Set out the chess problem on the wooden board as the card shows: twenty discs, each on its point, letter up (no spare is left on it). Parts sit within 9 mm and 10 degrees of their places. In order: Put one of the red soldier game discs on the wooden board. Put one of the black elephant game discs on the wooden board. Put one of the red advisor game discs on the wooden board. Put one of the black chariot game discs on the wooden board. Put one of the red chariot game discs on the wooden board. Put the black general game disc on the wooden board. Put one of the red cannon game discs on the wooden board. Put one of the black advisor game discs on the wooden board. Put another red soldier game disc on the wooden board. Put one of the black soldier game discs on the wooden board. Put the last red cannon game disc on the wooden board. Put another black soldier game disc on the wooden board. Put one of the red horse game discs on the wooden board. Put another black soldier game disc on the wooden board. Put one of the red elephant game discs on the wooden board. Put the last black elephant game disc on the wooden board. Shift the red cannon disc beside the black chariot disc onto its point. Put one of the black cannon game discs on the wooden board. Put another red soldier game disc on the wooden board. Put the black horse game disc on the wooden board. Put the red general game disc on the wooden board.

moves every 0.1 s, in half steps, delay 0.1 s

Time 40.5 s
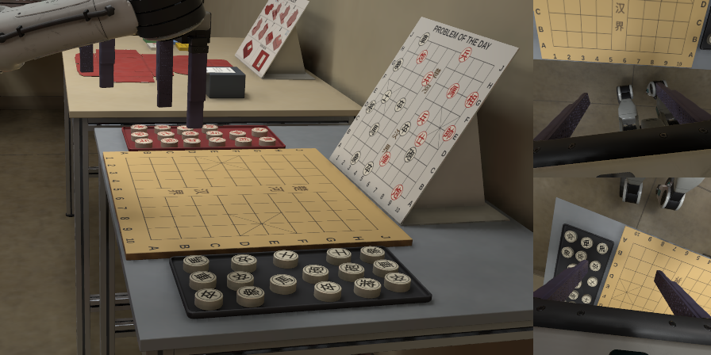C518 R470577572500600500455500589128e472522498 L425575625500600500545500411128e379521683

hold
B501500505
B503500518
B506500535
R499500504 B509500550
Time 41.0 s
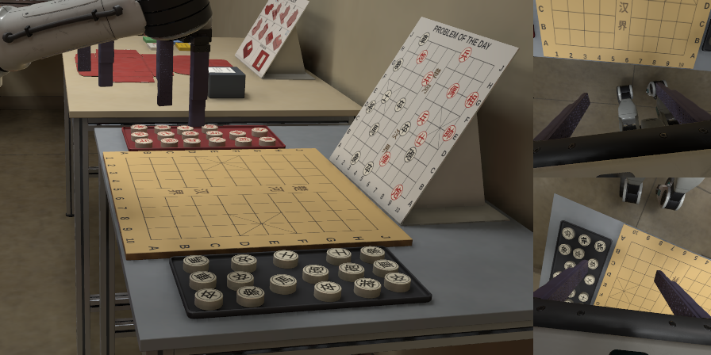C518 R470577578500600500450500587128e476522505 L423575629500600500550500413128e373521685

L498500503 B511501560
B511501565
L499500502 B511501564
B510500558
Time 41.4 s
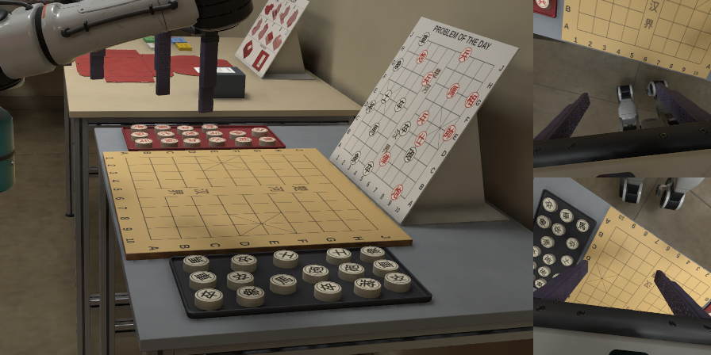C518 R468577602500600500434500576128e489522531 L412575643500600500565500424128e353521687

B508500547
L501500498 B506500532
B503500515
R502500497 L502500497 B507500505
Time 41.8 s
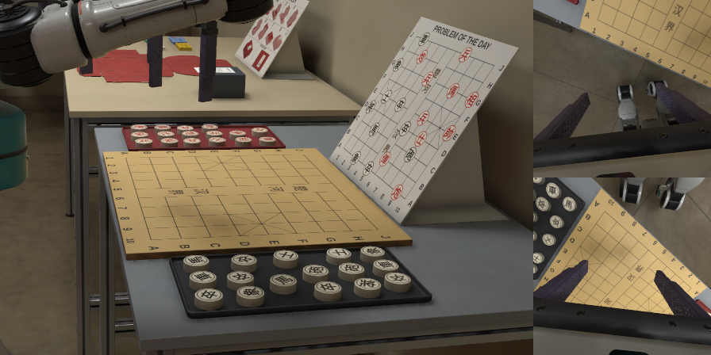C518 R465577615500600500427500568128e493522546 L405575649500600500573500432128e342521687

B520500506
B536501511
B547501516
B551501518
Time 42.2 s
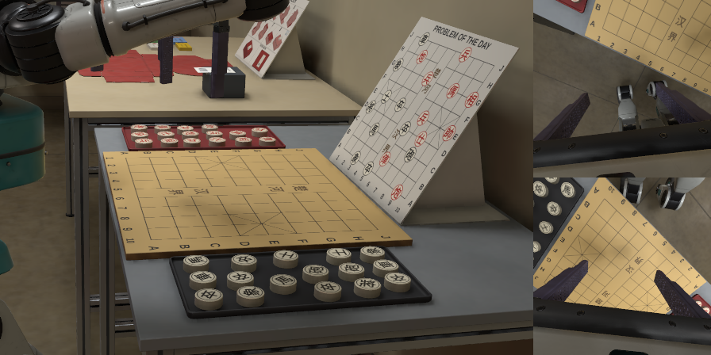C518 R473577627500600500425500566128e503522559 L412575660500600500575500434128e347521696

B549501517
B540500514
B525500509
B509500504
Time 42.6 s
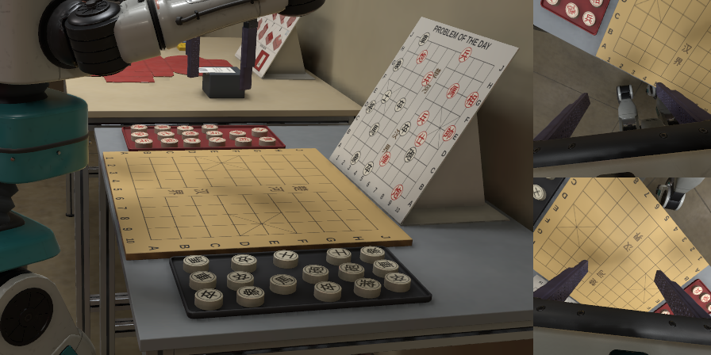C518 R483578645500600500422500563128e515522578 L420576676500600499578500437128e354521709

hold
hold
hold
hold
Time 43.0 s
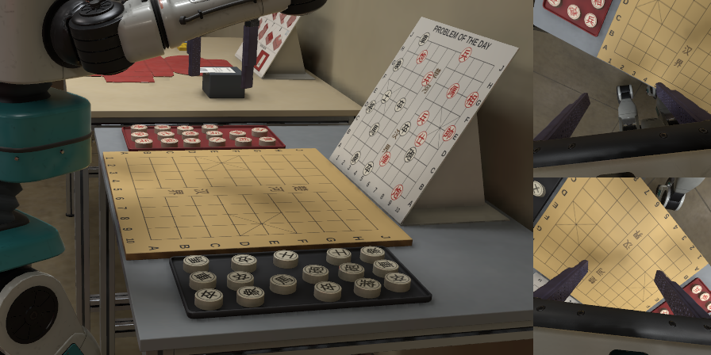C518 R482577645500600500422500563128e515522578 L419575675500600500578500437128e353521708

hold
R501500498500502500460 L500502500500502500460
R508504493501508498460 L503508510501508498460
R518512483502520497460 L506520522505518496460
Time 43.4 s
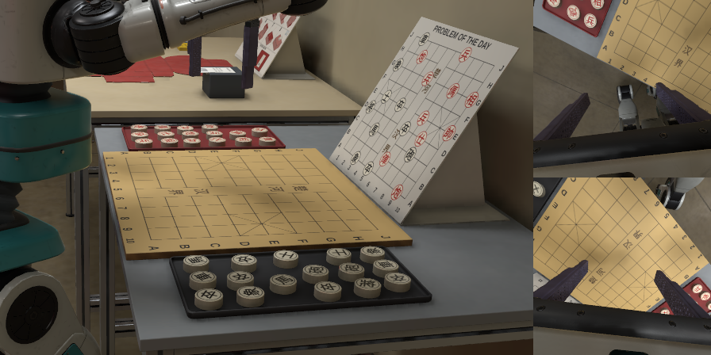C518 R483578644501600500424500565128e515522577 L420576676500600500576500435122e353521709

R534520468505540496500 L513538543509534492460
R551528453506556495460 L519554560510552487460
R565536442505570491460 L524568577511564483462
R572542436504580488461 L527578586510572480500
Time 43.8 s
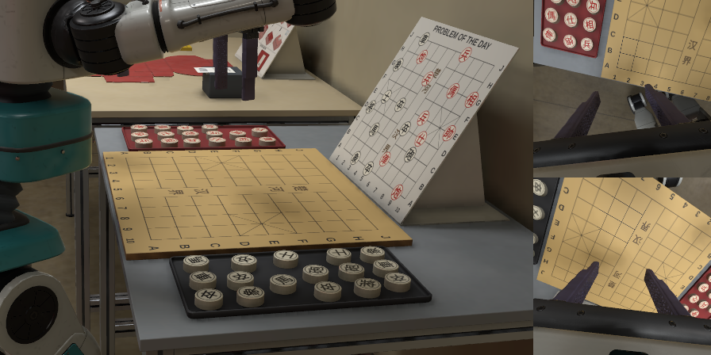C518 R493583635506600503456500590088e518526564 L424587688510599505548499412064e347531711

R575544432503584487500e504518425 L527580589508576476500e435560503
R575542429501584488500 L527580586507576475500e437552497
R571540431499580489500 L527584584504574475500
R568540434497578488500 L526586581500572477500
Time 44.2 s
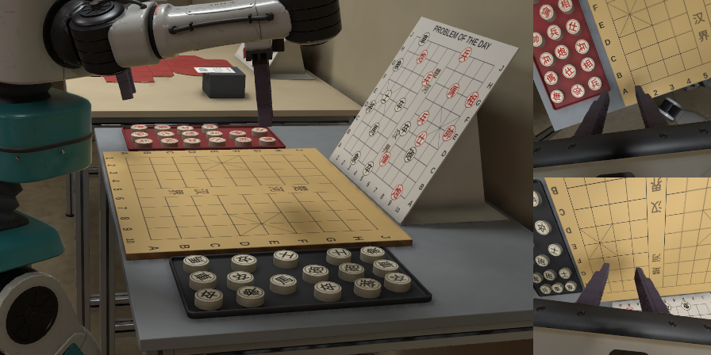C518 R510593619516599498517500599049e519531549 L429605707529596497492499400050e335544711

R571540434494580488500 L523588575497566478500
R574542430491582488500 L519588567495558481500
R573544428490582490500e497514478 L517574551497544485500
R570544428490584490500 L513554533497528490500
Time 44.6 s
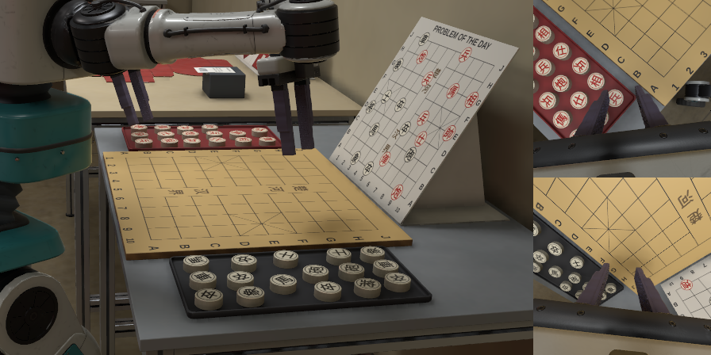C518 R525602604517597481572501570049e518535542 L433624721536591478450499413050e339555711

R570542428489584491500 L506530515499512494500
R570542428488584493500
R569546430486582495500
R569554430487582497500
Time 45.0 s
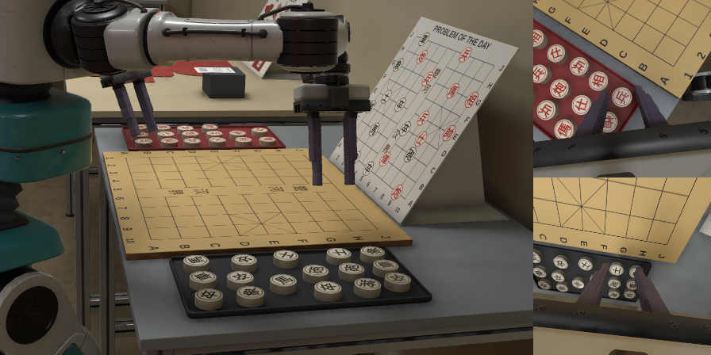C518 R541612588504594465599501512049e518539540 L434628723537590476445500416050e340557711

R563558438488576499500 L502500501500500500500
R554558446490566500500e506512528
R541552463493548500500e508514532 L500500500
R526540479496528499500
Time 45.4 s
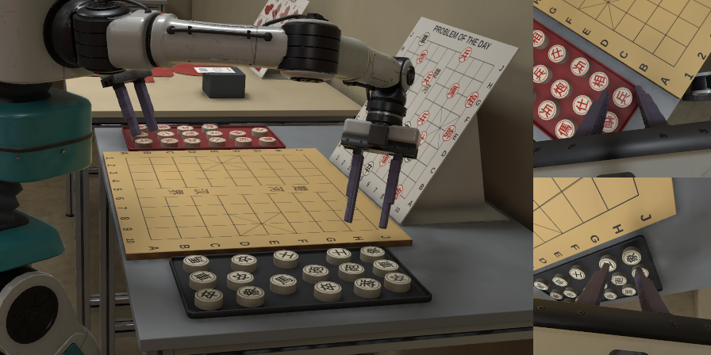C518 R553624576483590460592500462049e519543546 L434627723537590476445500416050e341557711

R512524491498512499500
R504508498
R502502501501500498500
hold
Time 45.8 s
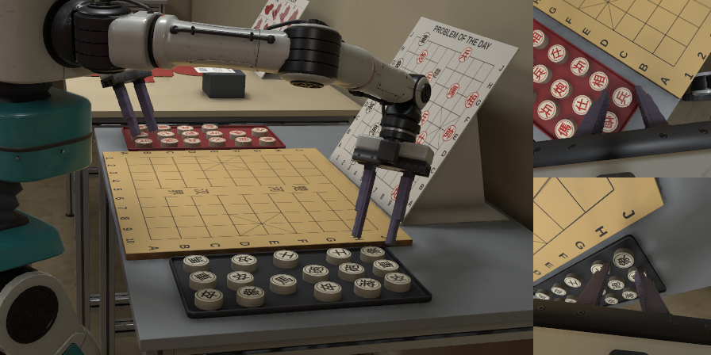C518 R554628574481590460590500457049e520545547 L434628723537590476445500416050e341557711

L500502500
L502516501
L504534501
L503534500
L503522500500500500481
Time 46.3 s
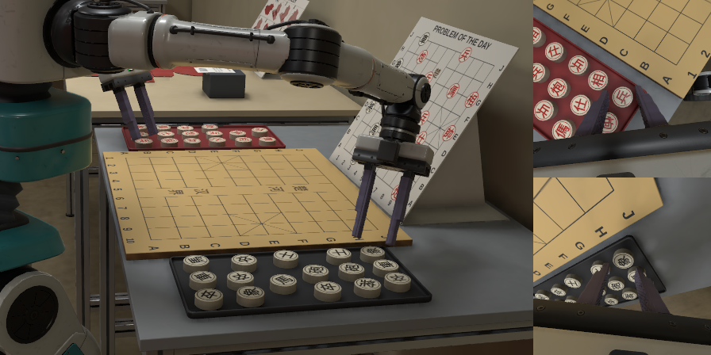C518 R554628575481590461590500457049e520545547 L435632723537590476445500416050e342560711

L500510500
hold
hold
L500498500
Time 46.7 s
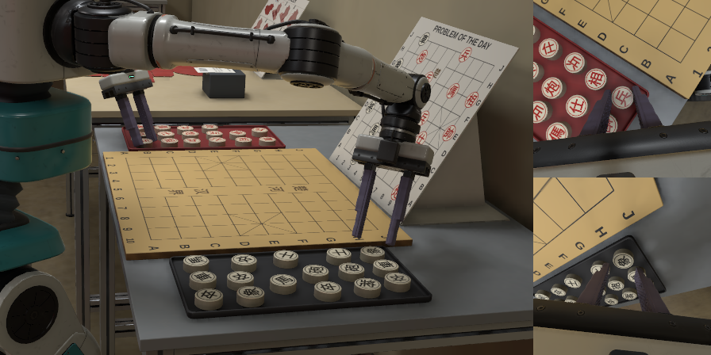C518 R554628575481590461590500457049e520545547 L435634723537590476445500416039e342560711

L500480500
L501456498
L509446489
L521448473e506476505
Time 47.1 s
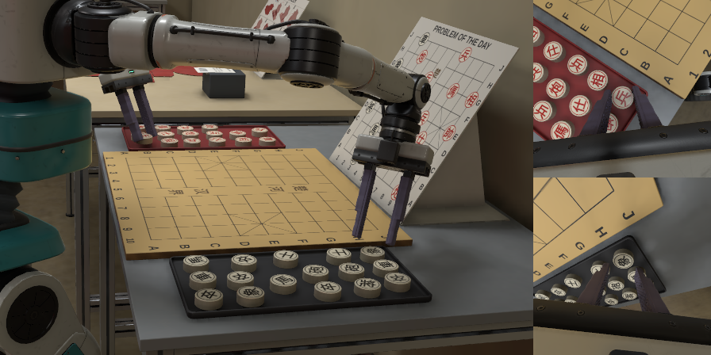C518 R554628575481590461590500457049e520545547 L435628723537590476446500416039e341558711

L536460450500502500500e516478505
L552472426e532488504
L565484409500504500500e546496503
L571496398e560500501
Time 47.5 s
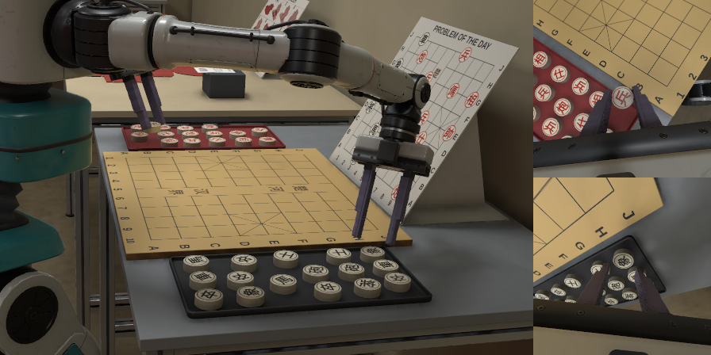C518 R554628575481590461590500457049e520545547 L444620710536590476445500417039e348554712

R500500500 L573500395498502499500e562502498
L573498395498502499500e570502494
L573498395498504499500e580502488
L573500395e583500483
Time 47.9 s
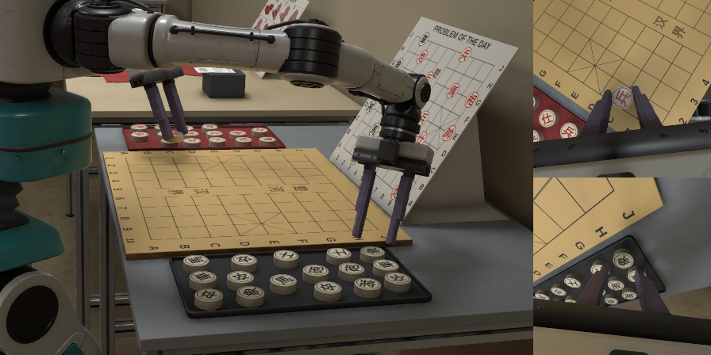C518 R554628575481590461590500457049e520544547 L460620687536590475443500418039e364555710

L574500398500502500500
L572500396500502500500
L573498395500504497500
L572500396
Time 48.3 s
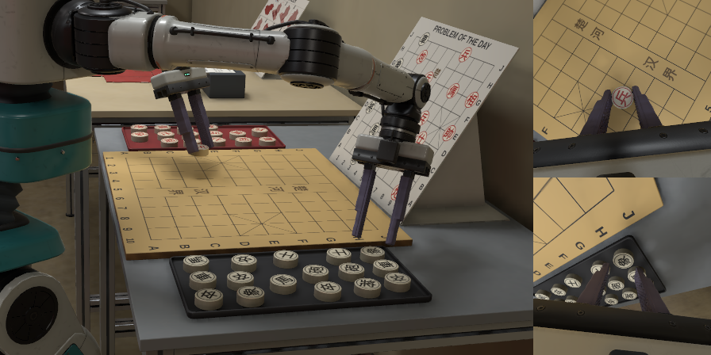C518 R554628575481590461590500457049e520545547 L476620664535590474441499419039e384555703

L572502396501502498500e591496444
L572508396500502500500e591494434
L567512406
L559518417500502497500
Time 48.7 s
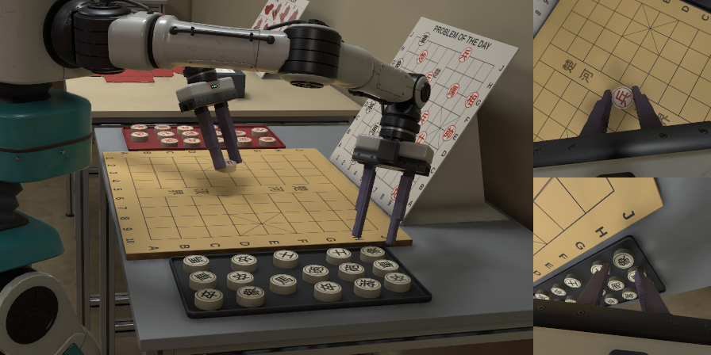C518 R554628575481590461590500457049e520545547 L492621641534590473439499421039e404555689

L543520440
L526520462
L512512484
hold
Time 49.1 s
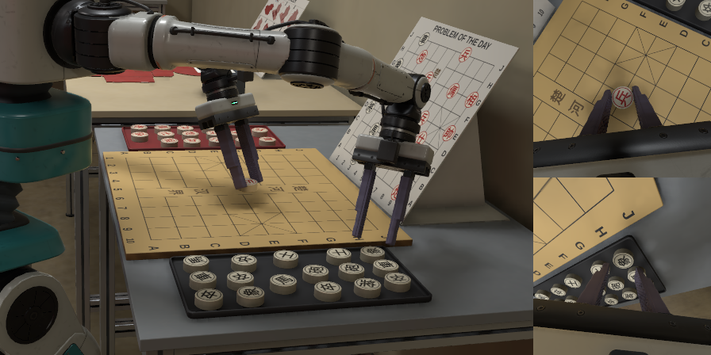C518 R554628575481590461590500457049e520545547 L500626629535590473439500421039e410558681

L500500500
hold
R500502500 L500502500
R500516500 L500516500500502500500
R499536502 L503532500
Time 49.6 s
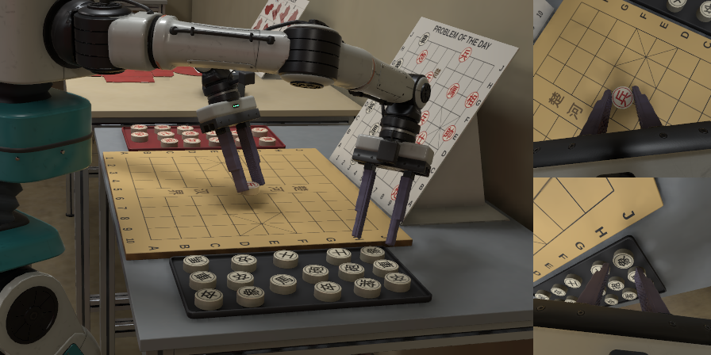C518 R554629575481590461590500457049e520545547 L501627629535590473438500421039e410559680

R499536502 L503532500
R502524501500500500482 L502522501500500500512
L499510502
R500504500
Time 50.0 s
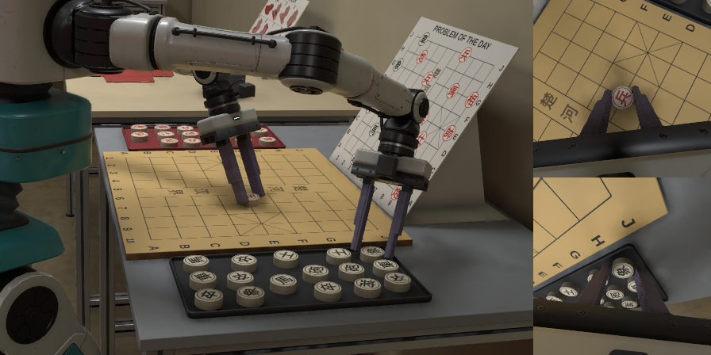C518 R554635575481590460590500457049e520547549 L501632628535590472438500422039e410562679

hold
L502500501
hold
R500498500
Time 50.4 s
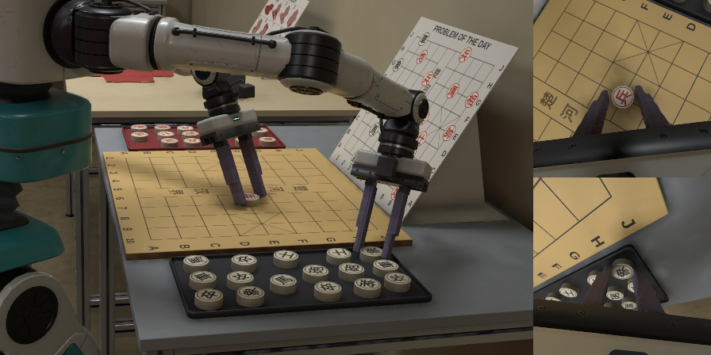C518 R554635575481590461590500457039e520547549 L501632629535590473438500422051e410562679

R500478500 L500484500
R500456503 L500462500
R495444514500492500500 L493452512
R489446527499480502500 L485456529e488472526
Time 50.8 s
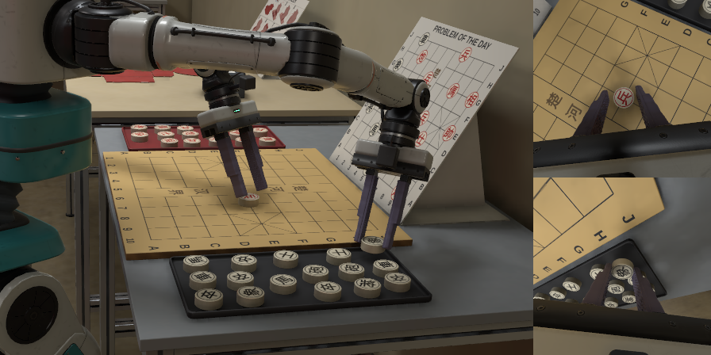C518 R554627576482590461591500459039e520545547 L500626630535590473438500422051e410559681

R483458552499464502500 L475466556500498500500e469474544
R473472578500450500500 L461478581500496500500e451484558
R466484597500438500500 L450488598499496502500e437494562
R464494606500432500500 L446496607e428498561
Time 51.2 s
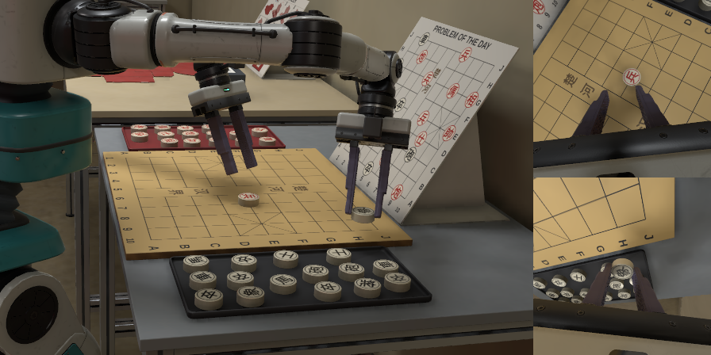C518 R548620592498590456600500494039e520541555 L493620646535590474440500420051e399555693

R463500610500430500500 L446500610500498500500
R462502612500428500500 L445500611500496500500
R461500614502428501500e492490572 L445500611500496503500
R462500615502430501500e488486571 L445502611500496503500
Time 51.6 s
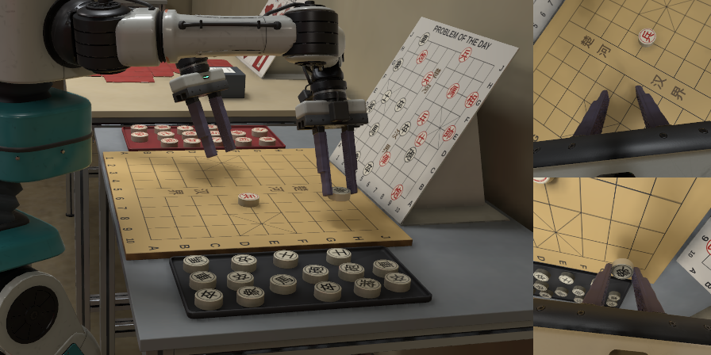C518 R540620617521590461588500547039e520539570 L480620671536590475442500419051e383556704

R463500613502428501500 L445502611500496500500
R462500612500428500500 L443502613500496500500
R461500614500428500500 L445502611e444496517
R461500614502428501500 L446500613502496501500
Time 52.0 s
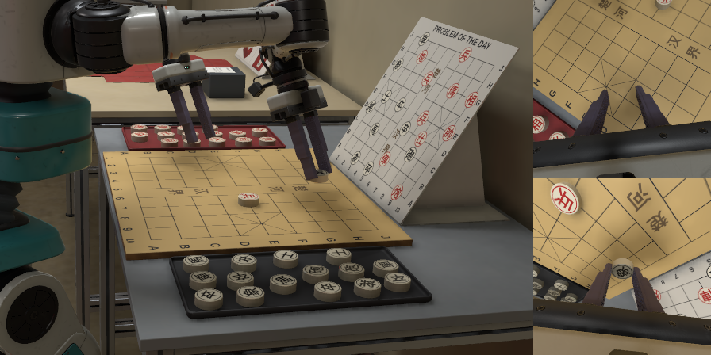C518 R532620642538590477550501587039e516538586 L468620696537590475444500417051e368556709

R461500614502428501500 L445500611502496501500
R459500615503428500490 L445502611500496500500
R458500617503428500500 L445506611500496500500
R459500615502428501500 L445512611502496501500e483502502
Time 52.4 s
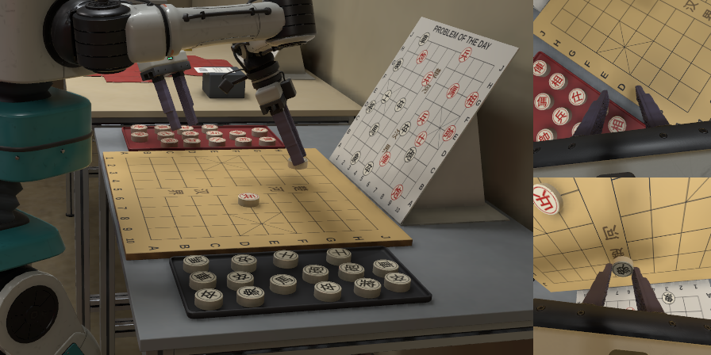C518 R523620667544590501497500600039e511538597 L456620720538590476446500416051e360557711

R459500615500428500500 L449520602502496501500e494500501
R458500614503428500500 L456524590500496500500e504504498
R455502614503428500500 L468528564
R458508614502428501500 L481526541502498501500
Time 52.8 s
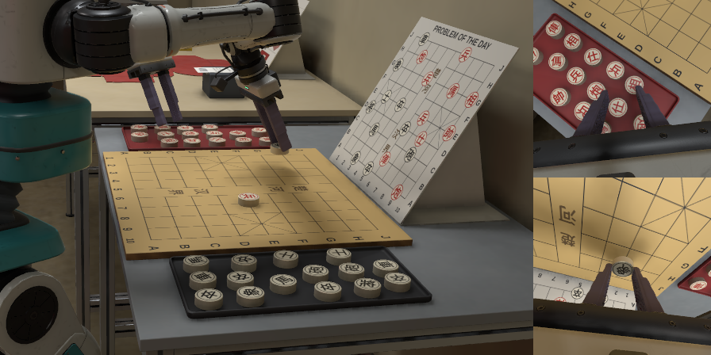C518 R513620693537590524445500583039e505540606 L446625740538589477448500414051e361558710

R461514604502434501500 L493516520
R466518590503444500500 L498506506
R476518567503458500500
R486518542503474500500
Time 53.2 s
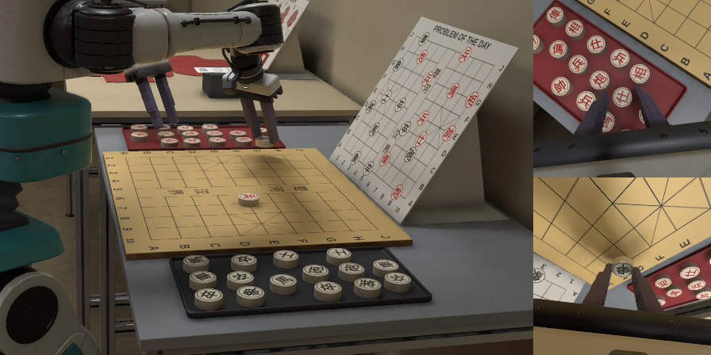C518 R506624712523590537415500553039e498547615 L445628742538590477449500414051e362559710

R495514519502488501500 L500500500
R499506504500496500500
hold
hold
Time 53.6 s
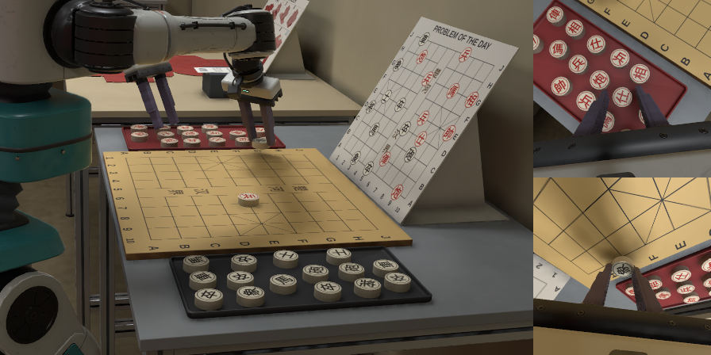C518 R505626715521590539412500547039e496549616 L445628742538590478449500414051e362559710

hold
hold
R503514500500502500500 L502520501
R504528498500504500500 L504536501
R503528500 L504534501
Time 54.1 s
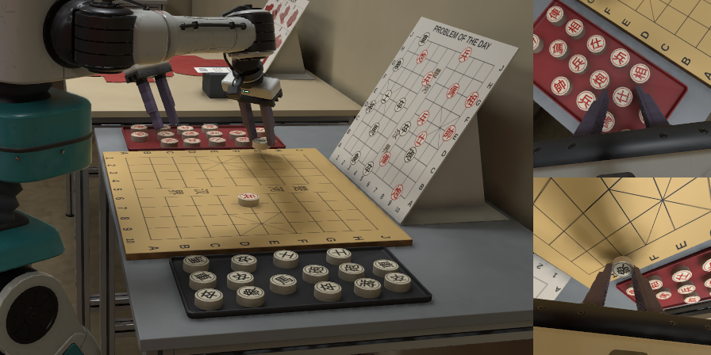C518 R505628715521590538413500548039e496550616 L445631742538590478449500414051e363561709

R502518501500500500513 L502520501500500500479
L500510500
R498504499
hold
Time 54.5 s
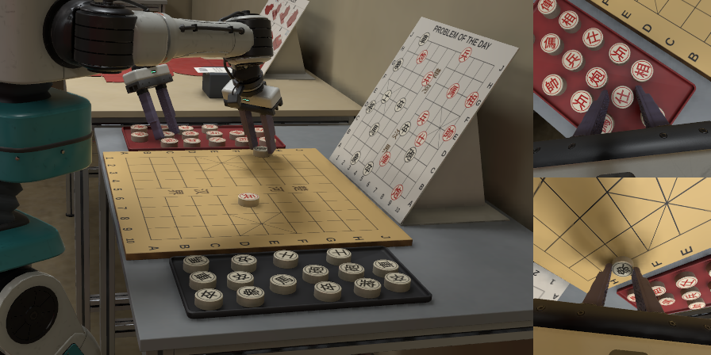C518 R506631715521590538413500549039e495551616 L446634743538590477449500414051e365562709

hold
hold
R500496500 L500496500
R500478500 L500476500
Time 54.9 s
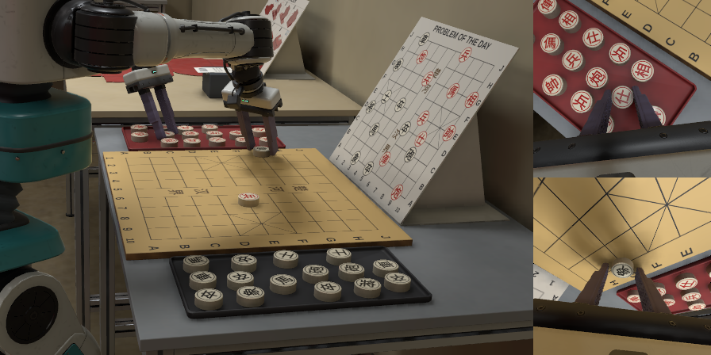C518 R505631715521590538413500549052e495552616 L446634743538590477449500414039e365562709

R501462498500502500496 L500452497
R508456483501510498500 L505444484
R514460465501520498500 L512450464500502500500
R525470438501534498500 L523462437500506500500e482480507
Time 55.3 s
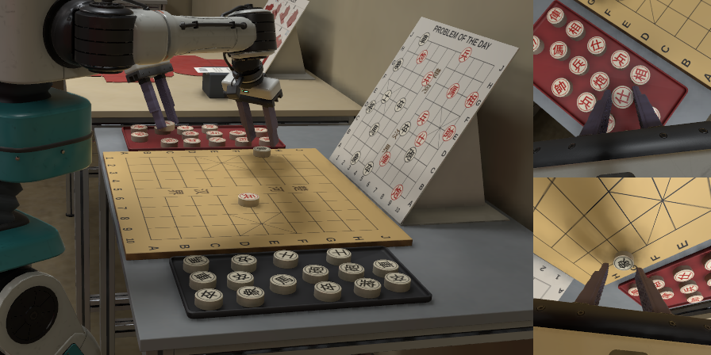C518 R506624712524589538416500553052e499545613 L447625740538590478449500414039e361558711

R532480416501548498500 L531474413498508499500e482484504
R538490398501558498500 L536486397498508499500
R542498389501564498500 L538496388497508500500
R545502383502568497500 L541500385499508502500
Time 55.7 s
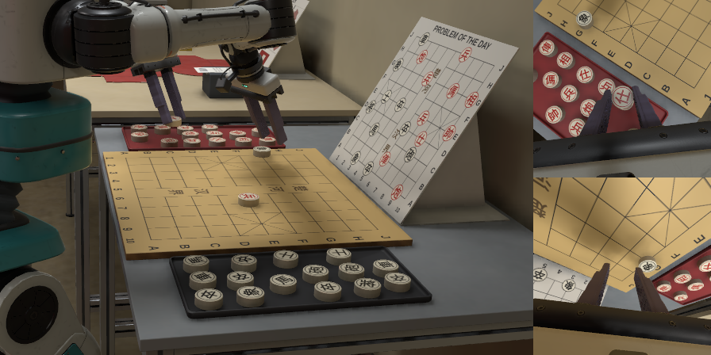C518 R514620693538588528441500581048e507540603 L454620720537590476444501417039e359556711

R543502382501568496500e521484463 L542500383500510500500e521498496
R543502382498566496500 L542500383498510499500e529500495
R542500383498566496500 L541500385498508499500e536502492
R542502383498568496500 L540500382500508500500e546500490
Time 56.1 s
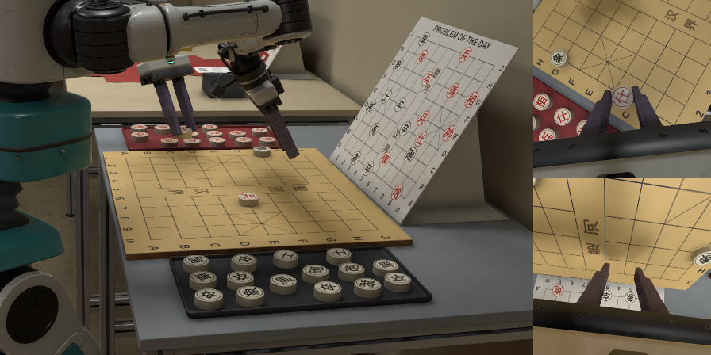C518 R523620667549587507488499599048e512537594 L463620695535590473439500421039e365556710

R542502383498568496500 L542498383500510500500e554500486
R540500382497568498500 L541498385498510499500e559500482
R539500384497566498500 L541500385498508499500
R539500384495566496500 L541500385500508500500
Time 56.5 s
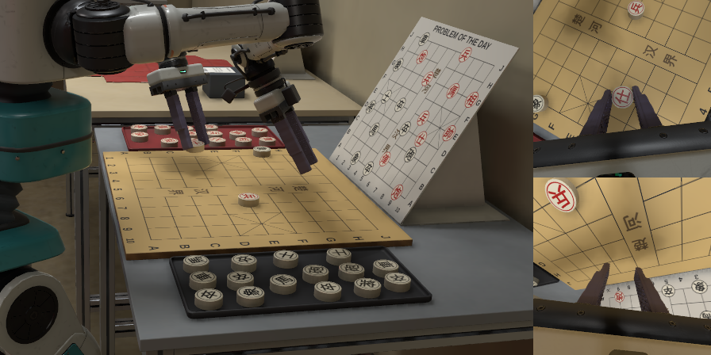C518 R532620642548585481538499592048e516538584 L472620669533590471434500425039e378556706

R539500384495566496500 L541498385500508500500
R538500385495566496500 L541498385498508499500
R538500385495566496500 L539500384498510499500e575496452
R538500385494566498500 L541506385500510500500
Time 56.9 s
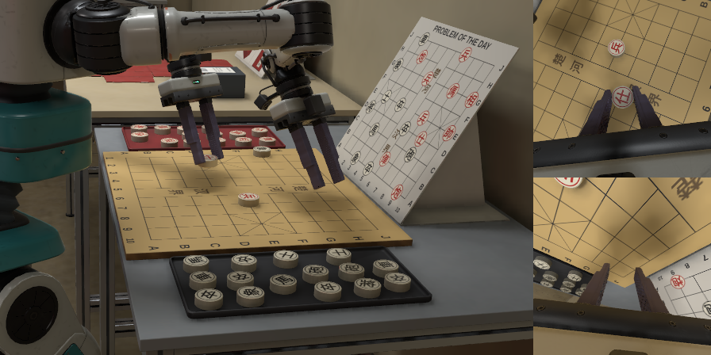C518 R540620616535583457578500562048e519540572 L480620643531590469429500430039e395556696

R538500385496566499500 L541508388500508500500
R538500388496566499500 L535514396498506499500
R537500390494566498500 L530518412500506497500
R537506390494564498500 L522520439
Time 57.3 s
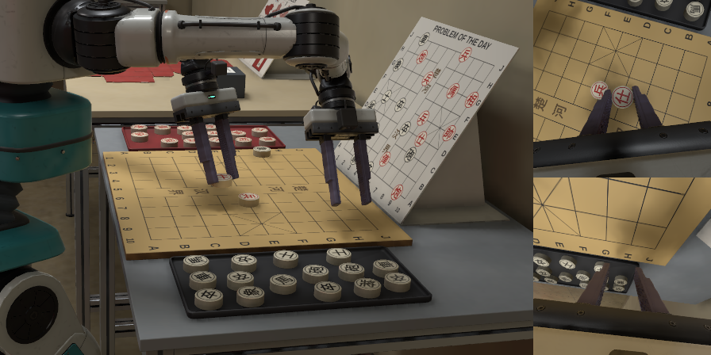C518 R549620591509582443599500516048e521542560 L489623619529590467425500434039e409558683

R536514391496564499500 L514518463500502500500
R533520402494558501500 L505510484
R529524416494548501500
R521524440497534500500
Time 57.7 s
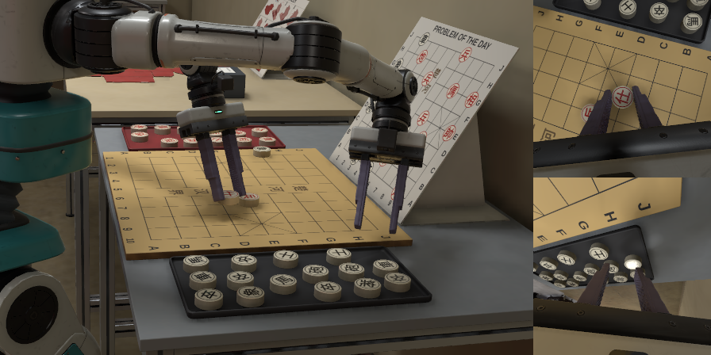C518 R556623568481579442595501469048e521546555 L491626612528590467424500435039e411560679

R512524464498520499500 L500500500
R507514485500508497500
hold
R502500501
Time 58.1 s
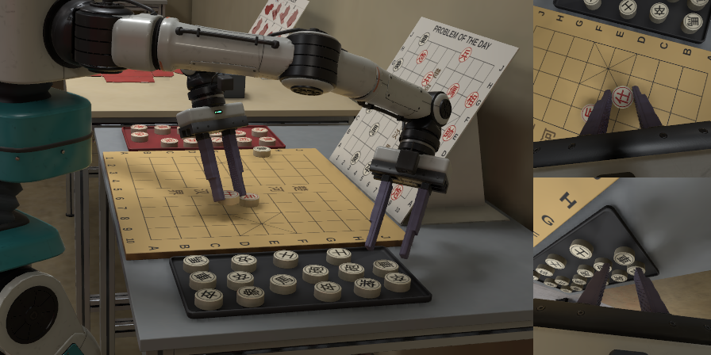C518 R558627561473579445590500456048e520549555 L491626612528590467424500435039e411560679

hold
R502504501 L500502500
R500520503 L502518501
R500536503 L500534503
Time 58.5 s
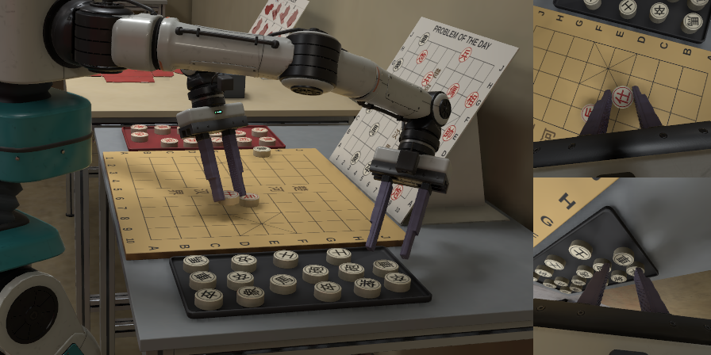C518 R558628561474579445590500457048e520550556 L491626612528590467424500435039e411561678

R500534500 L502530501e500508497
R500522500500500500483 L502518501500498500512
R500510500 L500508500
hold
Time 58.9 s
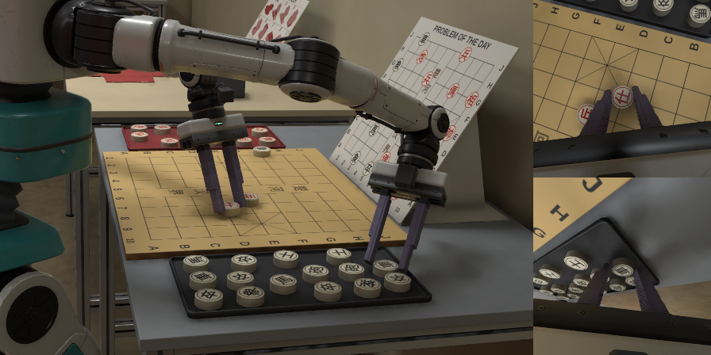C518 R558634561473579444590500457048e520552558 L491632612528590467424500435039e411562678

hold
R500496500 L500496500
R500476500 L500480500
R499452504500498500500e503470490 L498462503
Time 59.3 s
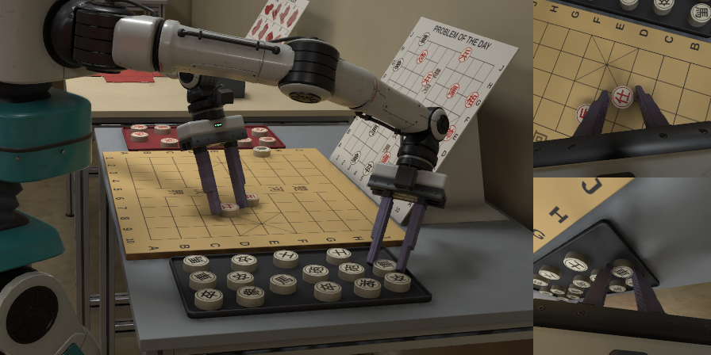C518 R558633561474579444590500457039e520551557 L491631612528590467424500435051e411561678

R497442518500490500500 L492454517
R494446534500480500500 L483456535502500501500
R491460561499464502500 L471468564505498504500
R487474586499448502500 L461480586506498505500
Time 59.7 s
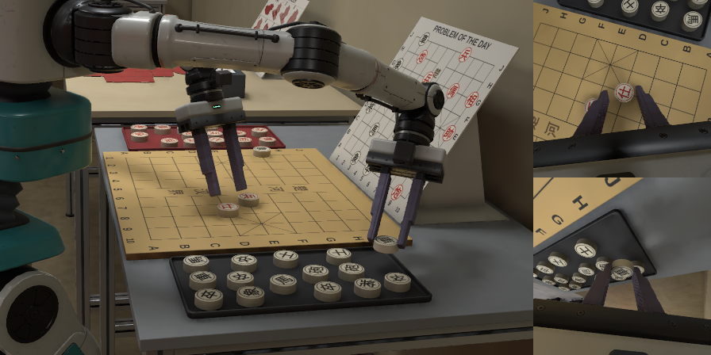C518 R558622567481579442595500468039e521544556 L489622618528590468425500434051e407556685

R482488605499438502500 L454492603507498508500
R482496615500432500500 L448498611507496508500e441484558
R483500618500430500500 L445502614507496508500e439482554
R483500618500430500500 L444502616508496509500
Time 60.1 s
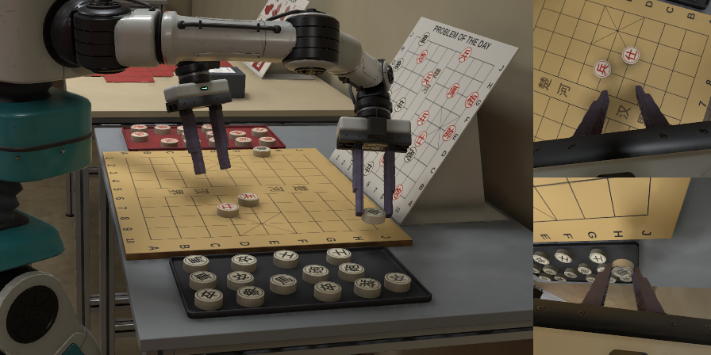C518 R554620591510579439599500516039e520542568 L478620641525593474426500432051e394553697

R481500617502430501500 L447502615508496509500
R480502618502430501500e489486554 L447502615508498509500
R481500619500430500500e486484555 L447502615508498509500
R483500621500430500500 L447502615508496509500
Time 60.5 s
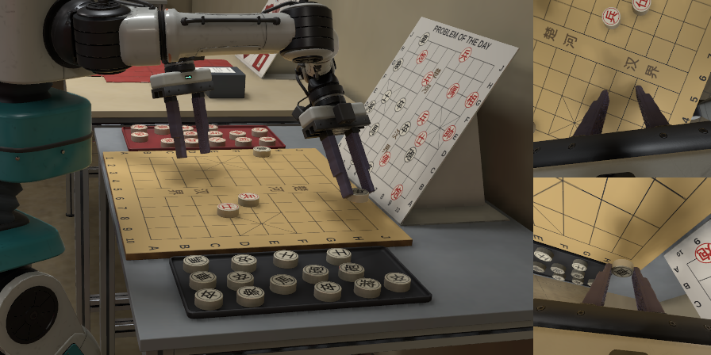C518 R550620617540579453576500565039e518539580 L466620667520596480428500431051e380551706

R481500619502430501500 L445502614508496509500
R481500619502430501500 L445502614508496509500e451484518
R480500621503430500500 L445502617508496509500
R479500620503430500500 L447500615508496509500
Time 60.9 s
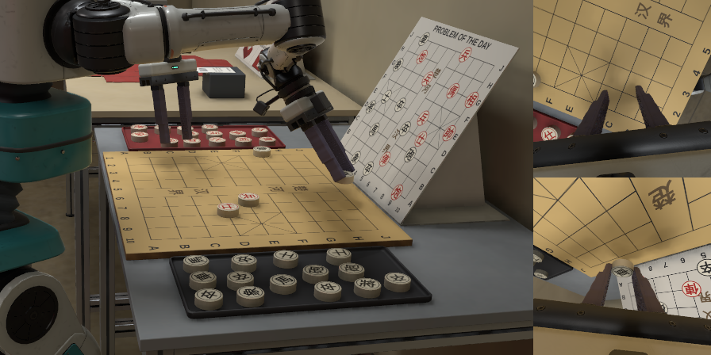C518 R546620643558579480532501595039e515538589 L454621692514598486430500428051e369548710

R479500620502430501500 L447502615508496509500
R480500621502430501500 L447502615510498507500
R480500621502428501500 L447502615510498507500e476492505
R479500620501428498500 L447502615508496509500e486492502
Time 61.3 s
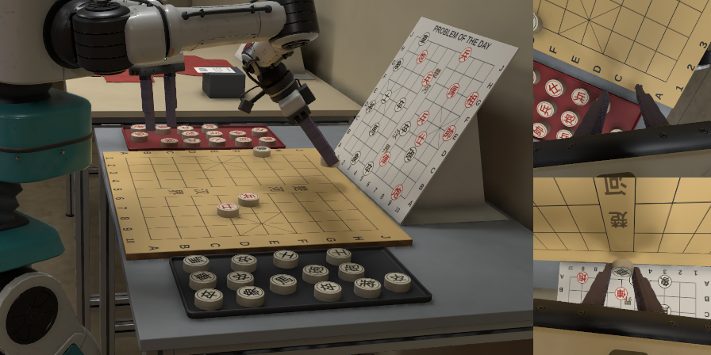C518 R541620670560579512479500598039e512538594 L442621718509599492432500427051e362548711

R479504620503430500500 L447506615508496509500e494494501
R478512617502432501500 L446514613507496508500e504500501
R481516607502436501500 L451518603507496508500
R485516592503446500500 L459520587508496506500
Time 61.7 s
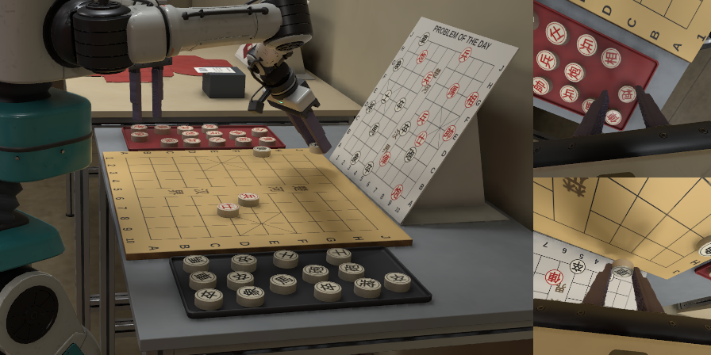C518 R536621696545579541432501574039e510542599 L431623743503600496434499425051e363548711

R490518565503462500500 L472522562506498505500
R494518538502478501500 L484520538
R499512517502490501500 L495514516
L499504504
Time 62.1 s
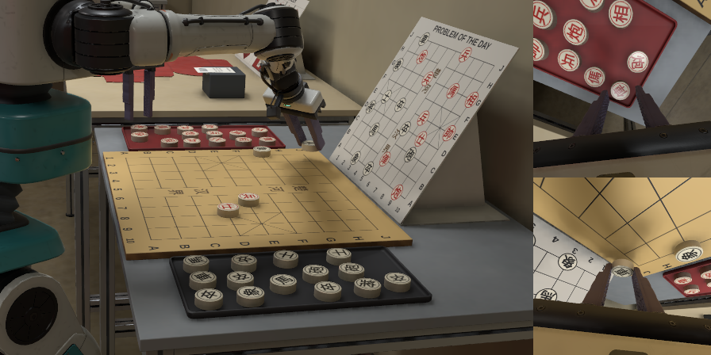C518 R534625709533579552416500554039e507547603 L425627755500600499435499424051e366550711

R501500498
hold
hold
hold
R501500498
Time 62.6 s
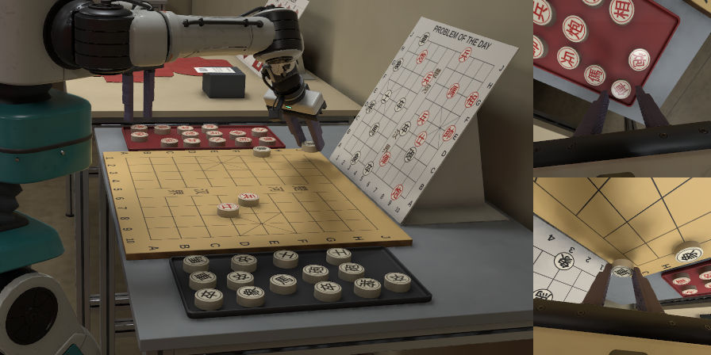C518 R534625709533579552416500554039e507547603 L425628755500600500435500424051e365550711

hold
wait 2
R501518498 L502520501
R501536496 L503538502
R500534497 L503536502
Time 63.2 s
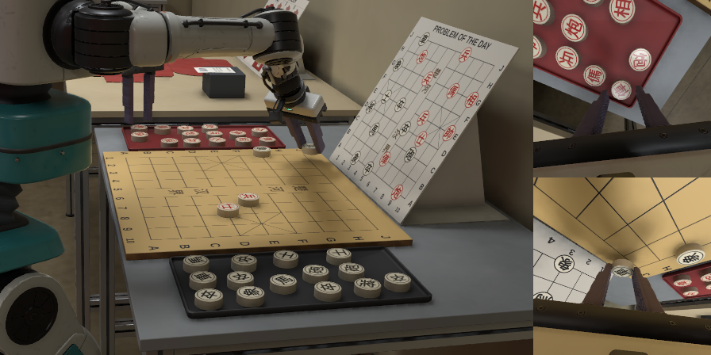C518 R534629708533579552416500554039e507549603 L425632755500600499435500424051e367552710

R500518500500500500512 L502520501502500501480
R500508500 L500508500
hold
hold
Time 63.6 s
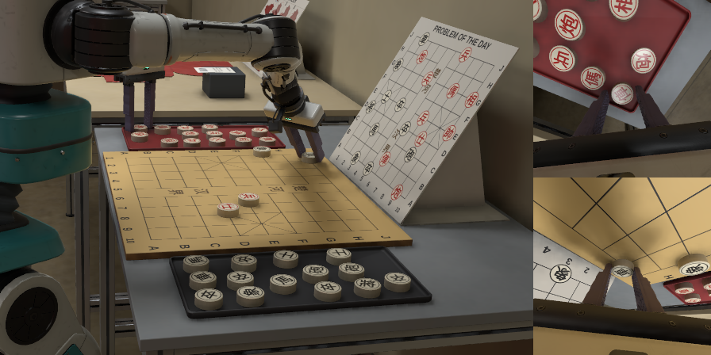C518 R534632708533579552416500554051e507550604 L425634756500600500435500424051e368554710

hold
hold
R500496500 L500496500
R500480500 L500478500
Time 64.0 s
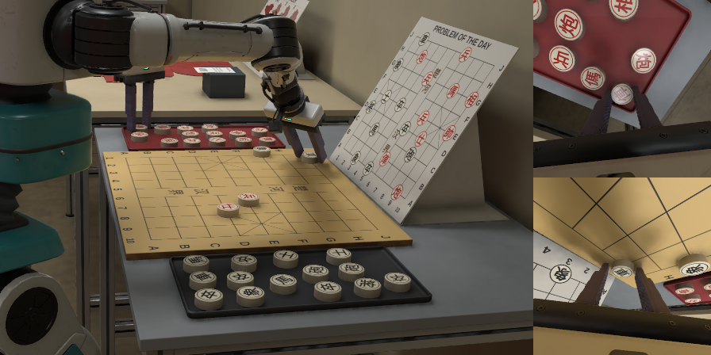C518 R534632708533579552416500554051e507550604 L425634756500600500435500424039e368554710

R500460497500502500500 L501458496500500500490
R502452481499508502500 L505450481500504500500
R506456462496518502500 L511452463498510499500e478468506
R510468435494532505500 L519464436498516499500
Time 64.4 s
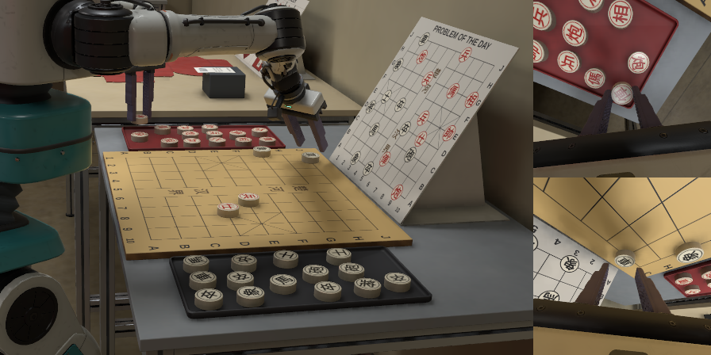C518 R535622704536580549420500559051e509543600 L427624751500600500432500427039e364548711

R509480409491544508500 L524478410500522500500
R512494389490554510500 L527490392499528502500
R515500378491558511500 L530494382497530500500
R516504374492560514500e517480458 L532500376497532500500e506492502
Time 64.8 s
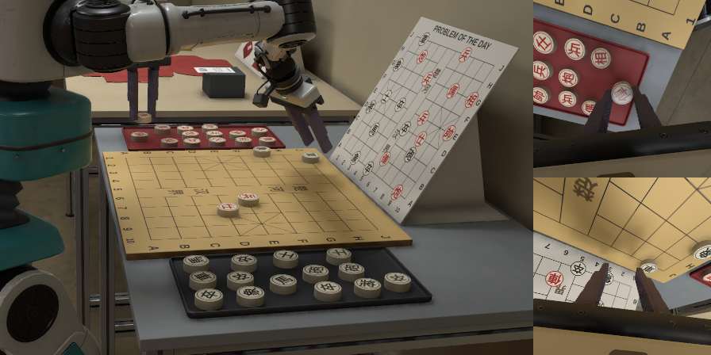C518 R537620681545585529447499585051e513537591 L432621729500600501419500441039e360546712

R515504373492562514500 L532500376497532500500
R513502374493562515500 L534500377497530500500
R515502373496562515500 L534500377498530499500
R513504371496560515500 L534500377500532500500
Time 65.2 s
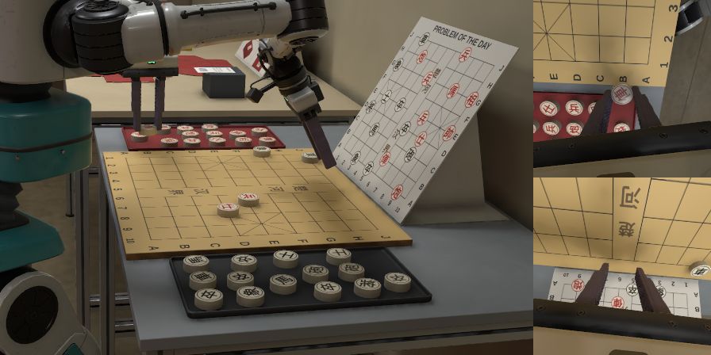C518 R540620654543590505491499600051e517534579 L439622702500600500407500462039e365546711

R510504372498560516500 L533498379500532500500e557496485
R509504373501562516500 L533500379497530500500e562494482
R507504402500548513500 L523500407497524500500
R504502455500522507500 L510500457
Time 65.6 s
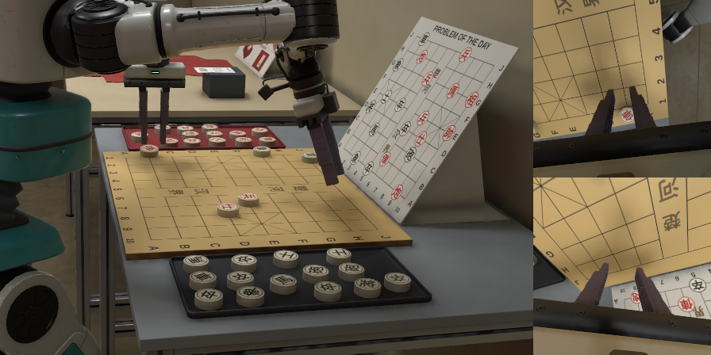C518 R542621628532594490533499595051e520535563 L446621677500600500401500483029e378545707

R500498493 L502500494
L500502503498500499503
hold
R501500498500500500500 L500500500500500500528
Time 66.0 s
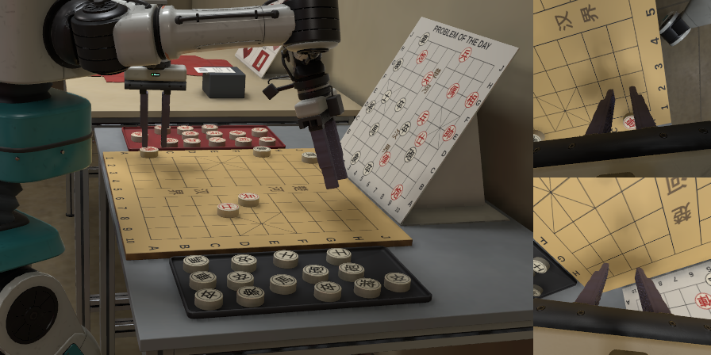C518 R542620627531594489535500594051e520535563 L446621676500600500401500485032e378545707

R501500488502506501500 L495500509
R502500474500512503500 L493500522
R503500447501526506500 L489504544
R505502418504540508500 L483508565
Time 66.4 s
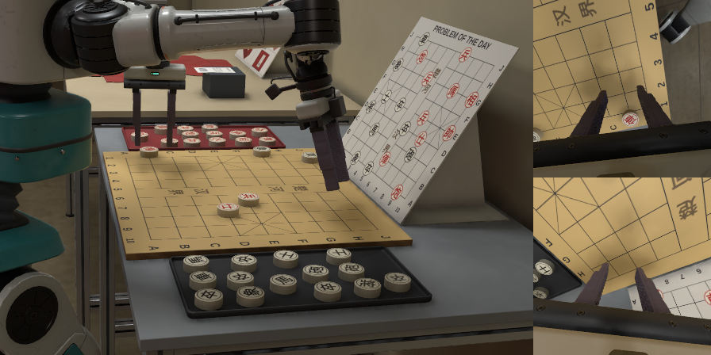C518 R543620621528595486545500589051e520535558 L445622681500600500401500485057e375545708

R508502395507552510500 L480512575
R510502379509558512500 L479516577
R509502373510562510500 L482518559502498501500
R509502373510562510500 L489516537
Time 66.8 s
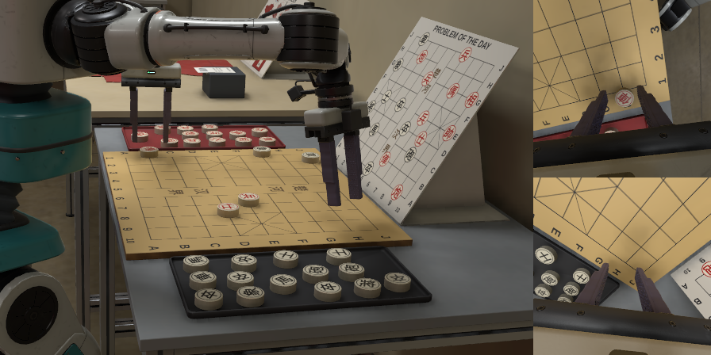C518 R545621599515597484574499567051e518538541 L441625696500600500401500484057e368547710

R511502375511562509500 L494510518
R511502375512562507500 L498504506
R511508375512562504500
R512514376513562503500
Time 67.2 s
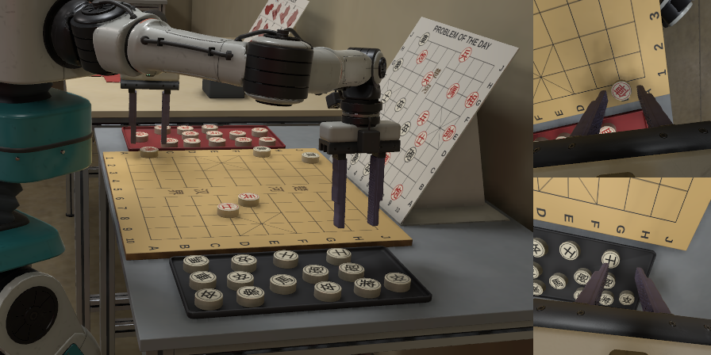C518 R547622567502600491598500520051e504547511 L440626699500600500401500484057e367548710

R512520386512558501500e434538432
R508526400510550500500e440536447
R508528428507536498500e457522464
R505526454504522498500e475512481 Le498494499
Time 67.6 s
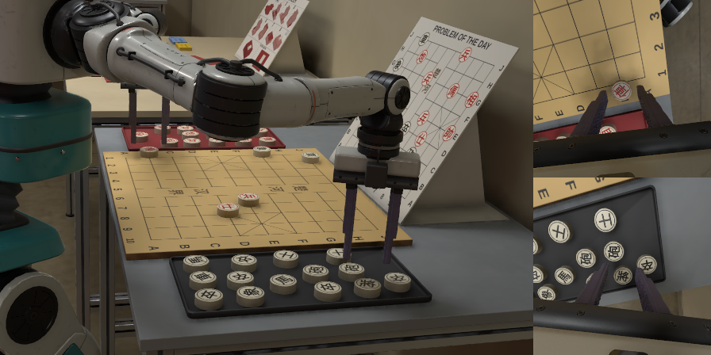C518 R549627546500600500598500482051e491554499 L440626699500600500401500484057e367548710

R503516477500510500500
R500506493500504500500
R500502500 L500502500
hold
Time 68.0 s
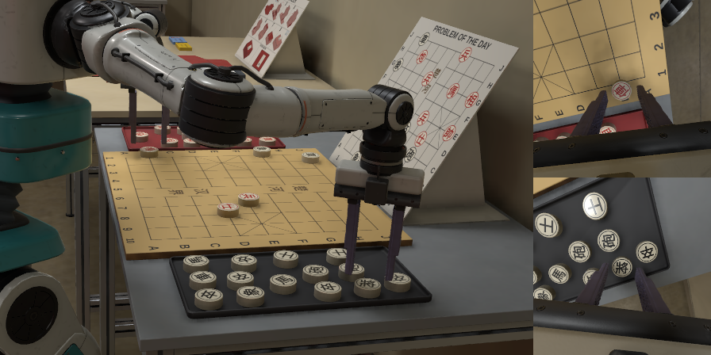C518 R549629543500600500597500477051e489554498 L440626699500600500401500484057e367547710

hold
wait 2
R500500503
hold
R499500502
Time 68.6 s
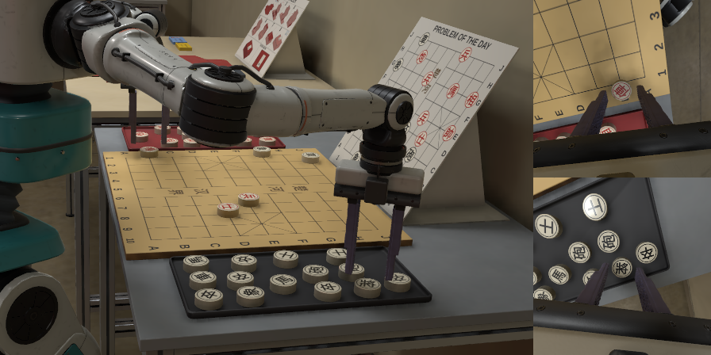C518 R549629543500600500597500477051e490554498 L440626699500600500401500484057e367547710

hold
hold
L502520501
L503538502
L503534502
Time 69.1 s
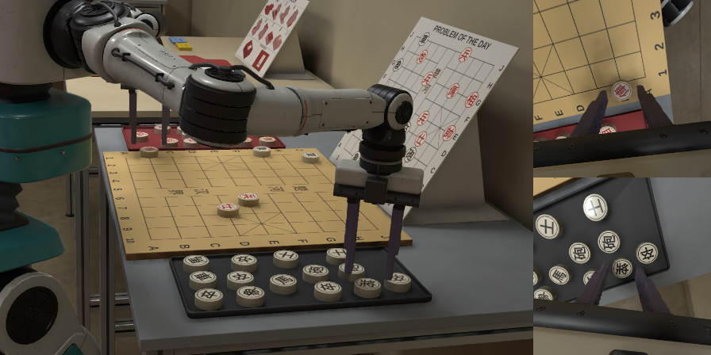C518 R549629543500600500597500477051e490554498 L440629699499600500401499484057e367550710

L500520503500500500474
hold
L500502500
hold
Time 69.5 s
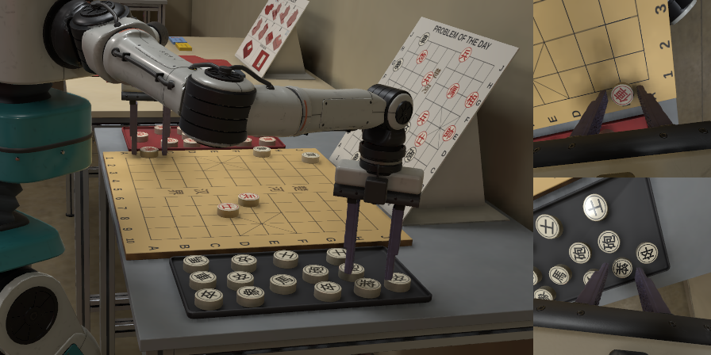C518 R549629543500600500597500477051e490554498 L440633700499600500401499484056e368551710

hold
hold
L500496500
L500480500
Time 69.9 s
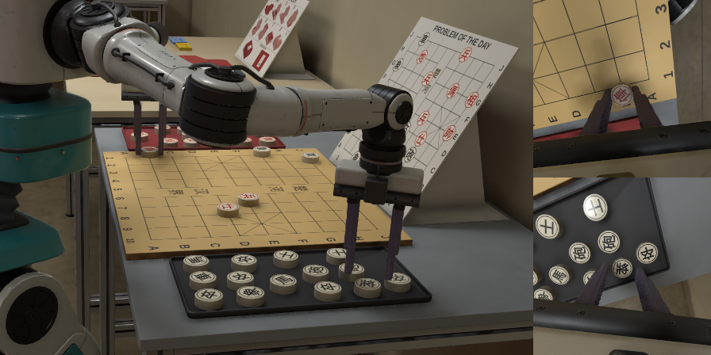C518 R549629543500600500597500477051e490554498 L440633700499600500401499484039e368551710

L501462496
L503454482500504500500
L510458465500510500500
L518468438500516500500e528480494
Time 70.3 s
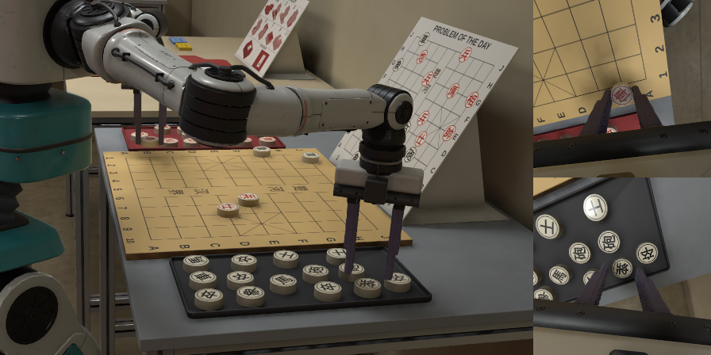C518 R549629543500600500597500477051e490554498 L441624696500600500401500487039e368547710

L523480411500522500500e541484489
L529490394500526500500e556492483
L531498385499528502500
L530500382497530500500
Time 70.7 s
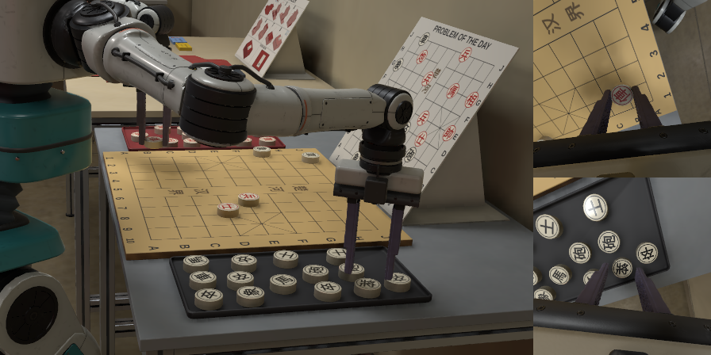C518 R549629543500600500597500477051e490554498 L446621677500600501400500503039e376545708

L531500380498530499500
L531504380498530499500
L529510384498528499500e576504447
L528516395498526499500
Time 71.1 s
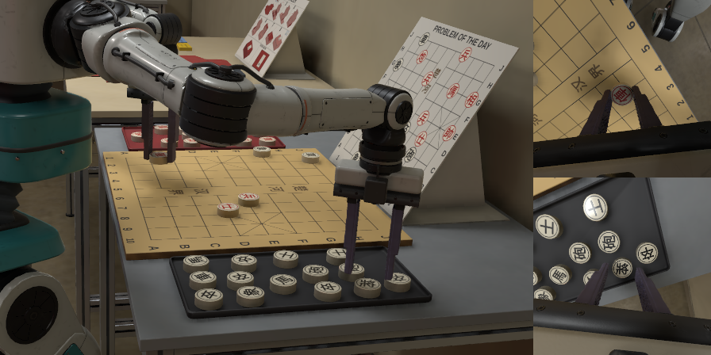C518 R549629543500600500597500477051e490554498 L454623647500600500404499528039e397546696

L524518410500522500500
L516520437500516500500
L509518462498510499500
L505510484
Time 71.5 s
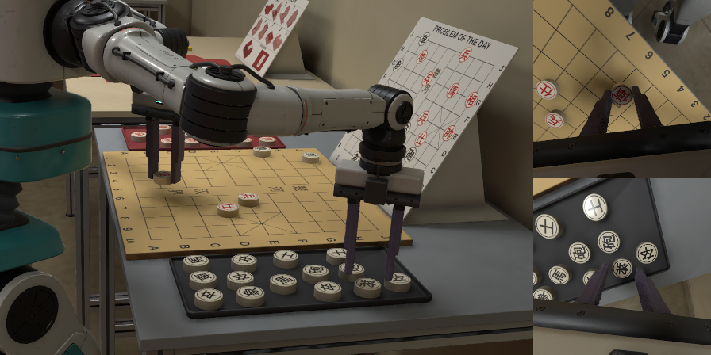C518 R549629543500600500597500477051e490554498 L457626633499600501408499540039e406548687

hold
L500500500
L500500500
R500502500 L500504500
R500520500 L500518503
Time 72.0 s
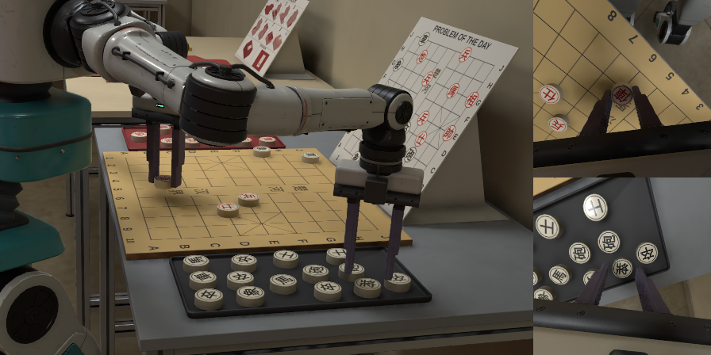C518 R549629543500600500597500477051e490554498 L458627632500600500409500541039e407550686

R500536500 L502532504
R502532501 L502530504
R502520501500500500480 L500520500501500498512
Re500504500
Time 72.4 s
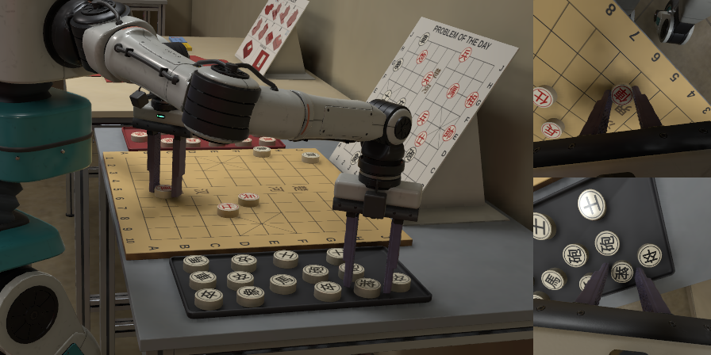C518 R549636544500600500597500477051e491553499 L458633632500600500409500541039e407553686

R500502500 L500502500
hold
hold
hold
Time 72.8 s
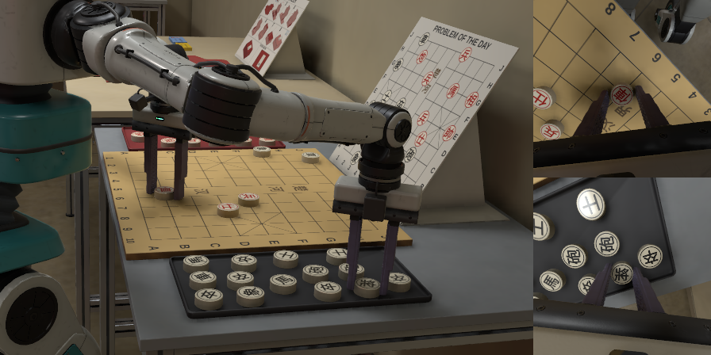C518 R549636544500600500597500477040e491554499 L458634632500600500409500541051e407553686

R500496500 L500496500
R500476500 L500478500
R498454503 L499460504500498500505
R491446515500502500500 L495454516499488502500e488470516
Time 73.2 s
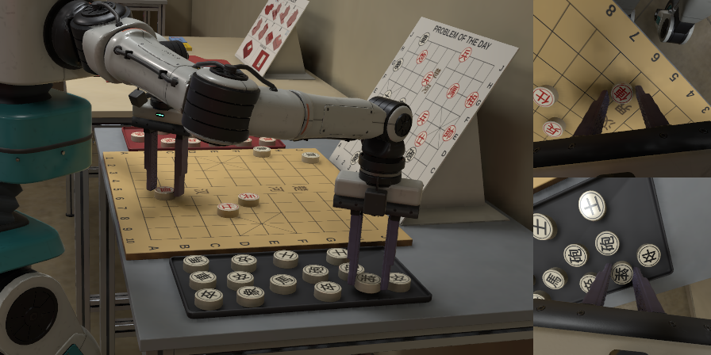C518 R549632544500600500597500477040e490554498 L458630632500600500409500541056e407552686

R483450532500506500500e502502501 L489458534496476502500
R469462560500512500500e511500509 L482468562494458501500
R457474583499518502500e522496517 L476478587494440501500
R447486598499520502500e535488530 L471488604493426502500
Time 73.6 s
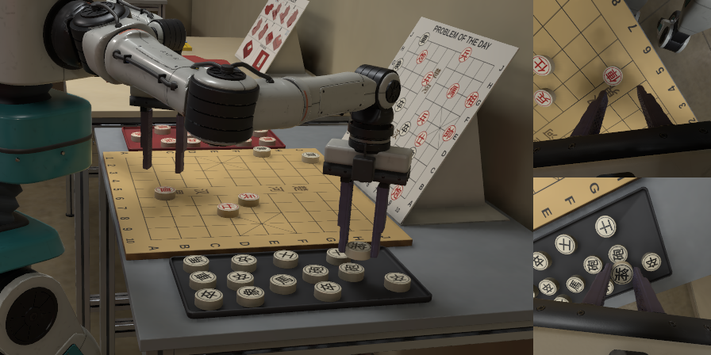C518 R543622556500600500595500468040e492553500 L454622646500600497400501510056e397547696

R446496607502522501500 L469498612492420501500
R443500610502522501500 L468502614493418500500
R442500609502522501500 L467500616494418498500
R442500609502524501500 L468498617495418496500
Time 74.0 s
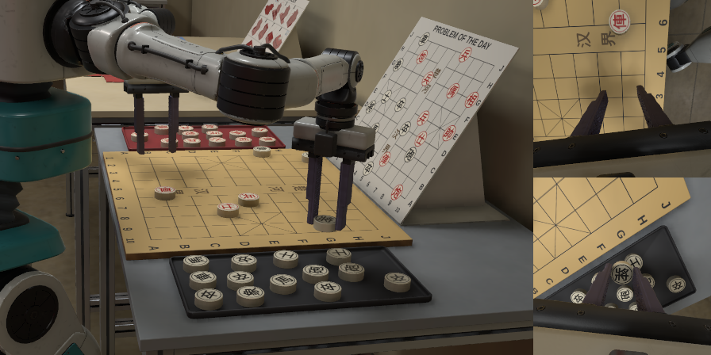C518 R530621580500600499588499453040e503547510 L447621671505600492414500450056e376548708

R442500609502524501500 L468500617495418496500e409496526
R442500612502522501500 L468500617496418495500e418494518
R443500610503522500500 L470498618496418495500e423500512
R443500610503524500500 L470498618498418493500e434500507
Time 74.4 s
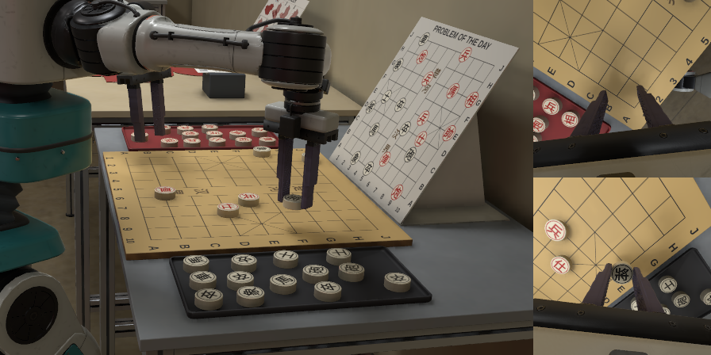C518 R518621604500600499579499438040e515539531 L440621697514599494461500408056e357548712

R443500610502524501500e529474616 L469502620499418492500e439500501
R443498610502524501500e520472621 L469506620500418493500e447504500
R443498610503524500500e509476623 L468512617500420493500e460502497
R442502609502522501500e500488618 L470522605502426494500
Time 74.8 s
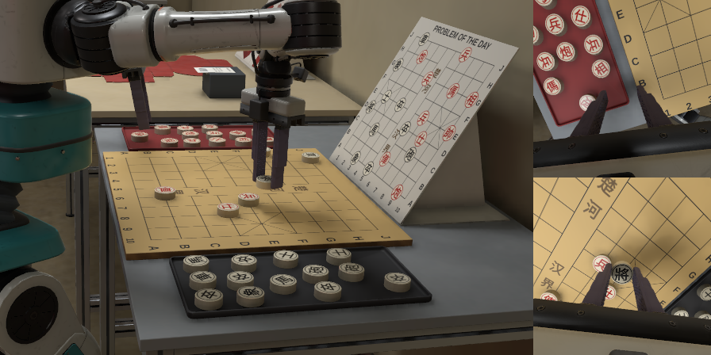C518 R505621628500600499566499425040e520534558 L433622723520598504522499403056e346548712

R443500610502522501500 L473524590504436495500
R443500610501522498500 L481526564504456495500
R443498610503524500500 L490522540504474498500
R443500610502524501500 L497514518503488500500
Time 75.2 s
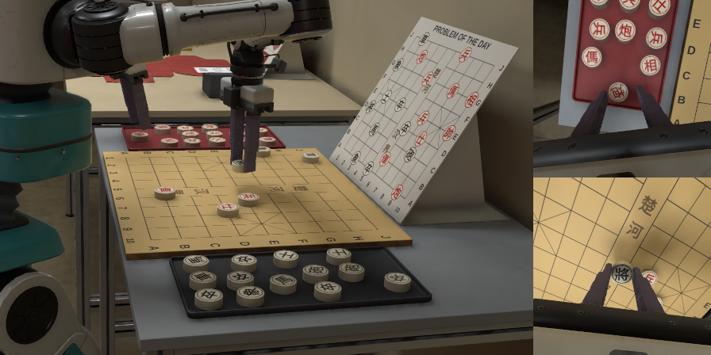C518 R492621653500600499552499415040e516534585 L429628738520597513555500417056e343551712

R444500609502522501500 L500504503
R443500610503522500500
R443500610503522500500e432506599
R446504610501522498500e420514597
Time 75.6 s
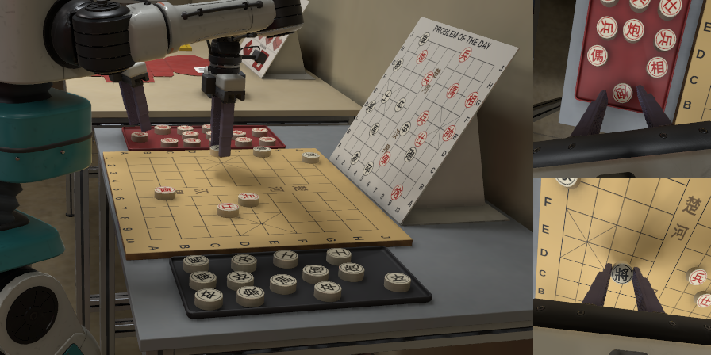C518 R479622677499600499537499407040e503536608 L429628738520597514556500417056e343551712

R447508608502522497500e412526591
R450516598503520500500e410532577
R460520585503518500500
R475520562504512498500
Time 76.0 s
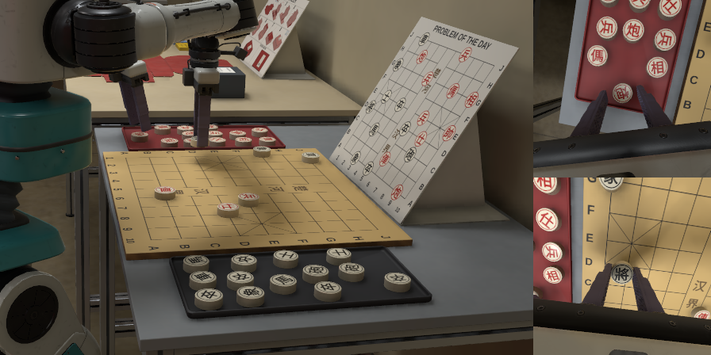C518 R468625698499600499522499402040e482543627 L429628738520597514556500417056e343551712

R488518536504508498500
R498510516
hold
hold
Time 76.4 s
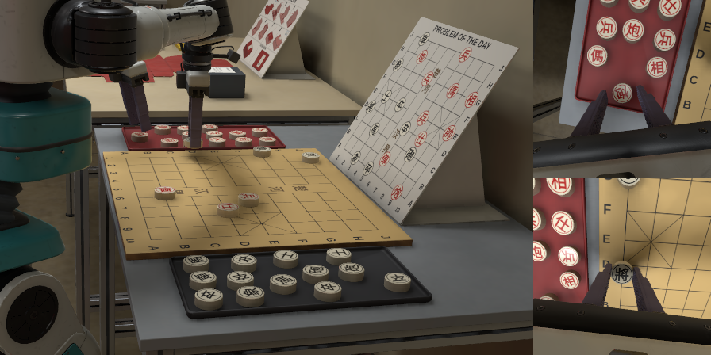C518 R466627703500600500518501402040e476546630 L429628738520597514556500417056e343551712

hold
hold
R506506499
R508514499498502499500 L500504500
R506524499 L500520503
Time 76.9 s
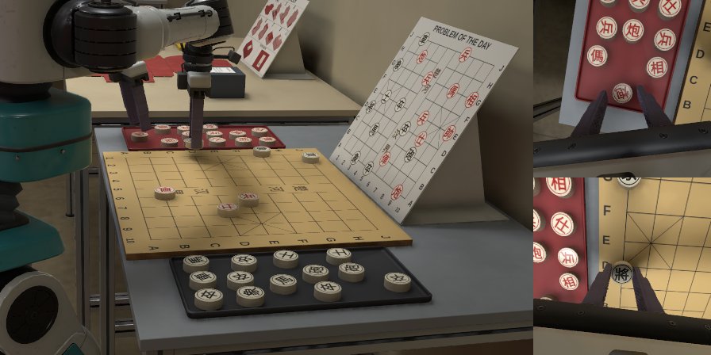C518 R467629703500600500518500402040e476547630 L429628738520597514556500417056e343551712

R500528500500500500500 L501536506
R500522500 L500534503
R500514500500500500512 L500522500500500500474
R500506500
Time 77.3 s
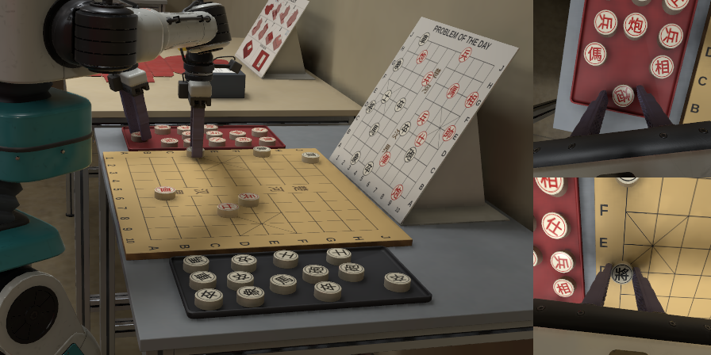C518 R467633703500600500517500402040e475549630 L429635739520597514556500417056e344554712

hold
hold
L500500500
hold
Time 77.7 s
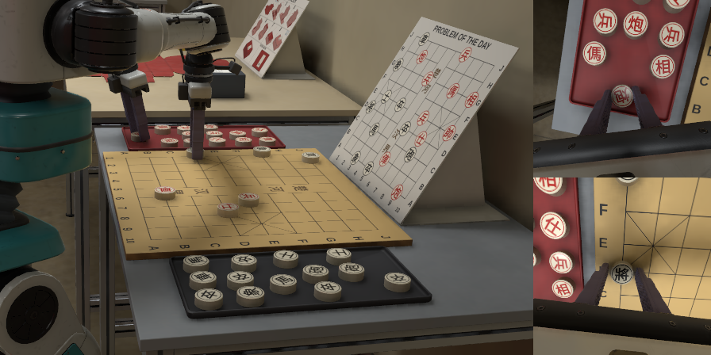C518 R467634703500600500517500402052e475550630 L429635739520597514556500417039e345554712

R500496500 L500496500
R500478500 L500476500
R501460498500500500505 L502454497500502500500
R511454489501504498500 L502444484500512500500
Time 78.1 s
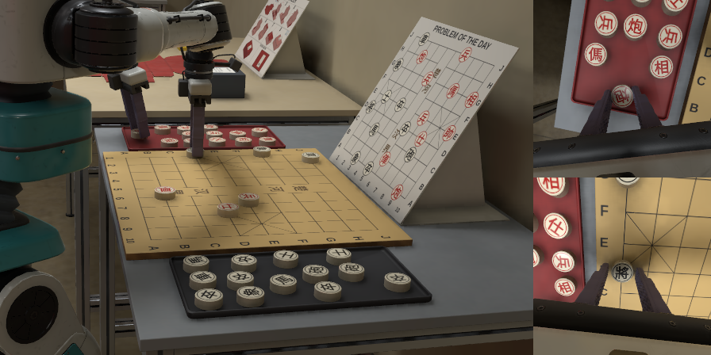C518 R467629703500600500517500402052e476547630 L429630739520597514556500417039e344552712

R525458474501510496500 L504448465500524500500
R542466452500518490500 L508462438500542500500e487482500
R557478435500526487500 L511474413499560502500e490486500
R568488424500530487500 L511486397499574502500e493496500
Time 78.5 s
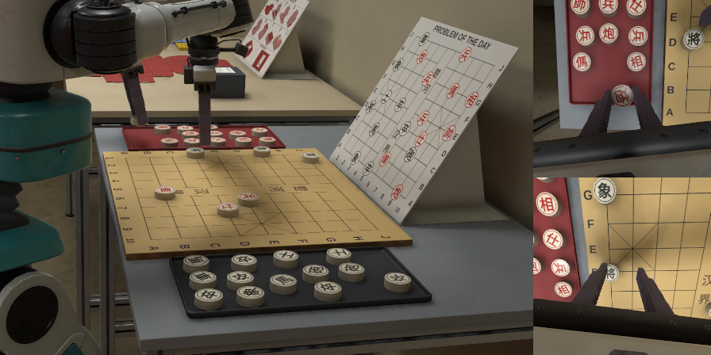C518 R475622693507600501504501400057e489538622 L431621726523597507528501404039e341548712

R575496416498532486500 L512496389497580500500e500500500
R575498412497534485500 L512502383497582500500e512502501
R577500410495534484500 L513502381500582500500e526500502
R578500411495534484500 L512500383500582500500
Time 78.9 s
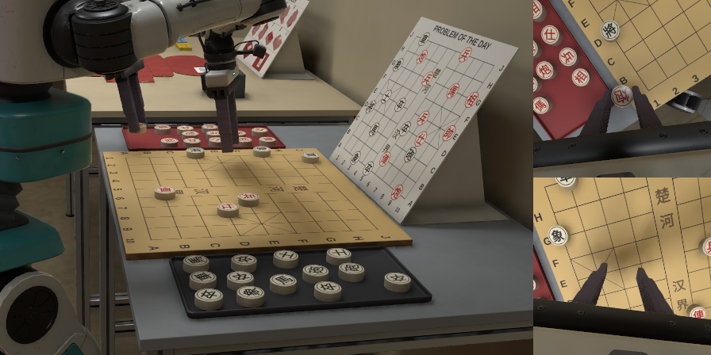C518 R492621674519598497479501402057e501531609 L433621701523597493466501406039e343548712

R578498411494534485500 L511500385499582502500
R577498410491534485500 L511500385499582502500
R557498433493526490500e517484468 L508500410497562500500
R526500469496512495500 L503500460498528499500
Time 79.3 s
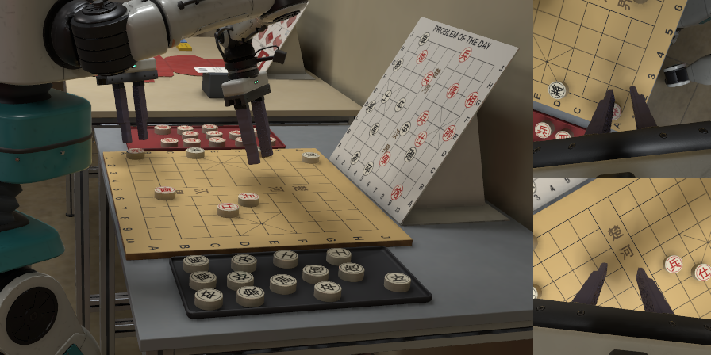C518 R506621657526596488458500409057e507528600 L435621679515597482423500436030e352549712

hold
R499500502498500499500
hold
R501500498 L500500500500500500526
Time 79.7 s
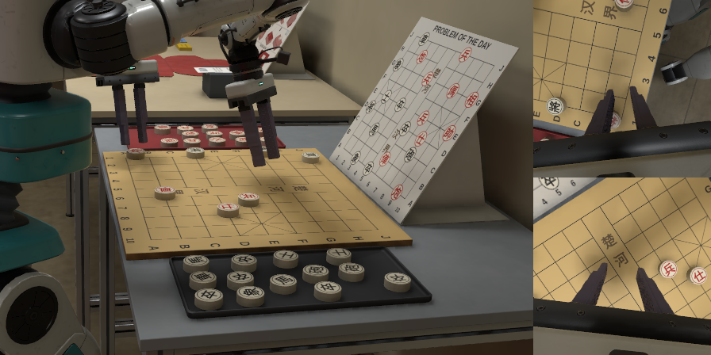C518 R508620656527595487456500410057e508526598 L435621676514597481419500441030e354550712

R509502495496504495500 L499504512500498500500
R521504486493510487500 L496508528500494500500
R538506474485516473500 L494512554500486500500
R554506463478522463500 L491516574500482500500
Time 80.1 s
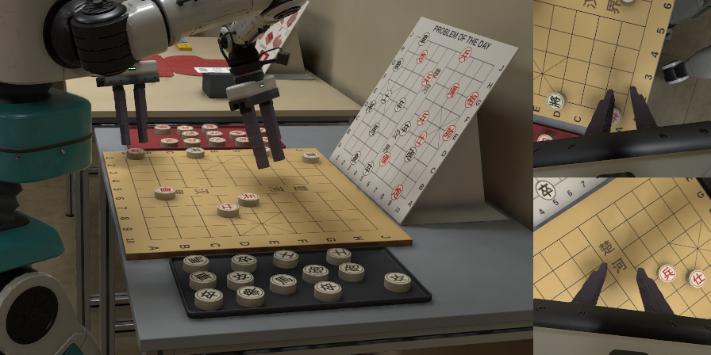C518 R513621652536591479449500414057e506527601 L435622683515597482422500437050e352550712

R550506468478522466500e480532540 L493518568500484500500
R534506478484516475500e486534527 L495518549500488500500
R517506488491508488500e492522517 L498512526500494500500
R505502496496502495500
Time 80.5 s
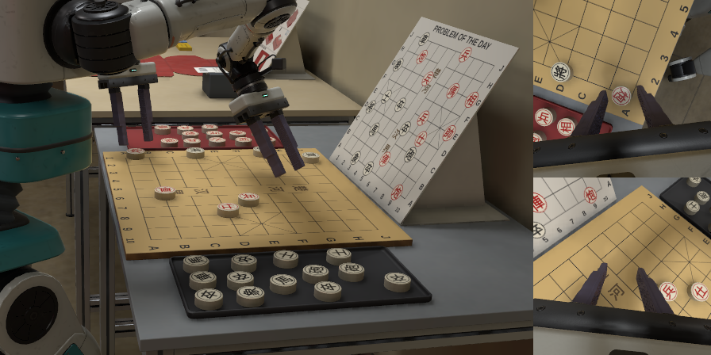C518 R521623647548579463439500421057e502533608 L434626694517597482428500430056e348552712

hold
hold
L500518500
L502536501
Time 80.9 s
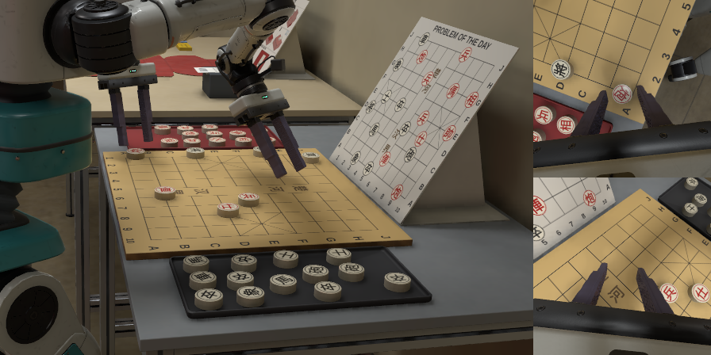C518 R521623647549579462439500421057e502533608 L434626694517597483428500430056e348552712

L503534500
L500520500500498500474
L498510499
hold
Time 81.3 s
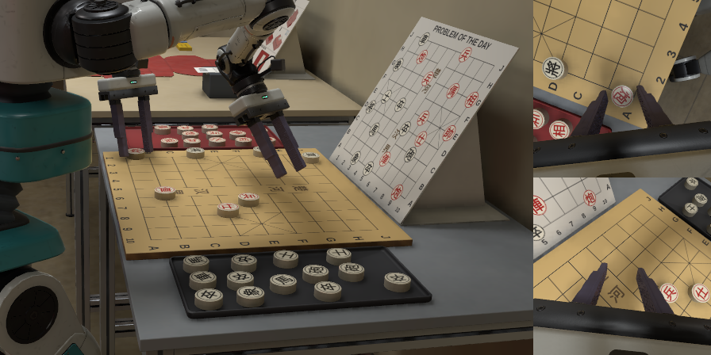C518 R521623647549579463439500421057e502533608 L434632694517597482429499430052e349555712

hold
L500496500
L500480500
L501462498501502498500
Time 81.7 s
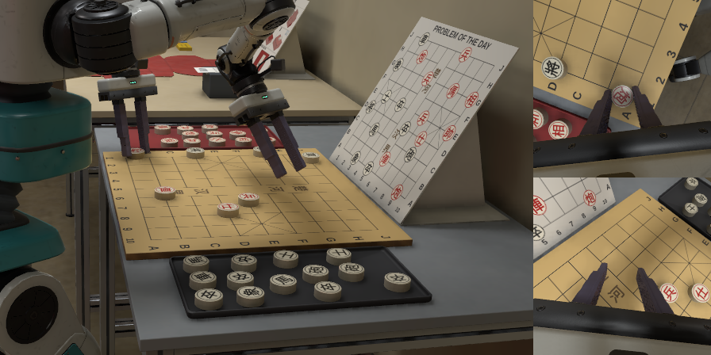C518 R521623647549579463439500421057e502533608 L434631694517597482429500430039e348554712

L501454486500512500500
L502458471500524500500
L503468447500544500500e527484501
L504480425500560500500e543484500
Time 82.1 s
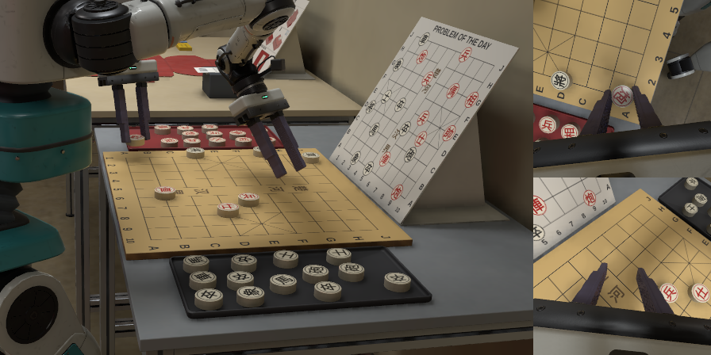C518 R521623647549579463439500421057e502533608 L434623689515597481420500440039e349552712

L505490411500570500500
L504496402499578502500
L506498401499580502500
L506500401500580500500
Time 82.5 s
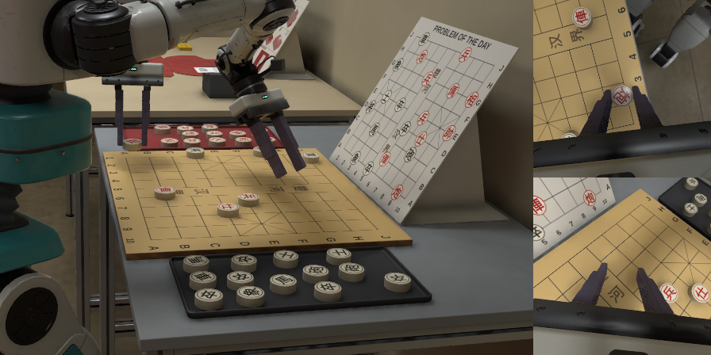C518 R521622647549579463439500421057e502533608 L435621666500597476400500500039e366551710

L504500402498580499500
L504500402498580499500e588500467
L504500402498578499500e593496458
L506500404500578500500
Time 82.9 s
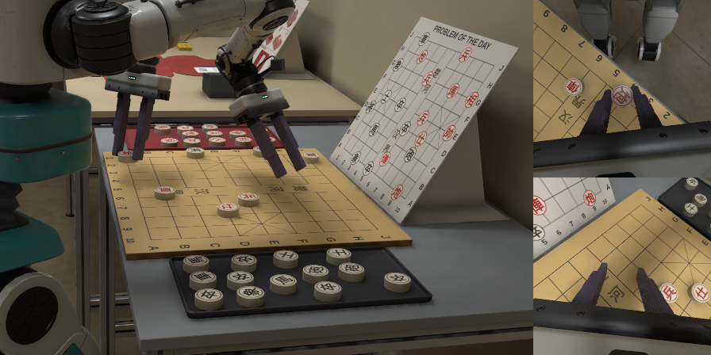C518 R521622647549579463439500421057e502533608 L436621645486597480418500558039e385551703

L506502404500580500500
L506504406498578499500
L506506414498570499500
L504506425498560499500
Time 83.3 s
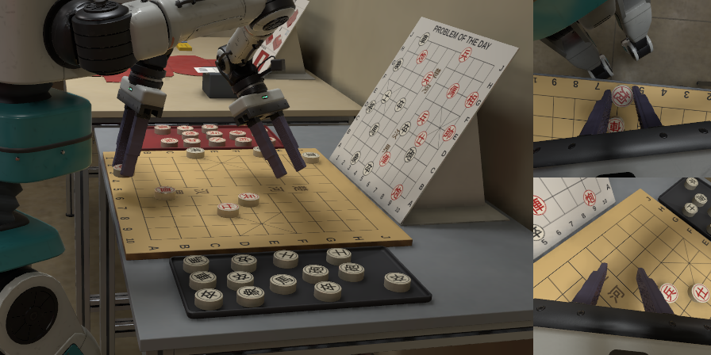C518 R521623647549579462439500421057e502533608 L437621624477597491464500593039e405552688

L503506450498542499500
L503506470498526499500
L501504486
L501502496500502500500
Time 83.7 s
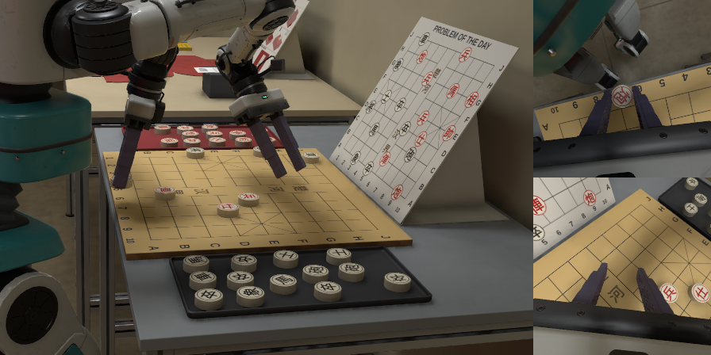C518 R521623647549579463439500421057e502533608 L438623616476597496486500599039e411553681

L500500500
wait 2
B501500493
B502500481
R501500498 B504500467
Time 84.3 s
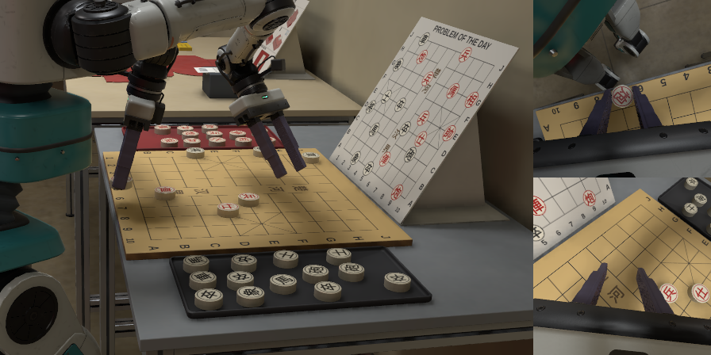C518 R522622645549579462438500422057e503533606 L438623616476597496488501599039e414553680

L501500498501502498500 B506500454
R501500498 B507500444
B508499436
R500500497 B509499430
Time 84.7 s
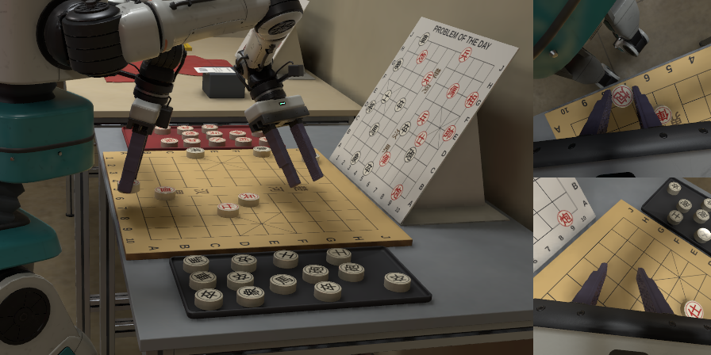C518 R531623626542579455427500432057e507533588 L444623610476597501503500600039e431553677

B509499427
R501500498 B509500427
B509500430
B508500435
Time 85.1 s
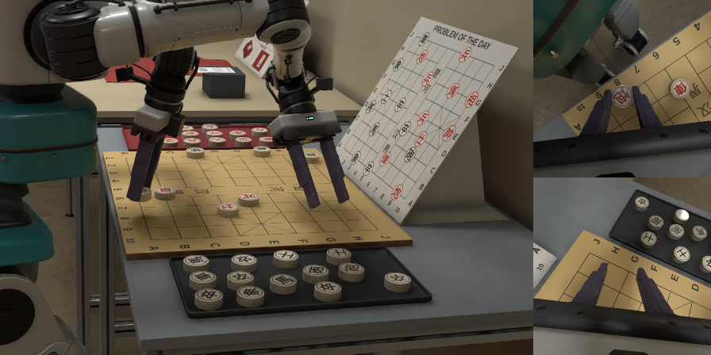C518 R539623596531579447414500450057e507533565 L450623600477597506525500597039e452553668

B507499442
R499500502 B506499451
B505500463
B503500477
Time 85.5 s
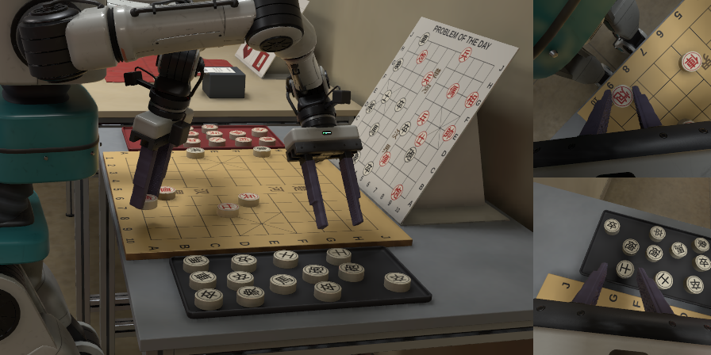C518 R540623573522579443406500465057e504533549 L454623591478597510541500591039e466553659

B501500490
R500500503
hold
L500500503
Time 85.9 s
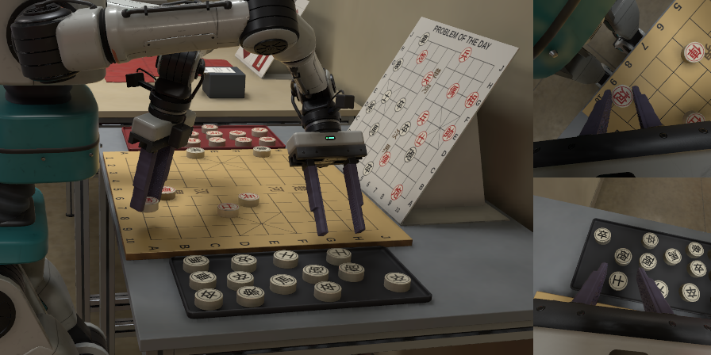C518 R540623569520579442405500468057e503533548 L454623590479597510544500590039e467553658

R500500500
hold
L500500500502500501500
Le501494496
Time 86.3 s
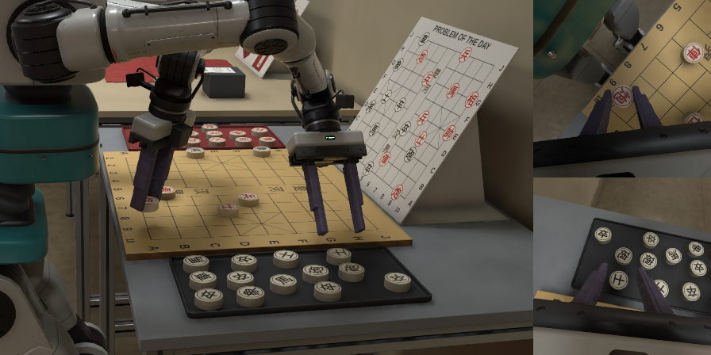C518 R540623570520579442405500468057e503533548 L454623590479597510544500590039e467553658

hold
hold
R502512501 L502510501
R502526504 L502520501
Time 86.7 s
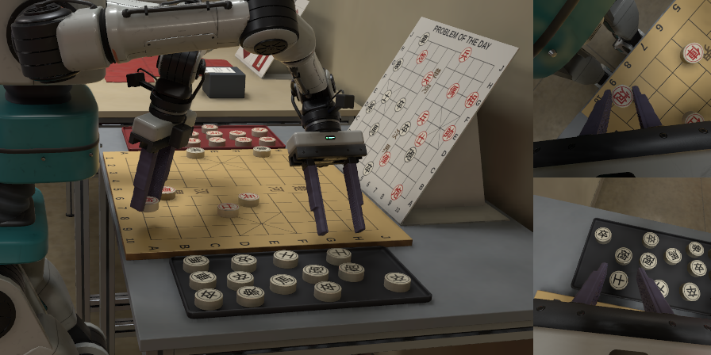C518 R540623570520579442405500468057e503534548 L454623590478597511544500590039e467553658

R502530504 L502524501500498500500
R502528504500498500500 L502524501
R502530501 L500526503
R502530501e501524498 L500528503
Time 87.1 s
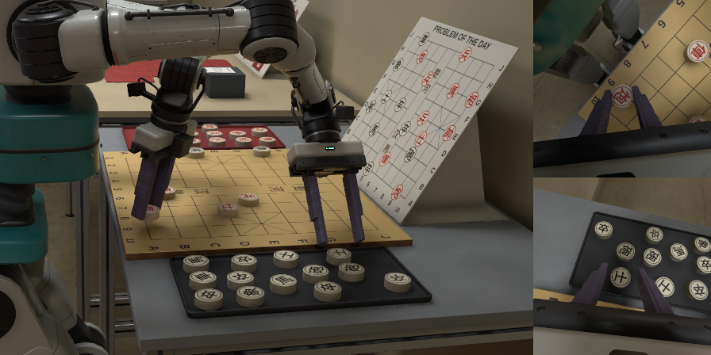C518 R540629570520579442406500467057e504538550 L454628591478597511543500590039e467556658

R500524500e502526494 L500522500
R500514500500500500474e502522494 L500514500500500500512
R500506500 L500506500
R500502500
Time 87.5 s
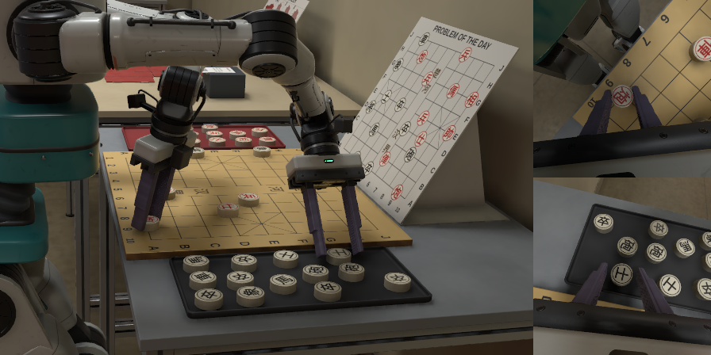C518 R541634571520579442406500467057e504543549 L454633591478597511543500590039e467557658

hold
hold
hold
L500496500
L500480500
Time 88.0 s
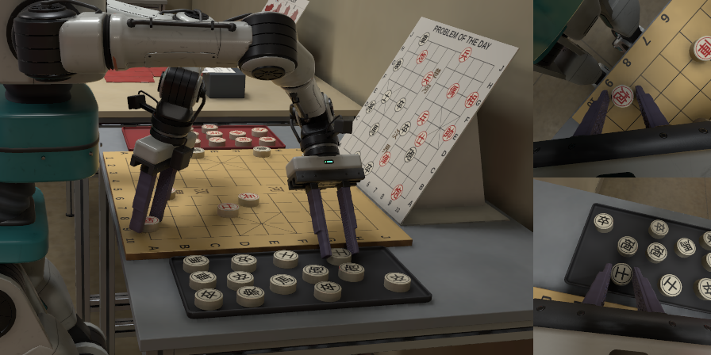C518 R541634571521579442406500467039e504542549 L454633591478597511543500590051e467557658

L500462503500498500500
L499454517500490500500
R500496500 L499458537498482499500
R500476500 L499468567500468497500
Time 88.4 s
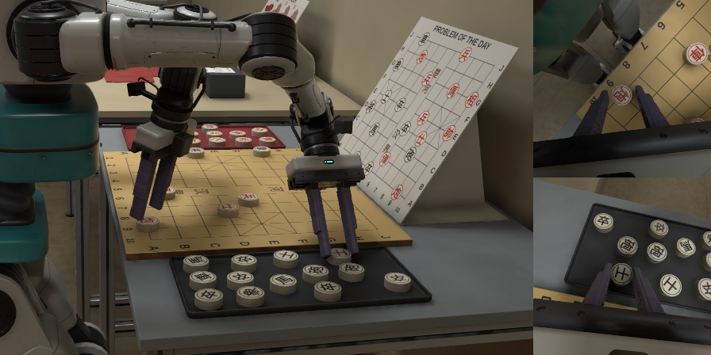C518 R541634570520579442406500467039e504542549 L454625593478597509538500592051e467553664

R500454503500498500500 L499480593500456497500
R497444518500488500500 L500490611500446497500e458486634
R494448538500476500500 L499498620500442497500
R488460564500458500500 L498502624501440496500
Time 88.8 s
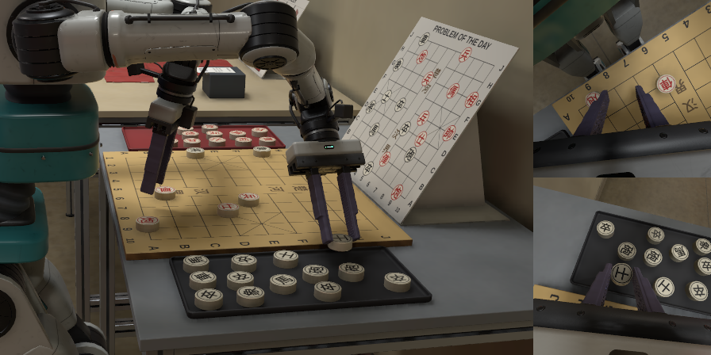C518 R540624573524579444408500460039e504535548 L454621615479598501504500600051e457550693

R482474589500440500500 L501502624501440496500
R476488607498428499500 L501502624502440497500
R471498616500422500500e489478537 L499500626505440496500
R467500618500418500500e489478534 L501500627505440496500
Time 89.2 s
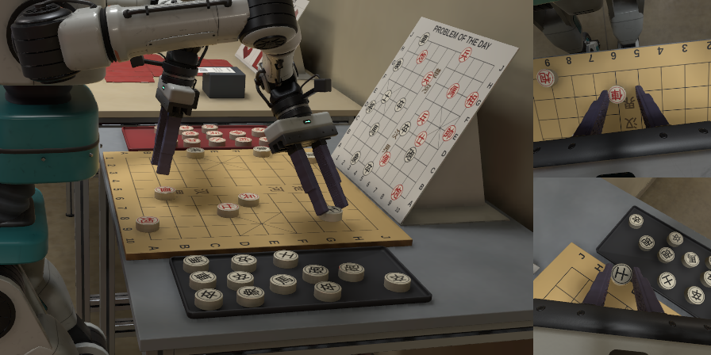C518 R536620594548578461437500423039e501530555 L454621642485599492459501591051e433549719

R463500618500418500500e491482525 L501502627505440496500
R460500618502418501500e491488521 L501502627505440496500
R457500618502418501500e494490511 L501502627507440498500
R454500616502418501500e495492509 L501502627506440499500
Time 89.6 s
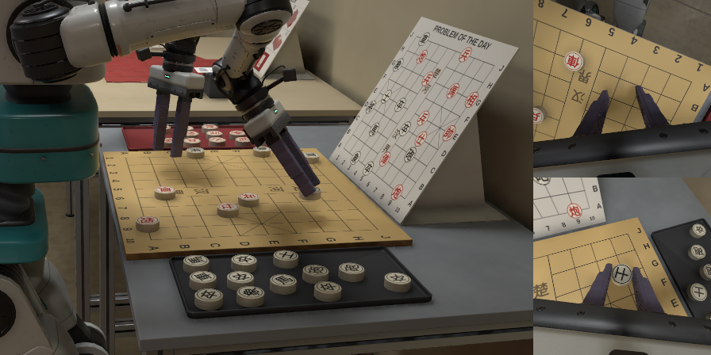C518 R527620620562579496494499400039e499527560 L455621670493599489422501563051e404547731

R451500613502418501500e495494509 L500502628506440499500
R446500613502418501500e498494503 L500500628508440499500
R443500613502418501500e498500506 L501500627508440499500
R440498611502418501500e497502510 L501500627507440500500
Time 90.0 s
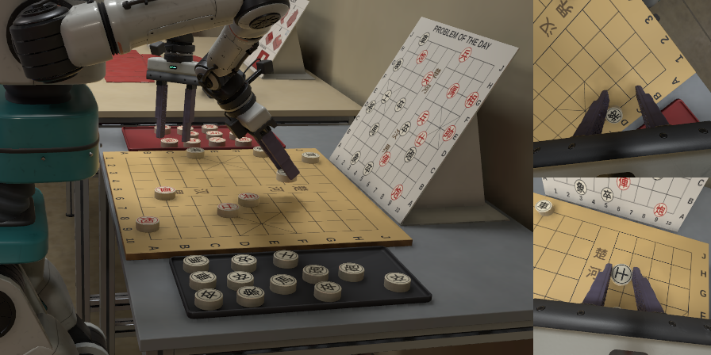C518 R516620645552579533554499416039e498526563 L455621698498600491402500521051e385546732

R438500606502420501500e494500518 L499502626507440500500
R440500598502424501500e489498527 L500502618507444500500
R442500589502428501500e481488538 L502500610507448500500
R449500577502438501500e477488543 L501502594504456501500
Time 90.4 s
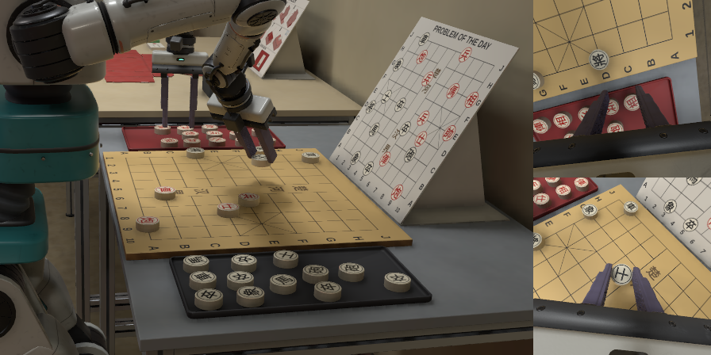C518 R502620668524579556592499461039e496524570 L455621725501600494403500477051e379546731

R460500562502452501500e488514536 L499506577504464501500
R465502556502458501500e507554513 L499508567504468501500
R464504553501458498500e517588501 L501508564504470501500
R460510555501452498500e511620509 L501514571504466501500
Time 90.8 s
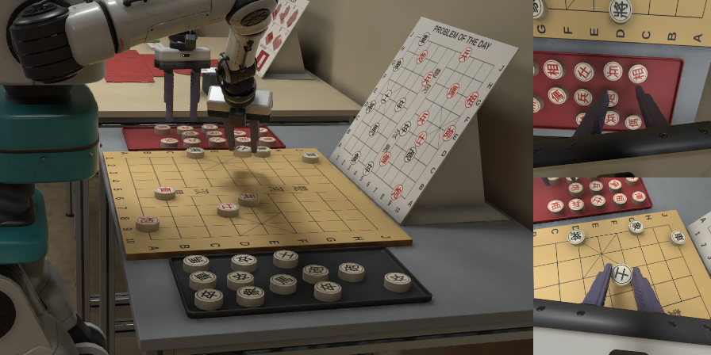C518 R492620682501579561600500498039e496535574 L454622742501600497413500450051e380546731

R451516561501446498500e489630527 L499522583505460504500
R454520553503452500500 L500526573503466502500
R468520536501466498500 L499526550503478500500
R483514519501482498500 L499518527503488500500
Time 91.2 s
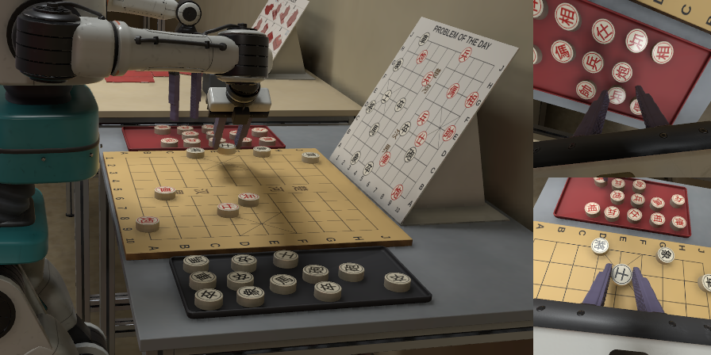C518 R484624692481579558595501530039e493554580 L455627756500600499428499431051e385547732

hold
hold
hold
R500502500500498500500 L500502500
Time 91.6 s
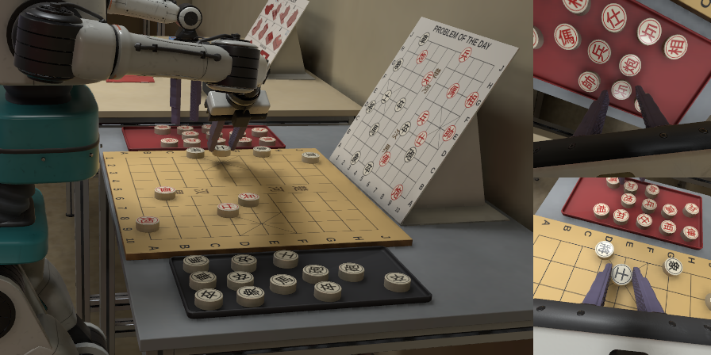C518 R481625695477579557593500537039e490557583 L454629759500600500431500427051e386547732

R502516501500496500500 L502520501
R502528501500496500500 L502536504
R502528501 L500532503
R502520501500500500513 L500520500500500500480
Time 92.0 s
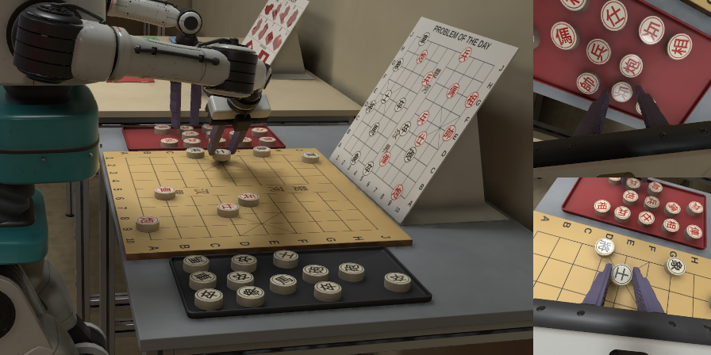C518 R482629695475579557592500540039e489561584 L455634760500600500431500427051e387549732

hold
R501506498
hold
hold
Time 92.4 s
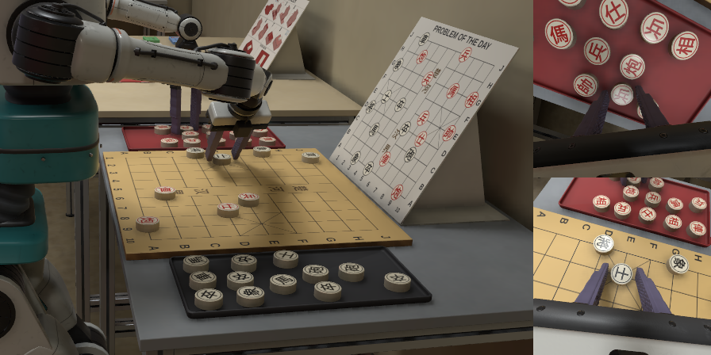C518 R482631695475579557592500540052e488562584 L455636760500600500431500427047e388549732

hold
R500496500 L500496500
R500480500 L500476500
R500462497498500499505 L502454497500498500500
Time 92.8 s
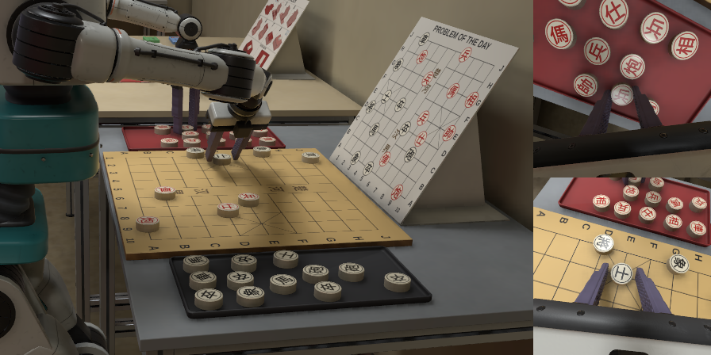C518 R482631695475579557592500540052e489560584 L455635760500600500431500427040e387548732

R503454482497500498500 L508446486500492500500
R505458464494498498500 L519450472500486500500
R509470436488498496500 L535462448500478500500
R510482412485500493500 L548474428499468502500e528490504
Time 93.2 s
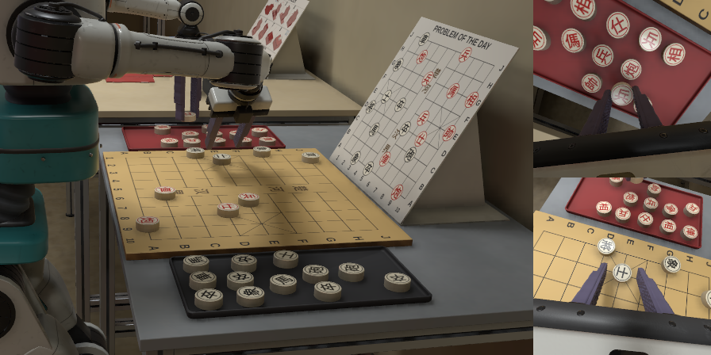C518 R483621689477581554592500540057e494552578 L458624755501600500437501422040e387547732

R513492394480500493500 L556488414499462502500
R516500384479498491500 L562496406500458500500
R516504381479498491500 L562502404500456500500
R515504378476500492500 L563500402498456499500
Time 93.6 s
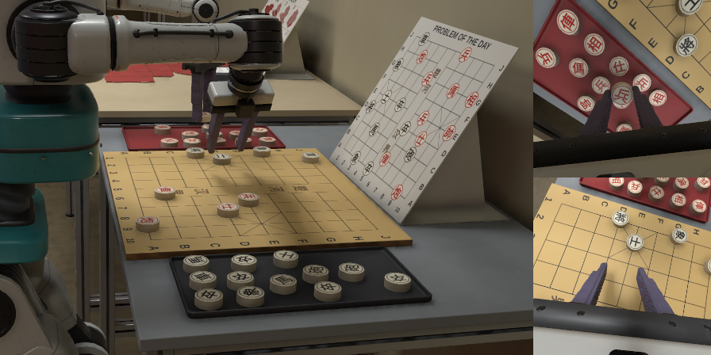C518 R486620666483589542592499540057e501541562 L470621736500600501463501407040e397546732

R517504377476500492500e512454439 L563500402498458499500e567498491
R517504377476498492500 L563500402498458499500e574496486
R518504375476498492500 L563498405498456499500e575498482
R518504375476498492500 L563500405500456500500
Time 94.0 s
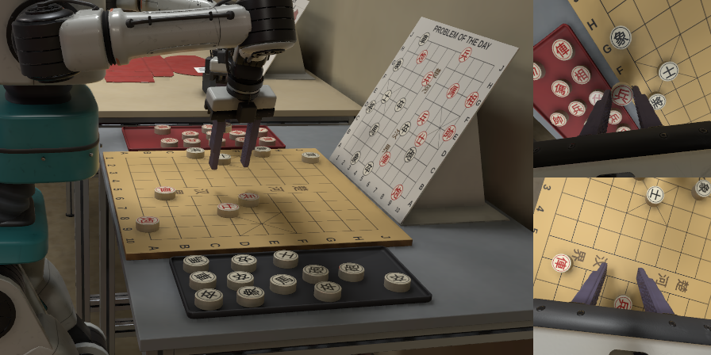C518 R489620639489596527592499540057e503532548 L484621714500600500495500400040e413546729

R518504375476500492500 L563500405500456500500
R517504377477500490500 L562500404498456499500
R517504377477498490500 L563500402498456499500
R518504375476498492500e488472440 L563500405498456499500e579498450
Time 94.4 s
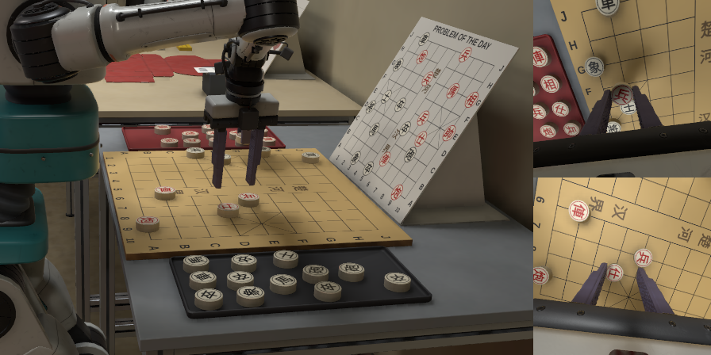C518 R493621612496599511591499541057e502526533 L498621693499600500528500404040e431547720

R518502375476500492500 L563504405500456497500e579498443
R518500375476500492500 L562510406501458498500e574508436
R518506375475500491500 L554516413500462500500e564514436
R518512378476500489500 L549518427500466497500e552512442
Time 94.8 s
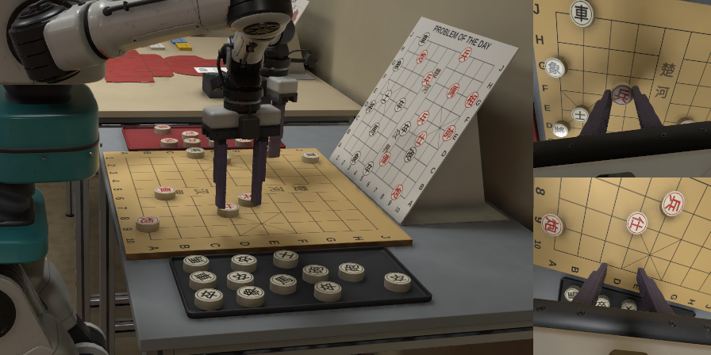C518 R496621585503600495591500541057e498521519 L511623672499600500557501418040e448549706

R517518389479498491500e485524438 L535520448500476497500e534510458
R515524405482498494500e489546439 L519518469498486499500
R510526432486500495500e493544460 L510510487498494499500
R506524459491500495500e497526480 L502504497
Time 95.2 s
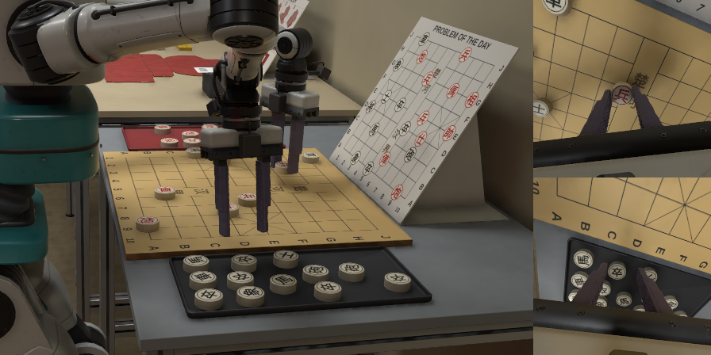C518 R499626562509598481591500541057e495528506 L518627662500600500570500428040e453550699

R502514481e500514497 L500500500
R500504493
hold
hold
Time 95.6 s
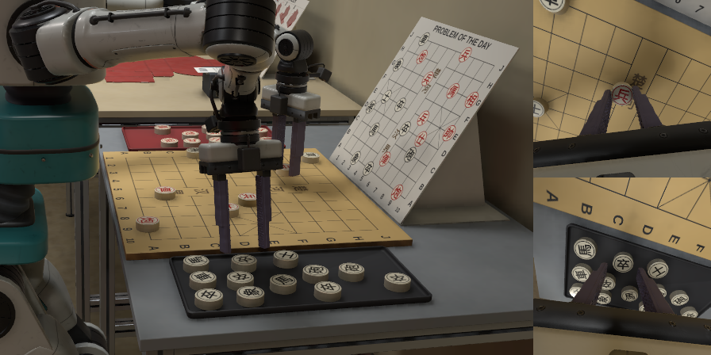C518 R500628558510597479591500541057e495530505 L518627662500600500570500428040e453551699

R500522503 L500518500
R501540506e512530514 L500534500
R500536503e508536509 L500532500
R502520501500500500474e504524498 L500520500500500500512
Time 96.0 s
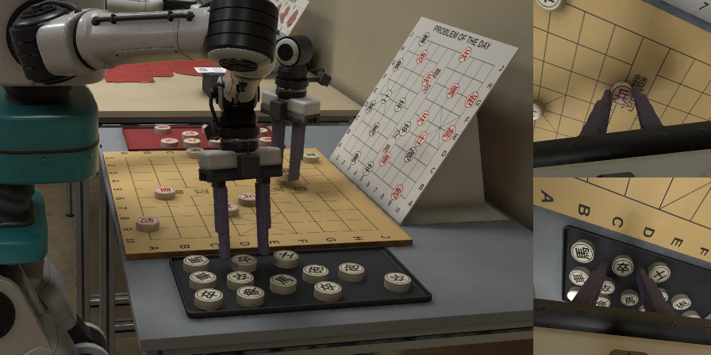C518 R500634559510597478591500541057e497535507 L518632662500600500570500428040e453553699

R500508500e501514498
L500502500
hold
L499502502
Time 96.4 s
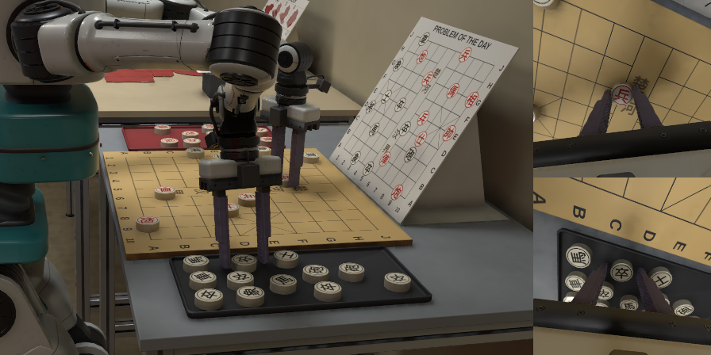C518 R500635559510597478591500541040e497536507 L518633662500600500570500428052e454553699

hold
R500496500 L500496500
R500476500 L500480500
R498452503500502500500 L499460502500500500504
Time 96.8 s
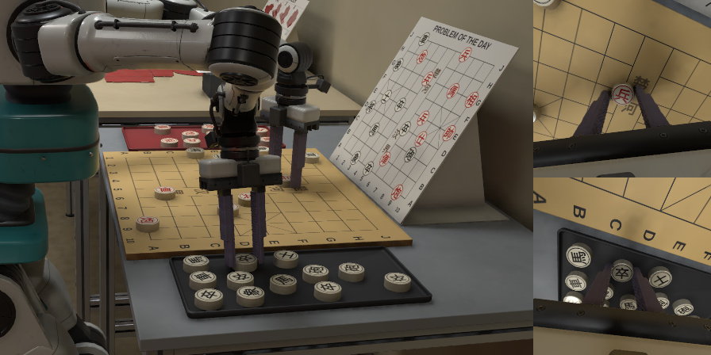C518 R500633559510597478591500542039e496535506 L518632662500600500570500428052e453553699

R488444516500510500500 L490452513
R477448530499520502500 L480456530
R459460554499536502500 L465468552
R444474576500550500500e527482589 L451480571
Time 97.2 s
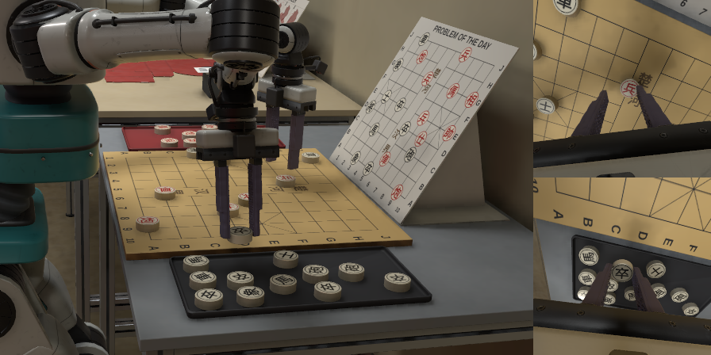C518 R495622566506597477597500526039e498531511 L514622668500600500570500428056e448549706

R432490592500558500500 L441492583e432490566
R425496601500564500500 L438498591e427490562
R424500603502566501500 L435500594e421494557
R424502603502566501500 L433500594e421496550
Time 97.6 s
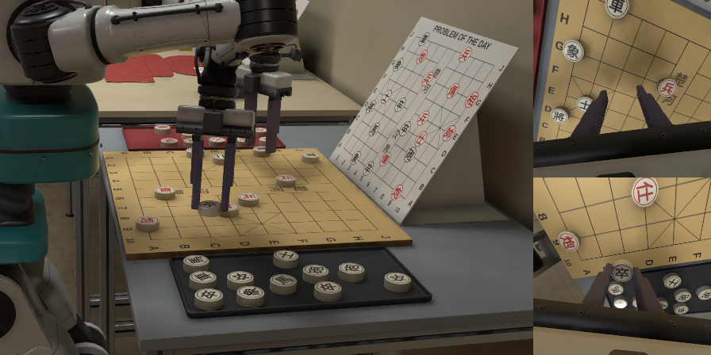C518 R479621587495597476598500480039e503530536 L500621688501600500570499428056e432547720

R422500604502566501500 L433500594
R422500604503568500500 L435500594
R425500604503568500500 L435500594
R425502604502566501500 L434500593502500501500
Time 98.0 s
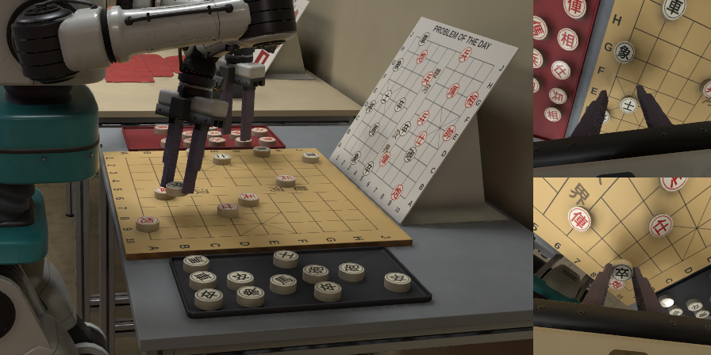C518 R462621610484597481575499434039e501532557 L486621709501600499570499428056e413547729

R424504606502566501500 L434500593
R425510604501566498500 L435502594
R434516596501560498500 L434508596e430494509
R445520581503552500500 L435514594e438492505
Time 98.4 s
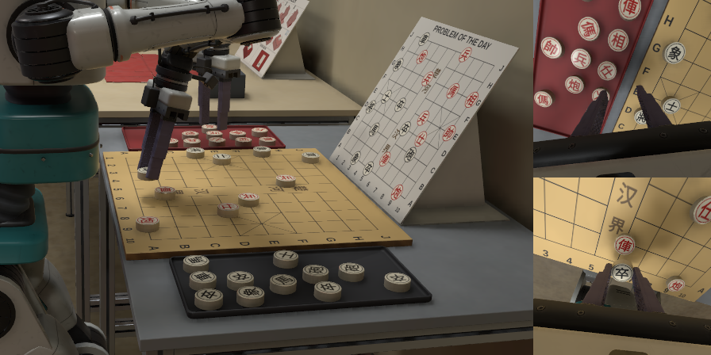C518 R446623632478597490536499407039e495535576 L471622730500600500570499428056e396546732

R462520556503538500500 L441518583
R479518534503522500500 L451524571
R493512515503510500500 L464526550
L480524530
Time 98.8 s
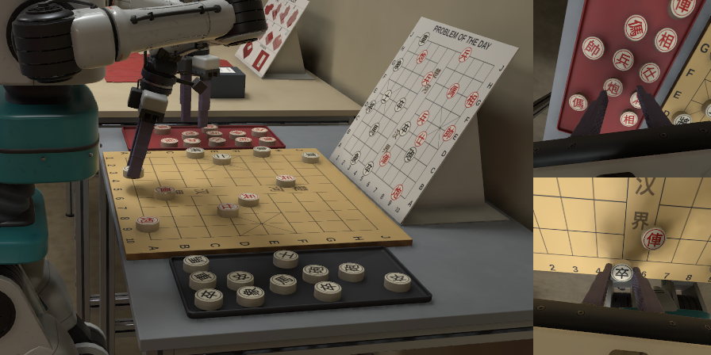C518 R440626641476597496517500402039e491537582 L460627745500600499570499428056e387547732

L490514513
hold
hold
L502500501
hold
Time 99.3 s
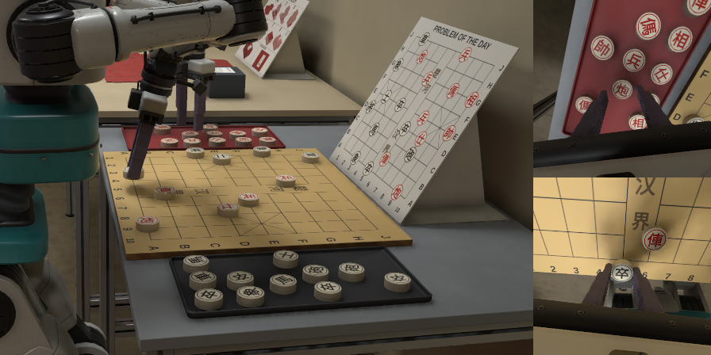C518 R440626641476597496517500402039e491537582 L459629747500600500570500428056e387547732

R502502501 L500500500
R503506502
R506514502 L500504500
R504522501 L500520500
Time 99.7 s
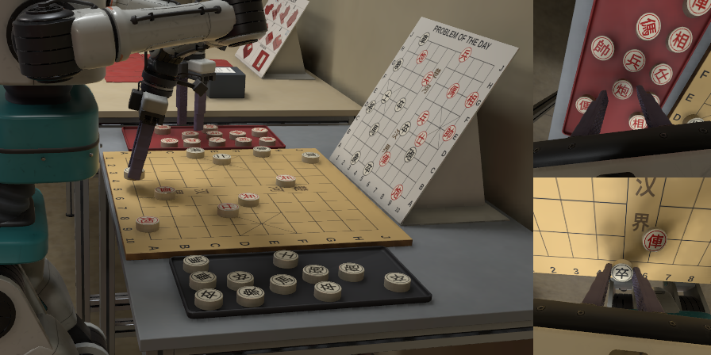C518 R441627641476597496517500402039e491538582 L459629747500600500570500428056e387547732

R503528500 L502536501
R502522501 L500534503
R500514500500500500512 L500520500500500500475
L501508498
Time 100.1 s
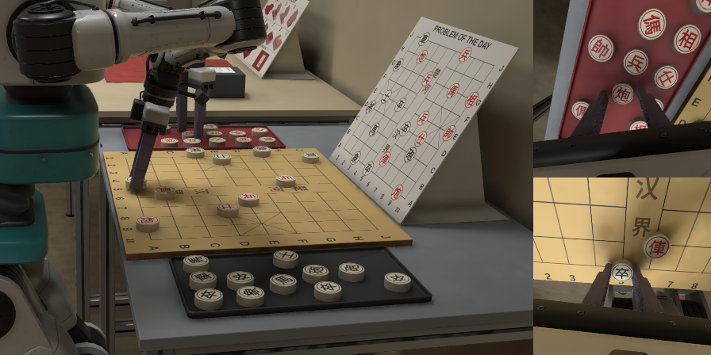C518 R441632641476597496517500402039e491540583 L459635748500600500570500428056e388548732

R500502500 L500502500
hold
hold
hold
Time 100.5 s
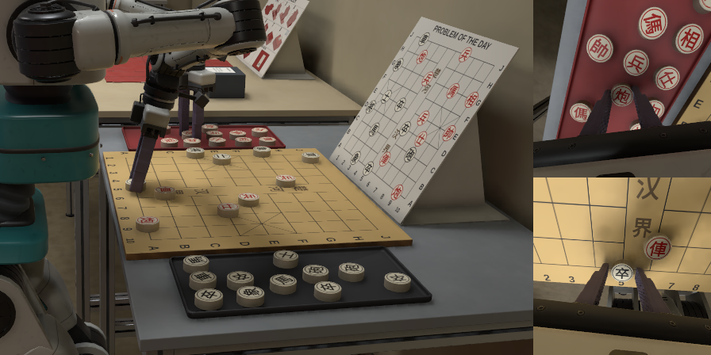C518 R441633641476597496517500402051e491540583 L459636747500600500570500428040e388549732

R500496500 L500496500
R500478500 L500476500
R502460497 L502452497
R508454483500504500500 L513444487
R520458467500508497500 L529448475
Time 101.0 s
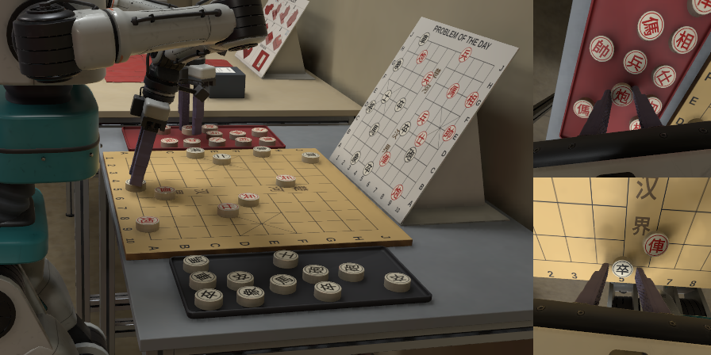C518 R442627641477597496517500401051e493536580 L459629747500600500570500428040e387547732

R534468443501512496500 L553462455
R548480418501514496500 L573476438
R558492401499518494500 L586488427e582494495
R563498395498520493500 L594496421
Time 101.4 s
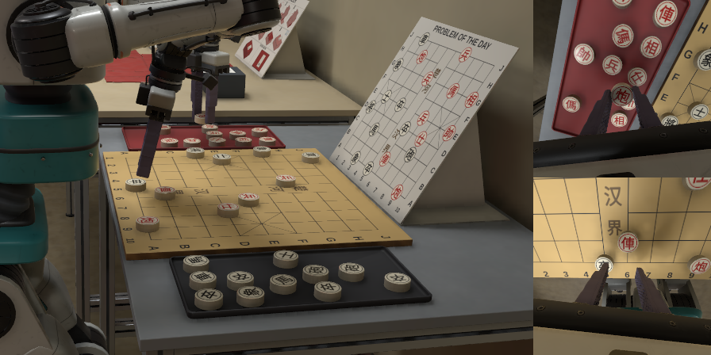C518 R450621626480598499507501400051e499528562 L472622736500600500570500428040e400546731

R563500392498520493500 L596500418
R564502390498520493500e507474379 L595502416
R566502392499522492500 L596500418500502497500
R567502390497522490500 L596500418
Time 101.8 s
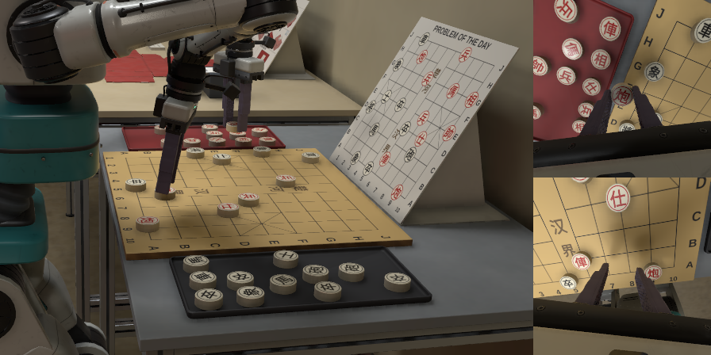C518 R464621602485599502491501400051e501523534 L493621718499600500570500428040e422547725

R565502389496520492500 L595504419e596498448
R565502389496520492500 L594510421
R565502389496520492500 L586514427
R565502389495520494500e442536369 L572520436
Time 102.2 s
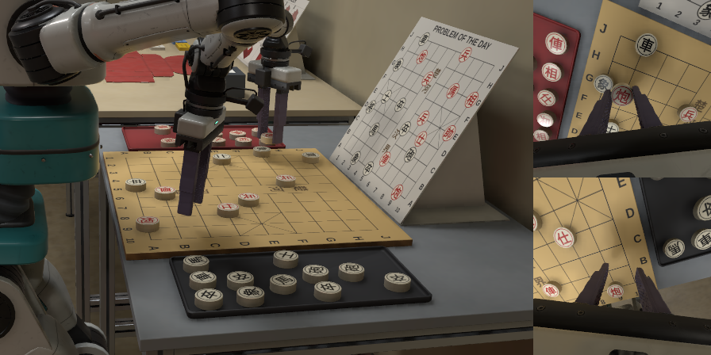C518 R478621578491600504475501403051e493524504 L514623700500600500569500428040e443548711

R567508390493522492500e434558376 L551520456
R565516389493522492500e428558397 L531518473
R560522399493518492500e431554419 L513512490
R553526412495516494500e441544445
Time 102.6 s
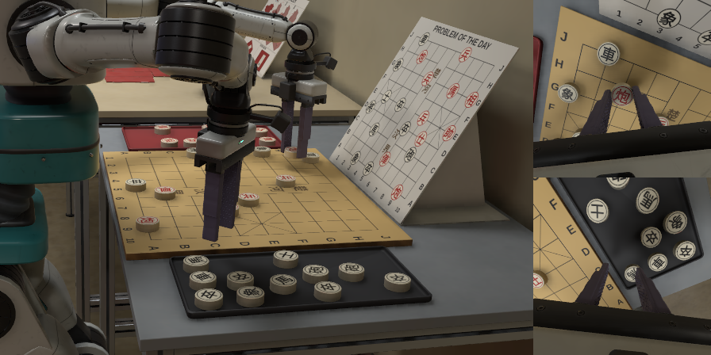C518 R492623555497600503460501409051e477537481 L524627691500600500569500428040e450550703

R537528435495512496500e463522469
R523526460495506496500e484512488
R512516481e495506496
hold
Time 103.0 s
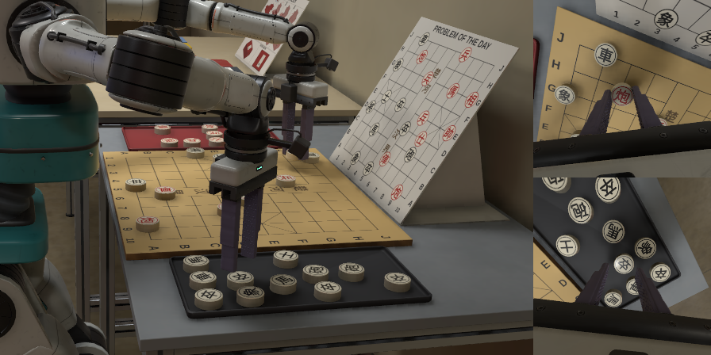C518 R498629543500600500453500412051e471541476 L524627691501600500569500428040e450550704

L500500500
hold
R502502501 L501502498
R502520501 L503518500
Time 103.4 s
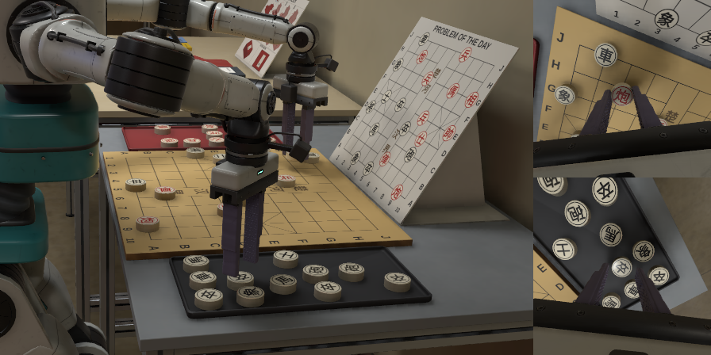C518 R499629543500600500453500412051e471540476 L524627691500600500569500428040e450550704

R503536502e511516506 L502534501
R503534500 L502532501
R503520500500502500480 L500520500500500500512
R500508500
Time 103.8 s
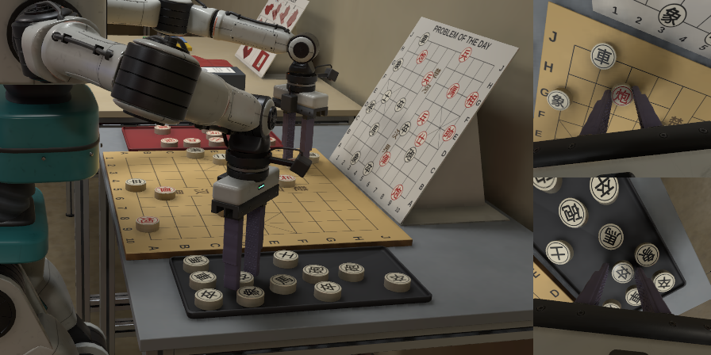C518 R499635543500600500453500412051e473543477 L524633691500600500569500428040e451553702

hold
hold
hold
hold
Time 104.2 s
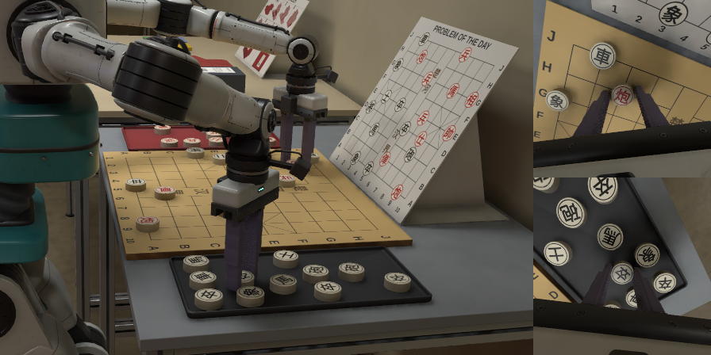C518 R499636543500600500453500412040e473543477 L524634691500600500569500428052e451554702

R500496500 L502498501
R500476500 L502480501
R499454504500498500500 L498460503500502500500
R495446516500492500500 L491452515500508500500
R493448535500486500500 L482456534500516500500
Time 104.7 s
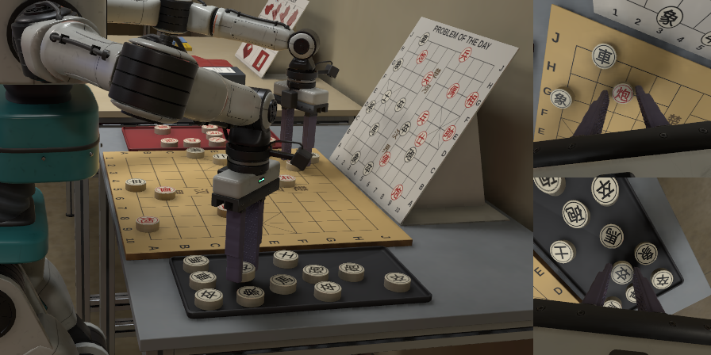C518 R499631543500600500453500412040e472542476 L524629691500600500569500427052e450552703

R490460565500474500500 L467468560500528500500
R485474592500464500500e572470568 L454478583500540500500
R482488609499456502500e585468593 L445490601499548502500e443490552
R478496617502452501500e582478611 L439498609499552502500e441492551
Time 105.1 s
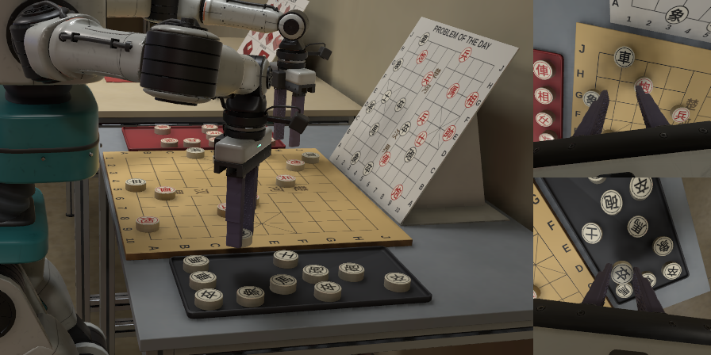C518 R496621560500600499475500403040e487535491 L516621707501600500548500412052e439548715

R477500621502452501500e572484616 L438500611500554500500e440496545
R479500623503452500500e560490619 L436502610502556501500e442500539
R479502623503450500500e546496624 L438508611502556501500e450502529
R480500621503450500500e533500621 L438514611502554501500
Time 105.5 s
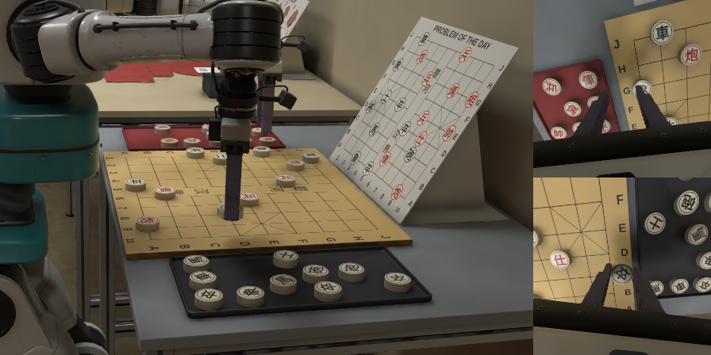C518 R492621586500600499512499401040e501533519 L502622731500600500508500400052e426547723

R480500621502452501500e522504623 L443520600500548500500
R479500623502452501500 L453524585500542500500
R479506623503450500500 L467526560502530501500
R481510619503452500500 L479524537502518501500
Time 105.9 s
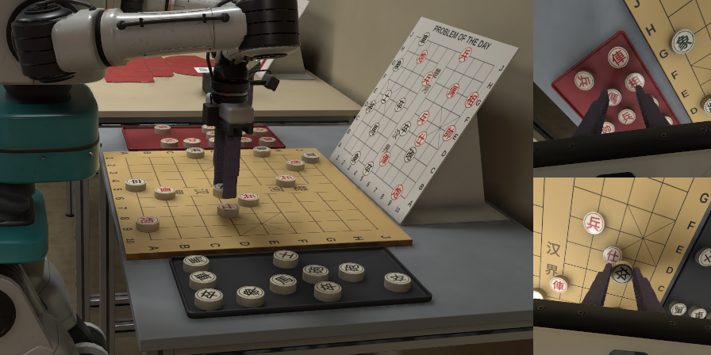C518 R488621610499600499544499410040e504534540 L491625750501600499477499403052e421549726

R483514608503456500500 L489514517502508501500
R487518593503462500500 L499504504
R491520564504474498500
R496520538503484500500 L501500498
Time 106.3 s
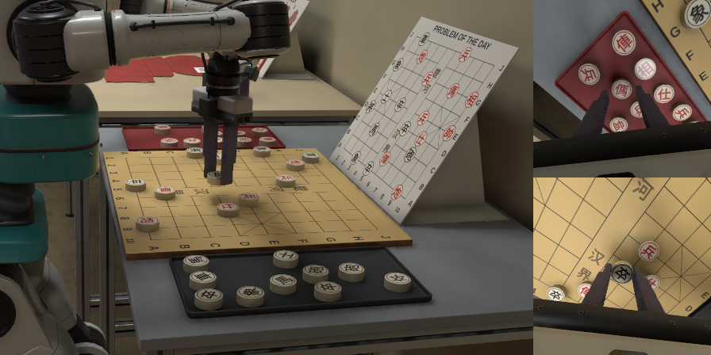C518 R483625636499600499573500432040e500540566 L489629755500600500469500405052e420550726

R502512517
R502504504
R500500500501500498500
R501500498
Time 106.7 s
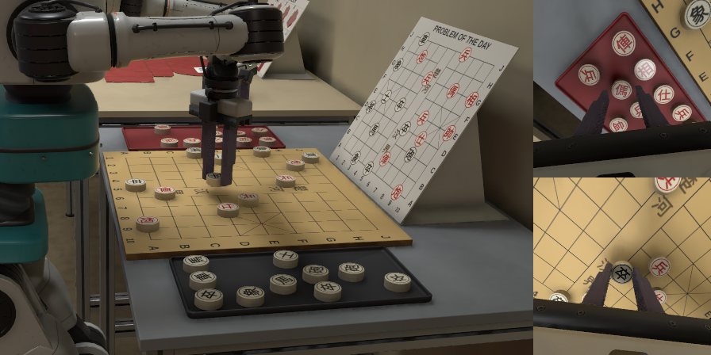C518 R483627639499600500576500435040e499541568 L489629755500600500469500405052e420550726

hold
R504506501
R506514502500502500500 L500504500
R504522501 L500520503
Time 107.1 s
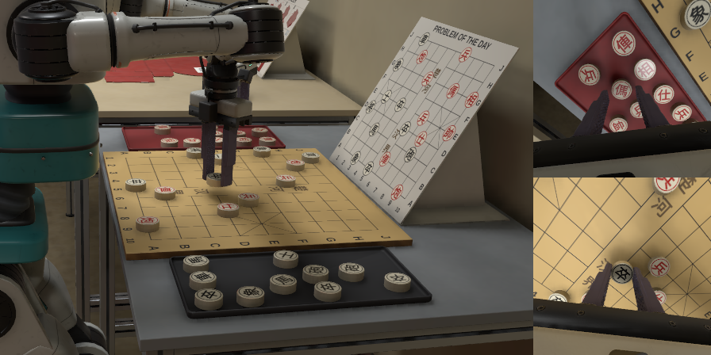C518 R483628639500600500576500435040e499542568 L489629755500600500469500405052e420551726

R503526500 L500534503
R500522500 L502532501
R500514500500500500512 L502520501500502500479
R500508500 L500510500
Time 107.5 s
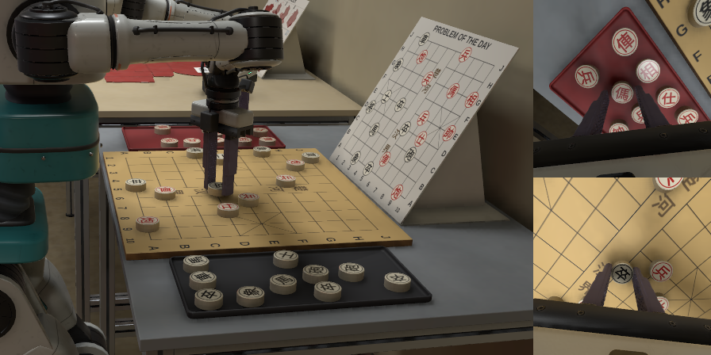C518 R484633639500600500576500435040e499544568 L489635755500600500469500405052e422553725

hold
hold
R500496500 L500496500
R500478500 L500476500
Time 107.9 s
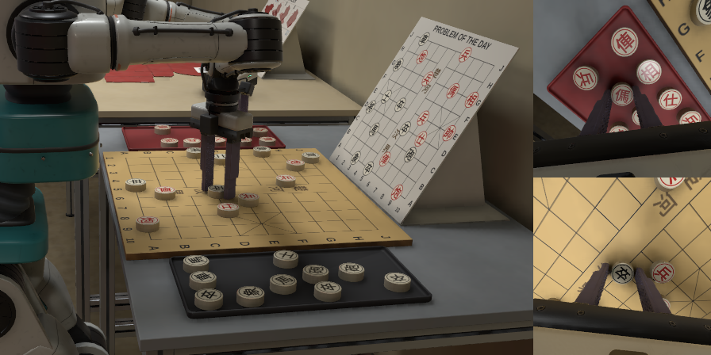C518 R484634639500600500576500435052e499545569 L489636755500600500468500405040e422554725

R502460497500498500500 L502454497501498498500
R508454483499494502500 L505444484501496498500
R516456467499486502500 L510448465500492500500
R529466439496476502500 L518462438499486502500e496478502
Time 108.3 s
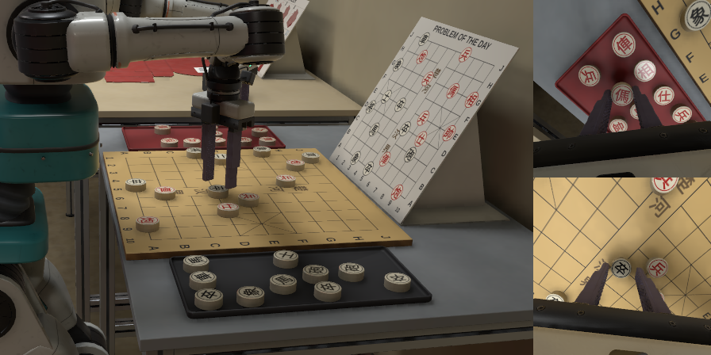C518 R485625637499600500578500437052e501539564 L490626753501600501471501404039e419549726

R542478416495468504500 L527474412499482502500e504482498
R548490398492462504500 L533488394499480502500e518492493
R552498389492456504500 L535496386497478500500e523498490
R555500389493454502500 L535500383498476499500e530500488
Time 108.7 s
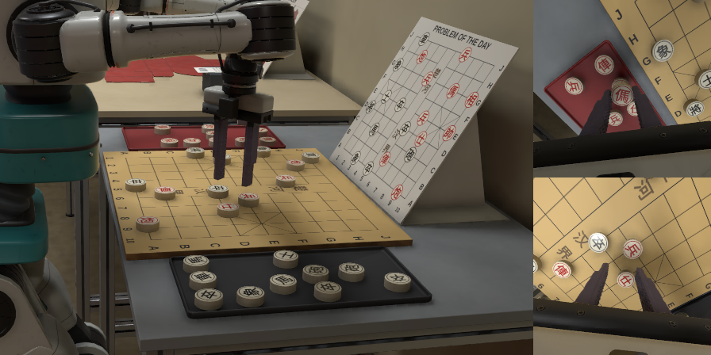C518 R494621617498600496591500460052e504537545 L496621733500600501484501401039e422547725

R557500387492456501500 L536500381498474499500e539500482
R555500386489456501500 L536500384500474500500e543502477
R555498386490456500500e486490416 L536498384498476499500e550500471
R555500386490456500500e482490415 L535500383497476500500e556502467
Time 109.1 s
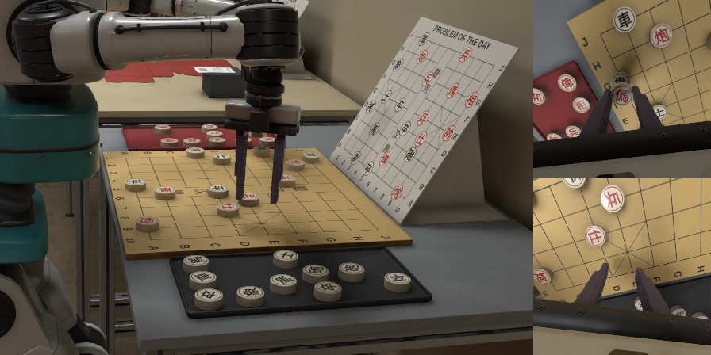C518 R506621592499599489600500493052e502536524 L503621707500600501504501400039e431547720

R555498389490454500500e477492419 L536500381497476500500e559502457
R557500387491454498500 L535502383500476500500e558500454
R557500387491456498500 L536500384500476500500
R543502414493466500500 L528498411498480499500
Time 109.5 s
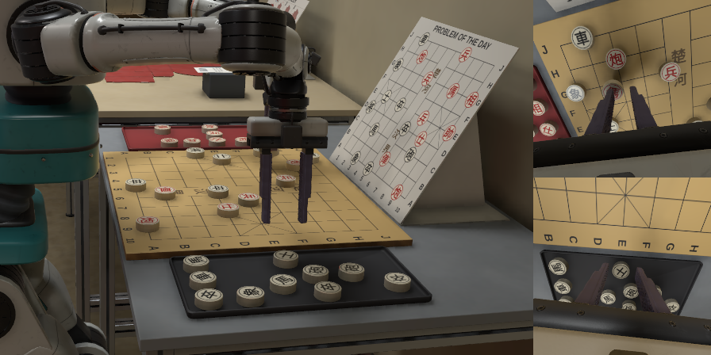C518 R519621567505599484596500527052e496535505 L511621681500600501522501402031e445547710

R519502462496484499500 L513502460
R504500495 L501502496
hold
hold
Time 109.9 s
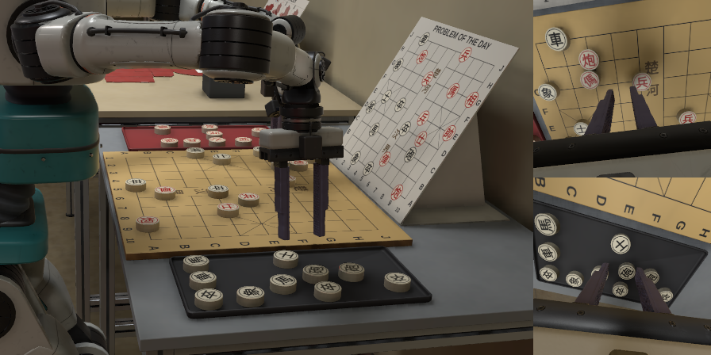C518 R523621559507598483593500538052e494535502 L514621673500600500528500404031e447548707

hold
R506500489500496500500 L501504516500500500526
R511500476498490499500 L503510535
R523504454497482498500 L505514559
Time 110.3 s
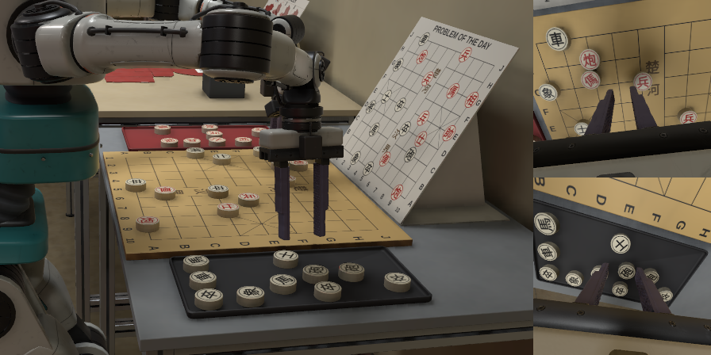C518 R523621557508598482592500540052e493535500 L514622675500600500528500404031e446548708

R534510436496474499500 L507516576500498500500
R539518426496472499500 L506518565
R535524428495472496500 L503518542
R526526447495478496500 L501510521
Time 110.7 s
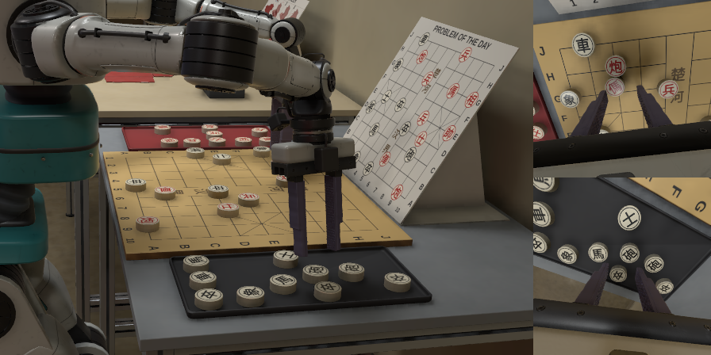C518 R531624543512598482583500556052e487538491 L515626688500600500529500404057e443550711

R517524468497488498500
R509514485
R502506494500498500500
R500500500
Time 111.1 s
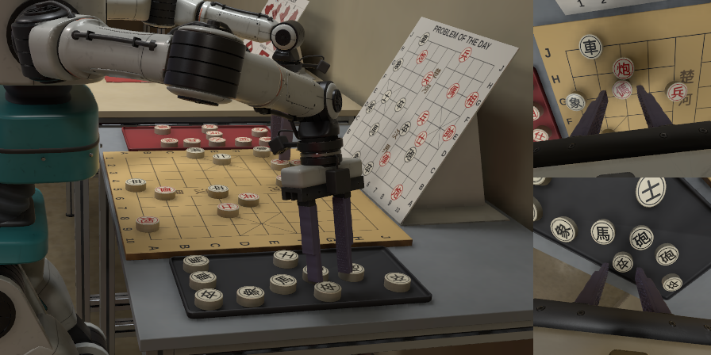C518 R534628537515597481578500563052e486540489 L515627690500600500529500404057e443551711

hold
L500504500
L500520500
L502536501
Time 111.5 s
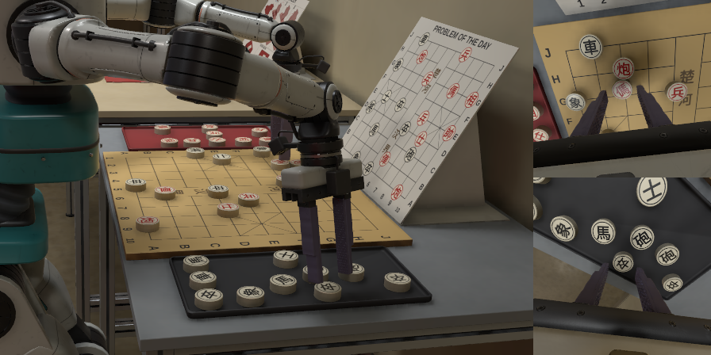C518 R534628537515597481577500564052e486540489 L515627690500600500529500404057e443551711

L502534501
L500520500500500500474
L500510500
hold
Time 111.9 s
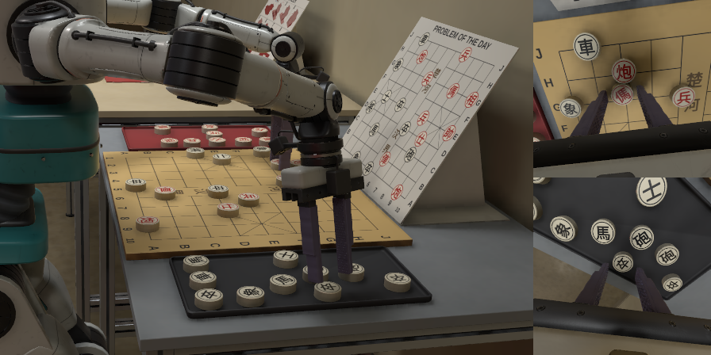C518 R534628537515597481577500564052e486540489 L515633690500600500529500404055e444554710

hold
L500496500
L500478500e500480503
L501460498e500476503
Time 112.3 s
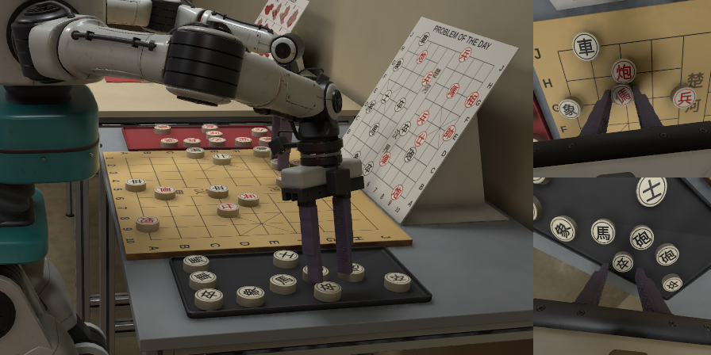C518 R534628537515597481577500564052e486540489 L515633690500600500529500404040e444552710

L503454482500504500500e504478498
L505458464500508500500
L513468437502512501500
L519478413500518500500
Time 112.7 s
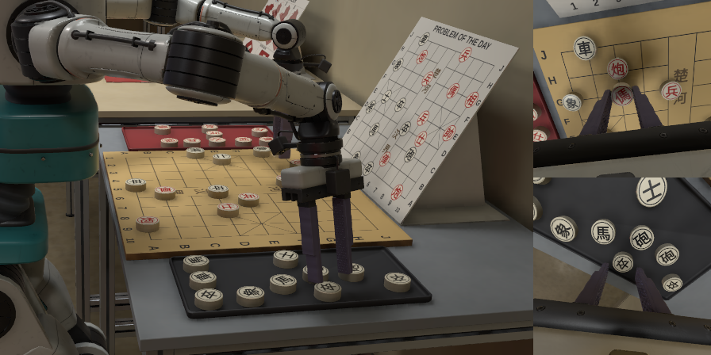C518 R534628537515597481577500563052e486540489 L516624686500600500526500403040e445549710

L522490396500522500500
L522496386500524500500
L522500383500524500500e548500431
L523502384498524499500e547496425
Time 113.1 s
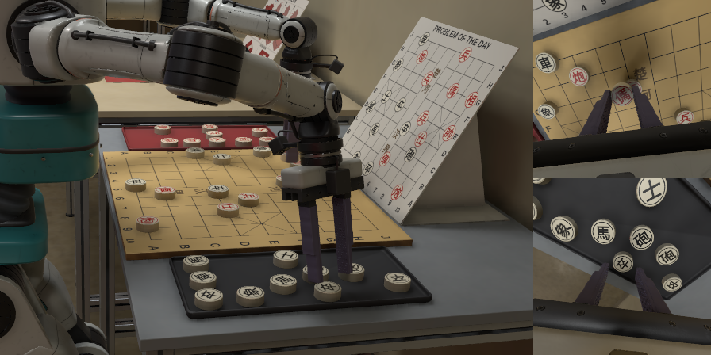C518 R534628537515597481577500563052e486539489 L521621661500600500508500400040e457549695

Re500496500 L525506383498524499500e542500419
L523510384498524499500
L520514395498520499500
L517520412500518500500
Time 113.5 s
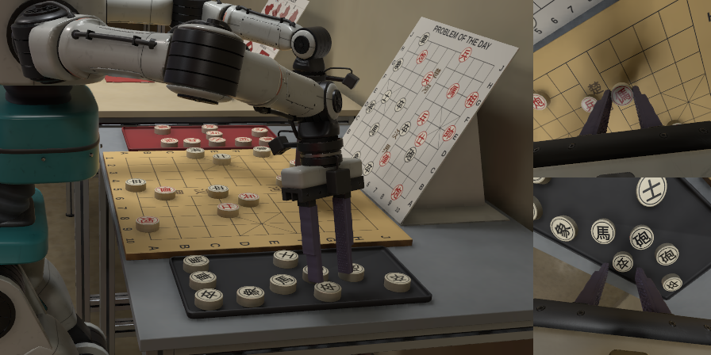C518 R534628537515597481577500564052e486539489 L526623636500600500490500400040e465550675

L512520439501514498500
L508518463500508497500
L505510484
hold
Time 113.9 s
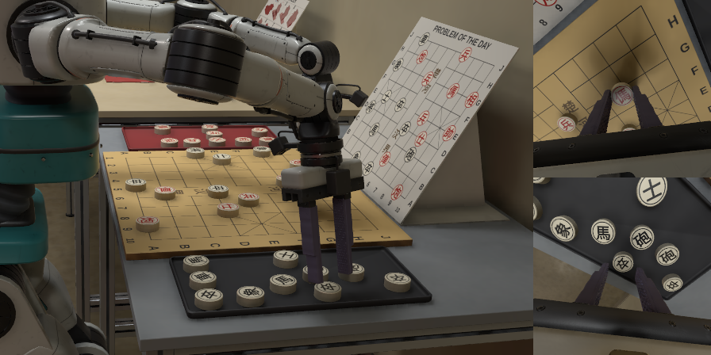C518 R534628537515597481577500563052e486539489 L528627624500600500482500402040e467552666

hold
L500500500
R500504500 L500504500
R499520502 L499518502
R498536503 L499532502500502500500
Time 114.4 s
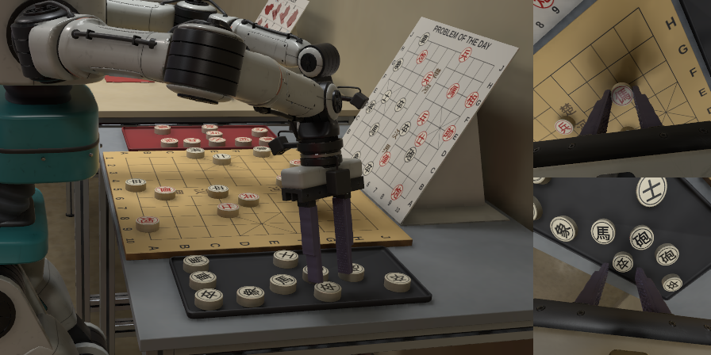C518 R534629537515597481577500563052e486539490 L528628624500600500482500402040e467553666

R498534503 L499530502
R499520502501500498479 L500520500500500500512
R500510500 L500508500
R500504500500500500500 L500502500
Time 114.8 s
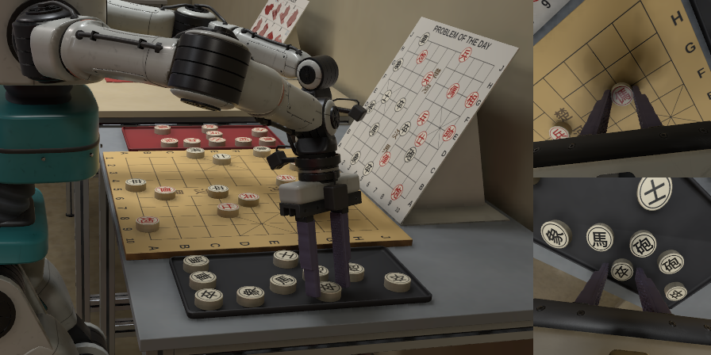C518 R533635538515597481577500563052e487541491 L528633624500600500481500402040e466556665

R500500500
hold
hold
R500496500 L500496500
R500474500 L500480500
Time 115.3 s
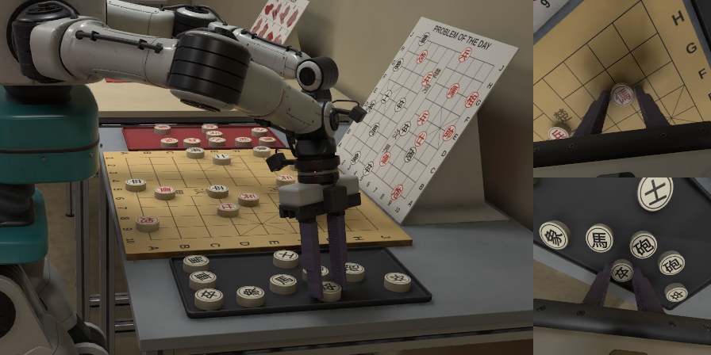C518 R533635538515597481577500563039e487541491 L528634624500600500481500402052e466556665

R500452503500502500500 L499460502500502500497e500474510
R493444515500512500500 L495452516e496470528
R486450535500524500500 L490458535500504500500e493472545
R478462561499542502500e533478548 L482468562500508497500
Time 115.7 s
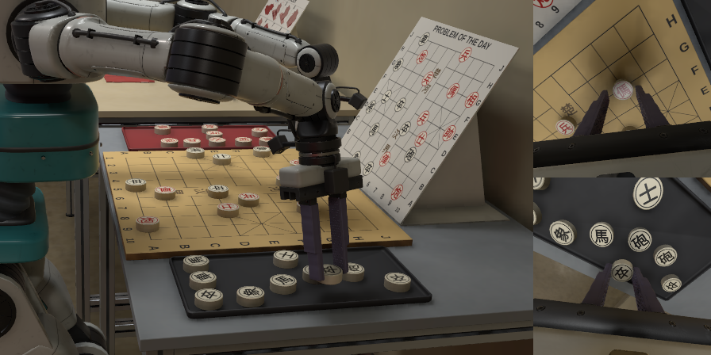C518 R532626540514597481581500558039e487538491 L528625626501600500480500402052e466550671

R470474585499558502500 L474478586498512496500
R464486603500570500500 L468488604496514495500
R459498612500578500500 L466498610498516496500
R458500614500580500500 L466500613498516496500
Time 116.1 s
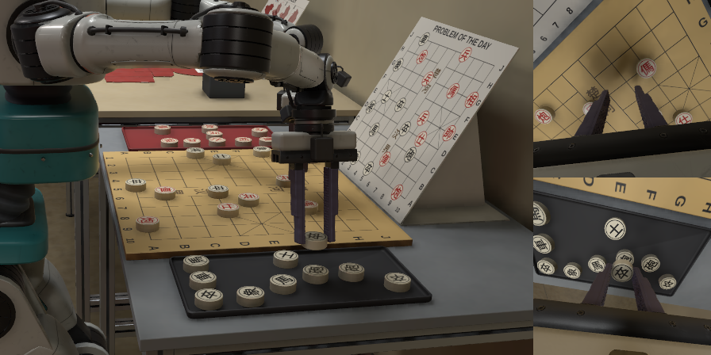C518 R525621560504597476599500516039e498535511 L522621646505600498471500404049e457548695

R457500616500580500500e530504599 L465500614498516496500
R458500617501580498500e521502594 L465500614498516493500
R458500617501580498500 L466500613498516493500
R458500617503580500500 L465500614498516496500e423496564
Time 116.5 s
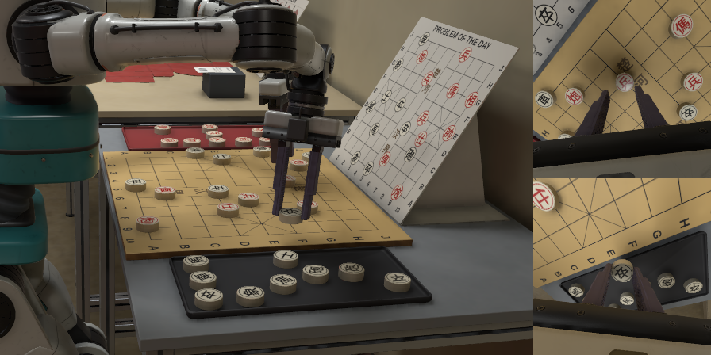C518 R517621582491597477593500463039e503536528 L515621668509599496460500408049e445548710

R458500617503580500500 L465500614498516496500
R458500617501580498500 L465498614496516495500
R461500616500580500500 L465498612496516495500
R460500618500580500500 L465500614496514495500
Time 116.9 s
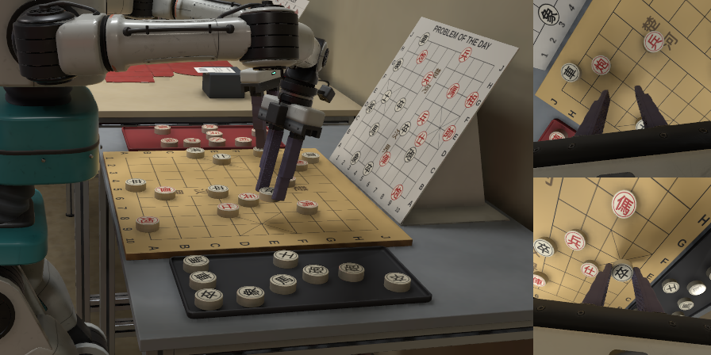C518 R507621611479597488548500412039e504540550 L507621697514599492448500415049e424549724

R460500618501580498500 L466502613496514495500e441496525
R463500618501580498500 L465506614498516496500
R463500618503580500500 L466512613498516496500
R463504618503582500500 L468520601496514495500
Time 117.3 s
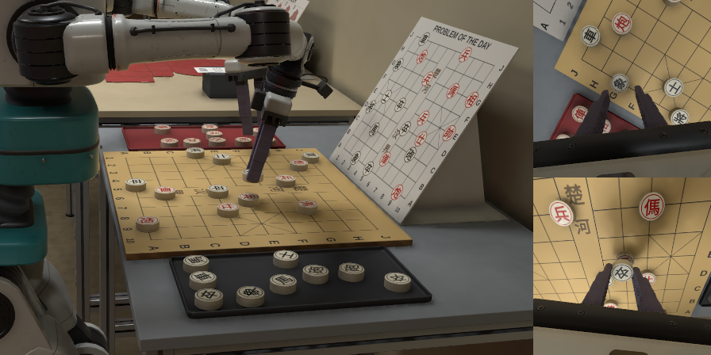C518 R498621637476597502489499401039e500541565 L499622722516598487438500421049e413550729

R464510616501580498500 L474524586496512495500
R468516604500572500500 L481526561500510497500
R473520588500562500500 L489524537501506498500
R482520562501544498500 L495516516
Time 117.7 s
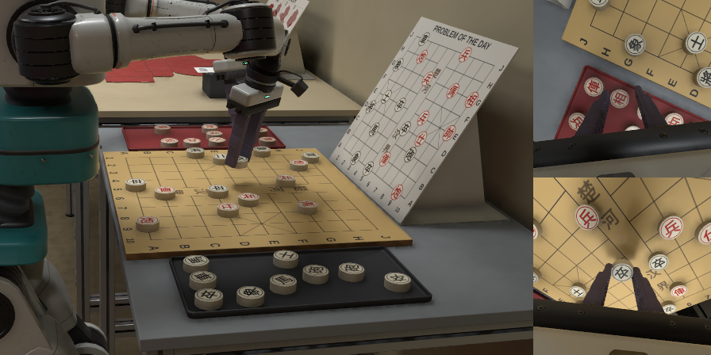C518 R490623661480597515437499422039e493542580 L494627738518597483432500427049e410552729

R489518537501526498500
R497512518501512498500 L500500500
hold
R501500498
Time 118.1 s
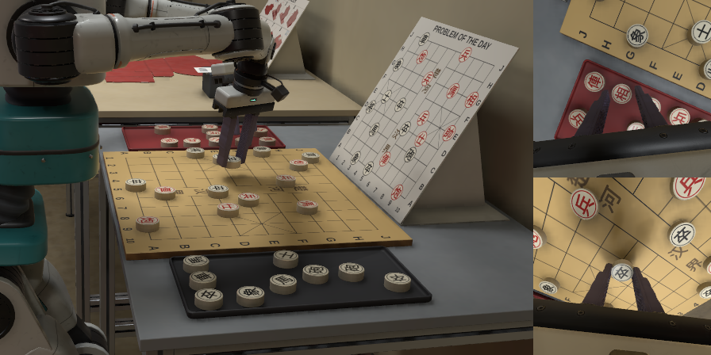C518 R488626669484597518424500434039e491544584 L494628739518597484432500427049e410553729

hold
R501500498
R502506497
R505514494 L500502500
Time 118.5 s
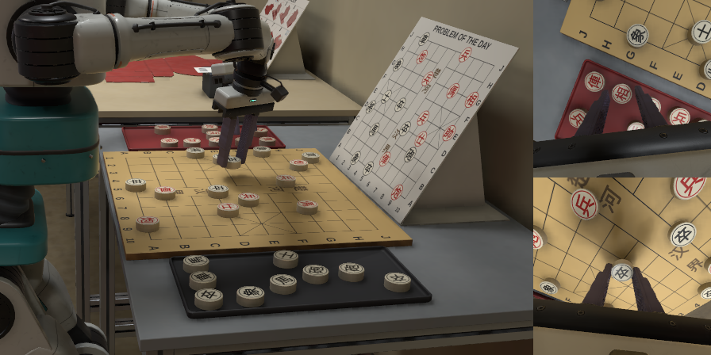C518 R488627669484597518424500434039e491544584 L494628740518597484432500427049e410553729

R504522495 L503518500
R501528498 L504536501
R500524500 L503534502
R500514500500500500512 L502520501500500500482
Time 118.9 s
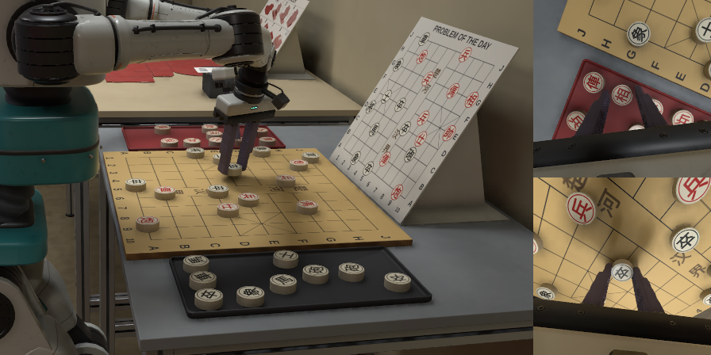C518 R489632668484597518425500434039e491547584 L494633740518597484432500427049e412555729

R500506500 L501508498
L500504500
hold
hold
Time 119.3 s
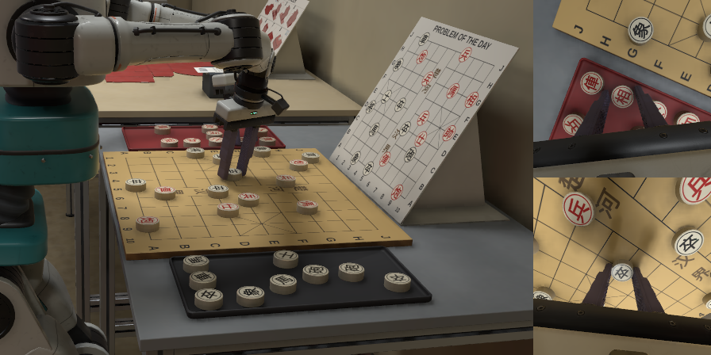C518 R489633668484597518425500434051e491547584 L494635740518597484432500427049e412555728

hold
hold
hold
R500496500 L500494500
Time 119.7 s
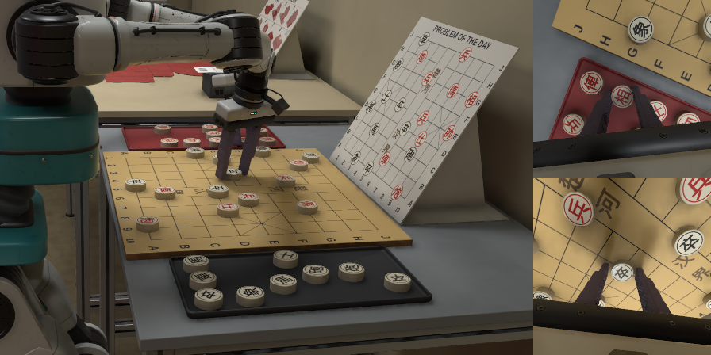C518 R489633668484597518425500434051e491547584 L494635740518597484432500427039e412555728

R500478500 L500474500e496484502
R500460497 L501454496e495478504
R502454481498500499500 L503446482e495480504
R504458462495502496500 L510450465e498478503
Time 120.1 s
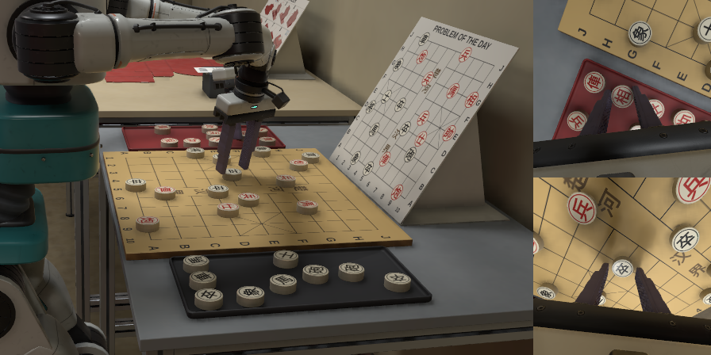C518 R489627667484597518424500434051e492542582 L494628739518597484432500427039e411552729

R508468433492504494500 L519460439e504482501
R511480407490504493500e527444435 L525474415
R514492390487506490500e525446428 L532486396
R513500379485506491500e520452425 L534496387
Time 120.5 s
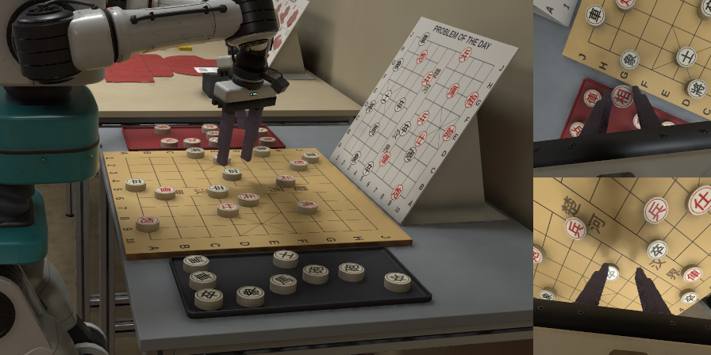C518 R491621651491599513423501437051e498531568 L499621724518597484432501427039e413549729

R513504374485506491500e516460427 L533502384
R515502375485506491500 L535500386
R515502375483506489500 L536498384
R515502373483506489500 L535500383
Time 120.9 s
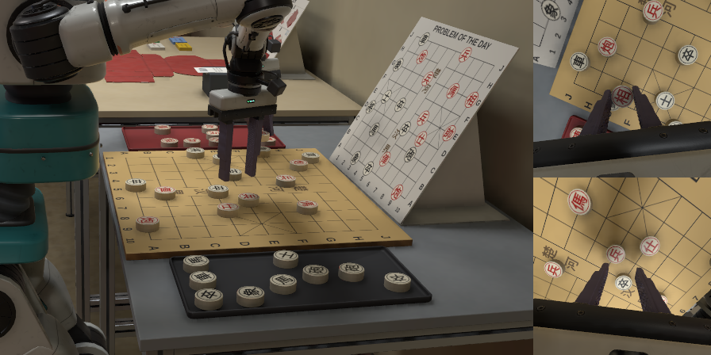C518 R494621624499600503419501441051e500522552 L506621699517597484432500427039e423549725

R515500373482506491500 L533500384498502499500
R515498373483506492500 L535500386
R513500374485506491500 L535500386e568500454
R513500374483506489500 L533500384e566494450
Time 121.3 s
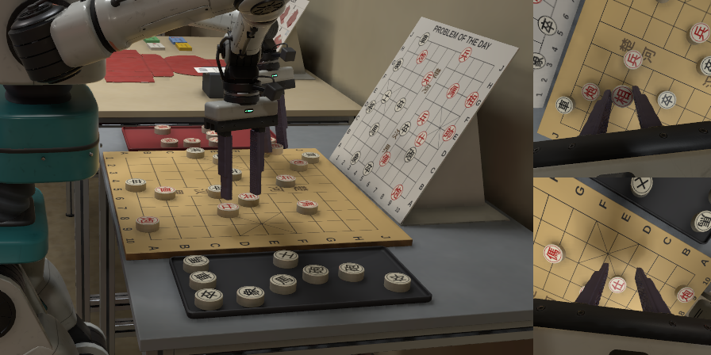C518 R497621596506599492417501444051e499516535 L514621673517597483431500427039e437550716

R515498373482508491500 L535498386
R513498374482508491500e489520409 L535498386
R515500375482506491500e492556393 L533498384
R516502374482506491500e482572385 L533500384
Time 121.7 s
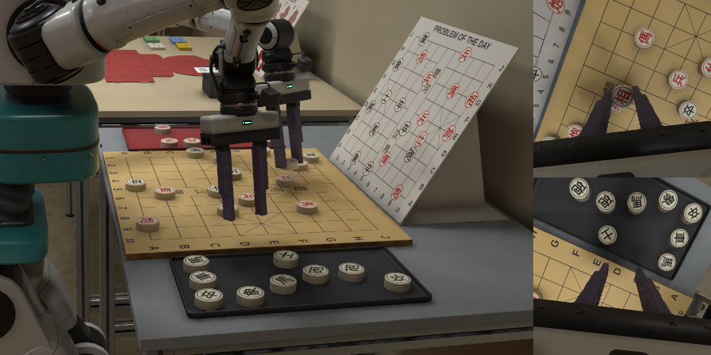C518 R499620572512597481414501448051e496516520 L520621650517597483431500428039e448550706

R515506375482506491500e469576386 L535500386
R514512377482506491500e460570401 L535500386
R512518386483506492500e455558420 L535504386
R512524403485506493500e457548434 L534510387
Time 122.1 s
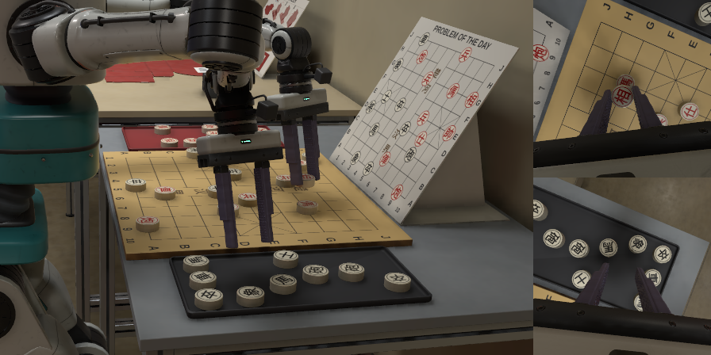C518 R502622542518593468412500453051e487535491 L529621622517597484431500428039e463550680

R508526430489504494500 L531516398
R504524458492502497500 L526520414
R502514481 L519520439
L512518464
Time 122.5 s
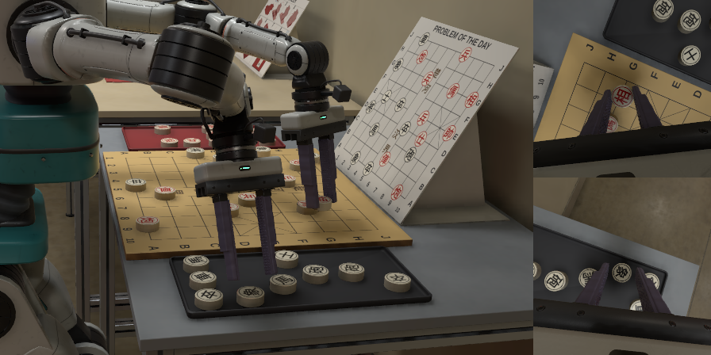C518 R504628529519590461411500455051e482540485 L535624600517597484431500428039e467553660

L507510485
L501504496
hold
hold
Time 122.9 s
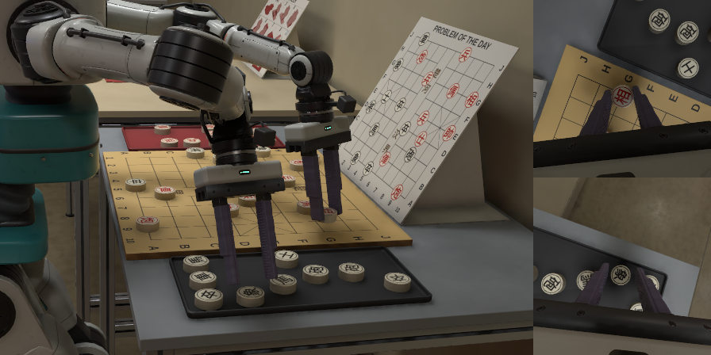C518 R504628528519590461411500455051e482540485 L536626597518597483431500428039e467554657

hold
hold
R502518501e501520498 L500518503
R502536501e506530505 L502534504500502500500
R503534500e505524504 L503532500
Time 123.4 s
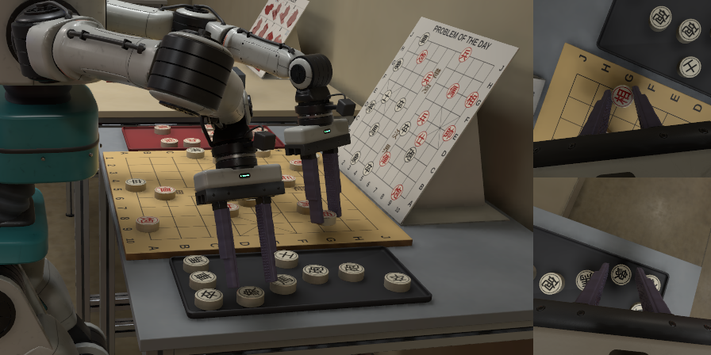C518 R504632528519590461411499455051e483543486 L536630598518597483431500428039e467556657

R502520501501500498480e503512502 L501520498500500500512
R499508502 L500510500
R500502500
hold
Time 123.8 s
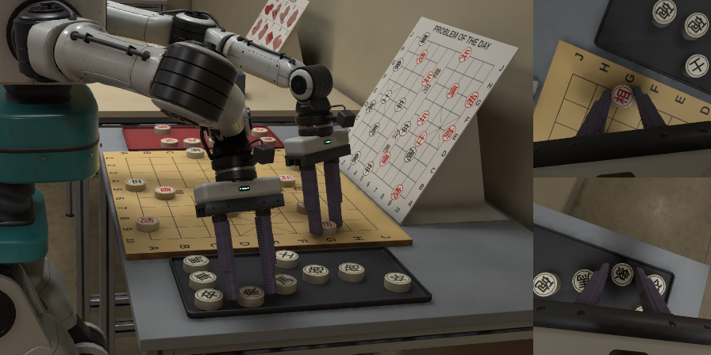C518 R504634529520590461411500455051e483545486 L536633598517597483431500428051e467558656

hold
hold
R500496500 L500496500
R500476500 L500478500
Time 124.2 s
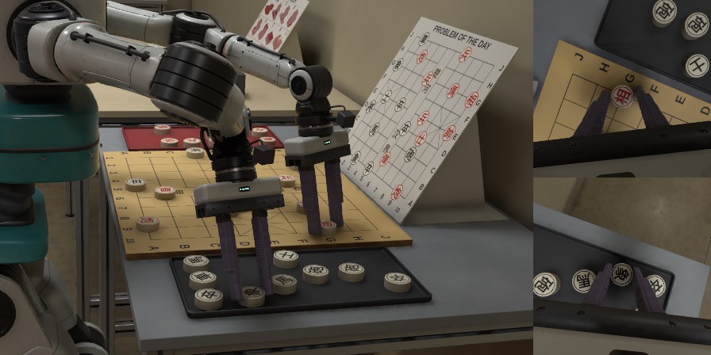C518 R504634528520590461411500455039e483545486 L536633598518597483431500428051e467558656

R500454503500498500500 L499460504500500500505
R499446517500490500500 L498454519502500501500
R498448536497480500500 L496458535
R498462564497466500500 L492468562502500504500e498478552
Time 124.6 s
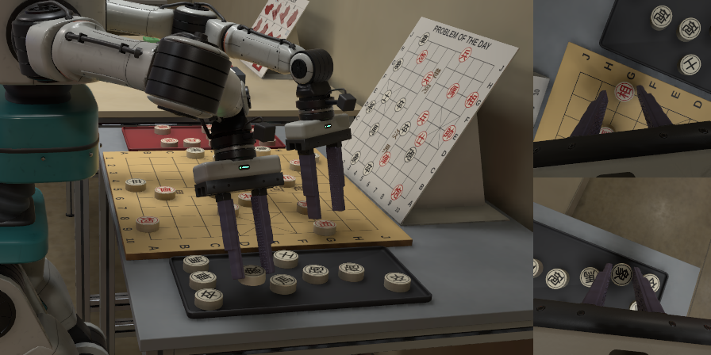C518 R504623532523590463415500448039e483541486 L536624601517597484431501428056e467553661

R496476590500450500500e546480558 L490480588505500506500e491480564
R491488607500440500500e551482572 L488490607505500506500e488486569
R487496616500436500500e551488585 L486498613505500506500e481494571
R481500619502434501500e547492587 L485502617507500508500e479496570
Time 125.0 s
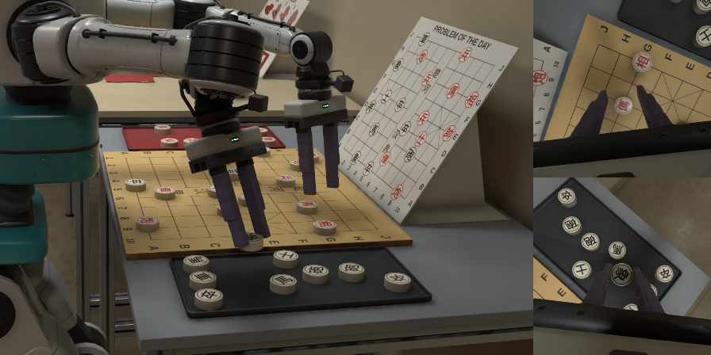C518 R502620555537590475444500417039e494538502 L534621624513598488431500428056e464550677

R477500619502432501500e538494582 L485502617507500508500e476496565
R473500618502432501500e531494582 L485502617507500508500e475496559
R467500618502434501500e523496581 L487502619507498508500e475496549
R464500616502434501500e518492575 L487502619507498508500e476496545
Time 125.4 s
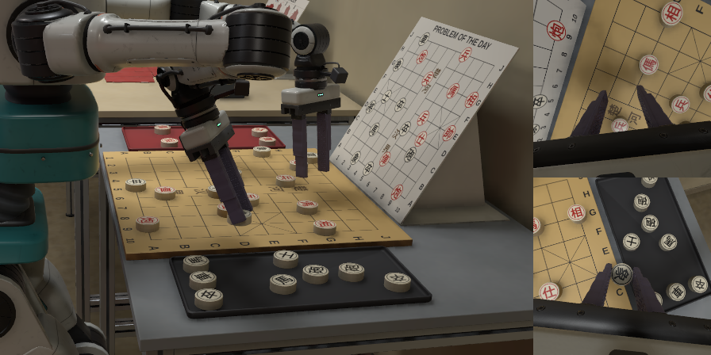C518 R496620581544590496492499400039e502536522 L531621650508599492431500427056e459549690

R459500615502432501500e512494573 L487502619507500508500e476496542
R455500614503432500500e508496569 L485504617507500508500e475498536
R450500611502434501500e503496565 L487508616508500506500e478500529
R446500607502434501500e501496561 L488514604506500505500e483504525
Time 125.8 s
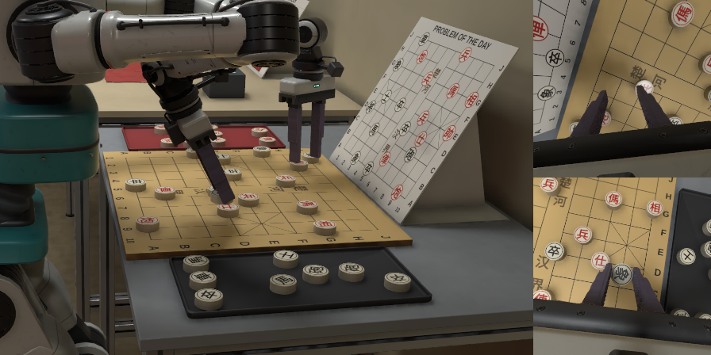C518 R486620606540590518542499409039e504535539 L528622676503600497431500427056e454549699

R441500606502432501500e498496559 L490518588505498504500e489506517
R438498604502432501500e495496556 L491520564505498504500
R435498601502432501500e491496558 L495518539
R430500598502432501500e489496557 L499510517
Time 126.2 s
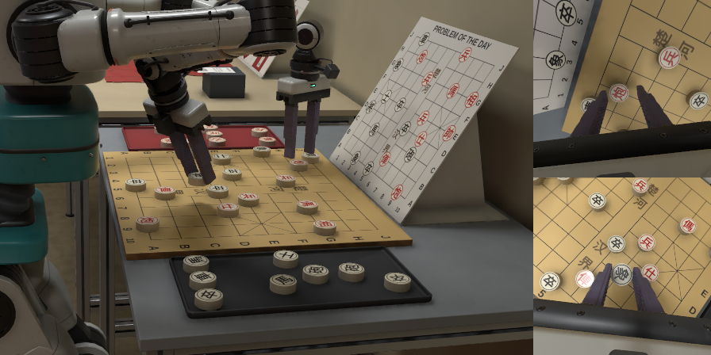C518 R472620629526590535582499443039e503534553 L526626690500600499432500427056e452550702

R425498594502434501500e487496556 L501502506502500501500
R422498592502434501500e484500561
R419498589502432501500e480500563
R416504587502432501500e476504565
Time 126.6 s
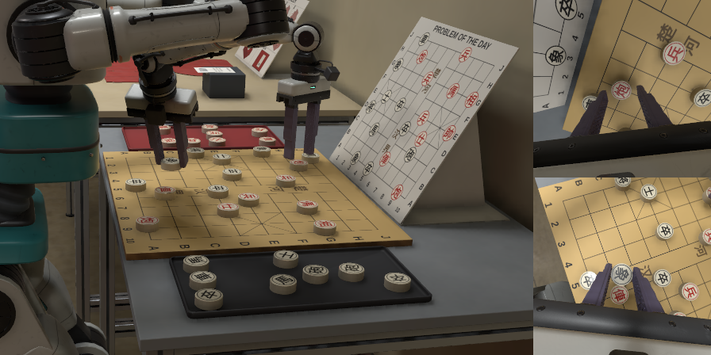C518 R455620649505590543600499491039e499534568 L526626691500600500432500427056e452550701

R417510582502434501500e472516566
R422514572502442501500e470520562
R432516559503450502500
R451518541502464501500
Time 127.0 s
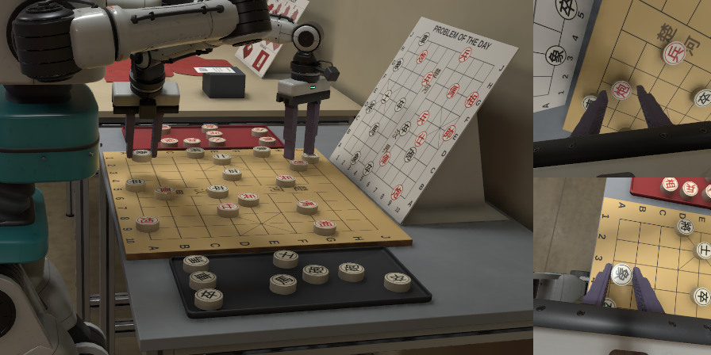C518 R438623665485590541594500535039e492538582 L526627691500600500432500427056e452550701

R471516525502478501500
R489512511
R499504504500498500500
hold
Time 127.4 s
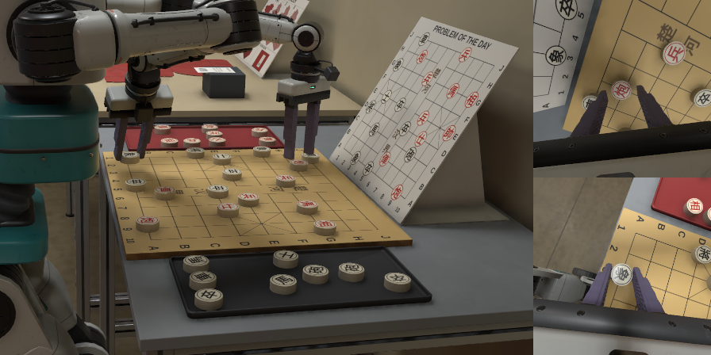C518 R434626669480590539589500545039e490541585 L526626691500600500432500427056e452550701

hold
R501518498 L502520501
R502534497 L500538503
R501532498 L502536501
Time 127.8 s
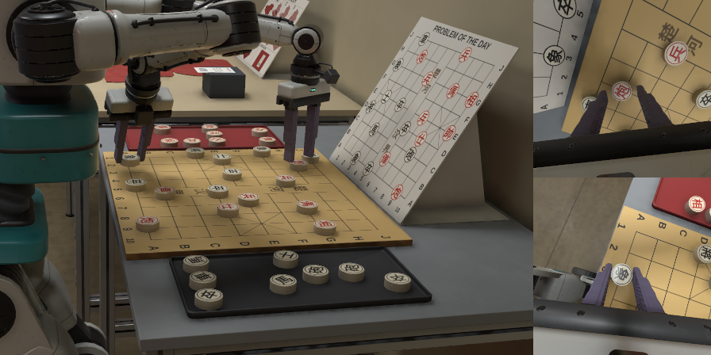C518 R434630668480590539589500545039e489543586 L526631691500600500432500427056e452553700

R502520501500502500512 L500520500500500500474
L500508500
R500502500500500500500
hold
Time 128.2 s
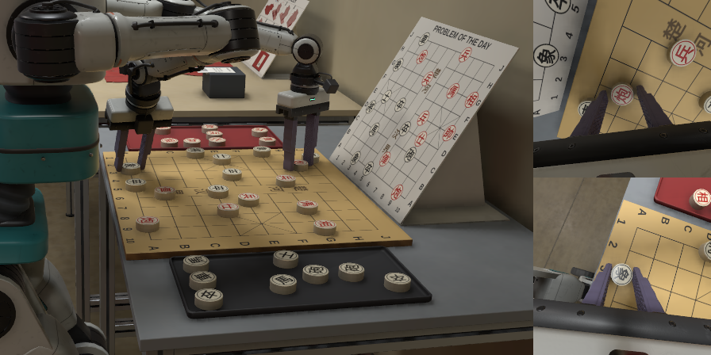C518 R434632669481590539590500544051e489544586 L526633692500600500432500427041e453554700

hold
hold
R500496500 L501496498
R501480498 L500480500
R502462497500500500503 L500462500
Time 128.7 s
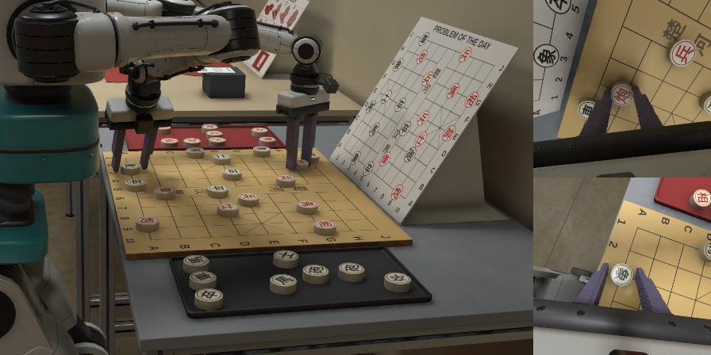C518 R434630668480590539590500544051e489543586 L526632691500600500432500427040e453553700

R511454486498498499500 L497454500
R522456471497496498500 L496458499500498500500
R542468452494494498500 L491482498500496500500
R557482433494492498500 L490504497500496500500
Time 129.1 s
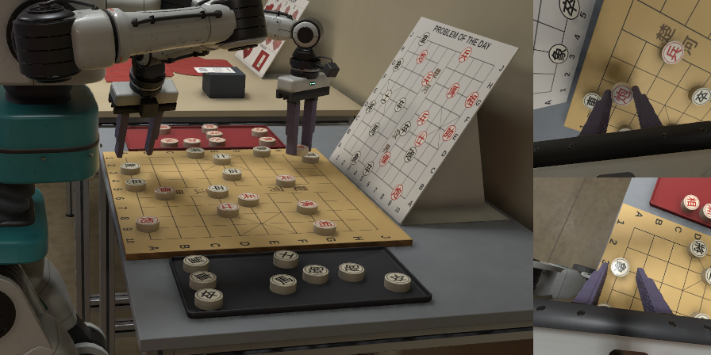C518 R439621662481591537588500547054e494537579 L525624691500600500433500426040e451550702

R568492418492490497500e537476420 L491518498
R574498410489488494500 L496518499500498500500e498502503
R576500407489488494500 L497510500
R576504404489488494500 L500502500
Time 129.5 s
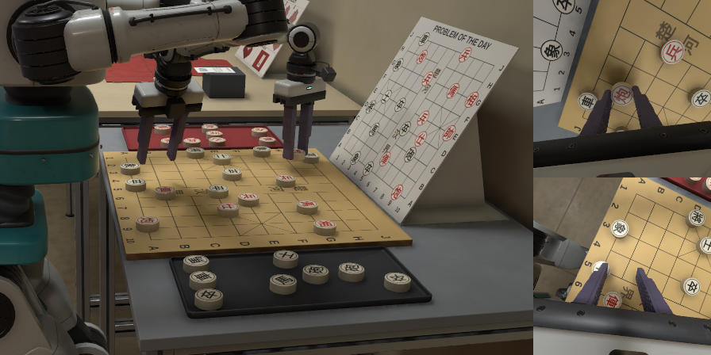C518 R455620643481594530584500554054e501533560 L524627691500600500434500425040e450550703

R579504404489488494500
R577502406489488494500
R577502406490488493500
R577504406490488493500e497490415
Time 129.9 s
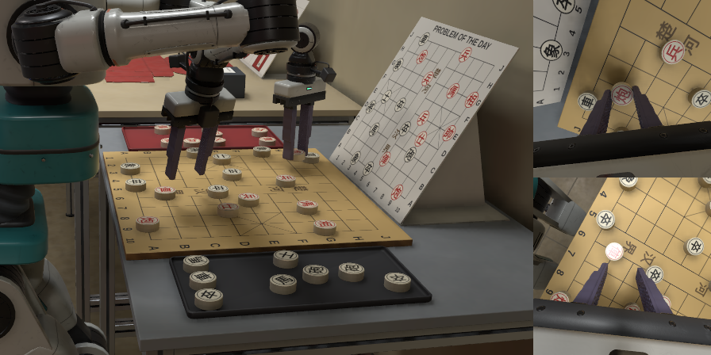C518 R472620622483596522579499561054e504533538 L524627691500600500434500425040e450550703

R577504406490490493500
R579502404489490491500
R579502407489488491500
R579502407490488493500
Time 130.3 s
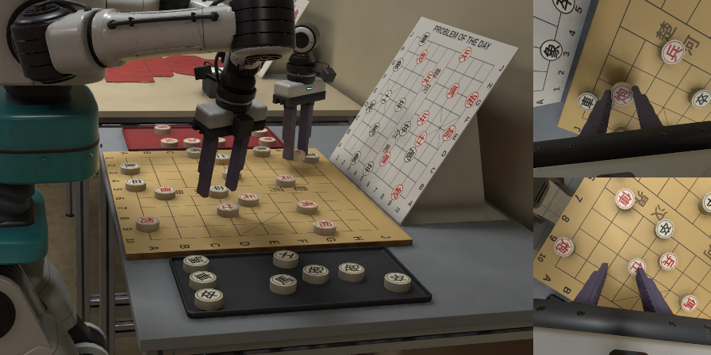C518 R489621601487598515574499568054e501532520 L524627691500600500434500425040e450550703

R577502406490488493500e478500433
R579502407490490493500e476496439
R579502407492490491500e474498445
R579504407492488491500e475502451
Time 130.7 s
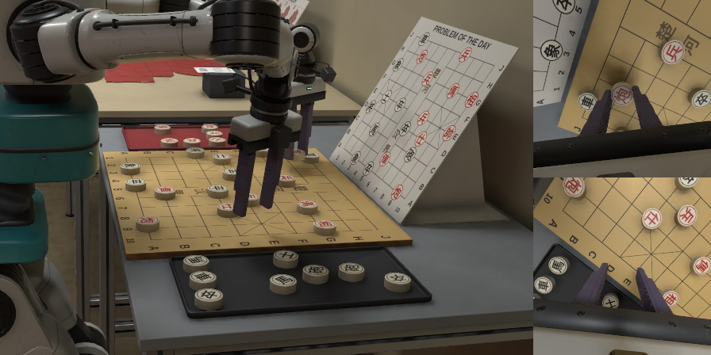C518 R506621581492599508568500574054e495532505 L524627691500600500434500425040e450550703

R579508407492488491500
R578514408492490491500
R569522417492490491500
R559526429493490492500
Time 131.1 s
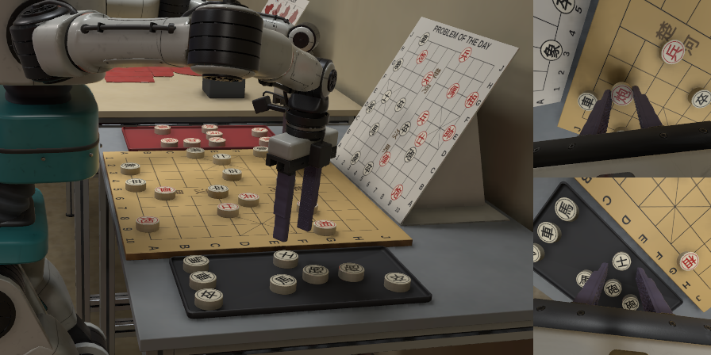C518 R523624561497600503561500579054e490535496 L524627691500600500434500425040e450550703

R542526449495494494500
R526524469
R513516487
R504506495498500499500
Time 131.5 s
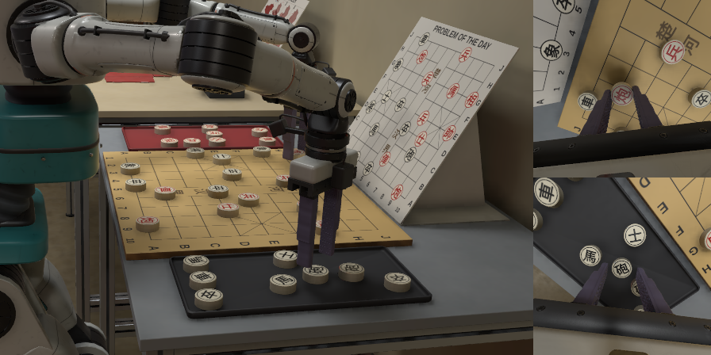C518 R529629553499600501559500581054e489537494 L524627691500600500434500425040e450550703

R500500500
hold
hold
hold
R498520503 L500518503
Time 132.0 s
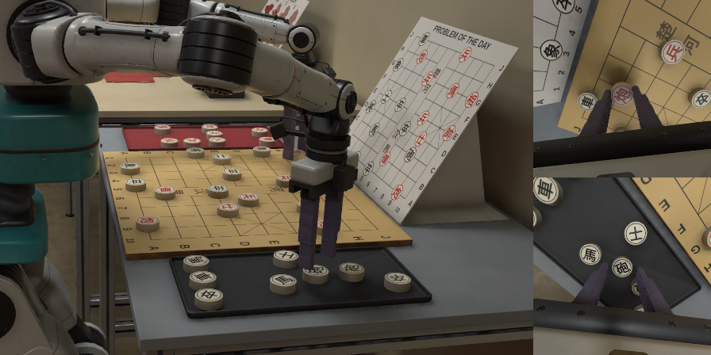C518 R529629553500600500559500581054e489537494 L524627691500600500434500425040e450550703

R495538504e505504506 L502534504
R496534502 L500532503
R502518501500500500477 L500520500500500500512
R500508500 L500508500
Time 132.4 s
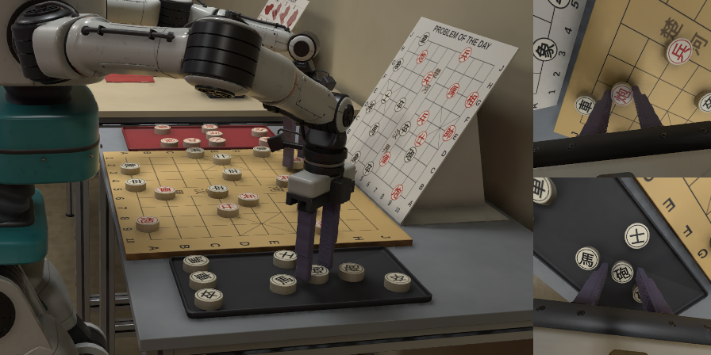C518 R528635553500600500559500581054e491538496 L524633692500600500434500425040e451553702

hold
hold
hold
hold
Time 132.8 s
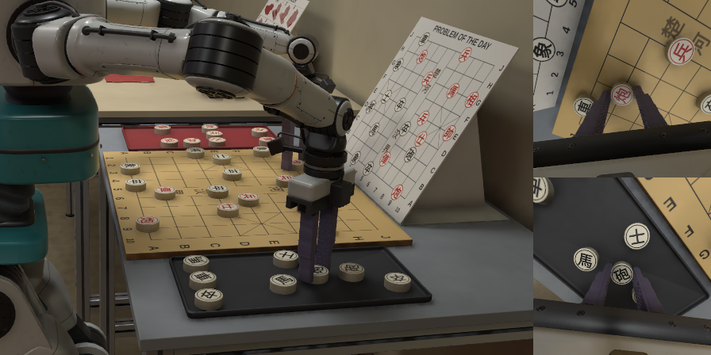C518 R528636553500600500559500581040e491538496 L524634691500600500434500425052e451554702

R500496500 L500496500
R500476500 L500480500
R499454502 L498460503
R493446510500510500500 L490452513498500499500
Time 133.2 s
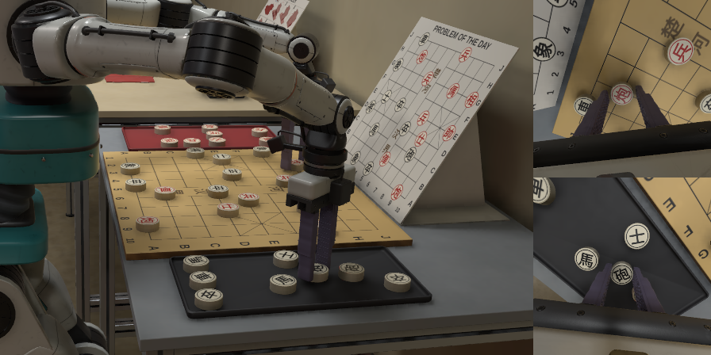C518 R529632553500600500559500581040e490537495 L524631692500600500434500425052e450552703

R484450518500524500500 L478456526497498498500
R472460529500544500500 L462468546495496496500
R463474542500560500500 L446478564495496494500
R455488551500570500500e515484524 L436488577493496492500e415490571
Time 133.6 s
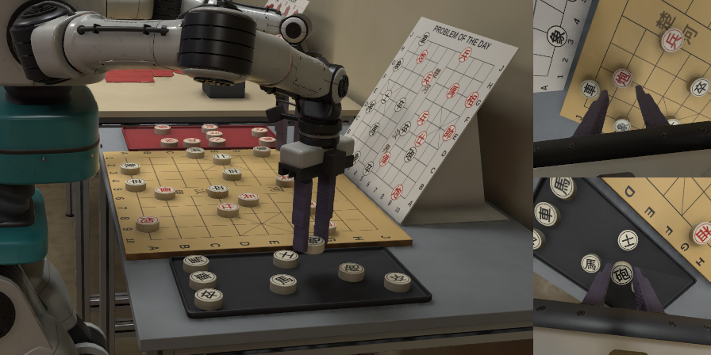C518 R524622558500600500577500564040e490533495 L518622699503600498435500424052e439549714

R451496553500578500500e517484531 L428496584492494494500
R449500554502582501500e517486533 L426500587492494494500
R447500555502582501500 L427500585493494492500
R449500557502582501500 L427500585495494494500
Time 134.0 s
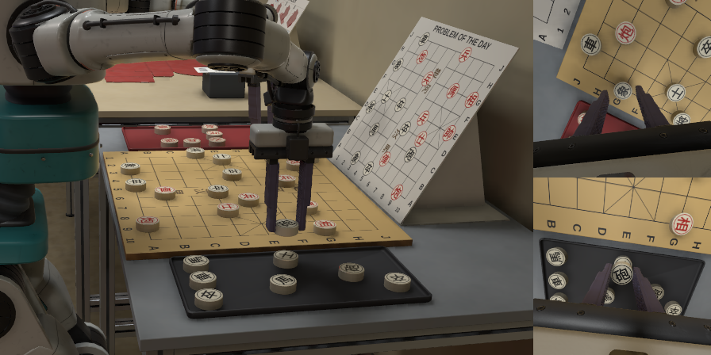C518 R513621570500600500600500510040e494530503 L502621718509599493439500421052e418548727

R449500557502582501500 L427502588495494494500
R449500557502582501500 L429504586493494492500
R449500557500582500500e519484555 L428512584493494492500
R450500555500582500500e517484563 L435520578495494494500
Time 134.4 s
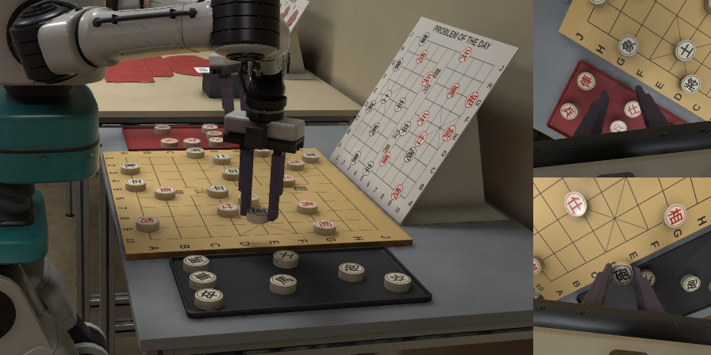C518 R503621581500600500590500457040e497529510 L488621734515598490442500419052e404549731

R450500555500582500500e516490558 L443524567496494495500
R449500557502582501500e514492561 L462524546498496496500
R450500555502582501500e510490566 L476524527
R450504555502582501500e506492570 L489516514500500500500
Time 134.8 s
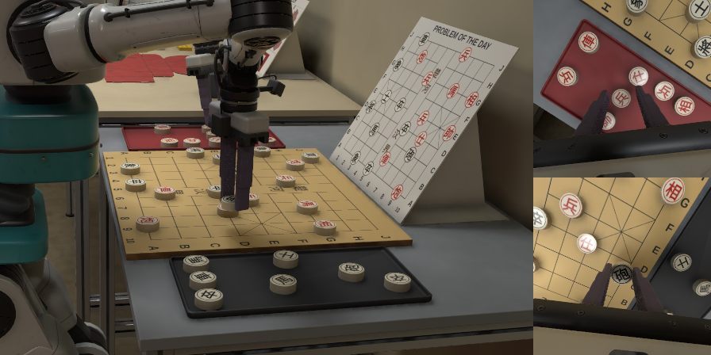C518 R491621595500600500541500409040e501525528 L475627750520597487445500416052e393550732

R450510555502580501500 L498506503
R454516550500574500500
R460518542500564500500
R472520529502544501500
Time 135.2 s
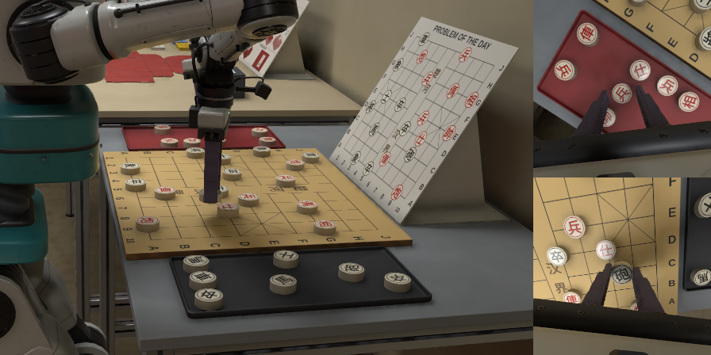C518 R480624606500600499485500401040e502526544 L475628751520597487445500416052e392550732

R484518518502526501500
R494512508500514500500
hold
hold
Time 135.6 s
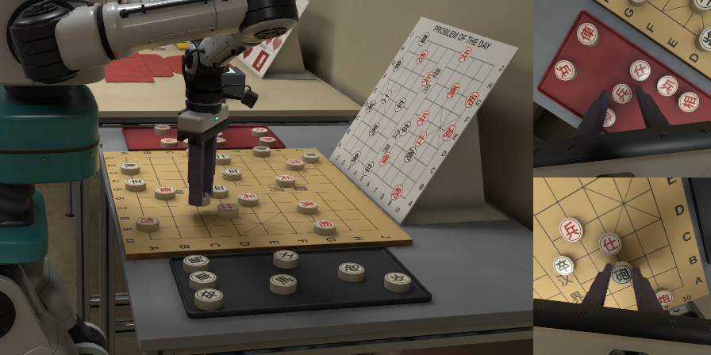C518 R477627610500600500467500406040e502527547 L475628751520597487445500416052e392550732

hold
hold
R502504497
R505512496 L500504500
R504522498 L502520501
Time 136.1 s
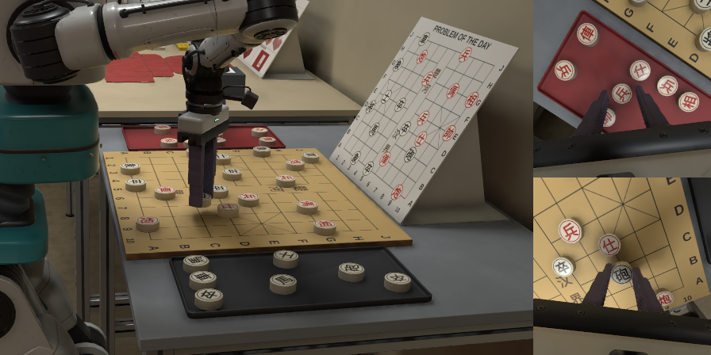C518 R478629609500600500467500406040e502528547 L475628751520597487445500416052e392550732

R501526498 L503536502
R500522500 L502534501
R500514500500498500512 L500520500500500500479
R500506500 L500508500
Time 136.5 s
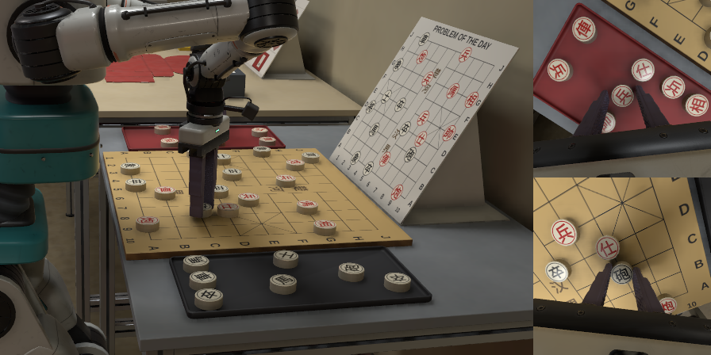C518 R478633609500600500468500405040e503531548 L475635751520597487445500416052e394552732

hold
hold
R500498500 L500496500
R500480500 L500476500
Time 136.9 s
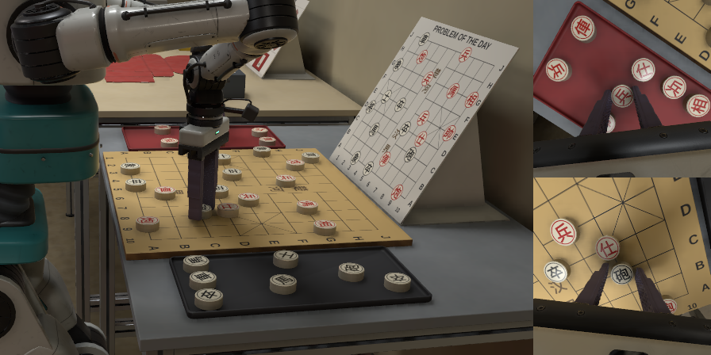C518 R478633609500600500468500405052e503531548 L475635751520597487445500416039e394552732

R502460497500498500505 L501454498
R508454486502490501500 L510444487
R515458471502478507500 L520448470500498500500
R529468446501460511500 L537460448e513488500
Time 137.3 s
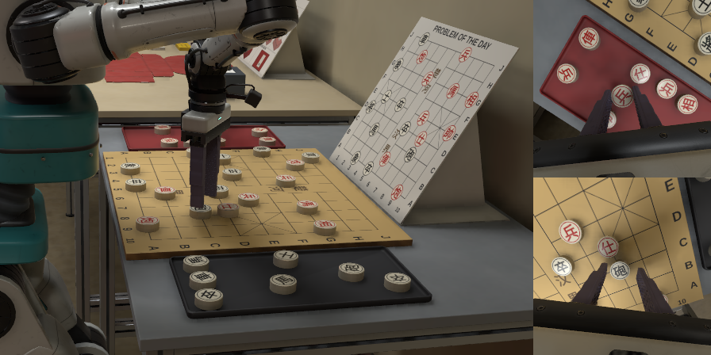C518 R480624606498600501476500403057e502527540 L477624748520597487446500416039e393550732

R540478425502444514500 L552474429498498499500e528490499
R548488411499432517500 L561488414e540492498
R552496403495426519500 L566498407500498500500e555500494
R552500399494424518500 L569500404500498500500
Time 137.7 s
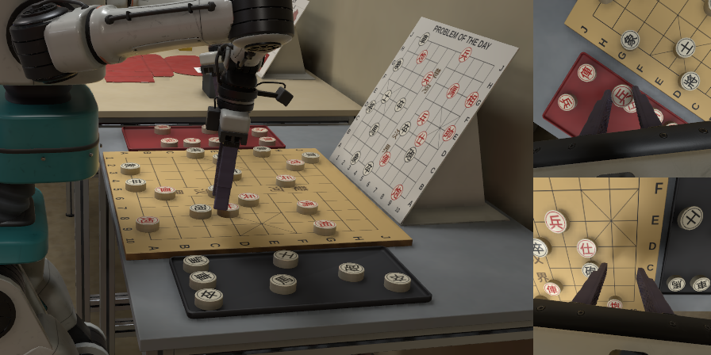C518 R490621588486599497524500403057e500529519 L490621730520597488447500415039e402548731

R554500397492422517500 L567500403498498499500
R554498397488422516500e490504470 L567500403498498499500
R556500397485422513500e493498482 L567500406500498500500
R559506397484422511500e494498485 L569500407500498500500
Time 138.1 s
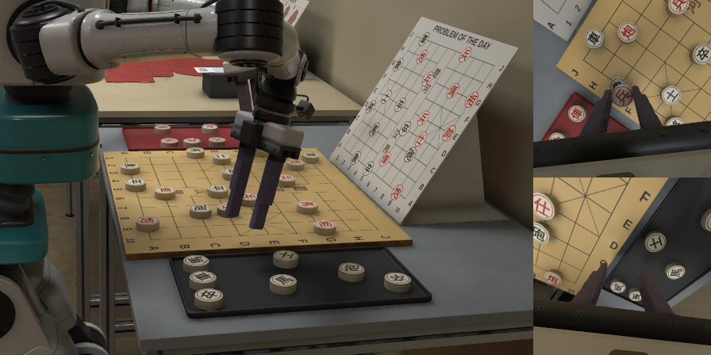C518 R501621565480596479574501433057e497531510 L505621708520597488448500414039e417549727

R558512398483424509500 L569500404498496499500
R555518409482430507500 L569500404
R548522421483440502500 L569500404e577498453
R535524444487458500500 L569500404500498500500
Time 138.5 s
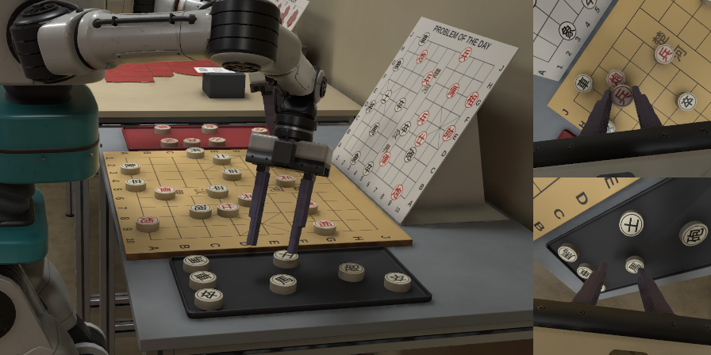C518 R513624545490591460598501478057e496533507 L520621687520597487450499414039e435550718

R522524469493474500500 L569498404501496498500
R510516487 L567498406
R502504497498496499500 L567500406500498497500
L569504404e568500411
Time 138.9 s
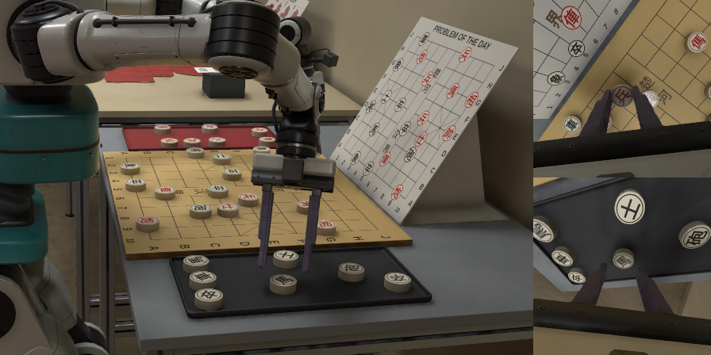C518 R516628540495590456599500490057e496534506 L535621666521597488452500412039e452551702

R500500500 L567510406500498500500
L560514415501496498500
R500500500 L550518428
L538520451
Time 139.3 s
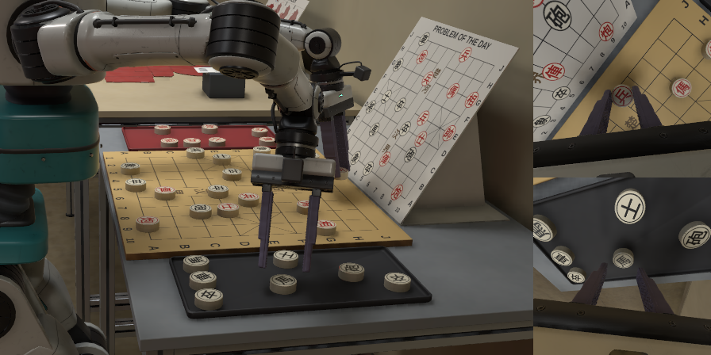C518 R516628540496590456600500490057e496534506 L548624647521597489453500412039e463552679

L523520470
L511512489
hold
hold
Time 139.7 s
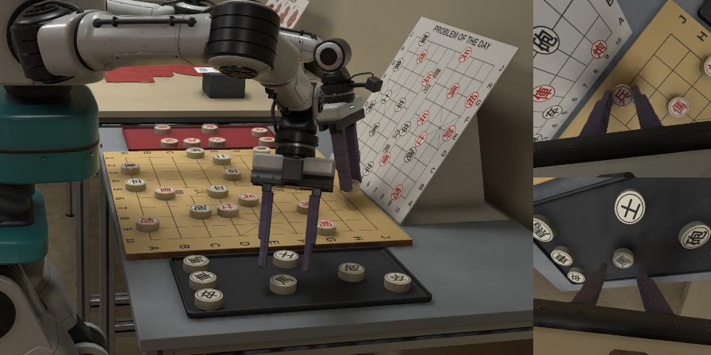C518 R516628540496590456600500490057e496534506 L551626643522597489453500412039e465554672

L500500500
R500504500 L500502500
R499520502 L502518501
R499536504 L503532502
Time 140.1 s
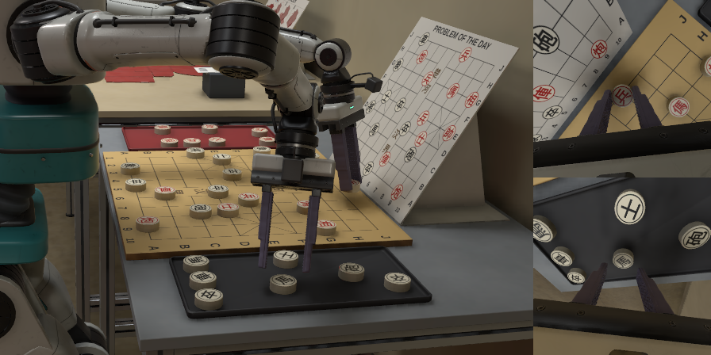C518 R515629540496590456600500490057e496535507 L551628643521597489453500412039e465555672

R499534504 L503530500
R500522500500500500474 L501520498500500500512
hold
R500502500
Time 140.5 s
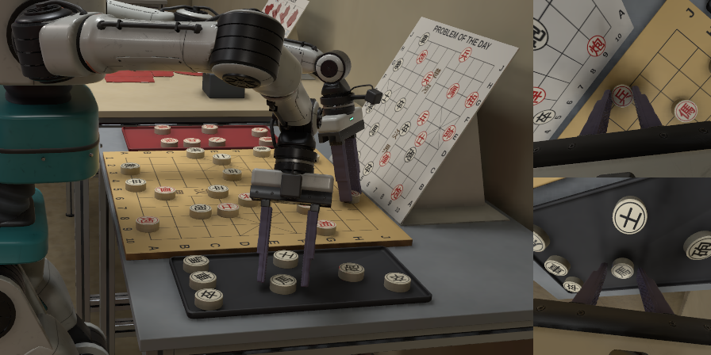C518 R515635541496590456599500490048e498537508 L552632643521597489453500412039e465557670

hold
hold
hold
R500496500 L502496501
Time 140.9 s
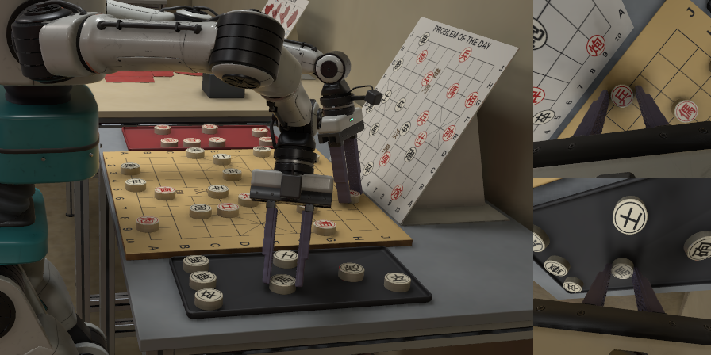C518 R515635541496590456600500490039e498537508 L552633643521597489453500412051e465557670

R500476500 L500480503
R498454503500502500500 L498460503
R491444518500508500500 L489452514
R485448536500516500500e504472521 L481456528500502500500e485470556
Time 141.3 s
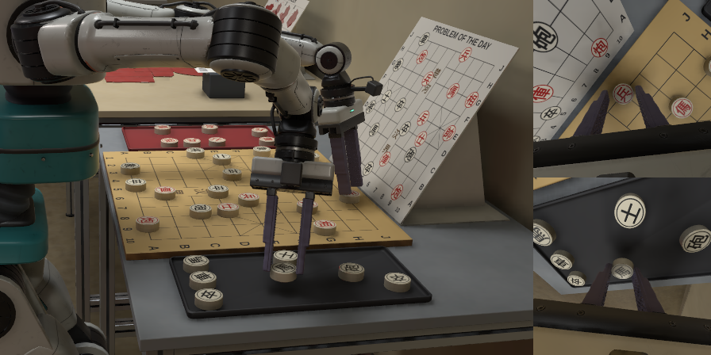C518 R515626542495590457599500487039e497534507 L551626644522597489453500411051e465554674

R472460562499528502500 L466468554500504500500
R461474586499540502500 L450480575499504502500
R452488605499548502500 L442490589499506502500
R449498615500554500500 L437496595499508502500e441496596
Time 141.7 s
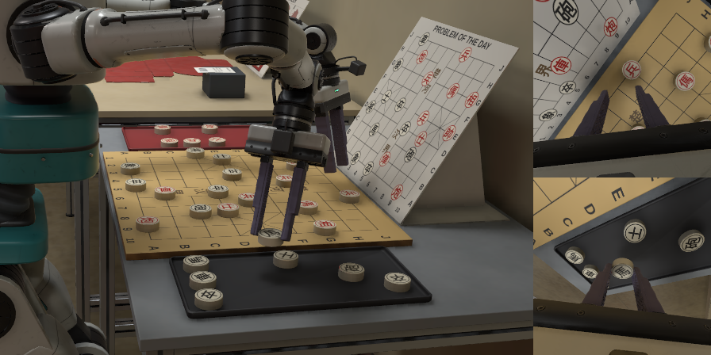C518 R507620560482590459592500460039e501532520 L541621659522597488451501413051e457550694

R447500618500554500500 L432500599499508502500e432496592
R447500618503554500500 L433502600499506502500e431498580
R449500619503554500500 L433502600499506502500e431498570
R449502619500556500500 L433500597500506500500
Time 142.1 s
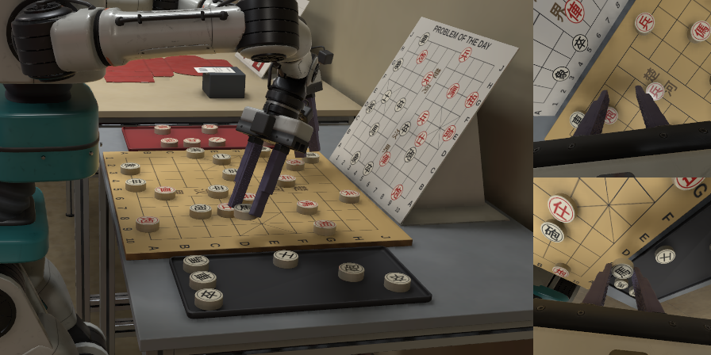C518 R495620586468590470568500427039e504534537 L526621681521597487446500416051e441550713

R449500619500556500500e499506567 L434500598500506500500
R449500619503554500500 L433500600500506503500
R449500619503554500500 L434500598500506503500
R449502619501556498500 L433502597500508503500
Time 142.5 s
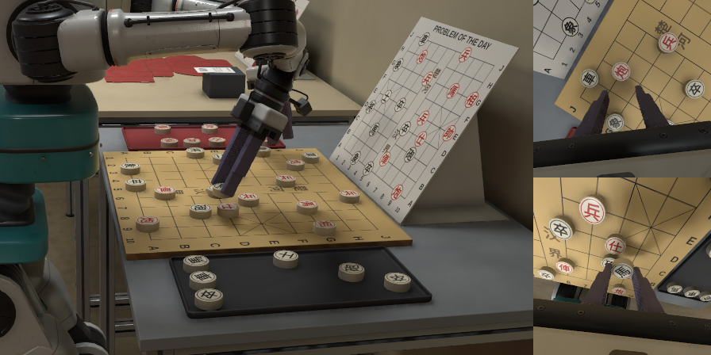C518 R484620613458590485532500405039e503536552 L512620703520597486443500418051e424550724

R450500621501556498500 L432502599500508500500
R451500619503554500500 L434500598500506500500
R453500620503554500500 L434500598502506501500e441492518
R453502620501556498500 L434500598502506501500e449492514
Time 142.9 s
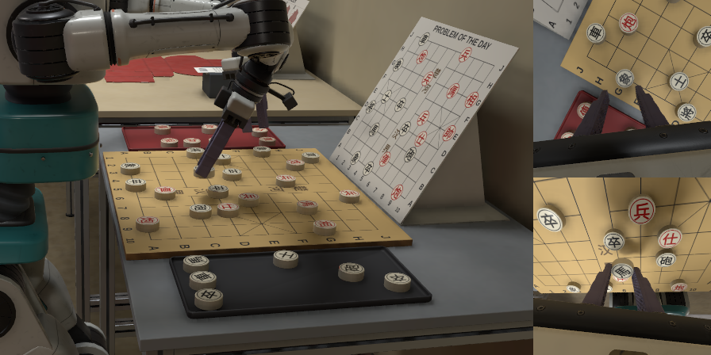C518 R473620640456590503491499400039e500538565 L497621725519597485438500422051e409549730

R453506620501556498500 L433500600500506500500e456494511
R454510619503554500500 L433502600499506502500
R461516606503550500500 L434506598500506500500
R468520591501542498500 L437514595502506501500
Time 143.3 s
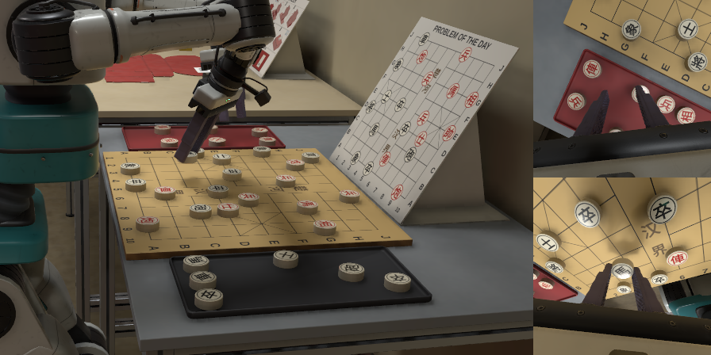C518 R462622665461590520453499412039e493538580 L483621747519597483434500425051e400549731

R477520566501530498500 L442520589502504501500
R488518539501518498500 L450526575502504501500
R498512516501508498500 L464526553
L478524531502502501500
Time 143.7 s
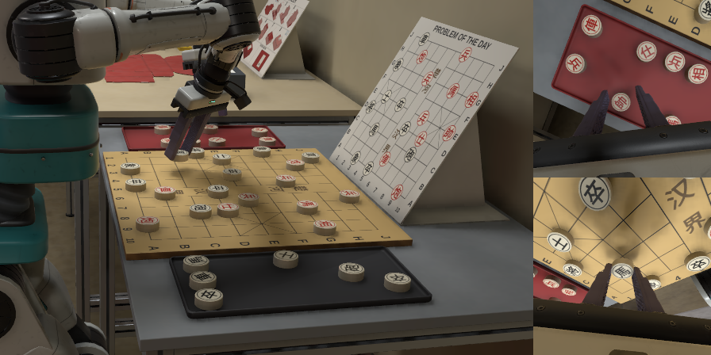C518 R459625675465590526440499420039e489539586 L472626763518597483432500427051e399551731

L492514514
hold
R500500500 L500500500
hold
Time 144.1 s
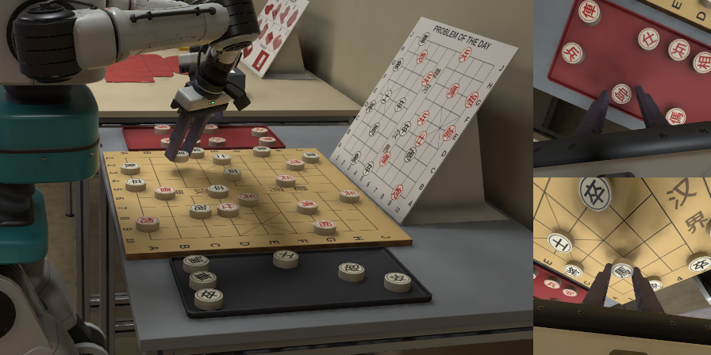C518 R459626675465590526439500420039e488539587 L470628765517597483432500427051e400552731

L502502501
L503508502
R501502498 L504518501
R501518498 L502526501
R502534497 L500528500
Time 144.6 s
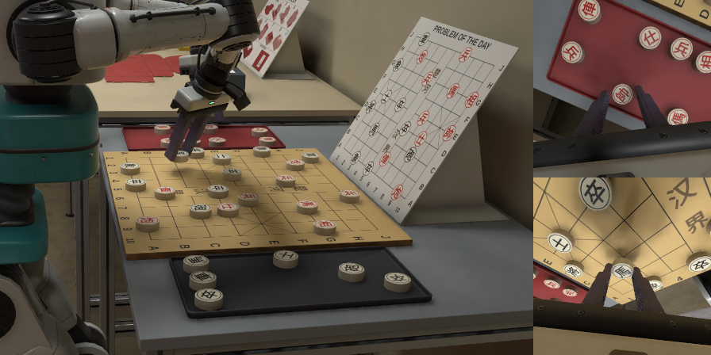C518 R459626675465590526439500420039e488540587 L471631766517597483432500427051e401553731

R501530498 L500522500
R502518501501502498512 L502514501500500500480
R502510501
R500504500500500500500 L500502500
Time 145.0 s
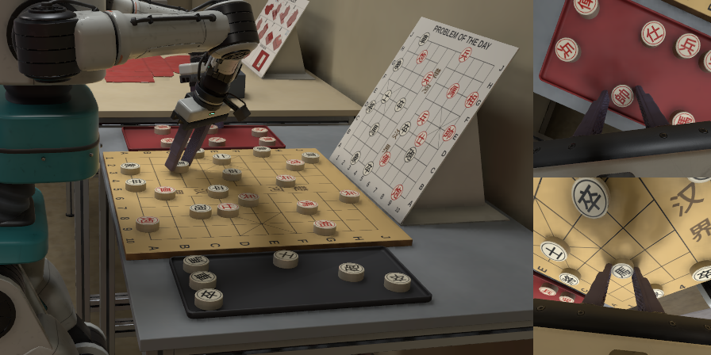C518 R459632675465590527439500421039e488543587 L471635766517597483432500427051e402554731

hold
hold
hold
R500496500 L500496500
R501478498 L500476500
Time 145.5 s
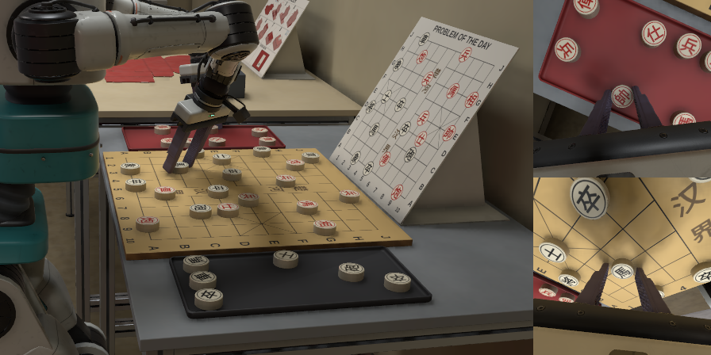C518 R459632675465590527439500421051e488543587 L471635766517597483432500427039e402554731

R502460497500500500540 L500452497
R513452487500500500540 L503444482e479470504
R524452473498500499540 L508448463500498500500e474474505
R543458450497500498540 L514460435e465484503
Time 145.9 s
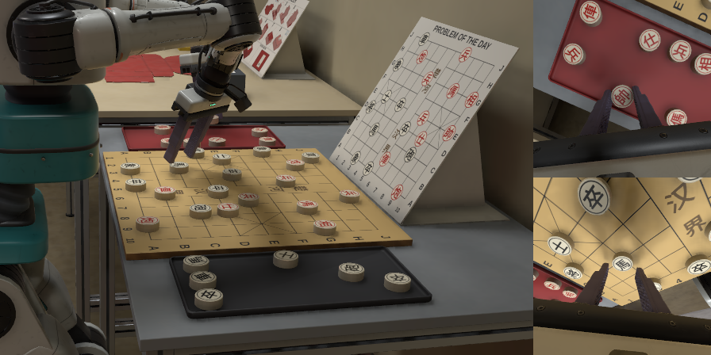C518 R461624673466590527439500421051e491536583 L472626763518597484432500427039e398550732

R556468430496500495540 L521474410498496499500e469488504
R567478416495498494540 L527488392498494499500
R572482406494498495537 L526496384497494500500
R570486400494500495500 L527500380497496500500
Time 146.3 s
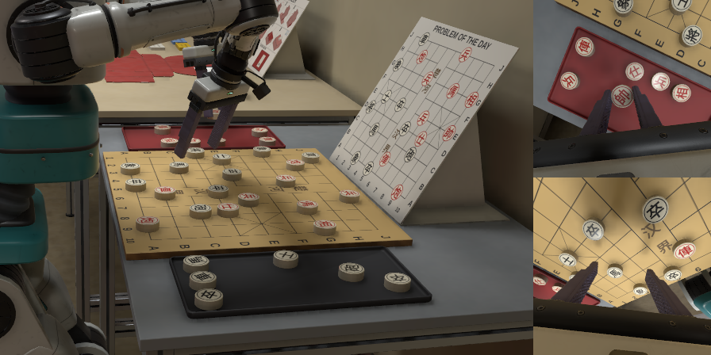C518 R474617656470592524439501420091e498529567 L476621743518597485435501424039e392548732

R566486397495500494500 L528500378498496499500
R562486394495500494500 L528500378498494499500
R558486391492500494500 L527500380497494500500
R554486390492500494500e499472413 L527500380499494502500e544500496
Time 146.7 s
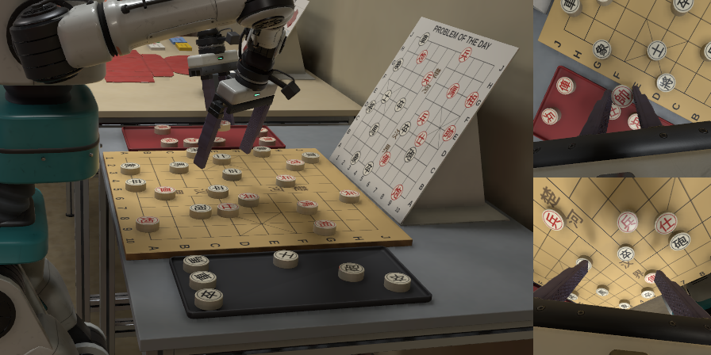C518 R488614633474594521439501421128e501523547 L482621716519597486438501421039e396549732

R548486388492498494500e493472411 L529500381500494500500e552498495
R543486384493498492500 L529498381498494499500e560500491
R539486384493500492500 L527498380497494500500
R533486382494500495500 L527498380500494500500
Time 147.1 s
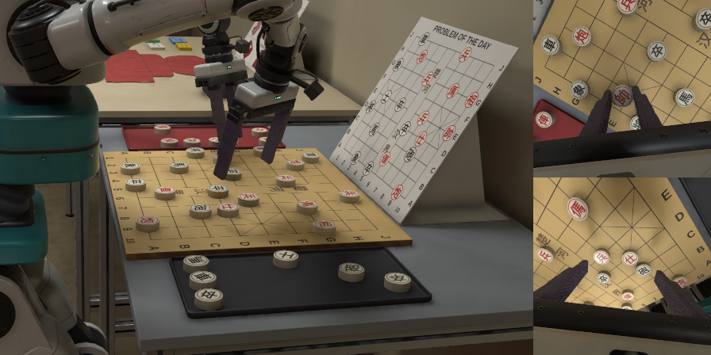C518 R499611608479596517439501420128e498518525 L488621689520597486442500419039e409549730

R529486381494500495500 L527500380500494500500
R521486380492500494500 L528500378498494499500
R517486379492500494500e458516397 L527500380498494499500
R511486377493500492500e452534395 L529500381498494499500
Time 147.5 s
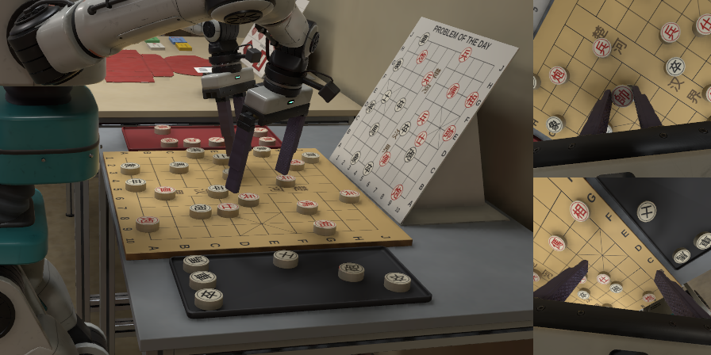C518 R504607582484598513439501421128e490519502 L494621663520597487445500416039e429551721

R507486376493500492500e442542398 L529500381498494499500
R501486377492500494500e433544406 L527500380500494500500
R494486377492500494500e426554413 L529498381500494500500
R489486376492500494500e417560418 L529498381498496499500
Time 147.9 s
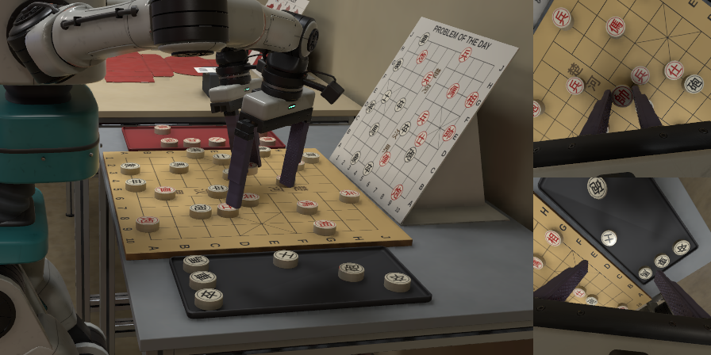C518 R505605558488599510439501421128e479526485 L500621639520597488449500414039e444552710

R485484375492500494500 L526500381498496499500
R480484379492500494500 L526504381498494499500e558504401
R474486379492500494500 L527508382498494499500e550502395
R470486378492500494500 L526514391498494499500e537506402
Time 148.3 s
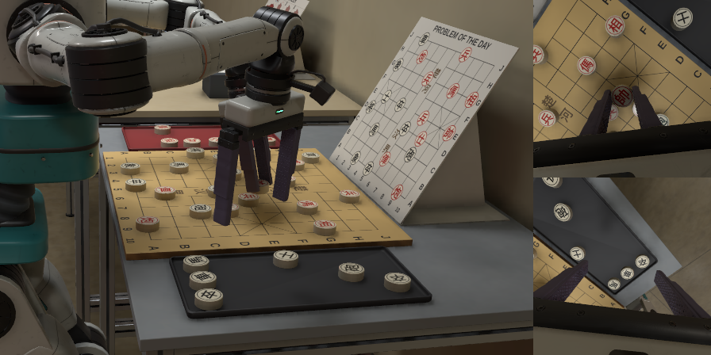C518 R500601528494600506439501421128e453546466 L506621610521597489453500412039e462553682

R467486382492500494500 L521520407
R466486396492500497500e419546488 L516520437498498499500
R470488411492500497500e426516491 L511518463
R477490435e446500494 L504512485
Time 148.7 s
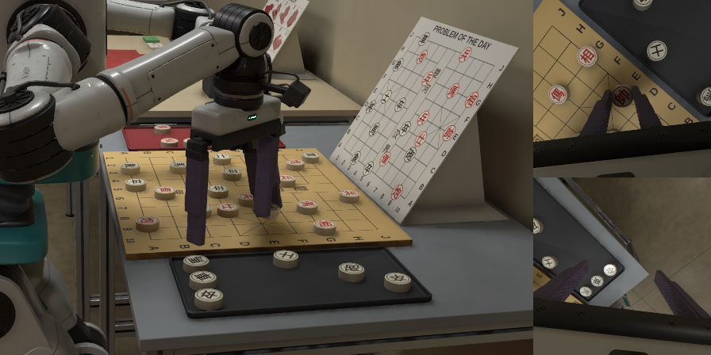C518 R493598505499600503439501420128e434558463 L510625592521597489456500410039e466555667

R486494459496500499500e465494496
R495496481 L502500501
R499498494
hold
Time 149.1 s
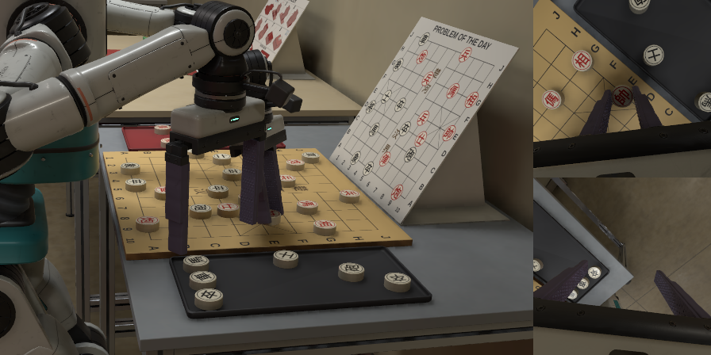C518 R490597497500600501439501420128e429557463 L511626591521597489456500410039e466555667

hold
L500518503501498498500
L502534504
L502532501
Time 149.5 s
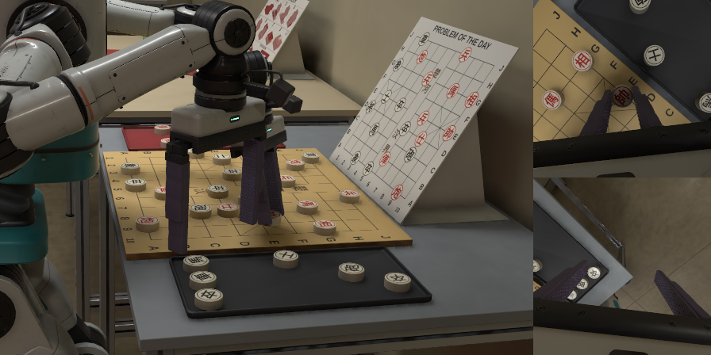C518 R490597497500600500439500420128e429557463 L511629591522597490456500410039e466557666

L500520500500500500512
hold
hold
hold
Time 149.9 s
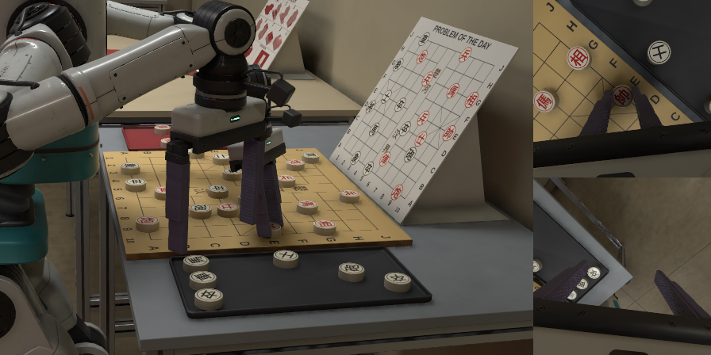C518 R490597497500600500439500420128e429557463 L511633591522597490456500410039e466559666

hold
hold
L500498500
L500480500
L498460503499500502540
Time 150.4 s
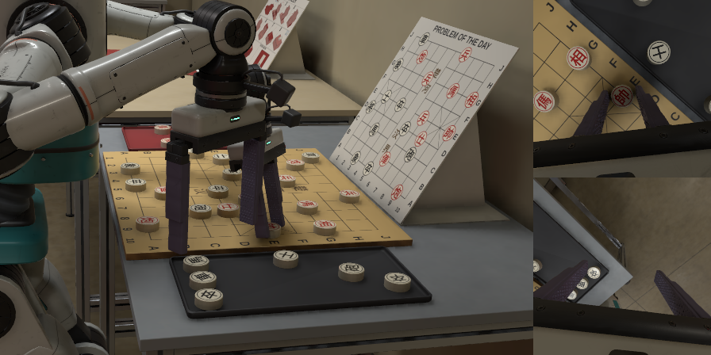C518 R490597497500600500439500420128e429557463 L511632591522597490456500410051e466558666

L489450514499500502540
L479448527500500503540
L465450549504500505536
L449456569505500506500e484472566
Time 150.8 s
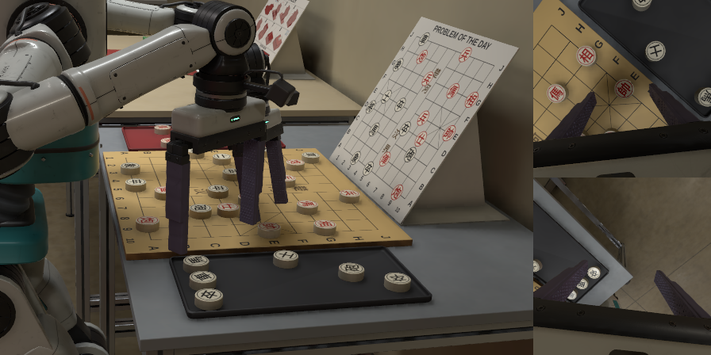C518 R490597497500600500439500420128e429557463 L507621595521597490456500410123e465553674

L438464584504500508500e474474583
L431470590504500508500e466478587
L428472594505500509500e460478585
L428472594504500511500
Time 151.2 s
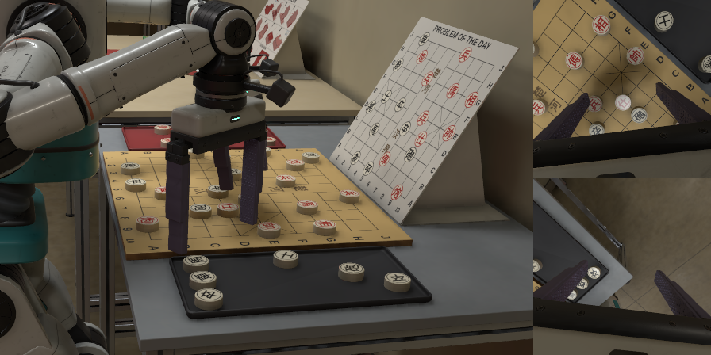C518 R490597497500600500439500420128e429557463 L494613614516598492456500410127e458547693

L429470592504500511500
L428470594504500511500
L430470595505500509500
L430472595507500510500
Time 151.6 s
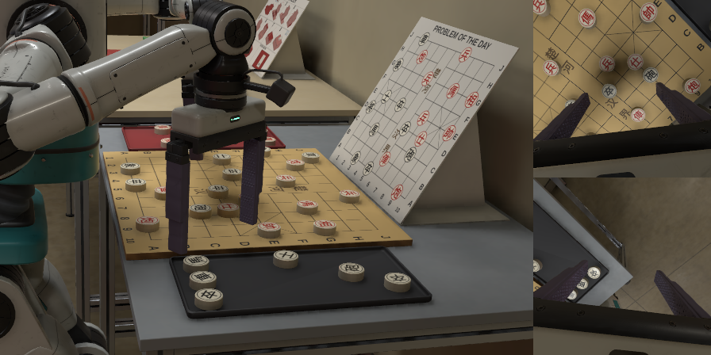C518 R490597497500600500439500420128e429557463 L478606634510599495456500410127e444544711

L428472594506500512500
L429472592504500511500e411484560
L435474584505500509500e411480553
L445478571504500508500
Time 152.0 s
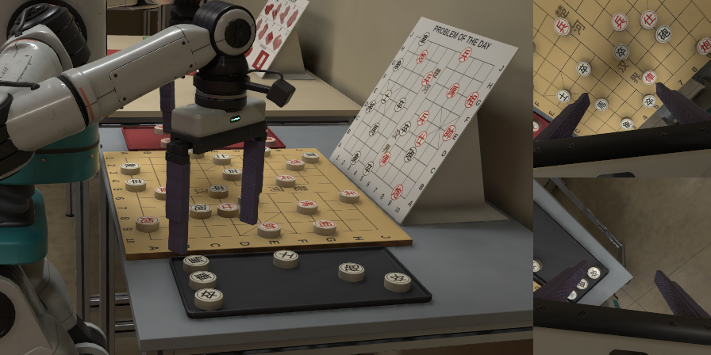C518 R490597497500600500439500420128e429557463 L463600655504600498456500410127e425541724

L461484551502500507500
L477490530
L489496514502500504500
hold
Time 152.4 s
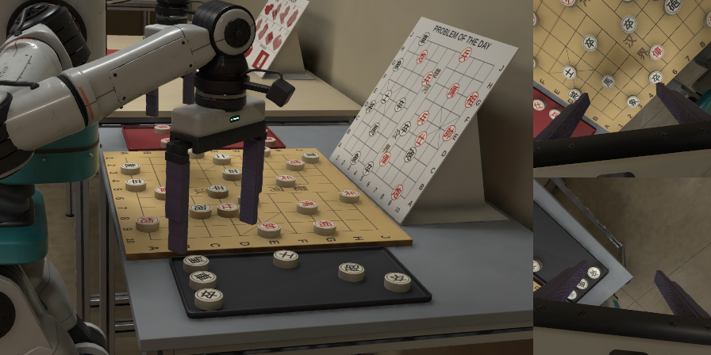C518 R490597497500600500439500420128e429557463 L456597664501600499456500410127e416540728

hold
hold
hold
hold
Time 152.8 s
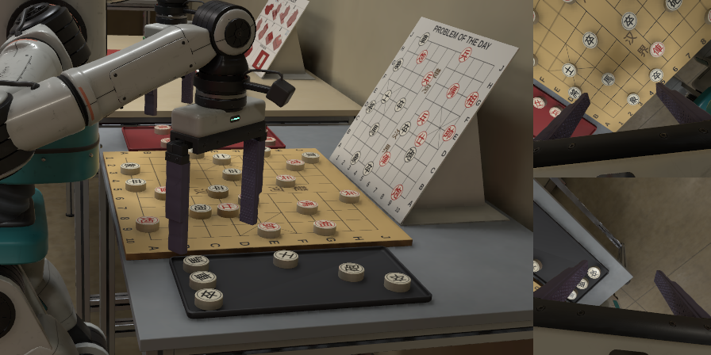C518 R490597497500600500439500420128e429557463 L455597664500600500456500410127e416540728

hold
hold
hold
hold
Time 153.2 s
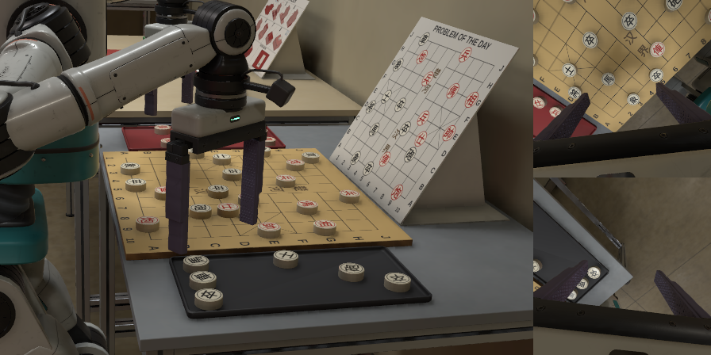C518 R490597497500600500439500420128e429557463 L455597664500600500456500410127e416540728

hold
hold
hold
hold
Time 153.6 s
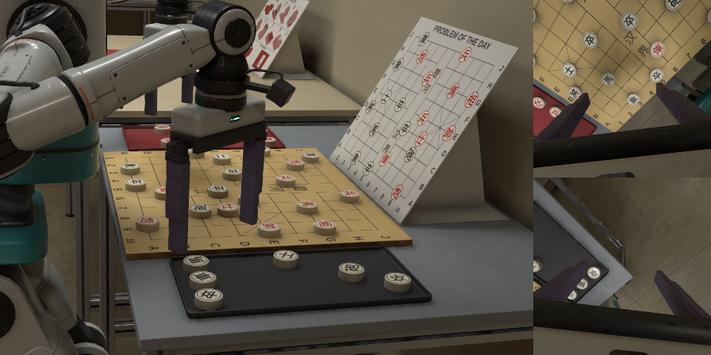C518 R490597497500600500439500420128e429557463 L455597664500600500456500410127e416540728

done
